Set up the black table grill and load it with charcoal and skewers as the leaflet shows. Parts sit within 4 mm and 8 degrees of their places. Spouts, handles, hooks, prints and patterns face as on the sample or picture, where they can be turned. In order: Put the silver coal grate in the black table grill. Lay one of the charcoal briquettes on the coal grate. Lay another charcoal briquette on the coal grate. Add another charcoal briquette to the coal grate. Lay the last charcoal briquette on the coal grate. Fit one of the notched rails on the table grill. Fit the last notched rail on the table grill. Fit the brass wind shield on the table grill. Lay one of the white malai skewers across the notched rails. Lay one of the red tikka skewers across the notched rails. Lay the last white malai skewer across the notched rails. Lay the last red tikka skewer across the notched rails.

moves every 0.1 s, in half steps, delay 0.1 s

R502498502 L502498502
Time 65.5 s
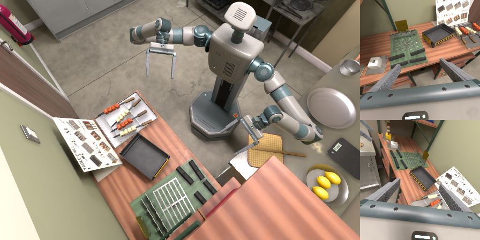C565 R465713412491557418403475493128e422727510 L559744325432565468453495588128e675747339

R502502496500502500500 L508496506500502498500
R502508488500506498500 L520494511502504496500
R505522472502514496500 L541488521504510490500
R507536454502524492500 L567484532506518484500
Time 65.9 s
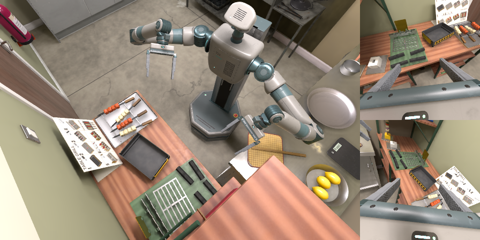C565 R466714409489557419403476496128e421727507 L561743326432567470455495589128e677745341

R510552436504534490500 L593476543509524478500
R512562424504540488500e514504384 L611472549509526474500
R512562428504538488500 L609472549509524476500
R510554444502532490500e512488424 L589476543507522480500
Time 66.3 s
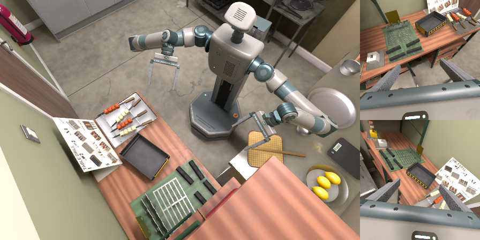C565 R467724397476560424403482516128e423728488 L578739333439577482468496595128e692730350

R505544460502526492500e512486448 L571480536504518484500e577368590
R503540468502522494500e509480464 L561480532502514486500e559388582
R503548464502524492460e511476458 L571476532502514484500e553398584
R507564454502530490460e516466446 L591472541503518482500e540434575
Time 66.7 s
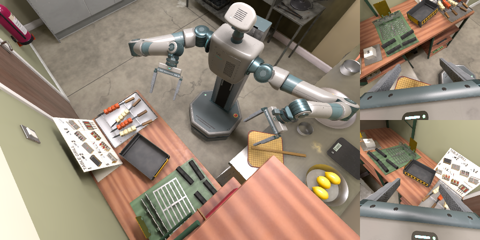C565 R468732390468563429406487531126e425724480 L590736339445583490477497597128e704710365

R510582444504538488460e522456435 L609470543505522478500e540450575
R510594444504542486474e530462423 L613468544503524478500
R507600452504544486500e534466421 L597472539503520480500
R503606462504544486500e534472427 L571478530501516484500
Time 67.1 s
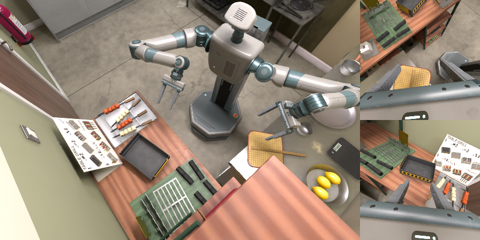C565 R470748380457567440415492552069e429718467 L609731345454589498489497599128e711702378

R501606472504542486500e534486431 L543484519500510488500
R501600482504538488500e532492439 L522492511
R502584490504532490500e528508447
R502562496502524492500e521502463
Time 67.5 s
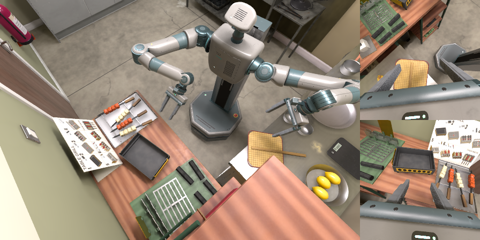C565 R470766375449572453429496571069e435716456 L614729347459591500494498600128e712701381

R500538500500516494500e513504478
R500518502
hold
hold
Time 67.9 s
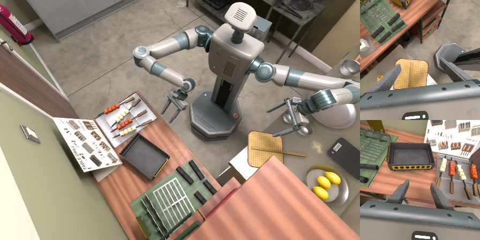C565 R470771375448573457435498576069e436716454 L614729347459591500494498600128e712701381

R500498504
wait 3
R500496504 L500496506
R500496506
hold
hold
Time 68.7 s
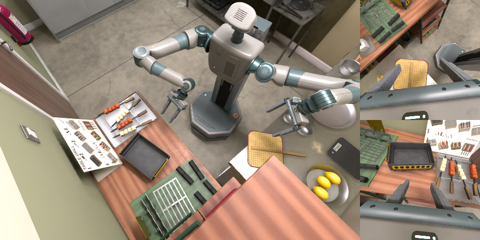C565 R470771375448573457434498575069e436716454 L614729347459591500494497600128e712701381

hold
hold
B505502502
B514505507
B525509512
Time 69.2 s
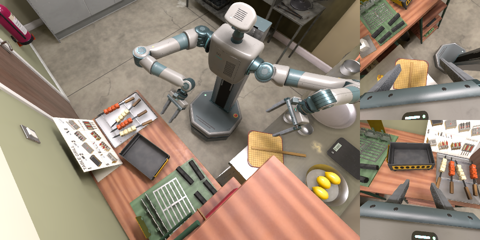C565 R470770373448573456434498575069e435716451 L615728347459591499493498600128e712701379

B535514517
B544518521
B552521525
B557522528
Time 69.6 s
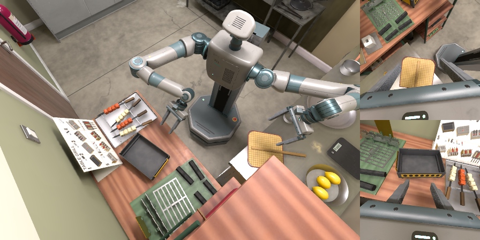C565 R470771348451573453430498571069e432716425 L617729330459591497487498599128e712701369

B560524530
B561524531
B561524530
B558523529
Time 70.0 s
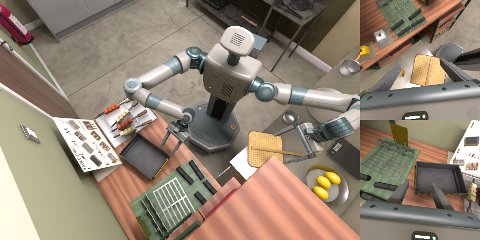C565 R474771313455574449424498565069e429716386 L621729307459591494479497598128e713701355

B553522526
B547519523
R500496506500500500500 B539515519
B529511515
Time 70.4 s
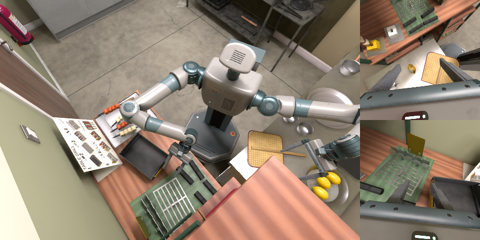C565 R480771285458574447420498559069e430716355 L627729289460591491472497596128e715701344

B519507510
hold
hold
hold
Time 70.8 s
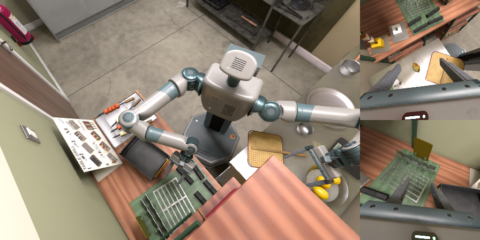C565 R481771279459574446419497558069e430716348 L628729286460591490470497595128e716701342

hold
hold
hold
hold
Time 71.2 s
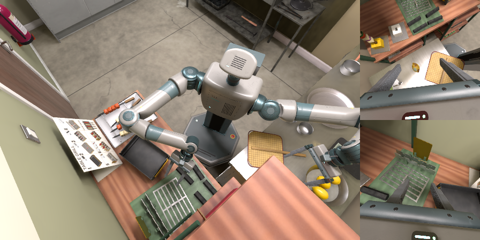C565 R481771279459574446419498558069e430716348 L628729286460591490470497595128e716701341

hold
hold
R500500492500504500500
R501504476502506498500
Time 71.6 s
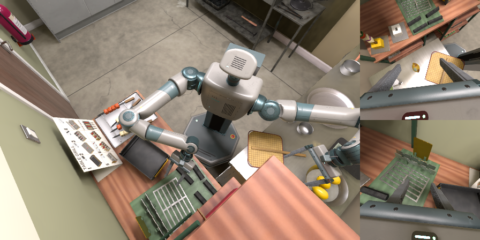C565 R481771279459574446419498558069e430716347 L628729286460591490470498595128e716701341

R504510450502514496500
R506516430502520494500
R509530412504526492500
R509542402504530492464
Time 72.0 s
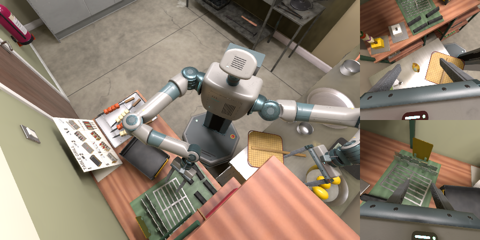C565 R482774268456576452425499567069e437719340 L628729286460591490470498595128e716701341

R507560404504532490500
R507574414504532492500
R504584436504530492500
R503584454502526494500 L498498504
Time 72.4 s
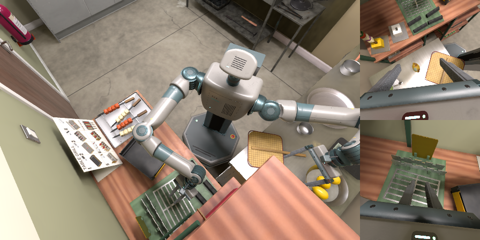C565 R483786252452580465440499580033e450727330 L628729286460591490470498595128e716701341

R503568474500520494500e541540477
R500548488500514496500
R500526498
hold
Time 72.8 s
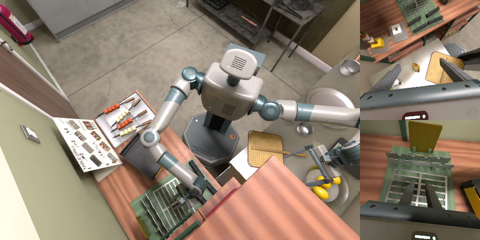C565 R483796249451582470448500585033e455732327 L628729286460591490470497595128e716701341

hold
hold
R498508502
R498520504
R498540504
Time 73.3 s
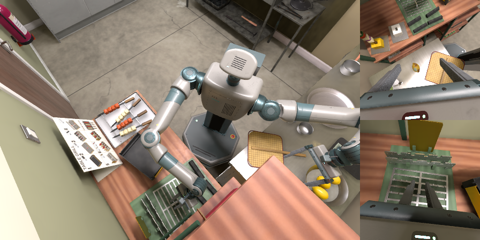C565 R483797248451582470448500585033e455733327 L628729286460591490470498595128e716701341

R498554504
R498562504
R498558504
R500544504
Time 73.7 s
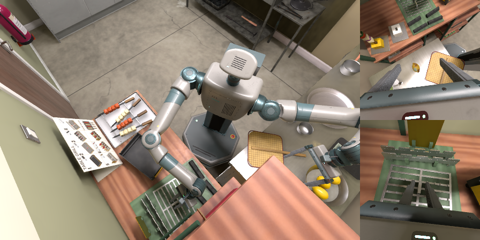C565 R483806249451582470448500585033e456739328 L628729286460591490470497595128e716701341

R500526502
R500510502
hold
hold
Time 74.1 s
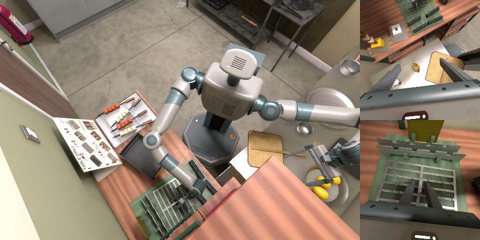C565 R483811249451582470448500585033e456742328 L628729286460591490470497595128e716701341

R498498502500500500466
hold
hold
hold
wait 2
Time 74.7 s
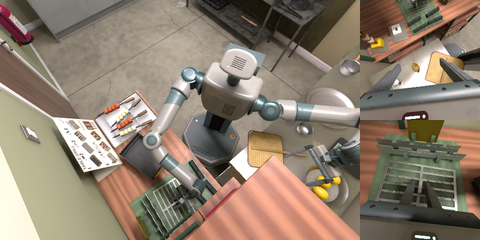C565 R483811249451582470448500585011e456742328 L628729286460591490470497595128e716701341

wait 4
R500488504
R500474504
R498448506
R494426508498498500500
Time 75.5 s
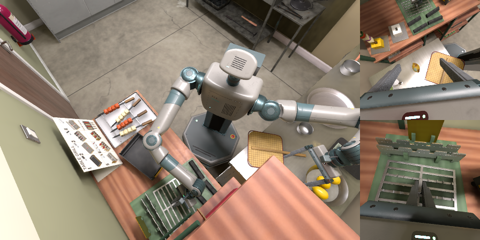C565 R483809249451582470448500585011e456740328 L628729286460591490470497595128e716701341

R487406520498496500500
R477398535498492500500
R462404555500488500500
R450416572500486500500
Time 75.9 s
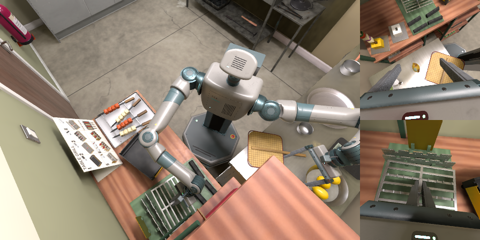C565 R481794252452582468445501584011e448731332 L628729286460591490470497595128e716701342

R437434588500486500500e406456571
R429448598500486500500e403464581
R425464604502486500500e405474589
R425474606502486500500e403484601
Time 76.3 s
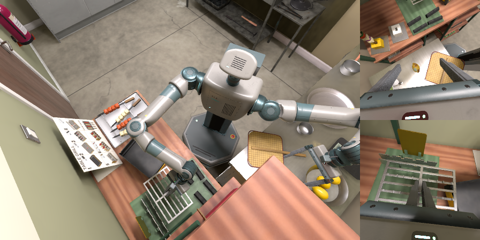C565 R470784267455582463438501578011e431724346 L628729286460591490470497596128e716701341

R425482608500486500500e407490609
R425488610500486500500e414492615
R423494610500486502500e418498623 Le498502494
R423500610502486502500e424504630
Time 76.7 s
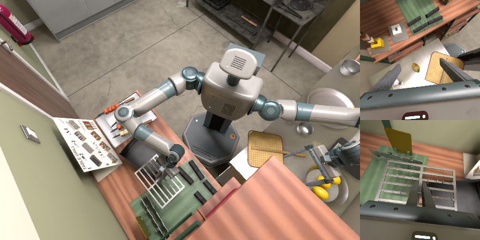C565 R458781285459582459431501572011e416723366 L628729286460591490470497595128e716702341

R423502608502486500500e432504638
R425510608500486500500e439508646
R427518608500486500500e447514654
R429522604500486500500e457516659
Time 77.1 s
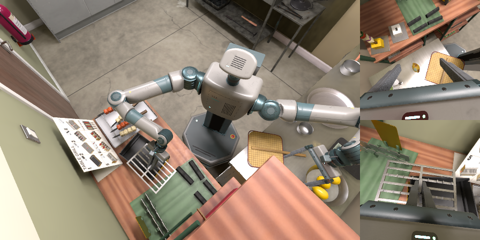C565 R445782303463582456425501566011e404724391 L628729286460591490470498596128e716701342

R437530590500488500500e470518643
R450534574500490500500
R466530549
R481522529502496500500
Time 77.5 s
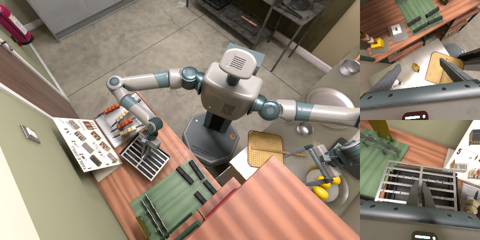C565 R435788318466582453420501560011e401728414 L628729286460591490470498595128e716701341

R492512514
hold
hold
R500496504498500502500
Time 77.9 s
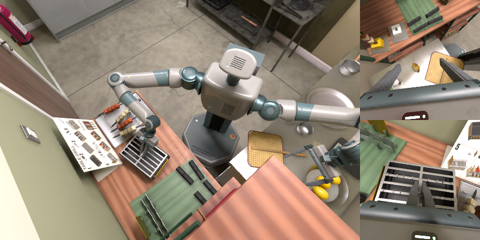C565 R433791321467582454419501559011e400728416 L628729286460591490470497595128e716701341

hold
hold
hold
hold
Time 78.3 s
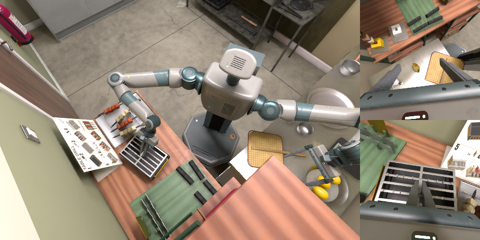C565 R433790321466582453419500559011e400729417 L628729286460591490470498595128e716701341

R502496502
R502496500
R504496500
hold
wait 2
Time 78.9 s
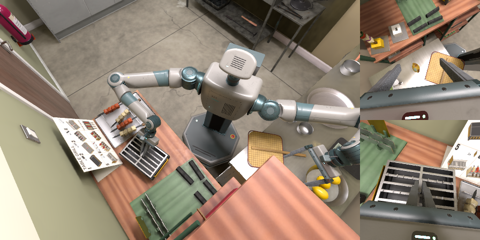C565 R433790320466582453419500559011e400729416 L628729286460591490470498595128e716701341

hold
R502500502500498500500
R502508502
R500518502
R500532504
R502544504
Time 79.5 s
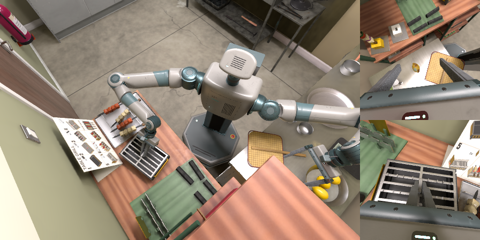C565 R433794320467582453419500558011e400730416 L628729286460591490470498595128e716701341

R502546502
R502542502
R500528502
R502516502
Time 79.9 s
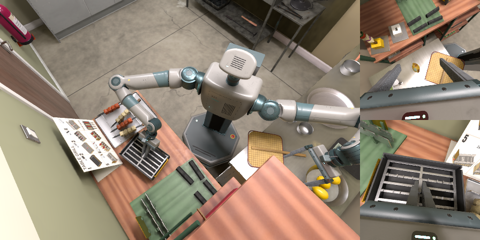C565 R433802320467582453419500558011e401734416 L628729286460591490470498595128e716701341

R502506502e500498496
hold
hold
hold
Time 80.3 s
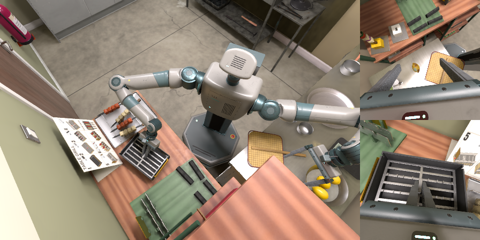C565 R433802320466582453419500558011e401734415 L628729286460591490470498595128e716701341

R500498502
hold
hold
hold
R500496502
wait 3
R500496502500500500518
R500498502
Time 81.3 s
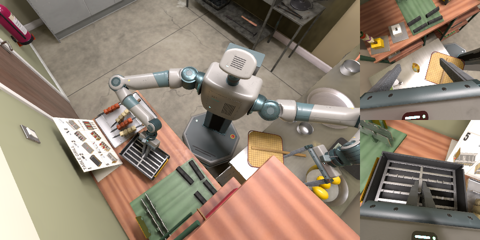C565 R433802320466582453419500558026e401734415 L628729286460591490470498595128e716701341

hold
hold
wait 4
R502492502
R502484502
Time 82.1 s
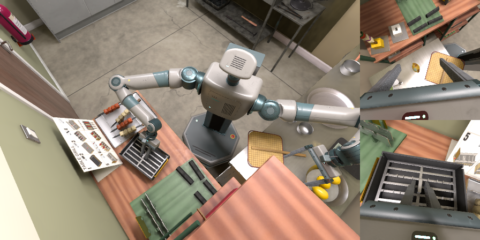C565 R433802320466582453419500558029e401734415 L628729286460591490470498595128e716701341

R506468500500498500500
R510454496500494500500
R524448491500484500500
R539450483500474500500
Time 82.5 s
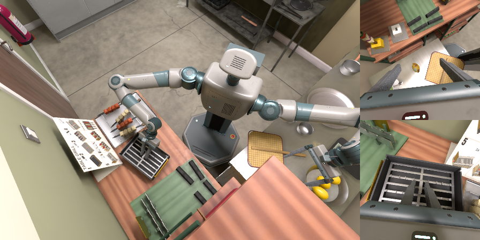C565 R435795320468582452417500555029e401731415 L628729286460591490470498595128e716701341

R557460474500464500500
R571470466500458500500e501480472
R581480463500456500500
R585486463500454500500
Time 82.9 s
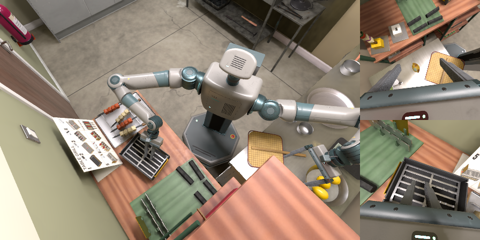C565 R446790314480582446406500535029e401728411 L628729286460591490470498595128e716701341

R587492463500452498500
R585494463500452498500
R585498463500454498500e505496454
R585500465500454500521e510494446
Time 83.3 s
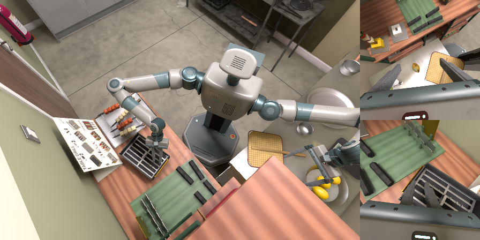C565 R461789307496582443400500507029e402728403 L628729286460591490470498595128e716701341

R585502465498454500500e512494446
R587504467500452500500e512498444
R585506467500452498500e514500444
R585508467500452498500e516502442
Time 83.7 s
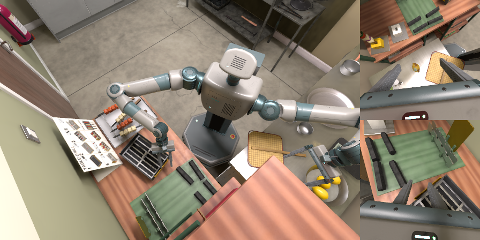C565 R476790300512582444402500479050e404727393 L628729286460591490470498595128e716701341

R583512467498454498500e520502439
R583516469498454500500e522502437
R581524471500454500500
R575530474500454500500
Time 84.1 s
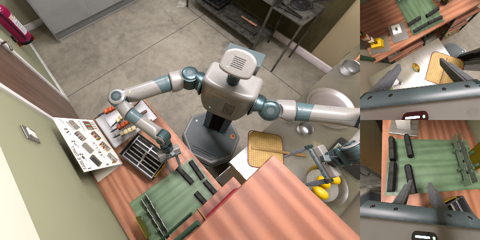C565 R490793294527582450412500453050e407727382 L628729286460591490470498595128e716701341

R567536478500456498500
R553536484498462498500
R536532489498470498500
R522524495498480500500
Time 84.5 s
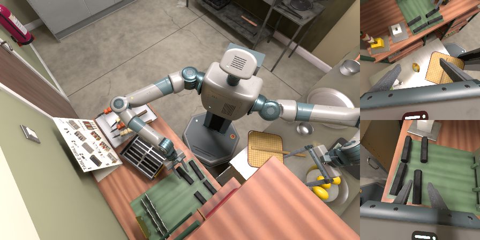C565 R500799290538582457425500433050e411730374 L628729286460591490470497595128e716701341

R510514498500490500500
R504504502500496500500
hold
R500498502
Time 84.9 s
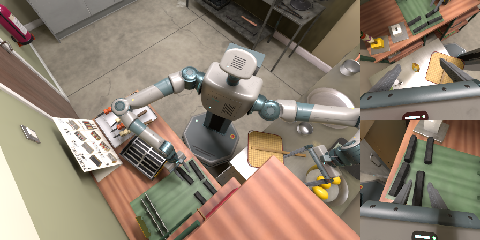C565 R502801290540582459429500430050e412731373 L628729286460591490470498595128e716701342

R500498502
R500500502
R498510504e500502500
R498524504e500510500
R498542504e502522498
R498554504e504530496
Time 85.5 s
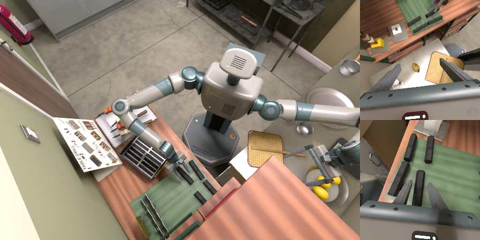C565 R501805290540582459429500430050e412733373 L628729286460591490470498595128e716701342

R498550504e504532498
R498534504
R500516504
R500506504
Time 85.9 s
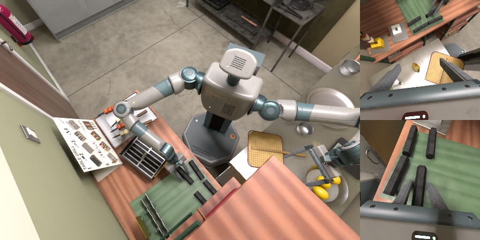C565 R501812290540582459429500430050e412737373 L628729286460591490470497595128e716701342

hold
R498498502500500500460
R498498502500500500460
R500498502500500500465
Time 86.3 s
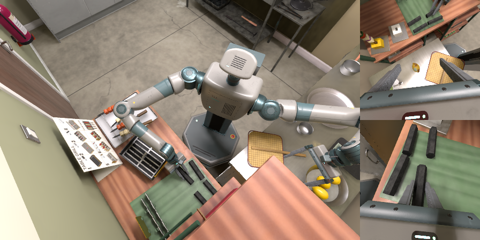C565 R501812290540582459429500430034e412737373 L628729286460591490470498595128e716701342

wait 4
R498498502
hold
hold
R498488502
R496474504
R494450504498506500500
R488428508500514500500
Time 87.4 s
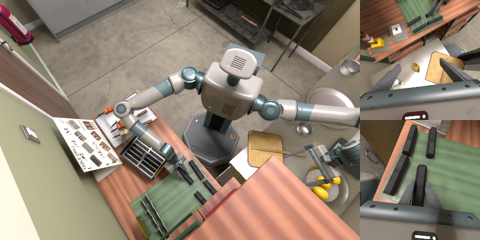C565 R501810290540582459429500430034e412735374 L628729286460591490470497595128e716701342

R476410513500524500500e483452525
R459402519500532500500e481444533
R439408528500540500500e474450553
R423420536500544500500e470458571
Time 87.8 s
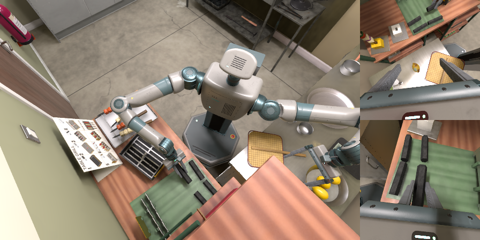C565 R496795292534582454419500441034e409727379 L628729286460591490470497595128e716701341

R409436543500546500500e469468583 Le498500494
R398450549500546500500e467476595
R392460553500546500500e471482599
R388472557500546500500e475490603
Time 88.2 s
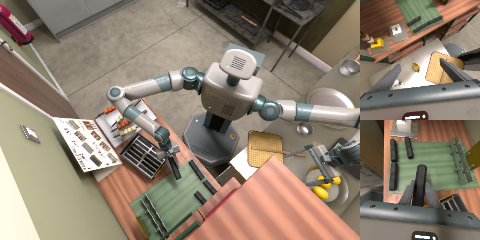C565 R481784300520582446406500466034e404722395 L628729286460591490470497595128e716701341

R386480556500546500500e479496603
R384488558500546500500e485504602
R384494558500546500500e489508600
R384498558500546500500e493506598
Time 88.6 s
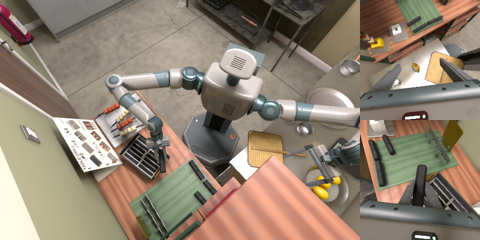C565 R461781309505582442400501493034e401722414 L628729286460591490470497595128e716701341

R384504560500546500500
R384508560500546502500
R384512560502546502500
R386516560502546502500
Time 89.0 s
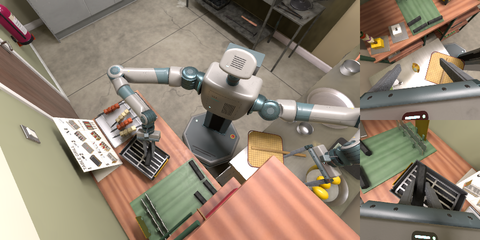C565 R441782320489582443402501520034e401724430 L628729286460591490470498595128e716701341

R388522559500548500500
R394530557500546500500
R408536551500542500500
R425540542500534502500
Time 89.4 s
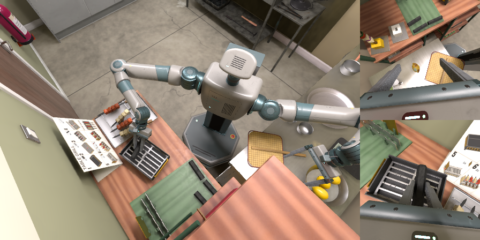C565 R422786330474582449411501546034e402727441 L628729286460591490470498595128e716701341

R449534528500524502500
R469526517500514500500
R488512510500506500500
hold
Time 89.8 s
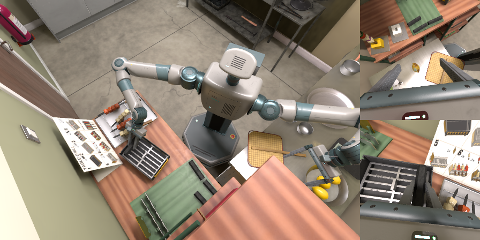C565 R413792334467582453419500558034e403728444 L628729286460591490470498595128e716701341

hold
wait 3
R502498500
Re498494494
hold
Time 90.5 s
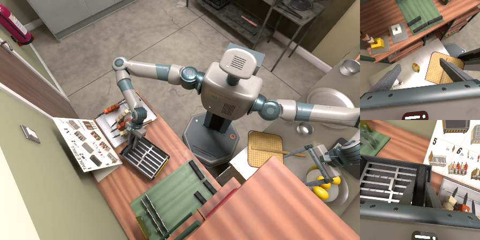C565 R413793335467582453419500558034e403728444 L628729286460591490470498595128e716701341

hold
hold
hold
R502508502
R504520502
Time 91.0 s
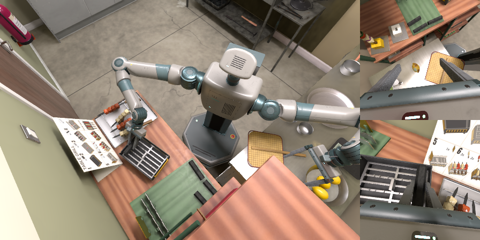C565 R413793335467582453419500558034e403728444 L628729286460591490470498595128e716701341

R506538504
R504546504500502500500
R504540504
R502526502500500500511
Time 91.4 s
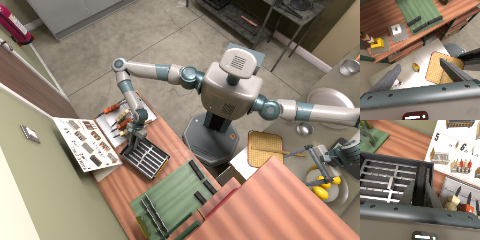C565 R414799335466582453419500559034e403730443 L628729286460591490470498595128e716701341

hold
R500504502
hold
hold
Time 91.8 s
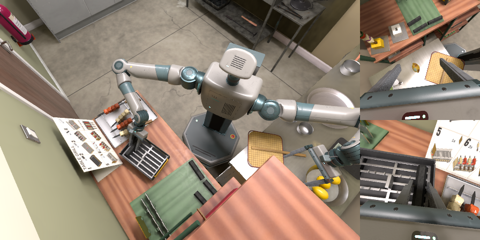C565 R414802335467582453419500558045e403730443 L628729286460591490470498595128e716701341

hold
R502490500
R502480502
R502466502
R502460502
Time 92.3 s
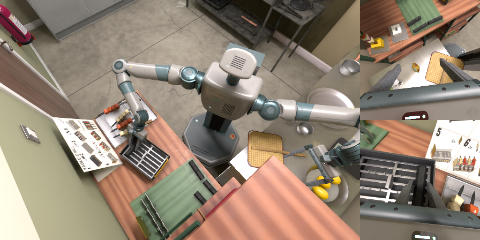C565 R414800335467582454419500558045e403730443 L628729286460591490470498595128e716701341

R506456494500498500500
R514458486500494500500
R535462469500486500500e493486466
R556464452500478500500e490486448
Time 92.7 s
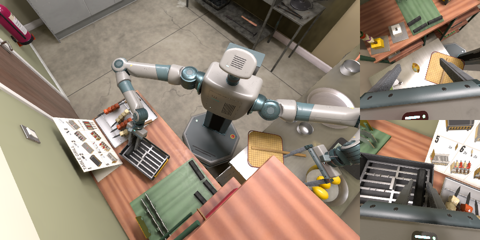C565 R415793333468582453418500557045e402728441 L628729286460591490470498595128e716701341

R580468434502468500500e492486424
R596474427502464500500e491486410
R608480423502460500500e493484400
R616486428502460500500
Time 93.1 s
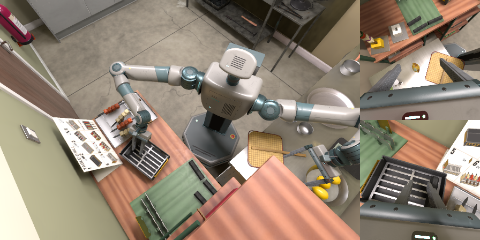C565 R429788322476583449409499541045e400725427 L628729286460591490470498595128e716701341

R622492432502458500500
R624494438502460500500
R628498444502460500500e511494390
R630500450502460498505e517494392
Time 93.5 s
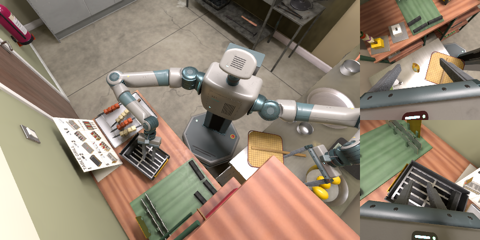C565 R449787310489583446402498518045e401724407 L628729286460591490470498595128e716701341

R631502456502458498500e523492393
R631506462502458498500e527496397
R633508468502458500500e531498395
R635512474502460500500e537504393
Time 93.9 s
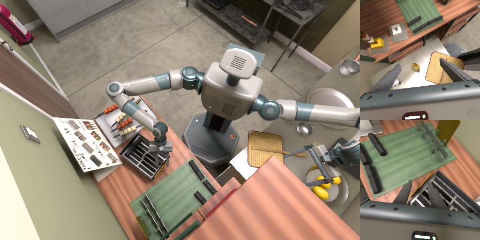C565 R472788301503584446400499493050e405723389 L628729286460591490470498595128e716701341

R637512480502460500500e541508395
R636518488502460498500e547510399
R634524494502460498500e547514405
R630530500500460498500e551520412
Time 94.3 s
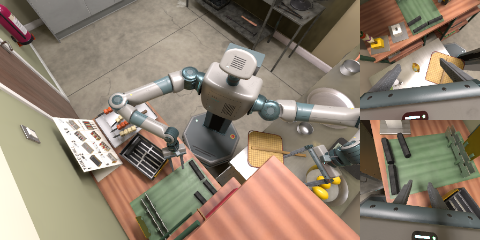C565 R495791297515585450405499470050e413724370 L628729286460591490470498595128e716701341

R618538506500462500500e551528420
R602544511500464500500e546532433
R574538510502472498500
R548528509502482498500
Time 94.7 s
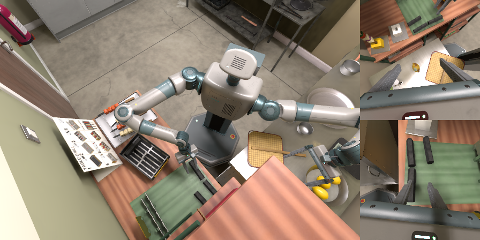C565 R516797297525586455414499449050e421729358 L628729286460591490470498595128e716701341

R524516507500490498500
hold
hold
hold
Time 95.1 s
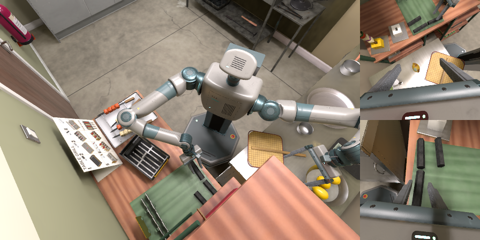C565 R520801298529586457417500444050e422731356 L628729286460591490470497595128e716701341

hold
hold
R498498502
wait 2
R498506504
R498514504
R498530506
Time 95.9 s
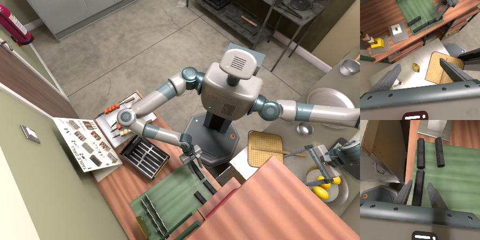C565 R520801298529586457417500444050e422732357 L628729286460591490470497595128e716701341

R498542506
R498548506
R498546504e506532500
R498532504500500500500
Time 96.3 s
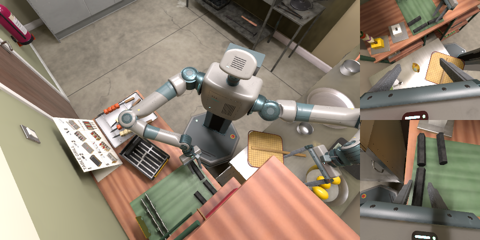C565 R520808299529586457417500444050e422738357 L628729286460591490470497595128e716701341

R500520502
hold
R498504502
hold
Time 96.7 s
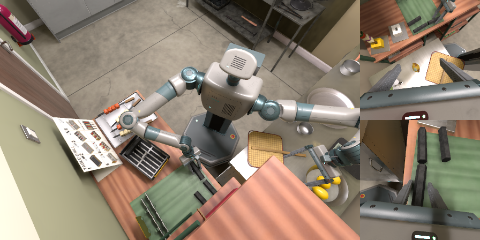C565 R520812299529586457417500444050e422739357 L628729286460591490470498595128e716701341

R498500504500500500460
R500498502500500500460
R500498502500500500460
R500498502500500500490
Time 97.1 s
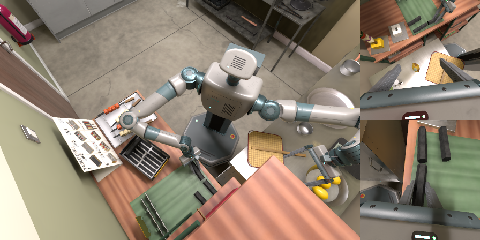C565 R520812299529586457417500444034e422740357 L628729286460591490470498595128e716701341

R500498502500500500490
R500498502500500500490
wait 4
R498486504
R496472504500502500500
R488446506500508500500
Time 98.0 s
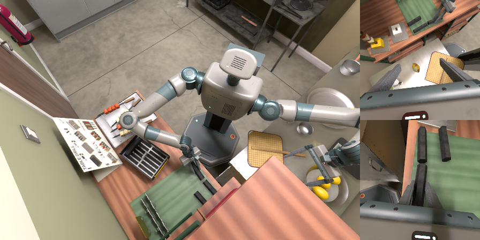C565 R520811299529586457417500444034e422739358 L628729286460591490470497595128e716701341

R476424507500514500500e488444510
R454406513500524500500
R431402518500532500500
R407410527500538500500
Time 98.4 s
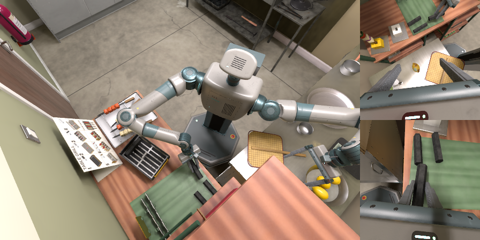C565 R515799300525586455412500452034e418729361 L628729286460591490470497595128e716701341

R391422533500542500500e451444583
R377436536500544500500e449454596
R373444536500544500500e451460605
R369452538500544502500e455468609
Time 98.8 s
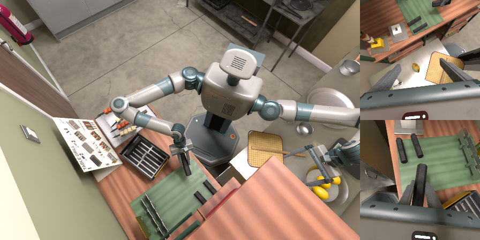C565 R496785305513586450403500475034e410720378 L628729286460591490470497595128e716701341

R367460540500544502500e461478611
R365466540500544502500e464488613
R363472542500544500500e470492617
R361480542500546500500
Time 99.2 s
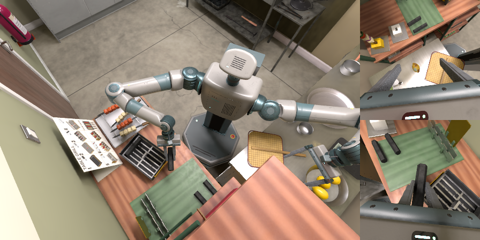C565 R473779312499586449400500501034e403717398 L628729286460591490470497595128e716701341

R359488544500546500500
R361498544500544502500
R363508544500544502500e491516598
R371526540500544502500e495516582
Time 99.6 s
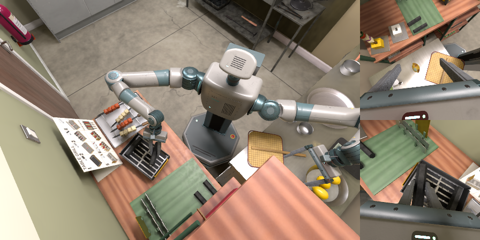C565 R449777319486586450404500528034e401720417 L628729286460591490470497595128e716701341

R381542538500544500500
R401560533500540500500
R423566526500534502500
R453560519500524502500
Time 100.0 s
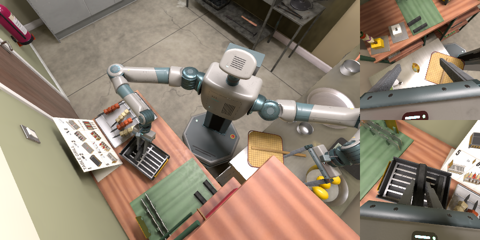C565 R429785326474586456414501551034e401724427 L628729286460591490470498595128e716702341

R476544511500516502500
R492522506
hold
hold
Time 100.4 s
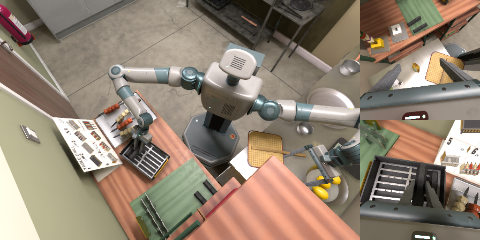C565 R424793327470586458419500559034e401726427 L628729286460591490470498595128e716702341

R500498502
hold
R500500502
R502508502
R502520502
R502536500
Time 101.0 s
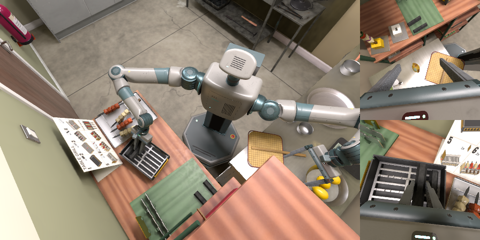C565 R424794327470586458419500559034e401727427 L628729286460591490470498595128e716702341

R502546500
R502542500
R502528502500498500511
hold
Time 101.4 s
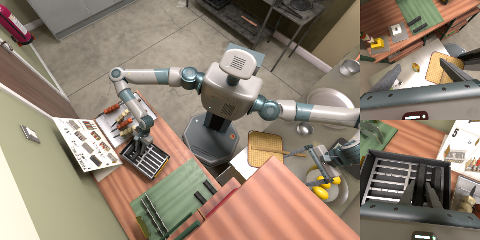C565 R425801327470586458419500559044e400730426 L628729286460591490470498595128e716702341

hold
R500500502
hold
hold
hold
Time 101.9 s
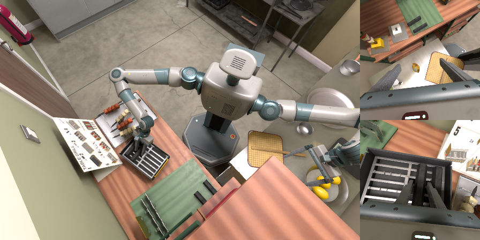C565 R425802327470586458419500558045e400730426 L628729286460591490470498595128e716702341

R500488502e500490498
R500480502e500486500
R502466502
R502462502
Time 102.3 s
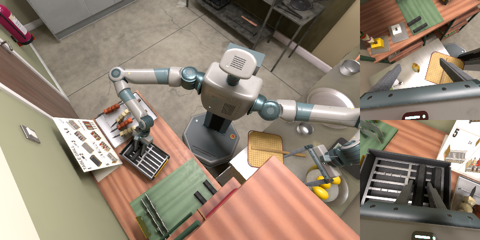C565 R425799327470586458419500558045e400728427 L628729286460591490470497595128e716701341

R508458496500498500500
R518458489500494500500
R541460471498484500500
R561464456498476500500
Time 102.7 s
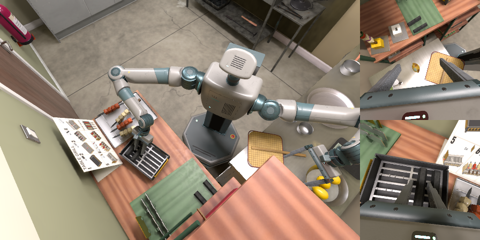C565 R427792325471586457417500555045e400726425 L628729286460591490470498595128e716701341

R586470439498468500500e502482422
R600474427498464500500e505482406
R611480419498460500500e507484398
R613486419498458500500e515492392
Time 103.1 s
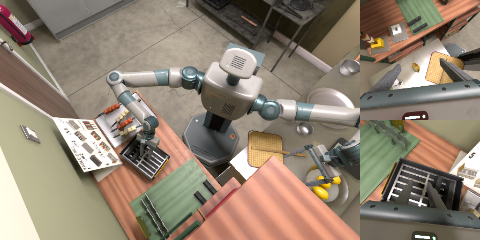C565 R443788313481585451407500537045e401723410 L628729286460591490470498595128e716701341

R615490420496458500500e517494396
R615494420496458498500e523496397
R615496420496458498500e531498393
R615498420498458498503e533496397
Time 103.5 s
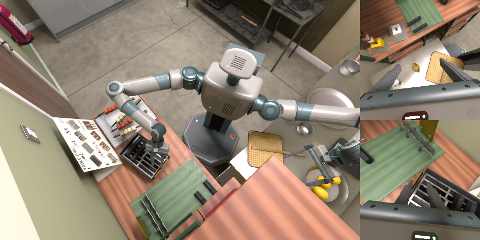C565 R463787298494585447401501513045e405722391 L628729286460591490470498595128e716701341

R615498422498460500500 Le498500496
R614502424496460500500
R615500422496460500500
R612506423496458498500
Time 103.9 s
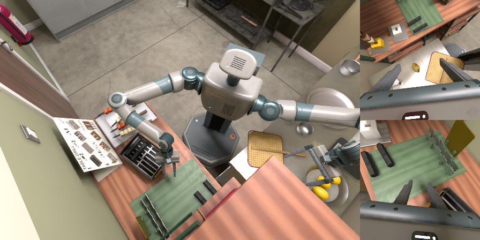C565 R482787284507584446401500489048e412722373 L628729286460591490470497595128e716701341

R612508423496458498500e553510410
R612510423496458498500e561508410
R612510423496458498500e565508412 Le498502494
R612516425496460500500e567518414
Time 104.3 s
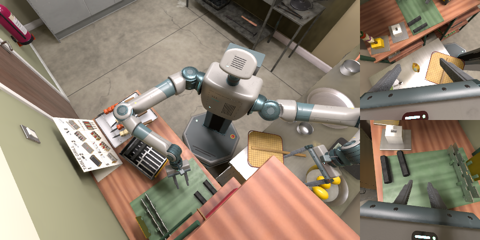C565 R502790270521583449407501464048e422723357 L628729286460591490470498595128e716702341

R608518427496460500500e573520418
R606530431496460500500e574526422
R596538437496462498500e572532430
R584540445496464498500
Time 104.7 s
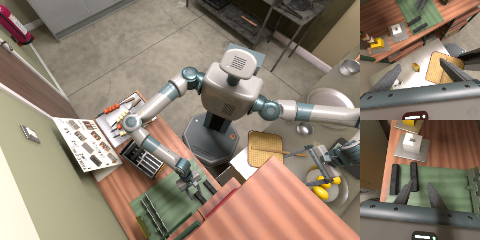C565 R521794257532583454418500443048e434727343 L628729286460591490470498595128e716701341

R559538460498472498500
R539530475498482500500
R518516489498490500500
hold
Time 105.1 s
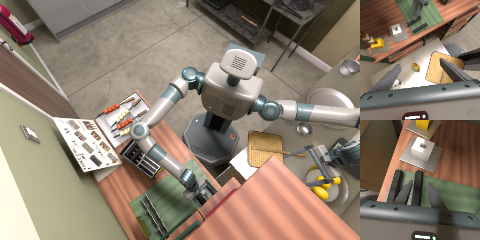C565 R529800251539582458426500432048e441731337 L628729286460591490470497595128e716701341

hold
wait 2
R500504504
R500514506
R500530508
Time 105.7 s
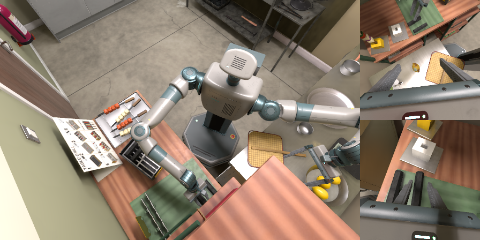C565 R529801251539582458427500432048e441732337 L628729286460591490470497595128e716701341

R500542508
R500548508
R500546506
R500532504
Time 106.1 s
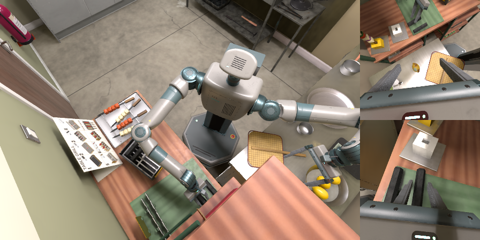C565 R529808252539582458427500432048e442738337 L628729286460591490470498595128e716701341

R500520502
hold
R498502502
hold
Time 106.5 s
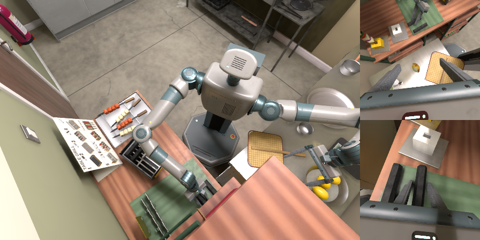C565 R530812252539582458427500432048e442739337 L628729286460591490470497595128e716701341

R498498504500502500460
R500498502500502500460
R500498502500500500465
hold
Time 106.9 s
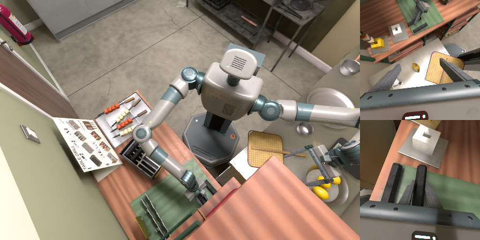C565 R529812252539582458426500432034e442740337 L628729286460591490470498595128e716701341

hold
hold
R498486504
R496472504500502500500
R488444510500508500500
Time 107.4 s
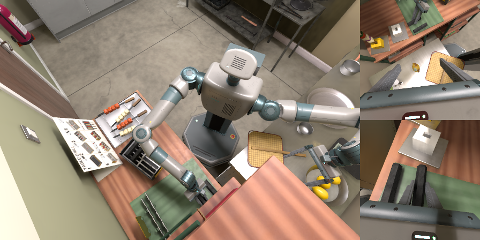C565 R529811252539582458427500432034e442739337 L628729286460591490470497595128e716701341

R477426517500516500500e478452513
R455414531500528500500e463440525
R433414544500538500500e449442540
R412428559500544500500e436454556
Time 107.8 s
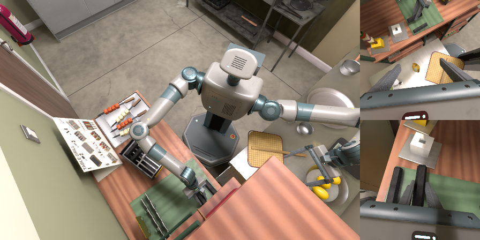C565 R525799255534582454420500441034e436730341 L628729286460591490470498595128e716701341

R398440569500548498500e430466568
R390456577500548500500e432476574
R385466580500550500500e432484578
R383474582500550500500e437486580
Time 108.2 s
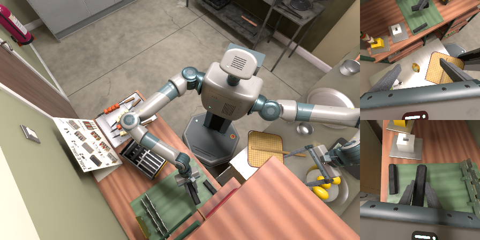C565 R507789267520582446406500465034e424725354 L628729286460591490470498595128e716701341

R381478582500550500500e441488582
R381486584502550500500e447492580
R379490584502550500500e451496583
R379492586502550500500e453498585
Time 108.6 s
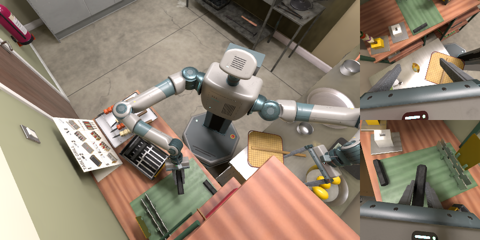C565 R488786281504581442400501494034e414723369 L628729286460591490470497595128e716701341

R379496586502550500500e455500589 Le498498496
R379500588502550500500e459502591
R379506588502550502500e463506589
R379510588500550502500e469508589
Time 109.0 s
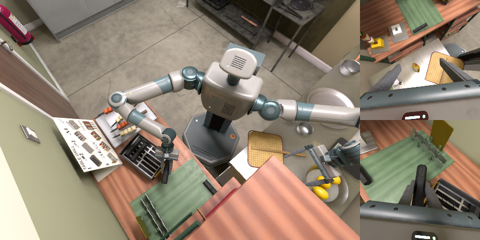C565 R467785296487582444403501524034e407724385 L628729286460591490470498596128e716702341

R383514586500548502500e475510585
R397526579502544500500
R414532565502538500500
R441532546502528500500
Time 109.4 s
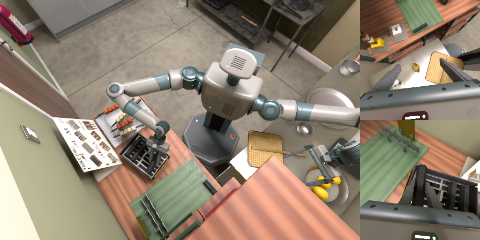C565 R448788310472582450413501550034e402726400 L628729286460591490470498595128e716701342

R463524529500518500500
R484514515
hold
hold
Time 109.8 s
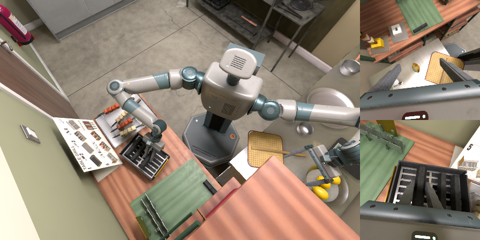C565 R442793315467582453419501559034e402728403 L628729286460591490470497595128e716701341

hold
R500508500
R500520500
R500536500
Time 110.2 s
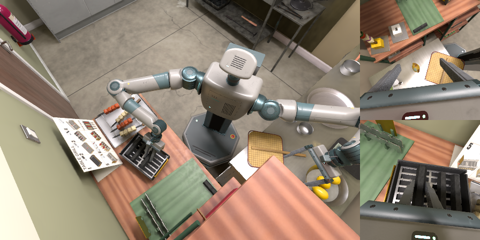C565 R442794314467582453419501559034e402729403 L628729286460591490470498595128e716701341

R500544500e504518490
R500538500e504514490
R502526502500500500511e504510490
R502512502
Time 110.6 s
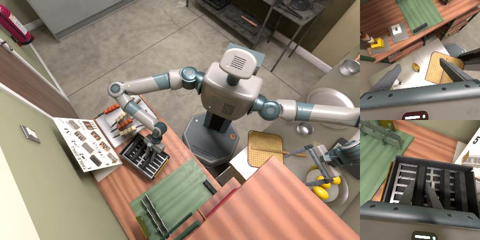C565 R442801314467582453419500559044e402732402 L628729286460591490470498595128e716701341

hold
hold
hold
hold
R500488502
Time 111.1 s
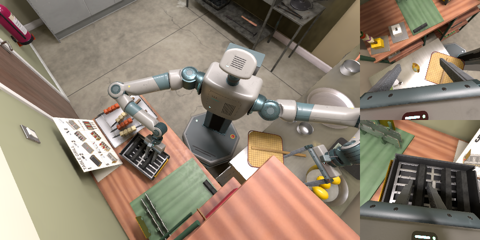C565 R442802314467582454419500559045e402733402 L628729286460591490470498595128e716701341

R500478502
R500466502
R502458502
R510456496500496500500
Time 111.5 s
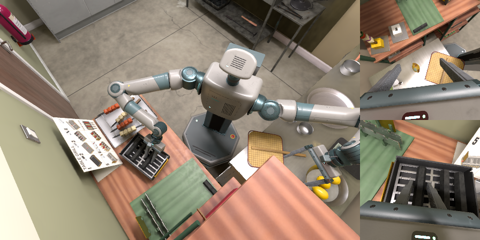C565 R442797314467582453419501559045e402730402 L628729286460591490470498595128e716701341

R524456491500490502500
R553460478500480500500
R579462462500470500500e512476446
R606470451500460500500e520480423
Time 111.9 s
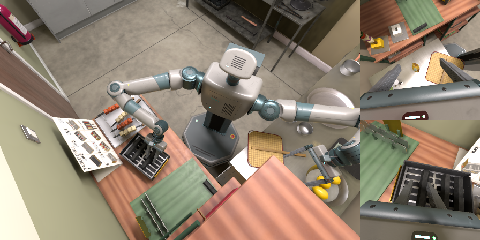C565 R449790311471582450414500550045e403727397 L628729286460591490470498595128e716701341

R622476444500454500500e527480411 Le500496502
R632484442500452500500e533486403
R634490440500452500500e537492403 Le500506496
R634494442500452500500e541496403
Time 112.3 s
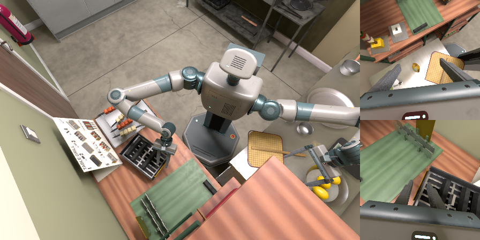C565 R471787300485582445403500525045e408724381 L628729286460591490470498595128e716700342

R634498442498452500503e545500407
R634500442498452498500e549502411
R636504442498450498500e555502412
R634504442500450498500e559502414
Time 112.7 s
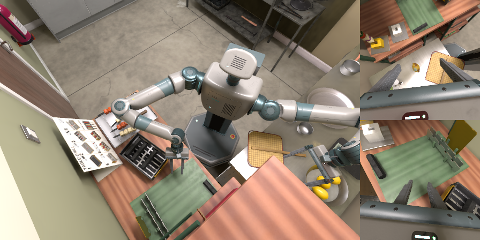C565 R494787289502582443400500496048e417724364 L628729286460591490470498595128e716701341

R634508444500450500500e561504416
R634512446500452500500e567510416
R632518448498452498500e566512424
R630522448498452498500
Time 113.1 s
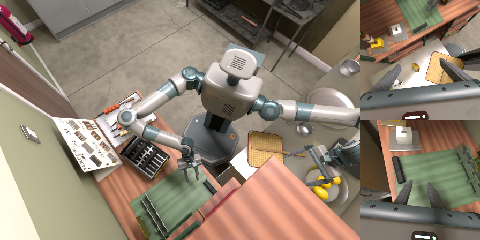C565 R517789279518582446405499467048e428724349 L628729286460591490470498595128e716701341

R626532450500452498500
R613540456500454500500
R597546463500458500500e560528450
R571542474498468498500e547524463
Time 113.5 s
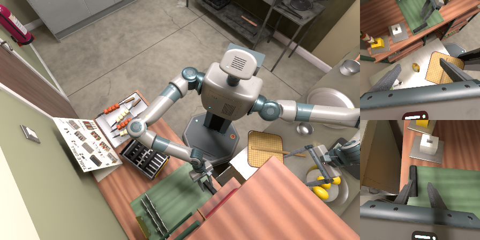C565 R538796270532583454418500443048e440728337 L628729286460591490470497595128e716701341

R545532483498478498500
R520520495498488498500
hold
hold
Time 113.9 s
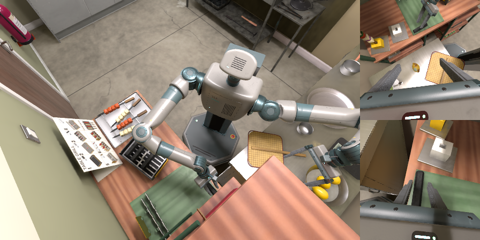C565 R544801268537582457424500435048e444731335 L628729286460591490470498595128e716701341

R500498502
hold
R500500502
R500510504
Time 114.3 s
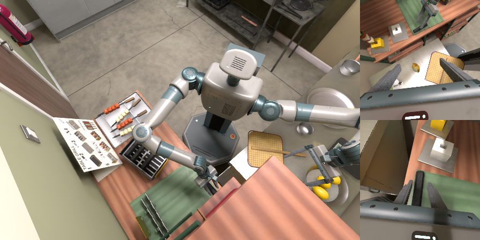C565 R544801267538582457424500435048e444731335 L628729286460591490470497595128e716701341

R500524506
R500542506
R500554506
R500548504
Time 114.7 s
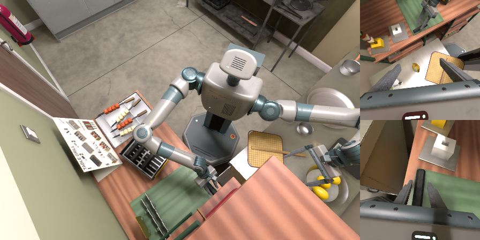C565 R544807268538582457424500435048e444736335 L628729286460591490470498595128e716701341

R498536504
R498516502
hold
hold
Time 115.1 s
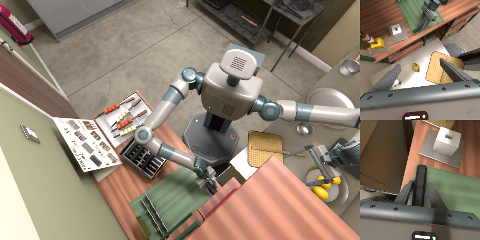C565 R544812268538582457424500435048e444740335 L628729286460591490470497595128e716701341

R500498502500500500460
R500498502500500500460
R500498502500498500465
hold
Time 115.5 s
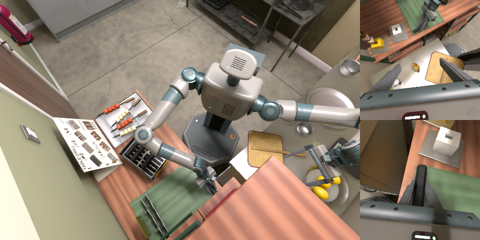C565 R544812268538582457424500434034e444740335 L628729286460591490470498595128e716701341

hold
hold
R500488504
R498472504500502500500e500478498
R490448506500508500500e492462502
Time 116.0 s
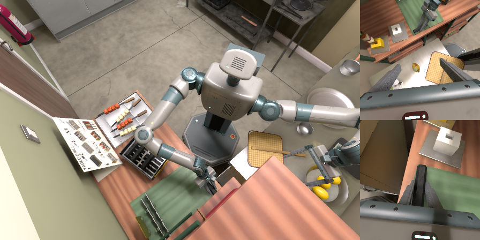C565 R544811268538582457425500434034e444738335 L628729286460591490470497595128e716701341

R476428509500516500500e484452507
R453416517500526500500e473452517
R433414526500536500500e461448527
R411426533500544500500
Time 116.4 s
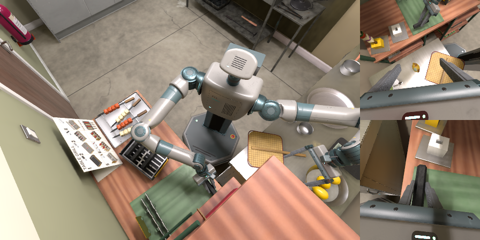C565 R538798270532582452417500445034e440730338 L628729286460591490470498595128e716701342

R397440541500548500500
R387452544500548500500
R380464548500548502500e440478558
R376472550500548502500e444480560
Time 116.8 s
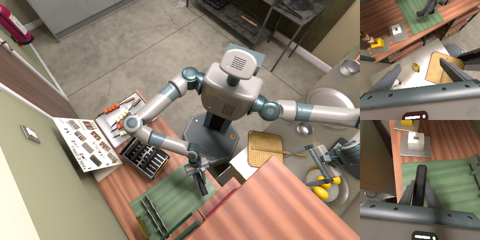C565 R519789278517582445404500470034e429726347 L628729286460591490470497595128e716701341

R374478550500550502500e448482560
R374484552500550500500e446492566
R374488554500550500500e448494568
R372492554500548500500e450496572
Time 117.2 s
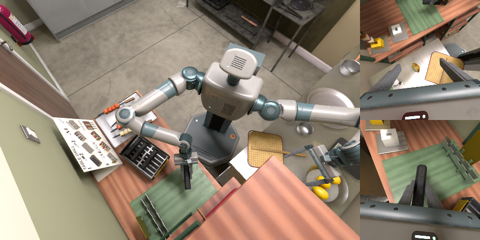C565 R498785286500582442400500500034e420723359 L628729286460591490470497595128e716701342

R372496556500548502500e452498573
R372498554500548502500e456500573
R374502556500550502500e460504571
R376508556502550500500e462508573
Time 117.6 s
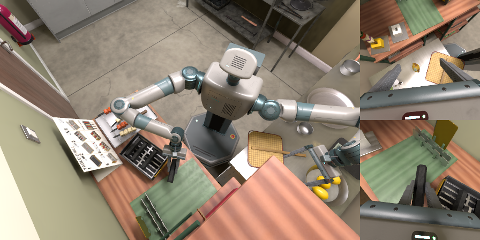C565 R476785296484581444404500528034e412723372 L628729286460591490470498595128e716700342

R380516554502548500500e468512569
R392524549500544500500e474520561
R411530541500538502500e479520545
R439528530500526502500
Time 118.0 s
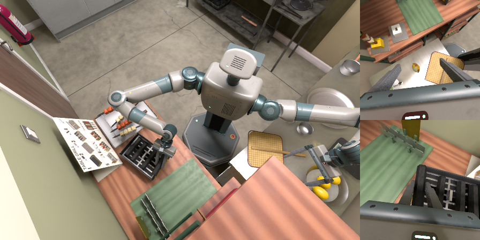C565 R457789304470582451415500553034e407726384 L628729286460591490470497595128e716701341

R463522519500516502500
R484514509500508500500
hold
hold
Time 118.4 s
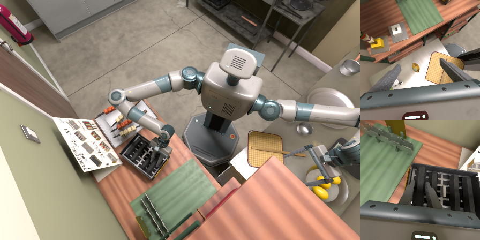C565 R452792307466582454419500559034e406728386 L628729286460591490470497595128e716701341

hold
R500508502
R502522502
R502540502
R502548502
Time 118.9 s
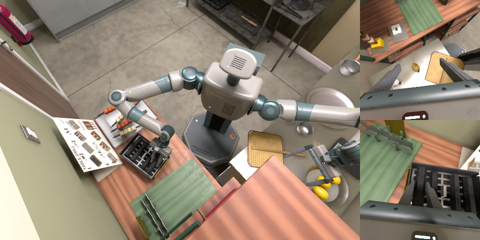C565 R453795306466582454419500559034e406730386 L628729286460591490470498595128e716701341

R500540502
R500526502500500500511
hold
hold
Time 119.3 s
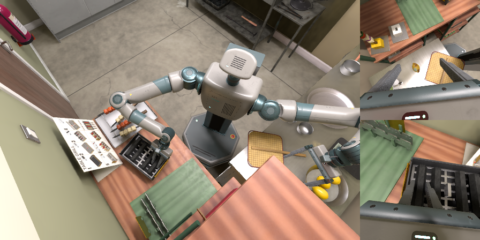C565 R453801306466582454419500559045e407734385 L628729286460591490470497595128e716701341

R500500502
hold
hold
R500488502e498488500
R500476502e498482500
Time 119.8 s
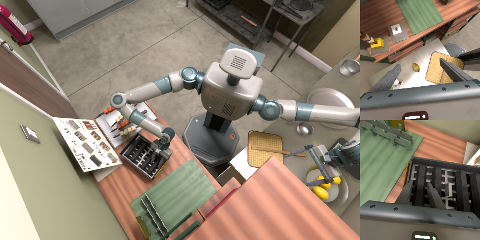C565 R453801306466582454419500559045e407734385 L628729286460591490470498595128e716701341

R500456496500496500500e498466500
R502440488500490500500
R505432470502480500500
R507432452504472500500
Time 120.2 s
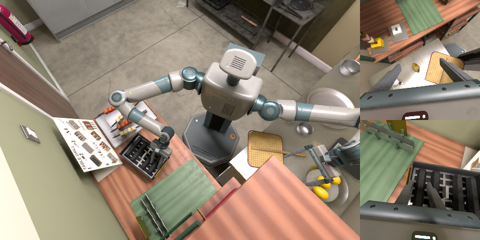C565 R453793304468582453416499555045e406728386 L628729286460591490470498596128e716701341

R512440430504462500500
R513458416504458500500
R513474406504456498500e509478478
R511484402504454498500e513482470
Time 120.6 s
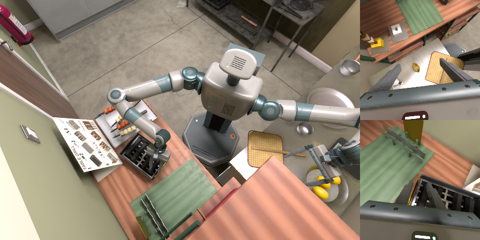C565 R455785291480584449406498534045e407722383 L628729286460591490470498595128e716701341

R511490400506454500500
R513494400506454500487
R513498400504454500500
R513502402504454500494
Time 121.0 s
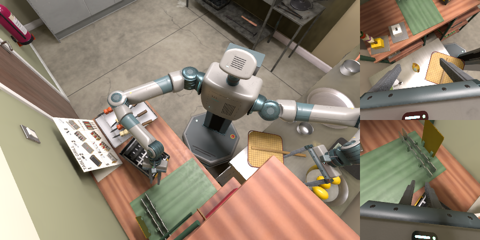C565 R457784273494586450400497507032e411720375 L628729286460591490470498595128e716701341

R513508402504454500500
R513510402504454500500
R513514404504454500500
R513516406504454500500
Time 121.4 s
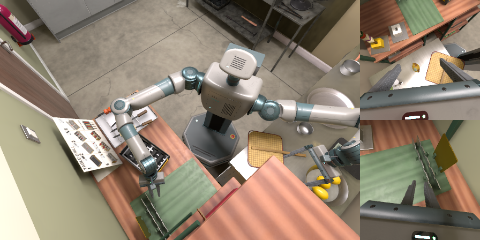C565 R459786255508588453402498479026e417722364 L628729286460591490470498595128e716701341

R513522408504454500500
R511528412504456500500
R510534422504458500500
R508536436504464500500
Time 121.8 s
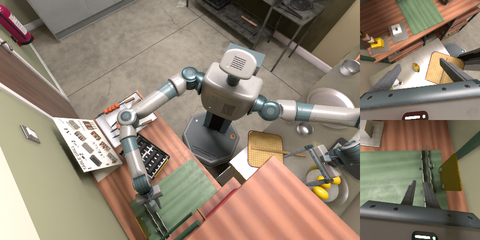C565 R461790240520589460411499454026e427728350 L628729286460591490470498595128e716701341

R507530454502472500500
R503522472500480500500
R500512488
hold
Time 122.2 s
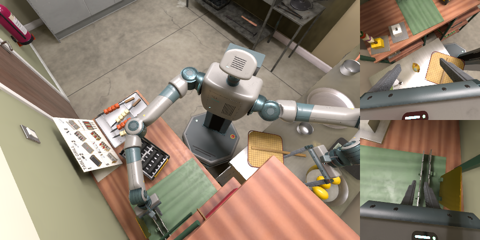C565 R462795233526590464419500442026e435732342 L628729286460591490470497595128e716701342

R498500502500500502500
hold
hold
R500510504
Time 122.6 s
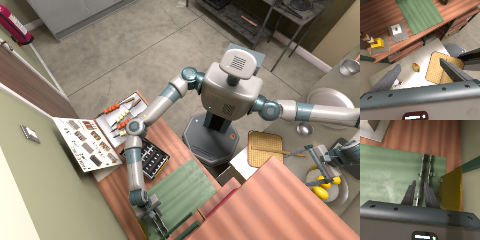C565 R462796233525590464419500442026e435732342 L628729286460591490470498595128e716701342

R500524506
R498544508
R498556506
R498550504
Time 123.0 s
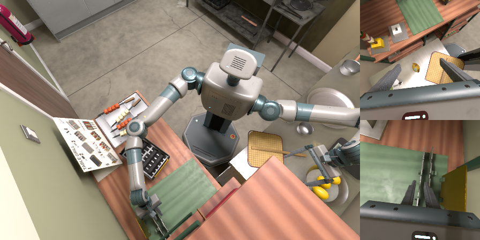C565 R462802233525590465419500442026e435735342 L628729286460591490470498595128e716701342

R498534502
R500516504
hold
hold
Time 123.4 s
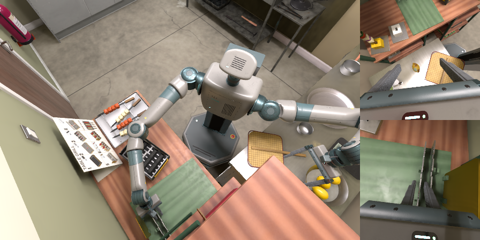C565 R462807233525590464419500442026e436738342 L628729286460591490470497595128e716701342

R498498502500500500474
hold
hold
hold
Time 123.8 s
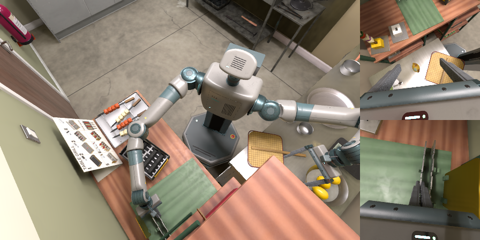C565 R461807233525590465419500442004e436738342 L628729286460591490470498595128e716701342

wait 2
R500486502
R500474504
R500448508
R498428516
R495412534500496500500e471448525
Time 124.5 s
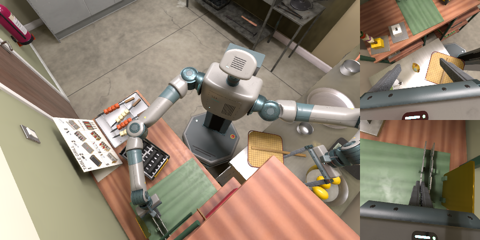C565 R461800234525590465419500442004e434734343 L628729286460591490470497595128e716701342

R492410556500494500500
R487418582500490500500
R483432602500490498500
R480448617500488498500
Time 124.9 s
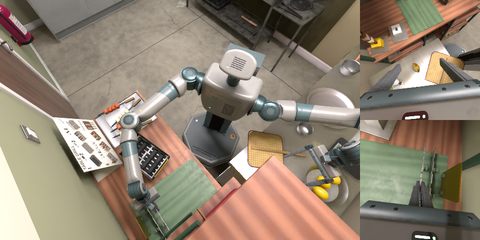C565 R460787245526590465421499438004e425726353 L628729286460591490470497595128e716701341

R478460627500488498500
R478470631500488498500
R478476633502488498500
R480482633502488500500
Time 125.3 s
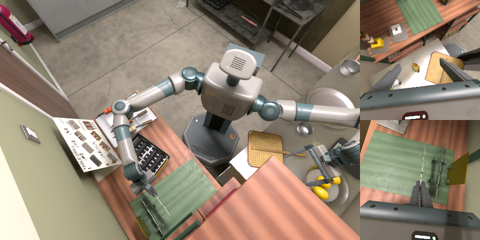C565 R457781267529590467426499433004e413724371 L628729286460591490470497596128e716702341

R480486635502488500500e451496609
R478490635500488500500e457496611
R478492635500488498500e460500617
R478496635502488498500e466504619
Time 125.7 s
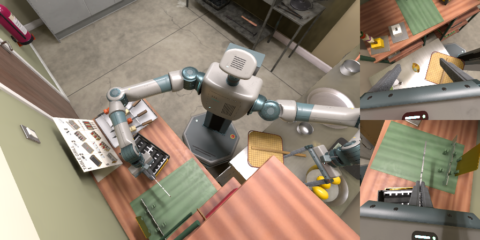C565 R453779290531590469430499428004e405723391 L628729286460591490470497595128e716701341

R478498635502490498500e472506621
R478502635502488500500e478508621
R480504633500488500500e484510626
R480510633500488500500e492508624
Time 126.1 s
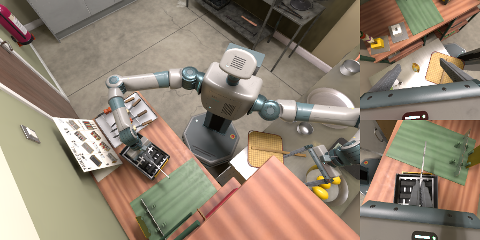C565 R450779313533590471435499424004e401724413 L628729286460591490470497595128e716701341

R480518629502488500500
R480526613502490500500
R485530594502492498500
R490528564
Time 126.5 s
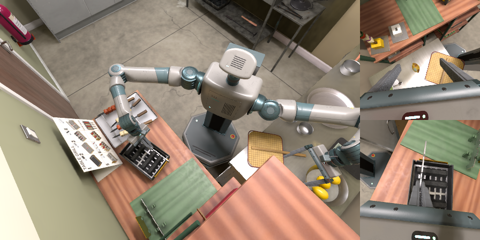C565 R447783332535590473440499420004e401726432 L628729286460591490470498595128e716701341

R495522540500496500500
R497512520
hold
hold
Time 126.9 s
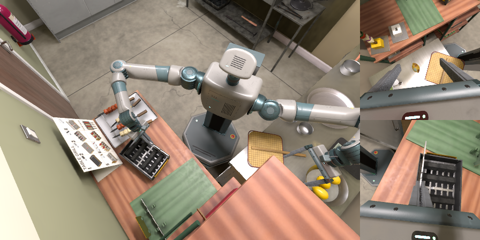C565 R446787337535590474441499419004e402727437 L628729286460591490470498595128e716701341

hold
R500498500
R502502500502500498500
R502508500
R502512502
R502516502
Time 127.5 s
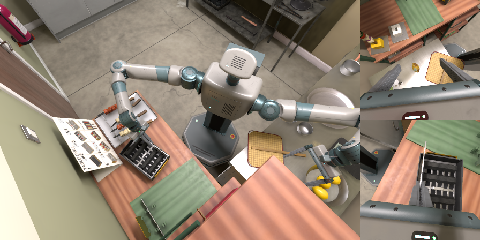C565 R446788337536590475441501419004e401727437 L628729286460591490470498595128e716701341

R502518502
R502520502
R500520502
R500516502
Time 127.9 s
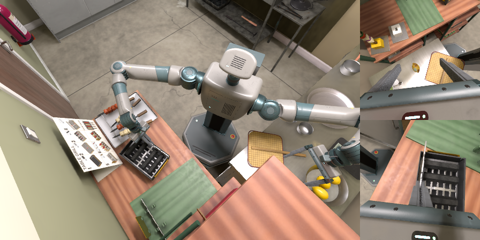C565 R447791337536590475441501419004e401728437 L628729286460591490470498595128e716701341

R500510502
R502506502
hold
hold
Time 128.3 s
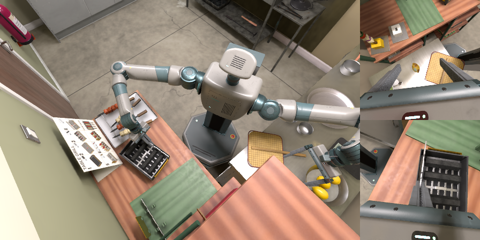C565 R446793337535590475441501419004e401729436 L628729286460591490470498595128e716701341

hold
R500498502500500500500
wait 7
R500498502500500500518
hold
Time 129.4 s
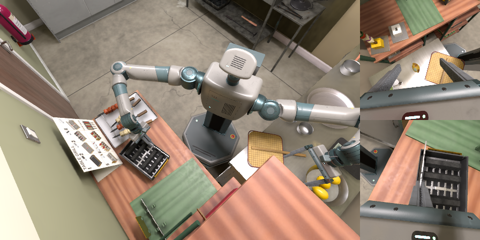C565 R446793337535590475441501419022e401729436 L628729286460591490470498595128e716701341

hold
hold
hold
hold
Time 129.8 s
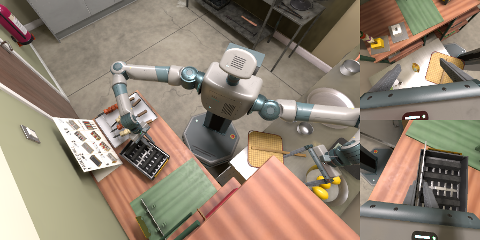C565 R446793337535590475441501419022e401729436 L628729286460591490470498595128e716701341

hold
R502490502
R502476500
R502448494498502500500
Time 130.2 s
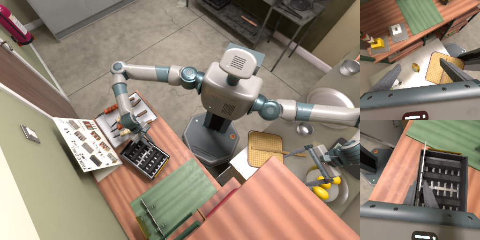C565 R446792337535590475441501419022e401729436 L628729286460591490470498595128e716701341

R502426484498504498500
R505408464496506498500
R508406440496506496500
R511416412496508496500
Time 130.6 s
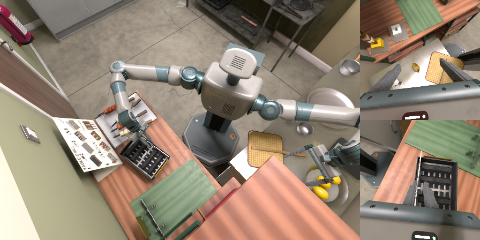C565 R447778332536589472439500421022e401726432 L628729286460591490470498595128e716701341

R511434392496508496500e497476400
R512456376496510496500
R512472368494510496500
R512486364494510494500
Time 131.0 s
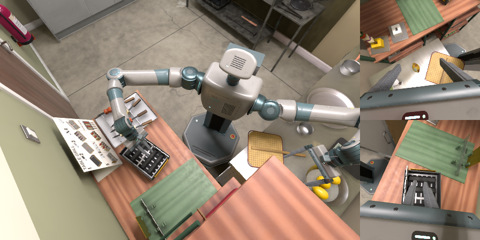C565 R448769311537588469435500424022e401722413 L628729286460591490470498595128e716701341

R514496362492510496500
R514506362492510496500
R514514362492510496504e527508389
R512520362494510496500e533510389
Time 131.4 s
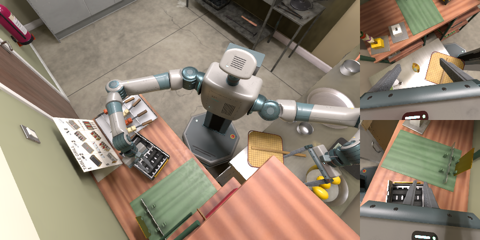C565 R451769287538585464431500428026e404723393 L628729286460591490470498595128e716701341

R510526364494510496500e539512389
R510530364492512496500e543516391
R510534366492512496500
R510538368492512496500
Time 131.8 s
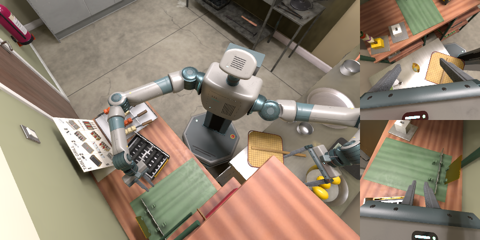C565 R452774263538583460427500432026e411725374 L628729286460591490470498595128e716701341

R510546372492510496500
R510556376492510496500
R510564382492510498500
R507572396494512498500
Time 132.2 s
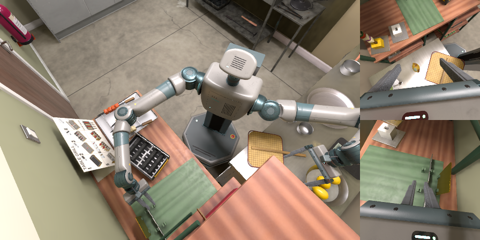C565 R454783241538581455423501436026e422731357 L628729286460591490470498595128e716701342

R505572412494510498500
R502562440494508498500
R499546462
R497526484496504500500
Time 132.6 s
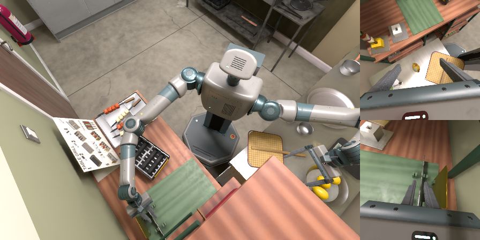C565 R455794228538579451421500439026e431738347 L628729286460591490470497595128e716701342

hold
hold
hold
R500506504
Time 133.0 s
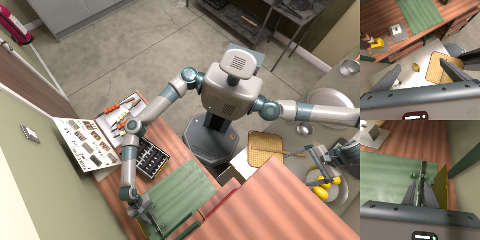C565 R455795228537579450420500440026e431739346 L628729286460591490470498595128e716701342

R500516504
R500530504
R500542504
R502546504
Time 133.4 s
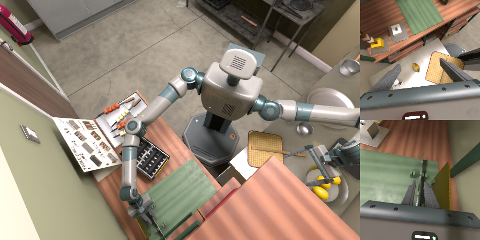C565 R455800228537579450420500440026e432742347 L628729286460591490470498595128e716701342

R502544504
R500530504
R500520504
hold
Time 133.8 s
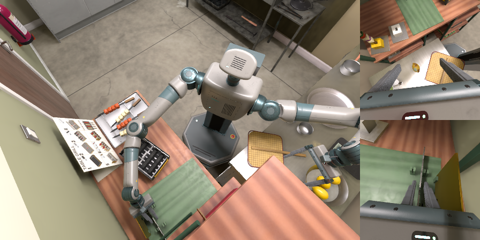C565 R455807228537579450420500440026e432745347 L628729286460591490470497595128e716701342

hold
hold
R498498502502500500474
hold
hold
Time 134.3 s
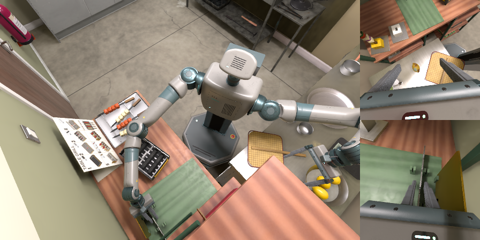C565 R455807228537579451420500440008e433746346 L628729286460591490470498595128e716701342

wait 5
R500496504
hold
hold
R500496504
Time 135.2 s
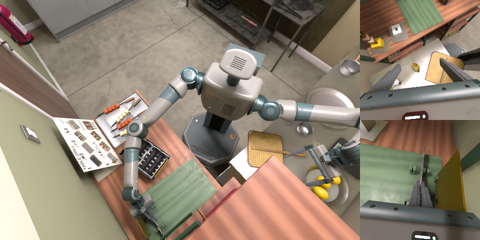C565 R455807228537579451420500440004e433746346 L628729286460591490470497595128e716701342

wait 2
R500486504
R500472504
R498446508
R494424516498498500500
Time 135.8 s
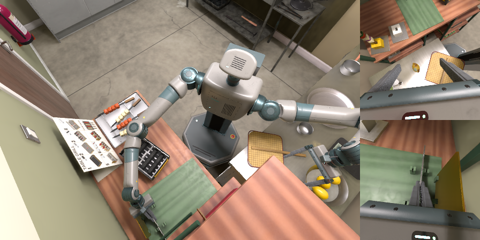C565 R455805228537579451420500440004e432743346 L628729286460591490470497595128e716701342

R487408534498496500500
R478402553498492500500
R466414579500490500500
R457428599500488498500
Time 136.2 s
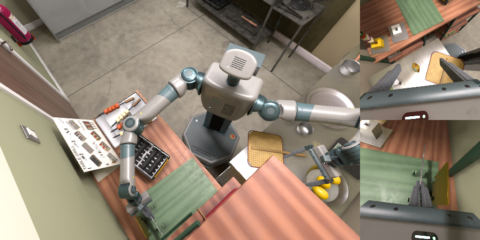C565 R453790234537579452421499438004e424736354 L628729286460591490470497595128e716701342

R450448615500486498500
R446460622500486498500e435486598
R446472626500486498500e439490604
R444478628500486500500
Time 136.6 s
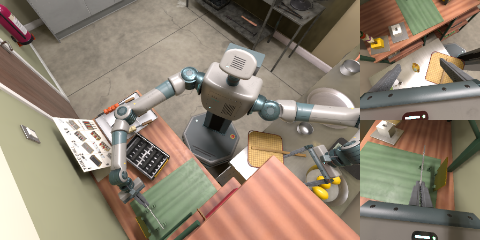C565 R445781253541579454426499432004e413732371 L628729286460591490470497596128e716700342

R444486628500486500500
R444490628500486500500
R444496628500486498500
R444500630500486498500
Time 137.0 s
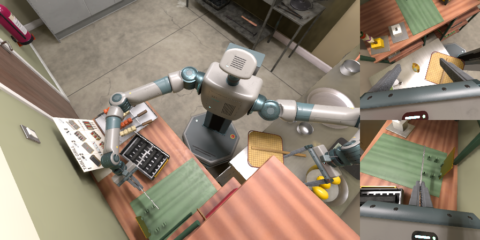C565 R436779274544579458432499427004e405733391 L628729286460591490470497595128e716701342

R444508628500486498500
R446516624500488500500
R453526611502488500500
R459530591502490500500
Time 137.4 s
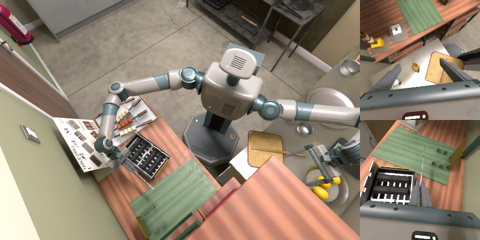C565 R426781296548579461438499422004e401734409 L628729286460591490470497595128e716701342

R472530563500492500500
R483524539500496500500
hold
R498504508
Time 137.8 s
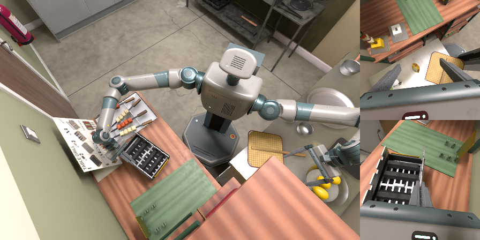C565 R421786307549579463441499419004e401736416 L628729286460591490470498595128e716701341

hold
hold
hold
R502496502
hold
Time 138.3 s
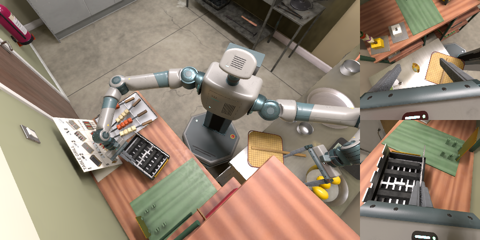C565 R421787307549579463441500419004e401736416 L628729286460591490470498595128e716701341

hold
R502498500
R502502498
R502508498500498498500
R502512500e500500492
R502516502
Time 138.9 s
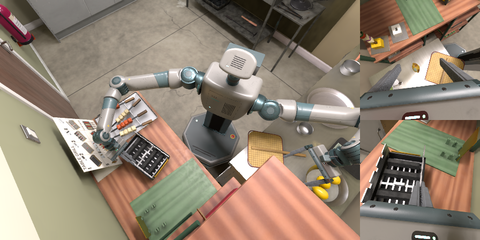C565 R422788306550579464442500419004e401736415 L628729286460591490470498595128e716701341

R500518502
R500520502
R500518502
R500514502
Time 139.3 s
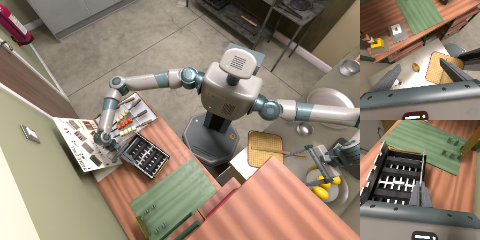C565 R422792306550579464442500419004e401737415 L628729286460591490470498595128e716701341

R500508502
hold
hold
hold
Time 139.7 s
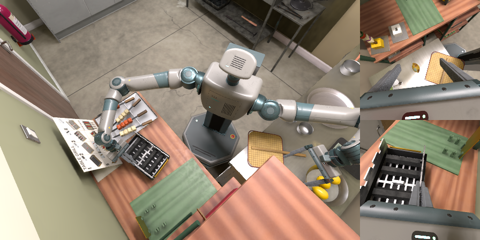C565 R422793306550579464442500419004e401737415 L628729286460591490470498595128e716701341

hold
hold
R502498502500500500518
hold
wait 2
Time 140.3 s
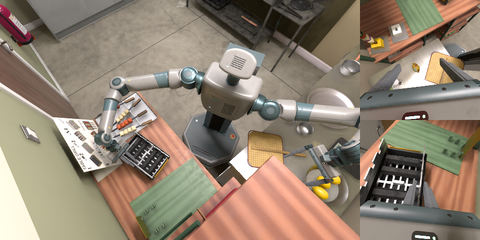C565 R422793306550579464442500419022e401737415 L628729286460591490470498595128e716701341

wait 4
R500498500
hold
hold
hold
R502488502
R502472500
R502442496498502500500
R504418486498504500500
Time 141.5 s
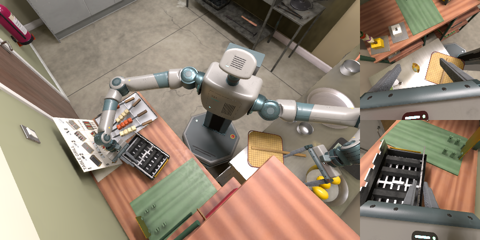C565 R422791306550579464442500419022e401736414 L628729286460591490470498595128e716701341

R511400466496506498500
R518396445496508496500
R523404419494512494500
R527418399494512494500e511470414
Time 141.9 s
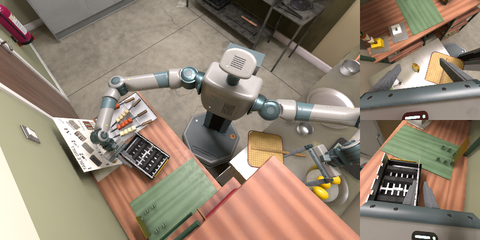C565 R423774299550577461438499421022e401731408 L628729286460591490470498595128e716701341

R532436381494514494500
R534450371494512494500
R536466365494514494500
R536476363492514494508
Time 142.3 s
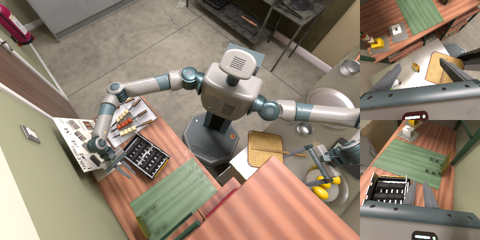C565 R428764279550574455433500426022e405728390 L628729286460591490470498595128e716702341

R536488363492514496500
R534494363492514496500
R534504363492514496500
R534510363492514494500
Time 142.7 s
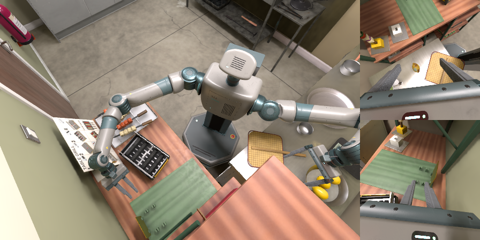C565 R434761255548571449427500431030e413728370 L628729286460591490470498595128e716702341

R534522365492514494500
R532532369492514496500
R528544383492514496500
R523550399492514496500
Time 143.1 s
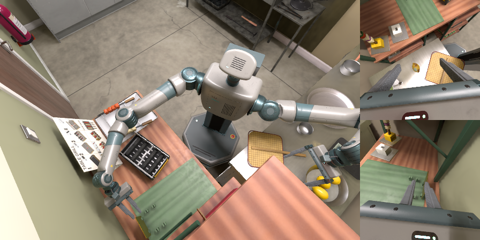C565 R440765231547567442422500437030e426730351 L628729286460591490470498595128e716702341

R514548428
R509540454496508498500
R503524480
R500510494
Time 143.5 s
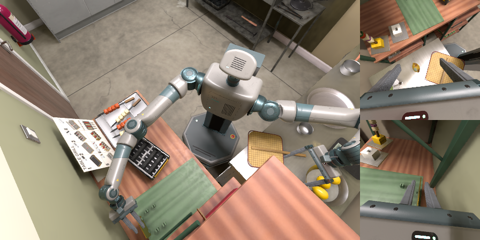C565 R443773218545565438419500441030e435734342 L628729286460591490470497595128e716702341

hold
hold
hold
R500506504
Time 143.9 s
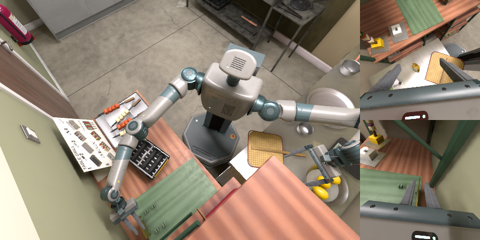C565 R443774218544564438419500442030e435734342 L628729286460591490470498595128e716702341

R500516506
R500532506
R500544506
R498550506
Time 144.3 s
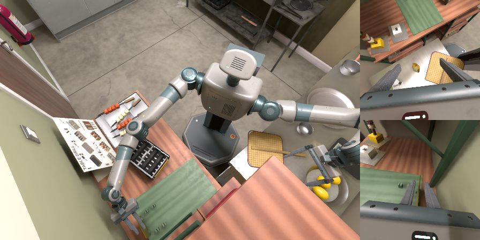C565 R443779218544564438419500442030e435737342 L628729286460591490470498595128e716702341

R500548504
R500536504
R500520504
R500508504
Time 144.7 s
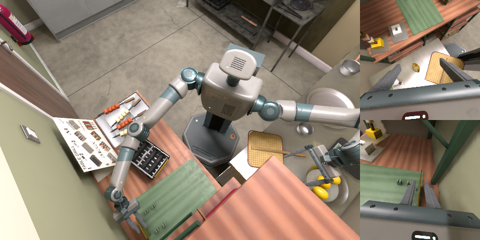C565 R443786218545564438419500442030e436741342 L628729286460591490470497595128e716702341

hold
hold
R500498504500500500470
hold
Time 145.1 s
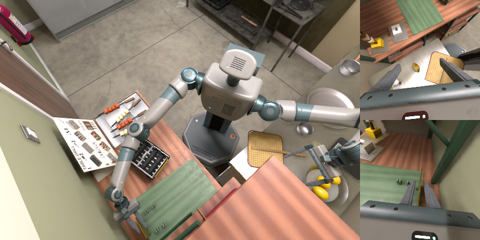C565 R443786218544564438419500442019e436741342 L628729286460591490470498595128e716702341

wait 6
R498496504
hold
hold
R498486506
R500474506
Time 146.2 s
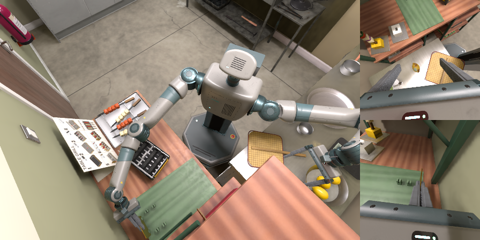C565 R443786218545564438419500442003e436741342 L628729286460591490470497595128e716702341

R500450504
R500428504
R500412504
R500408506
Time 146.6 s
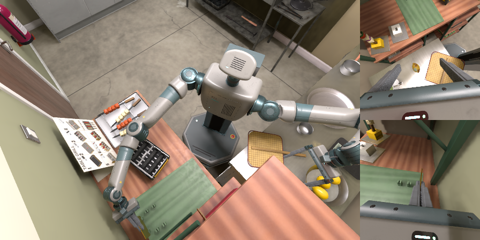C565 R443779218544565438419500442003e434736343 L628729286460591490470497595128e716702341

R500424504
R500444504498500500500
R500468504
hold
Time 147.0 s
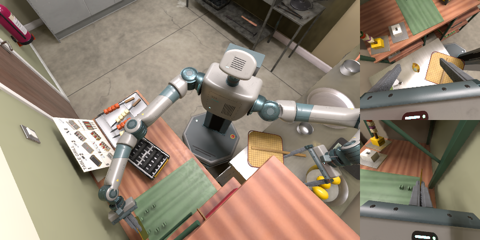C565 R443767218544565438419500442003e434731343 L628729286460591490470497595128e716702341

hold
hold
hold
B495502499
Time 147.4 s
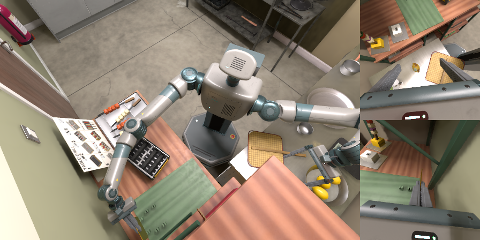C565 R443767218544565438419500442003e434730343 L628729286460591490470497595128e716702341

B486505498
B475509496
B464512495
B455516494
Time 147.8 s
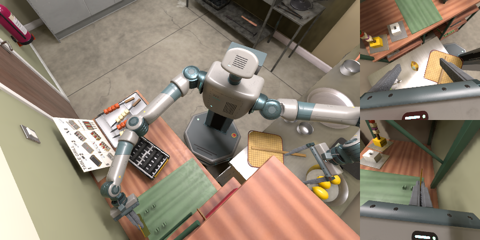C565 R447767226544565437418500443003e439730351 L633729291460591491471497596128e722702347

B448519493
B442521491
B438522490
B435524490
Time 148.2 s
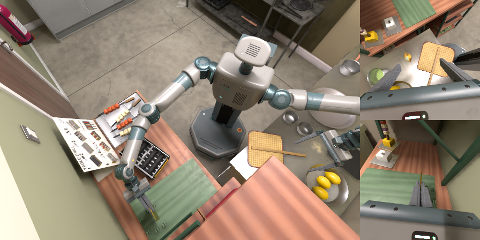C565 R461767246542565436417500445003e456730371 L649729307460591492474497596128e738702360

B434524491
B434524491
B436523491
B440522491
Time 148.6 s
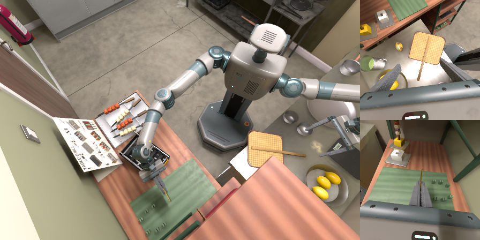C565 R478766269540564435415500447003e477730394 L667729325460591492476498597128e758702375

B446519492
B454516493
B462513494
B472510496
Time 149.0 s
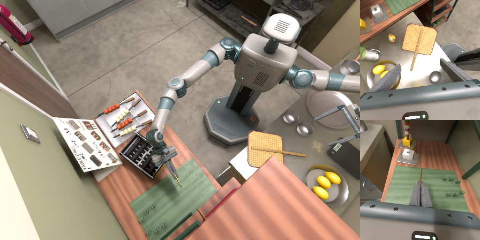C565 R490766285539564434414500449003e492731410 L681729338459591493478498598128e772702385

B482507497
hold
hold
hold
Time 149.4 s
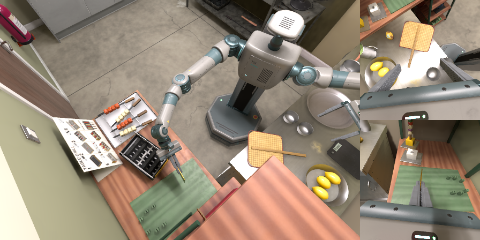C565 R493767289539565434414500449003e495731413 L684729340459591493479498598128e776702387

hold
hold
hold
hold
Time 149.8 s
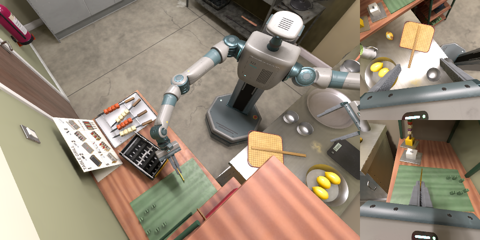C565 R493766289539565434414500449003e495730414 L684729340459591493479498598128e776702388

hold
hold
R496488506500504500500 L500498504
R492478508500510500500
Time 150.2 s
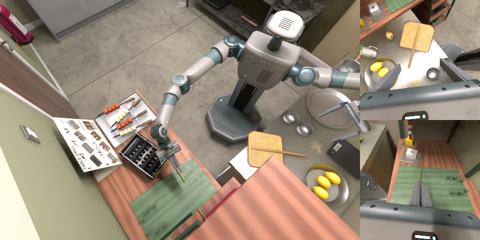C565 R493767289538565434414500450003e495730414 L683729340459591494479497598128e776702388

R482460509498522500500
R474448511498532500500
R464436513498540498500
R457432517498544498500
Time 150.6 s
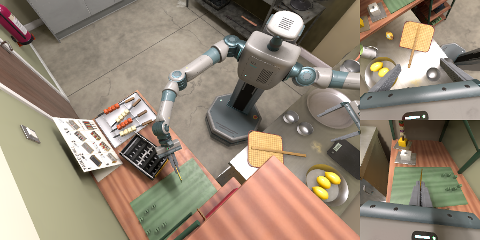C565 R489760290527565429406499465003e489726421 L684729340459591494479497598128e776702388

R449430516498546498500
R445434520500548500500
R439440522500548498500
R435450526500548498500
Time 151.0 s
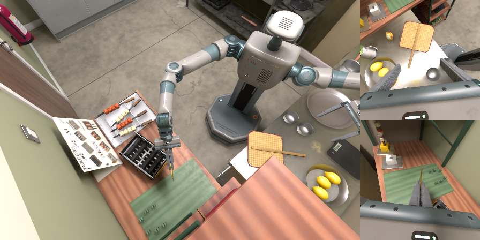C565 R480749292505565424400500492003e485716428 L684729340459591494479497598128e776702388

R431470528498548498500
R431490528498548500500
R439516526498548500500
R449538522500548500500
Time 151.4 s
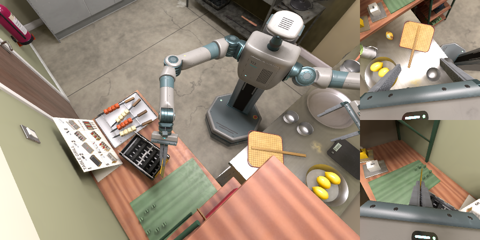C565 R468747297484564425402500521003e483711432 L684729340459591494479497598128e776702388

R463556519500548498500
R472566515500548498500
R484566511498542498500
R488560510498536500500
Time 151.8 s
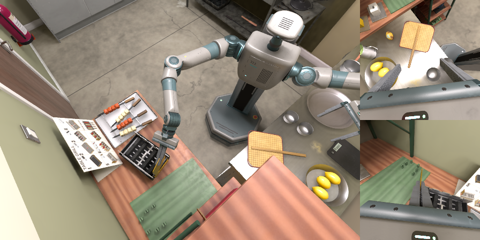C565 R462758299464565433412500548003e484712430 L684729340459591494479497598128e776702388

R494546508498526500500
R496532508500516500500e513508476
R498514506500508500500e508504484
Re504500492
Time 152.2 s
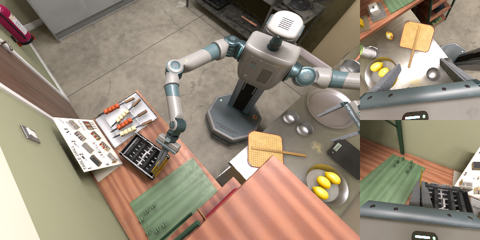C565 R461766299456564438419500558003e486715427 L684729340459591494479497598128e776702388

hold
hold
hold
R502496504
R502500502
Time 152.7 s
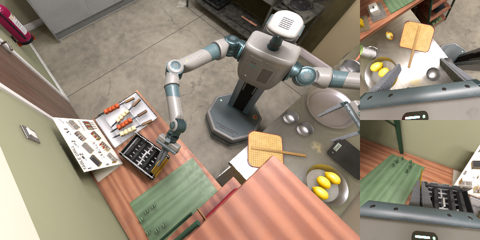C565 R461766299455564438419500558003e486715427 L684729340459591494479497598128e776701388

R502504502500502502500
R502512502
R502522504
R502532504
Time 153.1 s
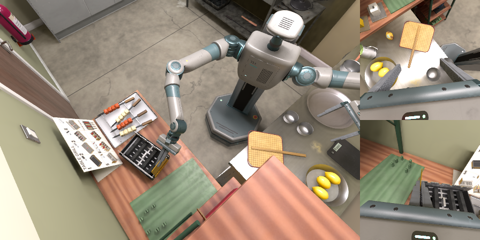C565 R461767299454564438419499559003e486716426 L684729340459591494479497598128e776701388

R500542504
R500544504
R500534504
R500520504
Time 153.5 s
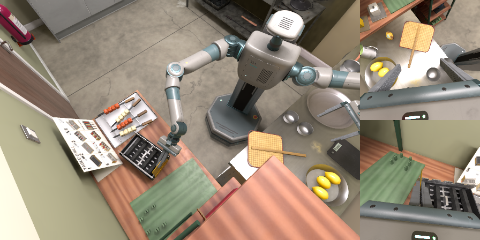C565 R461775299454564438419499559003e486721425 L684729340459591494479497598128e776701388

R500506504
hold
hold
hold
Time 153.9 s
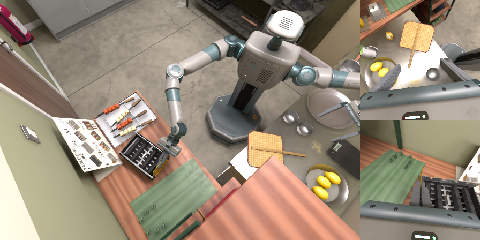C565 R461777299454564438419499559003e486721425 L684729340459591494479497598128e776701388

hold
hold
R500498504500500500523
hold
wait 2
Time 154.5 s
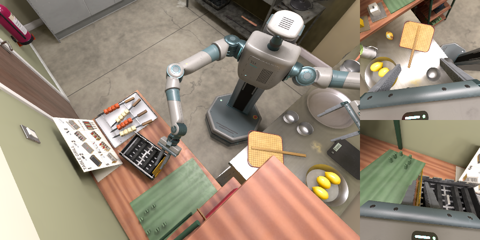C565 R461777299454564438419499559026e486721425 L684729340459591494479498598128e776701388

hold
R500500502
hold
hold
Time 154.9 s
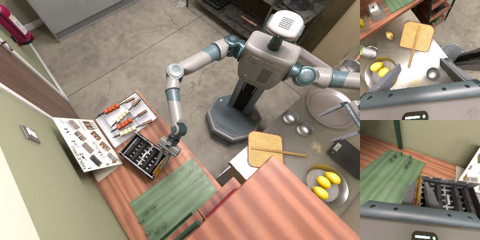C565 R461777299454564438419499559026e486721425 L684729340459591494479497598128e776701388

hold
hold
R500486504
R500472504
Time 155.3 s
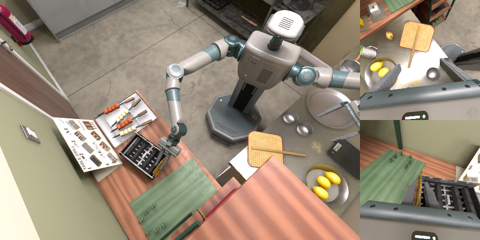C565 R461777299454564438419499559026e486721425 L684729340459591494479497598128e776701388

R498442508e502464500
R494420514500504498500
R485404532502508496500
R476404551504510494500
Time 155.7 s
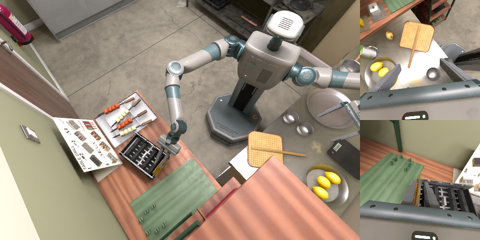C565 R461766301454565439420500561026e486714427 L684729340459591494479497598128e776702388

R464420579506514494500
R453446603506516492500
R446476620506518492500
R442500628506516492500e457490591
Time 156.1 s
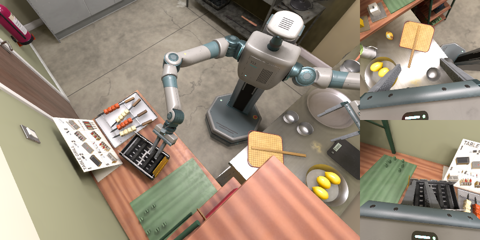C565 R454755316451569446426501567026e481708438 L684729340459591494479497598128e776702388

R442520630506516492500
R442534628506518492507
R442546626506518492500
R444556624508518492508
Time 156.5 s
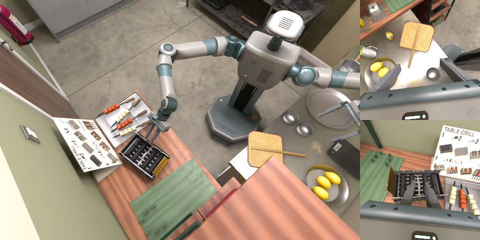C565 R444760338449572453433502574033e474709455 L684729340459591494479497598128e776702388

R446562622508516492500e475522581
R448568618508516492500
R448574614506518492500
R453582611506518492500
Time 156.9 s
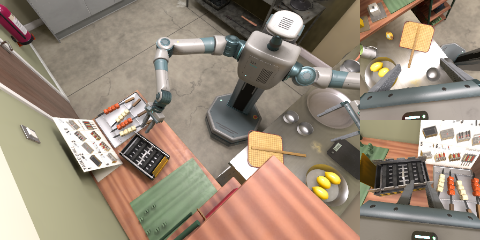C565 R435771359449576461441501581038e470713470 L684729340459591494479497598128e776702388

R455590603506518492500
R459596595506518492500
R468600579506516492500e495532534
R474598565506514494500
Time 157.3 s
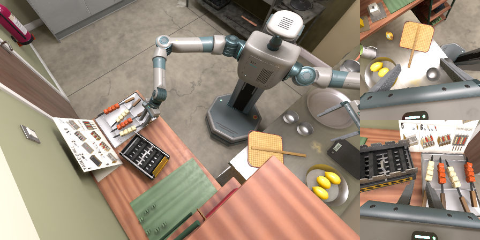C565 R428788376449580469450501587038e468720480 L683729340459591494479498598128e776702388

R483578543504510496500
R489556528504508498500
R498530514
hold
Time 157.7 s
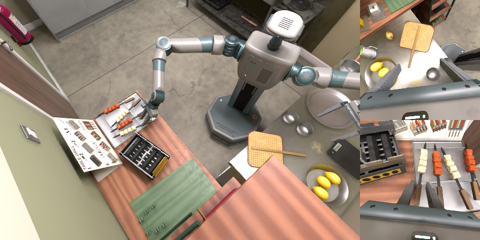C565 R425800381449582474455500589038e468724481 L683729340459591493479498598128e776702388

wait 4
R500498500
R500498498
hold
hold
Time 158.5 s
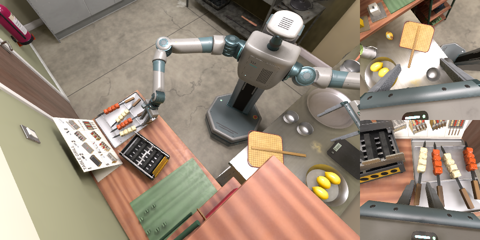C565 R425800381449582474455500589038e468724481 L683729340459591493479498598128e776702388

hold
R502504502
R504514504498502498500
R506530504
R506542504
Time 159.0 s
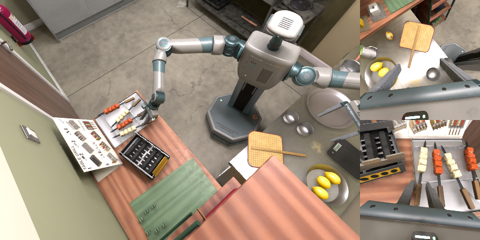C565 R426801381449582474455500589038e468725481 L684729340459591493479498598128e776702388

R504546502
R502544502
R500532502
R502520502
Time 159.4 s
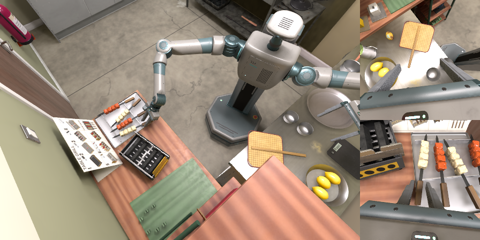C565 R426809381449582474456501590038e468729480 L683729340459591493479498598128e776702388

R502508502
hold
hold
R500498502500500500462
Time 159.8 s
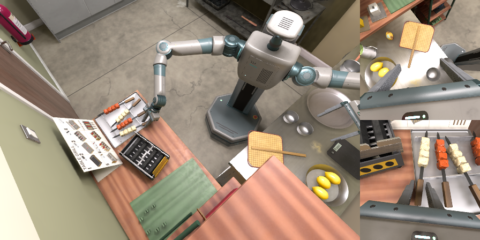C565 R426811382449582474456501590038e468729480 L684729340459591493479498598128e776702388

hold
hold
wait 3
R502488502
R502476502e498486498
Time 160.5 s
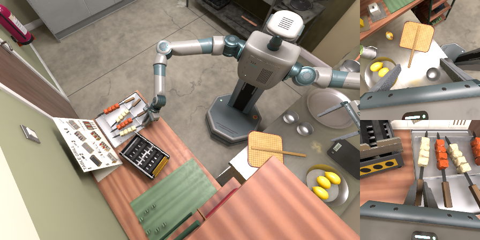C565 R426811382449582474455500590019e468729480 L683729340459591493479498598128e776702388

R502448500e500476502
R502424498500496502500e500468508
R504396496500492502500e500462514
R508382494500488502500e501454518
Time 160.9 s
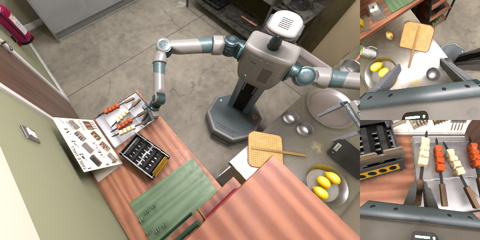C565 R427800381450582474454500589019e468724481 L683729340460591494479498598128e776701388

R512372488500486502500
R519372483500486502500
R527372471500484500500
R535378463500484500500
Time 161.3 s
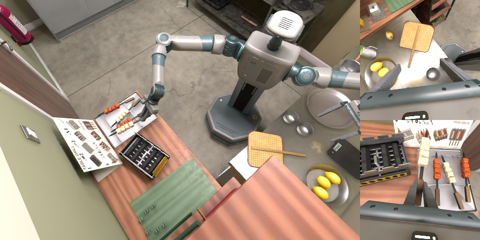C565 R429779378452582470446500584019e469716483 L683729340460591493479498598128e776702387

R546388451500484502500e507454468
R556398442498484502500e509452458
R566416430498484502500
R576436422498482500500
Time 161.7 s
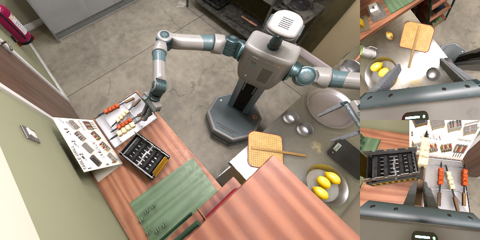C565 R438761368455582465438500579019e470708477 L683729340460591493479498598128e776702388

R583460415500482500500
R585482411500482502500
R587508409500484502500e519492417
R587528411498484502500e518502421
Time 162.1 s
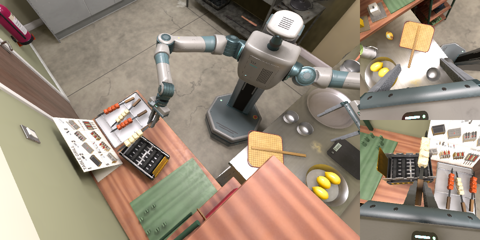C565 R452757353459582461430499572019e472705464 L684729340460591493479498598128e776702388

R581550416498484500500e518512425
R572568424498482500500e516526428
R560584438498484500500e512538440
R550596452498484500500e507546454
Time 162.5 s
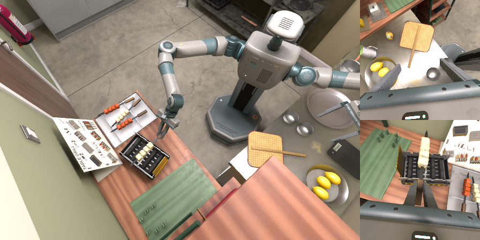C565 R465768338463582457424499565019e475708451 L684729340459591494479497598128e776702388

R535596467498486500500e505548464
R523586479
R510562490498494500500
R506540498
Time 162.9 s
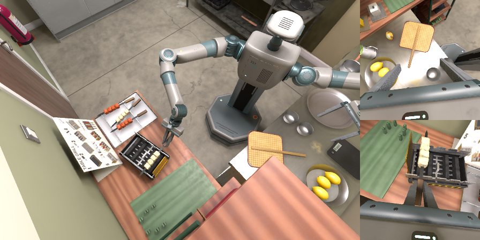C565 R470783333466582455420500560019e476716447 L684729340459591493479498598128e776702388

hold
hold
hold
hold
hold
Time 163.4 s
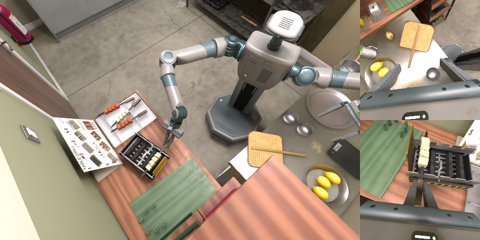C565 R470786333466582454419500559019e476717447 L684729340459591494479498598128e776702388

R498500502
R498504504
R498510506500498502500
R498516506
R498522504
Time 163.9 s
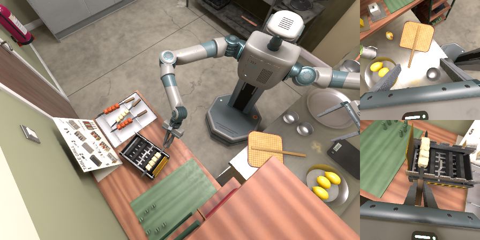C565 R470787333466582454419499559019e475718447 L684729340459591494479498598128e776702388

R500524504
R500520502498500500500
R500512502498500500515
hold
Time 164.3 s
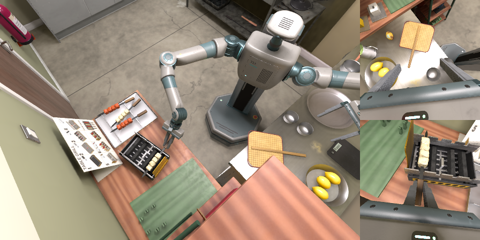C565 R470791333466582454419500558034e475720447 L684729340459591494479497598128e776702388

hold
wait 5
R500500504
hold
hold
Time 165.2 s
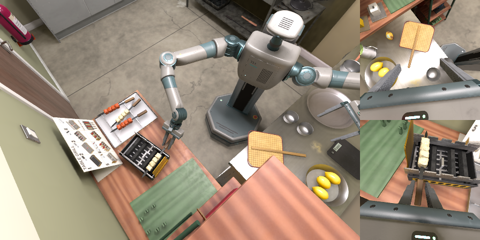C565 R470792334466582454419499558034e475721447 L684729340459591494479498598128e776702388

R500488504
R498478504
R494458508
R488444516500502500500e498470514
R473434533500506500500e493464530
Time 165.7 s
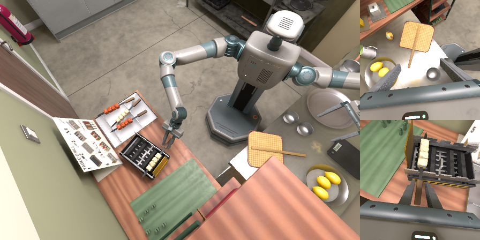C565 R469788334466582454419499558034e475718448 L684729340459591494479497598128e776702388

R456436555500510500500e486470550
R438450576500512500500e480482571
R423464592500512500500e477490583
R415482601500514500500e477500593
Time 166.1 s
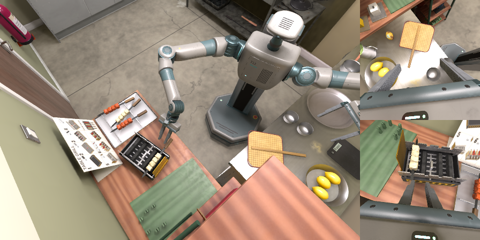C565 R462778344463582455422499563034e472714459 L684729340459591494479497598128e776702388

R413494605500514498500e481502593
R413504607500514498500
R413512607500514500504
R413518607500514500500
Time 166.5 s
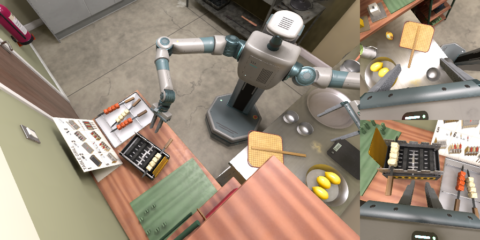C565 R447777362461582458427500569035e469715477 L684729340459591493479498598128e776702388

R413524605500514500500
R413530603500514500500e497518580
R415538601500514500500
R419548598500514500500
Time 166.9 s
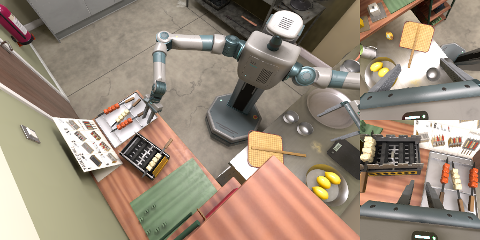C565 R432782380457582462433500575038e468719492 L683729340459591494479498598128e776702388

R425558594500514500500
R435566580500514500500
R448570566500512500500
R465560545500510502500
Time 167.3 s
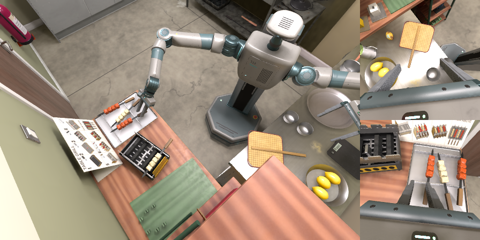C565 R419792395455582465440501580038e469724501 L683729340459591493479498598128e776702388

R479544529
R492522514
R498508506500502500500
hold
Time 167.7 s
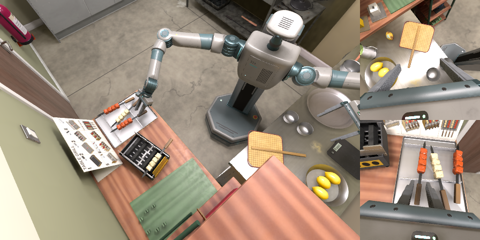C565 R415799400453582467443500582038e469726503 L683729340460591493479498598128e776702387

hold
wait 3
R502496500
R502496498
hold
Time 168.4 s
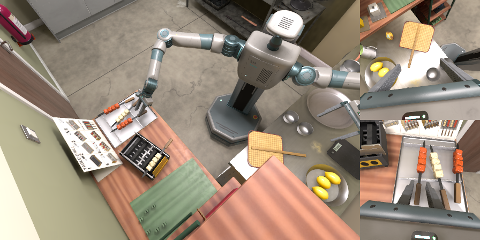C565 R415800400453582467443500582038e469726502 L683729340460591493479498598128e776702387

R502498500
hold
hold
R502506502
R504516502
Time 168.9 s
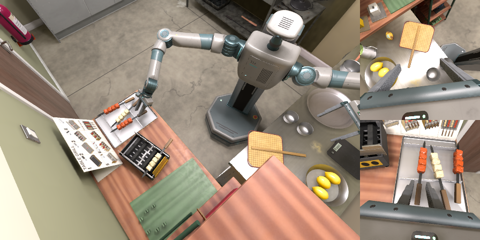C565 R416800400453582467443500582038e469726502 L683729340460591493479498598128e776702387

R504532504
R504542502e496508488
R502548502e496508486
R502546502
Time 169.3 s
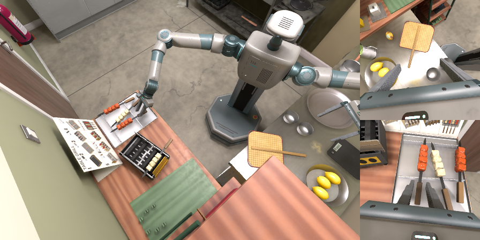C565 R416805400453582467443500582038e469727501 L683729340459591493479498598128e776702388

R500534504
R500522504
hold
R502502502
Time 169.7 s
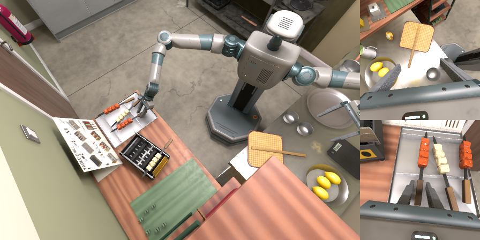C565 R416811400453582467443500582038e469729500 L683729340460591493479498598128e776702387

hold
R502498500502500500462
hold
hold
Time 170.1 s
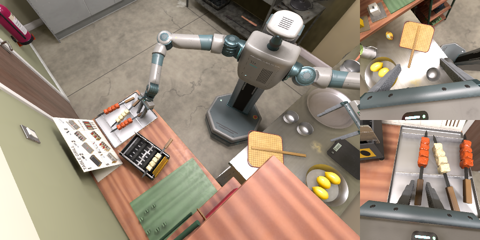C565 R416812400453582467443500582019e469729500 L683729340460591493479498598128e776702387

hold
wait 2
R502486502
R502472500
R504442498498498500500
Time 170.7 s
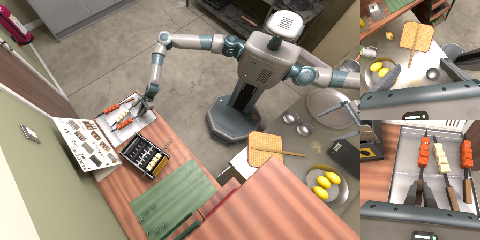C565 R416811400453582468443499582019e469728500 L683729340460591493479498598128e776702387

R508418492498496502500
R517394483498492502500
R527384467500490502500e500462492
R540384449500488502500
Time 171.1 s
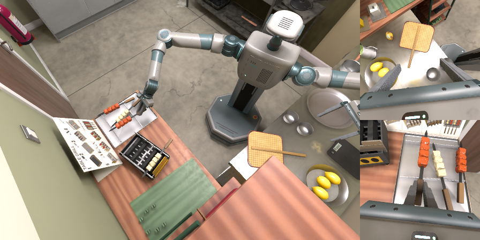C565 R418797398454582466441500580019e469724502 L683729340460591493479498598128e776702388

R552392432500486502500
R563406420498484500500
R569416410498484500500
R573430406498486500500
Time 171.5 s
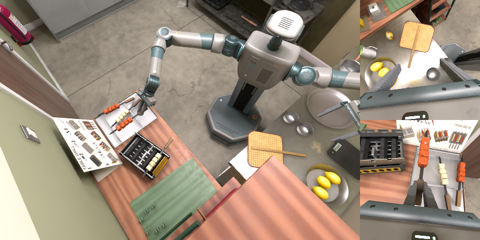C565 R426780386457582463434500575019e469718494 L683729340460591493479498598128e776702387

R577440400498486502500e503464418
R581454396498486502500
R583464393498484502500
R583482393498484500500
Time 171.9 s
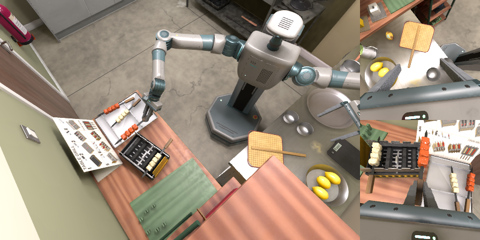C565 R439770368460582459428500569019e469712479 L683729340460591493479498598128e776702387

R583502395498486500500
R575528404498486500500e515500406
R565552418498486500500e515512416
R548570439498488500500e510526440
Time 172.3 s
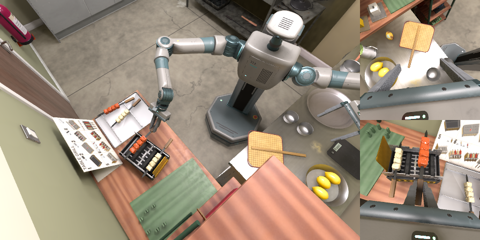C565 R453772350464582456422500563019e471712463 L684729340460591494479498598128e776702387

R533574461498490500500
R517562481
R508542492
R502520500
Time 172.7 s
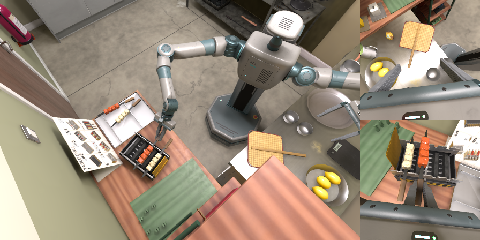C565 R458784342467582454419500559019e472717458 L684729340459591494479498598128e776702388

hold
hold
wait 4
R498496504
hold
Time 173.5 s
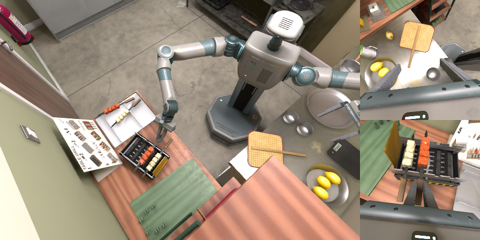C565 R459786342467582453419500558019e472718458 L684729340459591494479498598128e776702388

hold
hold
R500500502
R498504502500500502500
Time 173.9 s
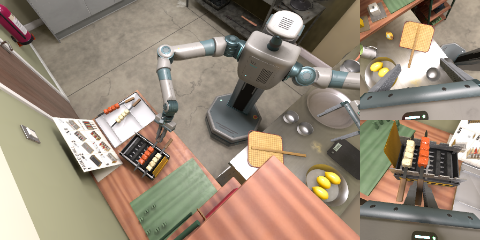C565 R458786343467582453419500559019e472718458 L684729340459591494479498598128e776702388

R498512502
R498518500
R500524500
R500524502
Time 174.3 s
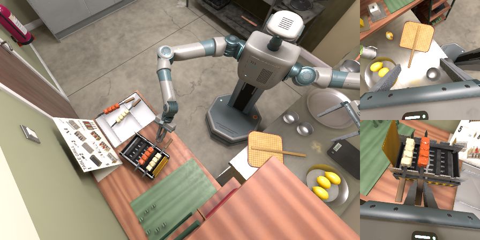C565 R458789342466582454419500558019e472719457 L684729340459591494479498598128e776702388

R500520502
R500512502500500500515
R500504502
hold
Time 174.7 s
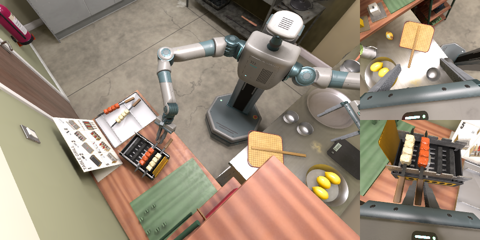C565 R458792342466582454419499558034e472721457 L684729340459591494479498598128e776702388

hold
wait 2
R500490502
R500478504
R496458508
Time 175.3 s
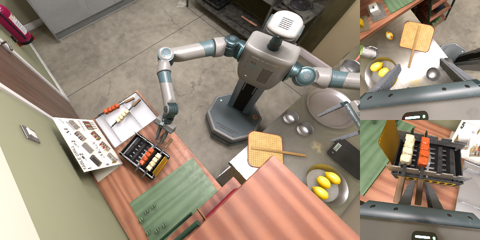C565 R458791342466582454419499558034e472721457 L684729340459591494479498598128e776702388

R489444518e497472518
R477438537e493472538
R462440557500502500500e490470554
R445452580
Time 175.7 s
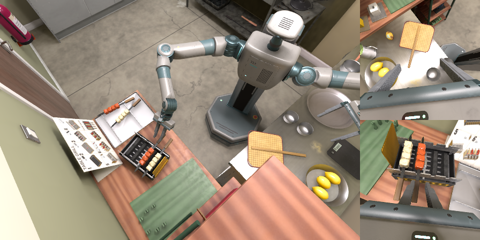C565 R455781347466582454419499559034e471716463 L684729340459591494479497598128e776702388

R433464596
R427480608500502500500
R423488610
R422500612500502500500
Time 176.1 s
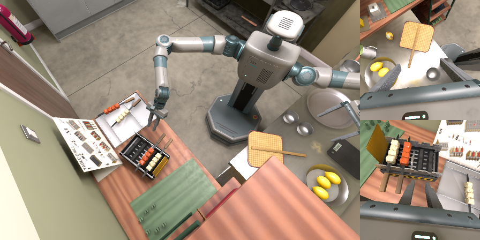C565 R443776364465582454420499560034e469716480 L684729340459591494479498598128e776702388

R422506612500502500503e499514600
R424512612500504500500e503514598
R424514612
R424520612
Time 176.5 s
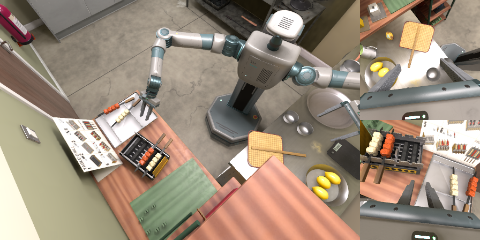C565 R430778384465582455421500561037e469719498 L683729340459591494479498598128e776702388

R425524610500502500500
R425530610
R427536608500502500500
R429544604
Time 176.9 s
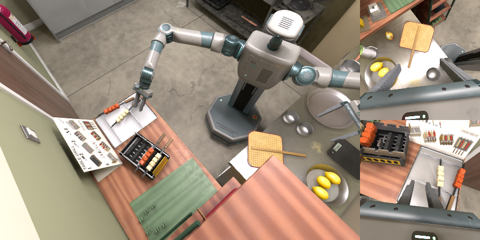C565 R417783403465582455421500561037e472723512 L683729340459591493479498598128e776702387

R435554596500504500500
R443564584
R454566569
R469556547
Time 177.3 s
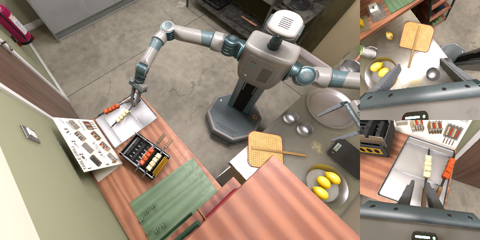C565 R407794418464582455422500563037e474727520 L683729340459591493479498598128e776702387

R479542531
R492524516
hold
R502500502
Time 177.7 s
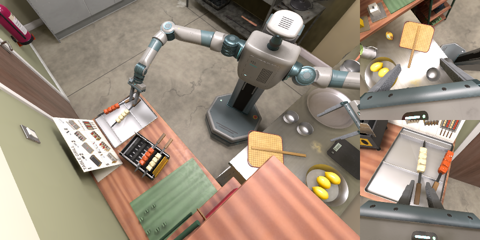C565 R404800422464582455422500563037e474728521 L683729340460591493479498598128e776702387

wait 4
R504498500
hold
hold
R502498500
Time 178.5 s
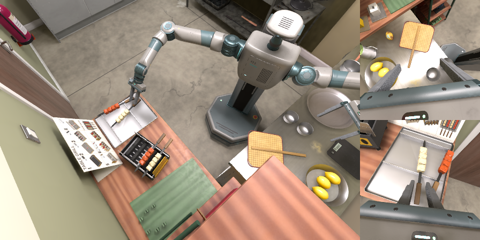C565 R404800422464582456422500563037e474728521 L683729340460591493479498598128e776702387

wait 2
R502504500
R502514500498500500500
R504528500
R502540502
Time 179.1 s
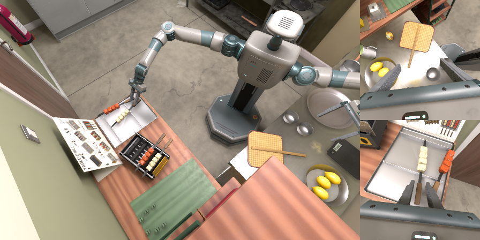C565 R404802421464582455422500563037e474728521 L683729340460591493479498598128e776702387

R502546502
R502544502
R502532500e494500490
R502520502500502500500
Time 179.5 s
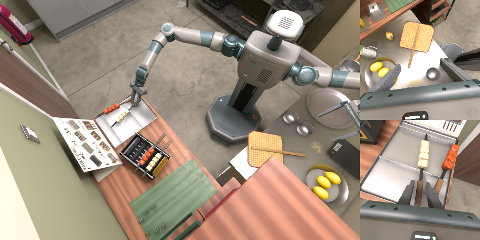C565 R404810421464582455422500563037e474730520 L683729340460591493479498598128e776702387

hold
hold
R502498500
R502498500500500500463
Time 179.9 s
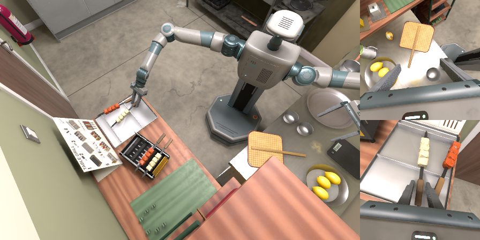C565 R404811421464582455423501564037e473729519 L683729340460591493479498598128e776702387

hold
hold
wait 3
R502486502
R502472500
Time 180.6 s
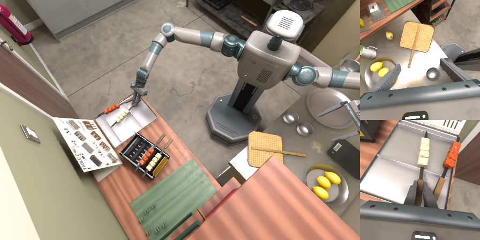C565 R404811421464582455423501564019e473729519 L683729340460591493479498598128e776702387

R504444496
R506418490
R515396478498498502500
R525386465
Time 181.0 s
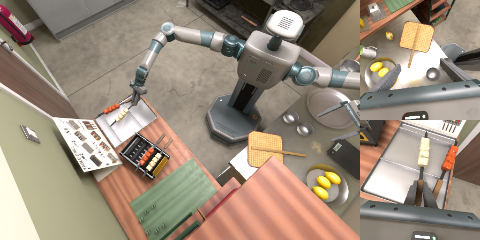C565 R405802420464582456423501564019e474727521 L683729340460591493479498598128e776702387

R536388445
R546396427500498502500
R555410414500496502500e486470446
R561420404e484466435
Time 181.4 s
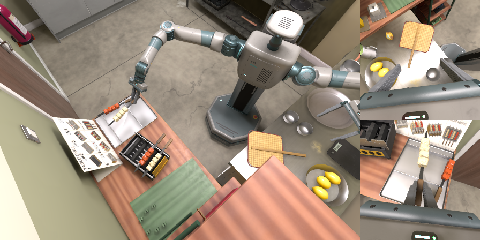C565 R411784411464582455422500563019e472724516 L683729340460591493479498598128e776702387

R563430400
R567440396498498500500
R569452392498496500500
R572460388
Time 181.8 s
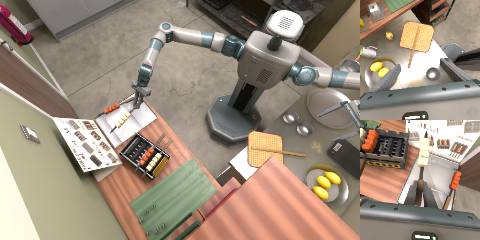C565 R421773393465582455421500562019e470718503 L683729340460591493479498598128e776702387

R572470386e493470400
R572480386498498502500
R572494386498496502500
R571510390
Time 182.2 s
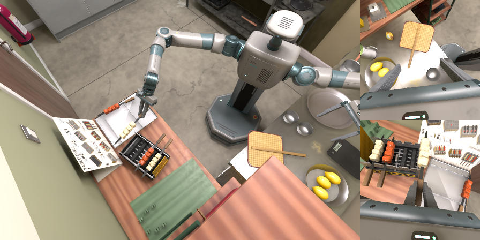C565 R433768373465582454420500560019e469714486 L683729340460591493479498598128e776702387

R563534398
R555556412498498500500e509508410
R540572435e506522430
R527574459e506524450
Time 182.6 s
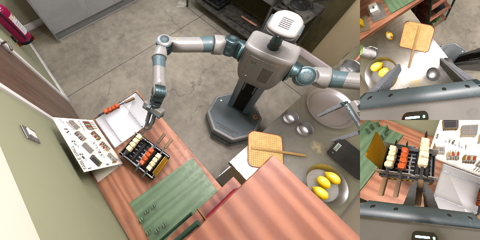C565 R444775355466582454419500559019e470715470 L684729340460591493479498598128e776702387

R515558480498498500500e501526472 Le500496500
R508542494
hold
R502506502
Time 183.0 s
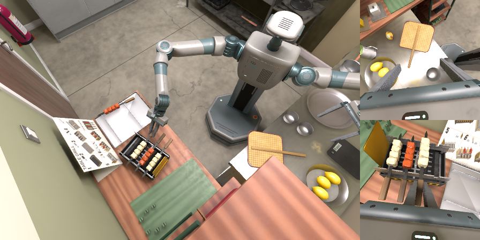C565 R446785351466582453419500558019e470718467 L683729340459591494479498598128e776701388

hold
hold
R500500502
R498504502500502502500
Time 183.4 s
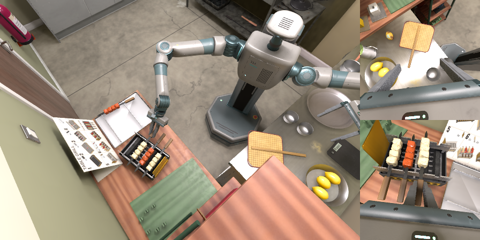C565 R447786351467582453419500558019e470719467 L684729340459591493479498598128e776702388

R496512502
R496518502
R498522502
R500522502
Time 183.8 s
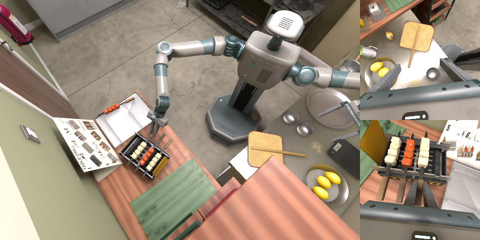C565 R446788351466582454419499559019e470720466 L684729340459591493479498598128e776702388

R500518502
R500512502500500500515
R500504502
hold
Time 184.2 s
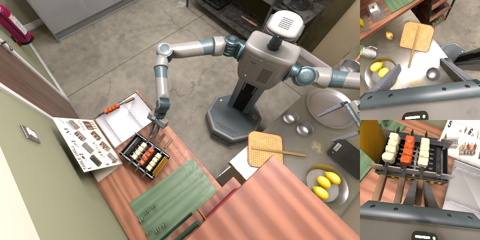C565 R446792351466582454419500559034e470721466 L684729340459591494479498598128e776702388

hold
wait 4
R500500504
hold
hold
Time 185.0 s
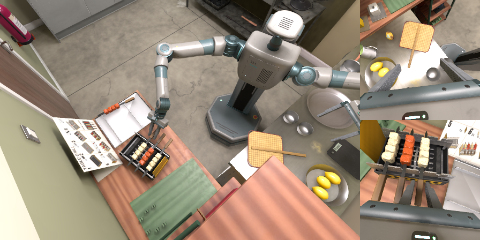C565 R446792351466582454419499559034e470722466 L684729340459591494479498598128e776702388

R500498502
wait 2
R500488502
R500478502
R496458508
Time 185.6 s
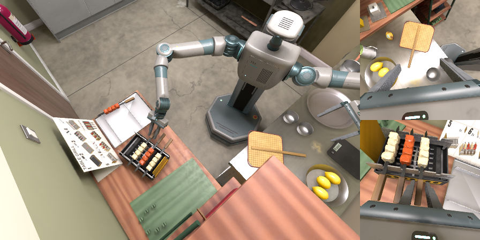C565 R446791351466582454419499559034e470721466 L684729340459591494479498598128e776702388

R489446518500502500500
R477438535500506500500
R460440555500510500500e497472544
R444450578500512500500
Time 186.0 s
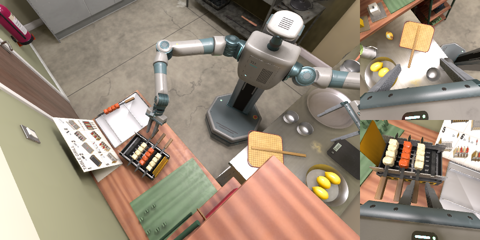C565 R442781355464582454421499561034e469717471 L684729340459591494479498598128e776702388

R429462596500514500500
R423478606500514500500
R419490608500514500500
R419500610500516500500e498512578
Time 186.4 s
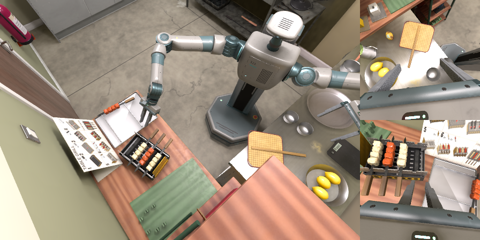C565 R430777372461582457426500567034e468717485 L684729340459591494479498598128e776702388

R417504609500516500503e502508578
R418510612500516500500
R418516612500514500503
R421518610500514500500
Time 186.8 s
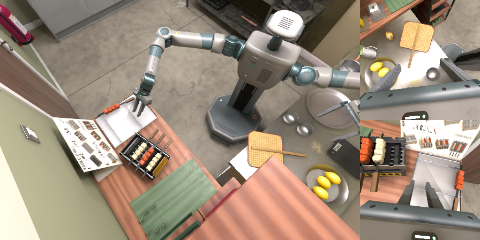C565 R416778391457582461432500574038e469719499 L683729340459591493479498598128e776702388

R419522608500516500500
R421530608500516500500
R423536606500516500500
R427546602500514500500
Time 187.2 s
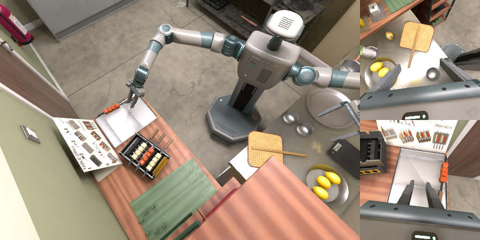C565 R402783410454582465439500580038e471723510 L683729340459591493479498598128e776702388

R431554596500516500500
R439562584500514500500e507512522
R450566568500512500500
R466556549500510502500
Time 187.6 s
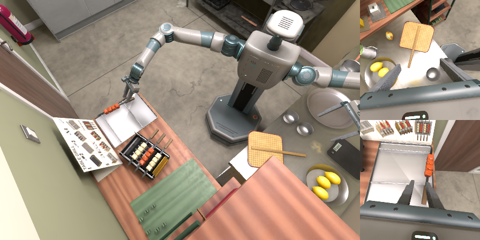C565 R391794425452582469446501584038e472726515 L683729340460591493479498598128e776701388

R479542529
R492522514500504502500
hold
hold
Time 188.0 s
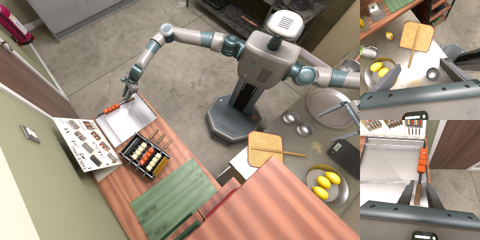C565 R388800429450582470449500586038e472727515 L683729340460591493479498598128e776701388

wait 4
R502496500
hold
hold
R504506500
R506516500
R506532502500502498500
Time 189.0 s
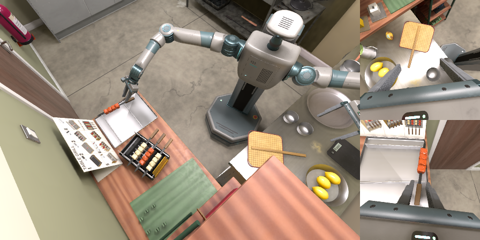C565 R388800429450582470449500586038e472727515 L683729340460591493479498598128e776701388

R506542502
R504546502
R502544502
R500532502
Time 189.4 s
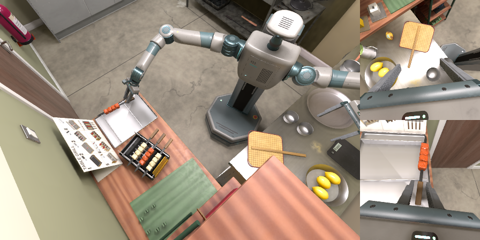C565 R389808429451582471450501586038e472729513 L683729340460591493479498598128e776701388

R502520502
R502508502
hold
hold
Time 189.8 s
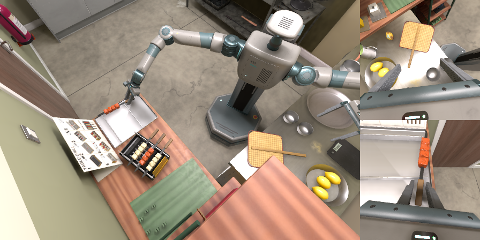C565 R389811429451582471450501586038e472730513 L683729340460591493479498598128e776701388

R502498500500500500462
hold
hold
hold
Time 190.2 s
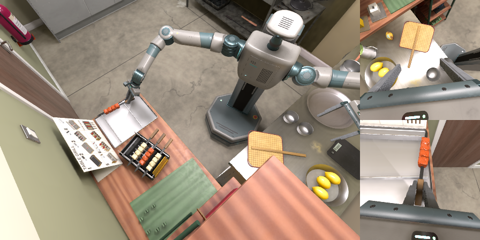C565 R389812429451582471450500586019e472730513 L683729340460591493479498598128e776701388

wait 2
R502486502
R502472500
R504444496500498502500
R506418490500496502500
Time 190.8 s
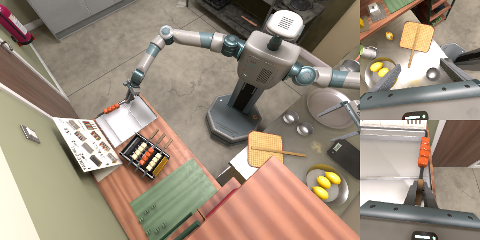C565 R389808429451582471450500586019e472729513 L683729340460591493479498598128e776701388

R517396479500492502500
R525386465500488502500
R540388445500486502500e500472492
R548396429498484502500e495468478
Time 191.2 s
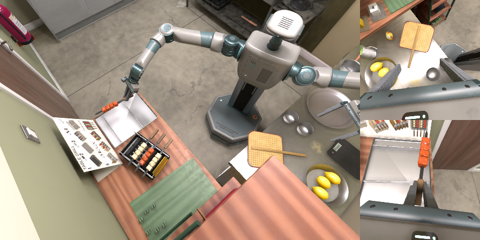C565 R393790423453582469444500583019e472725514 L683729341460591493479498598128e776701388

R559408416498484502500
R565420408498484502500
R569432400500484502500
R571440396500484500500
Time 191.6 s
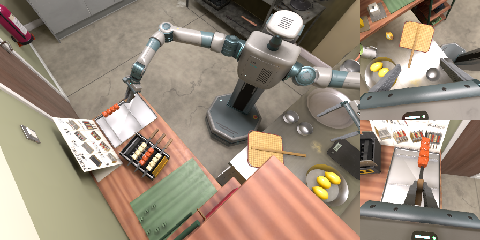C565 R403776408456582464437500578019e471720508 L683729340460591493479498598128e776702388

R575450392500484500500
R577458390498484500500
R580470388498484502500e494478426
R578480388498484502500e497476420
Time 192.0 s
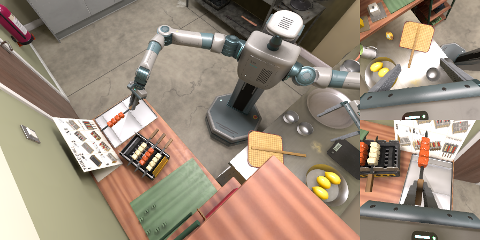C565 R416769388460583461430500571019e469717496 L683729340460591493479498598128e776702388

R578496388498484502500e499480418
R575510392498484502500
R569536402498484500500
R561554416498484500500
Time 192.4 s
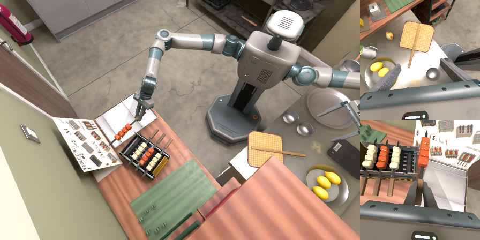C565 R428771369463582457423499564019e469714482 L684729340460591494479498598128e776701388

R546570437498486500500
R531572459498490502500
R517560481
R508540492
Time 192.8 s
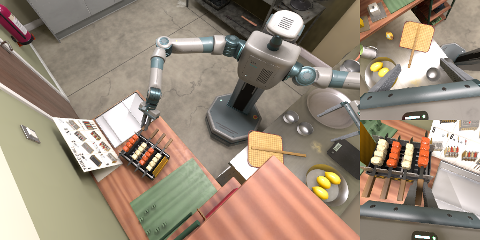C565 R434783360466582455419499559019e469719475 L683729340460591494479498598128e776701388

R502518500498498500500
hold
R500498502
hold
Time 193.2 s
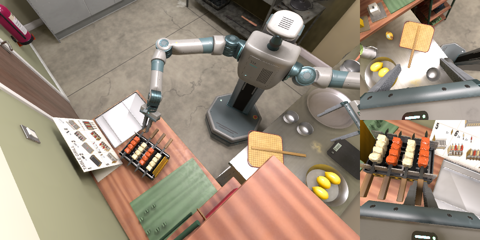C565 R435786359467582454419500558019e469720475 L683729340460591493479498598128e776701388

hold
R500500502
R498504504
R498510504498502502500
R496516504496502502500
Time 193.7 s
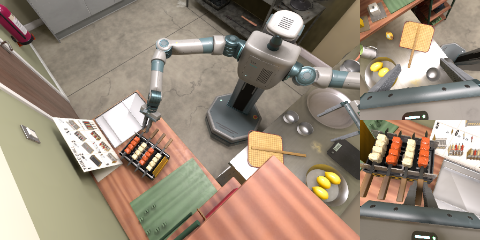C565 R434787360466582454419499558019e469721474 L683729340459591493479498598128e776701388

R498522502e500504498
R500522502e500502496
R500516500e500504492
R502512502500500500515
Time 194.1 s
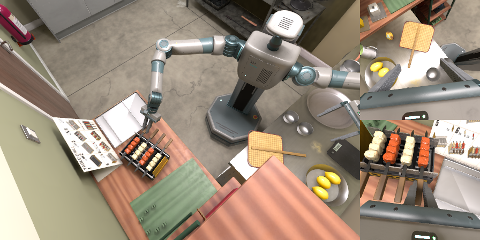C565 R434791360466582453419500559019e469721474 L683729340459591493479498598128e776702388

R500506502
hold
R500498502500500500500
hold
hold
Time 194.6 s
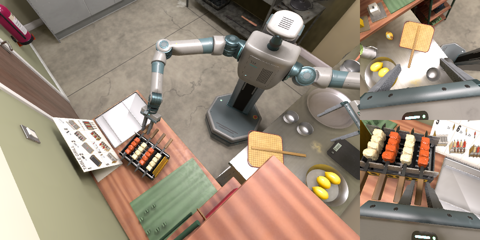C565 R434792360466582453419500559034e469722474 L684729340459591493479498598128e776702388

R502490502
R502478504
R506456508
R511438516500500500513
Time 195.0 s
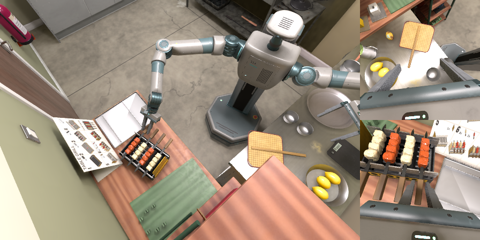C565 R434789360466582453419500559034e469721475 L683729340460591494479498598128e776702388

R521420531
R531412543500500500540
R534414551500500500533
R534424551
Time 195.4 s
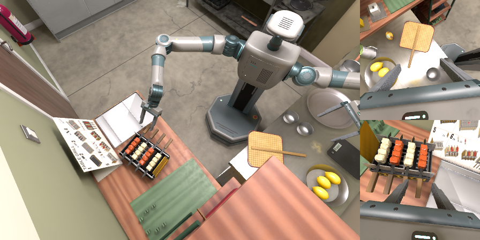C565 R439775366466581453419500559080e468716482 L684729340459591494479498598128e776702388

R529444543e503474538
R521462531e501484522
R511480516e502488510
hold
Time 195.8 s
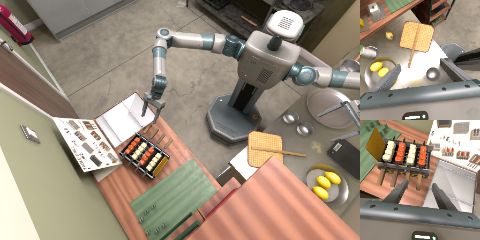C565 R443767371466582453419500559080e469713488 L684729340459591494479498598128e776701388

hold
hold
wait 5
R500498504
hold
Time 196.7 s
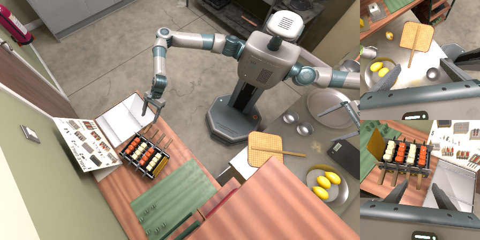C565 R443767372466582454419500559080e469713488 L683729340459591493479498598128e776702388

hold
hold
hold
hold
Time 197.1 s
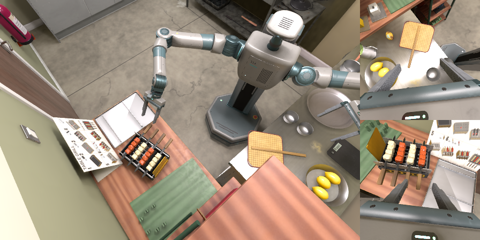C565 R443767372466582453419500559080e469713488 L683729340459591493479498598128e776702388

hold
hold
hold
hold
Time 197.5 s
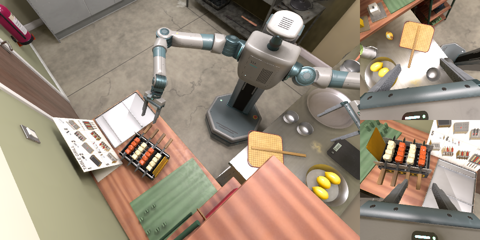C565 R443767372466582453419500559080e469713488 L683729340459591493479498598128e776702388

done
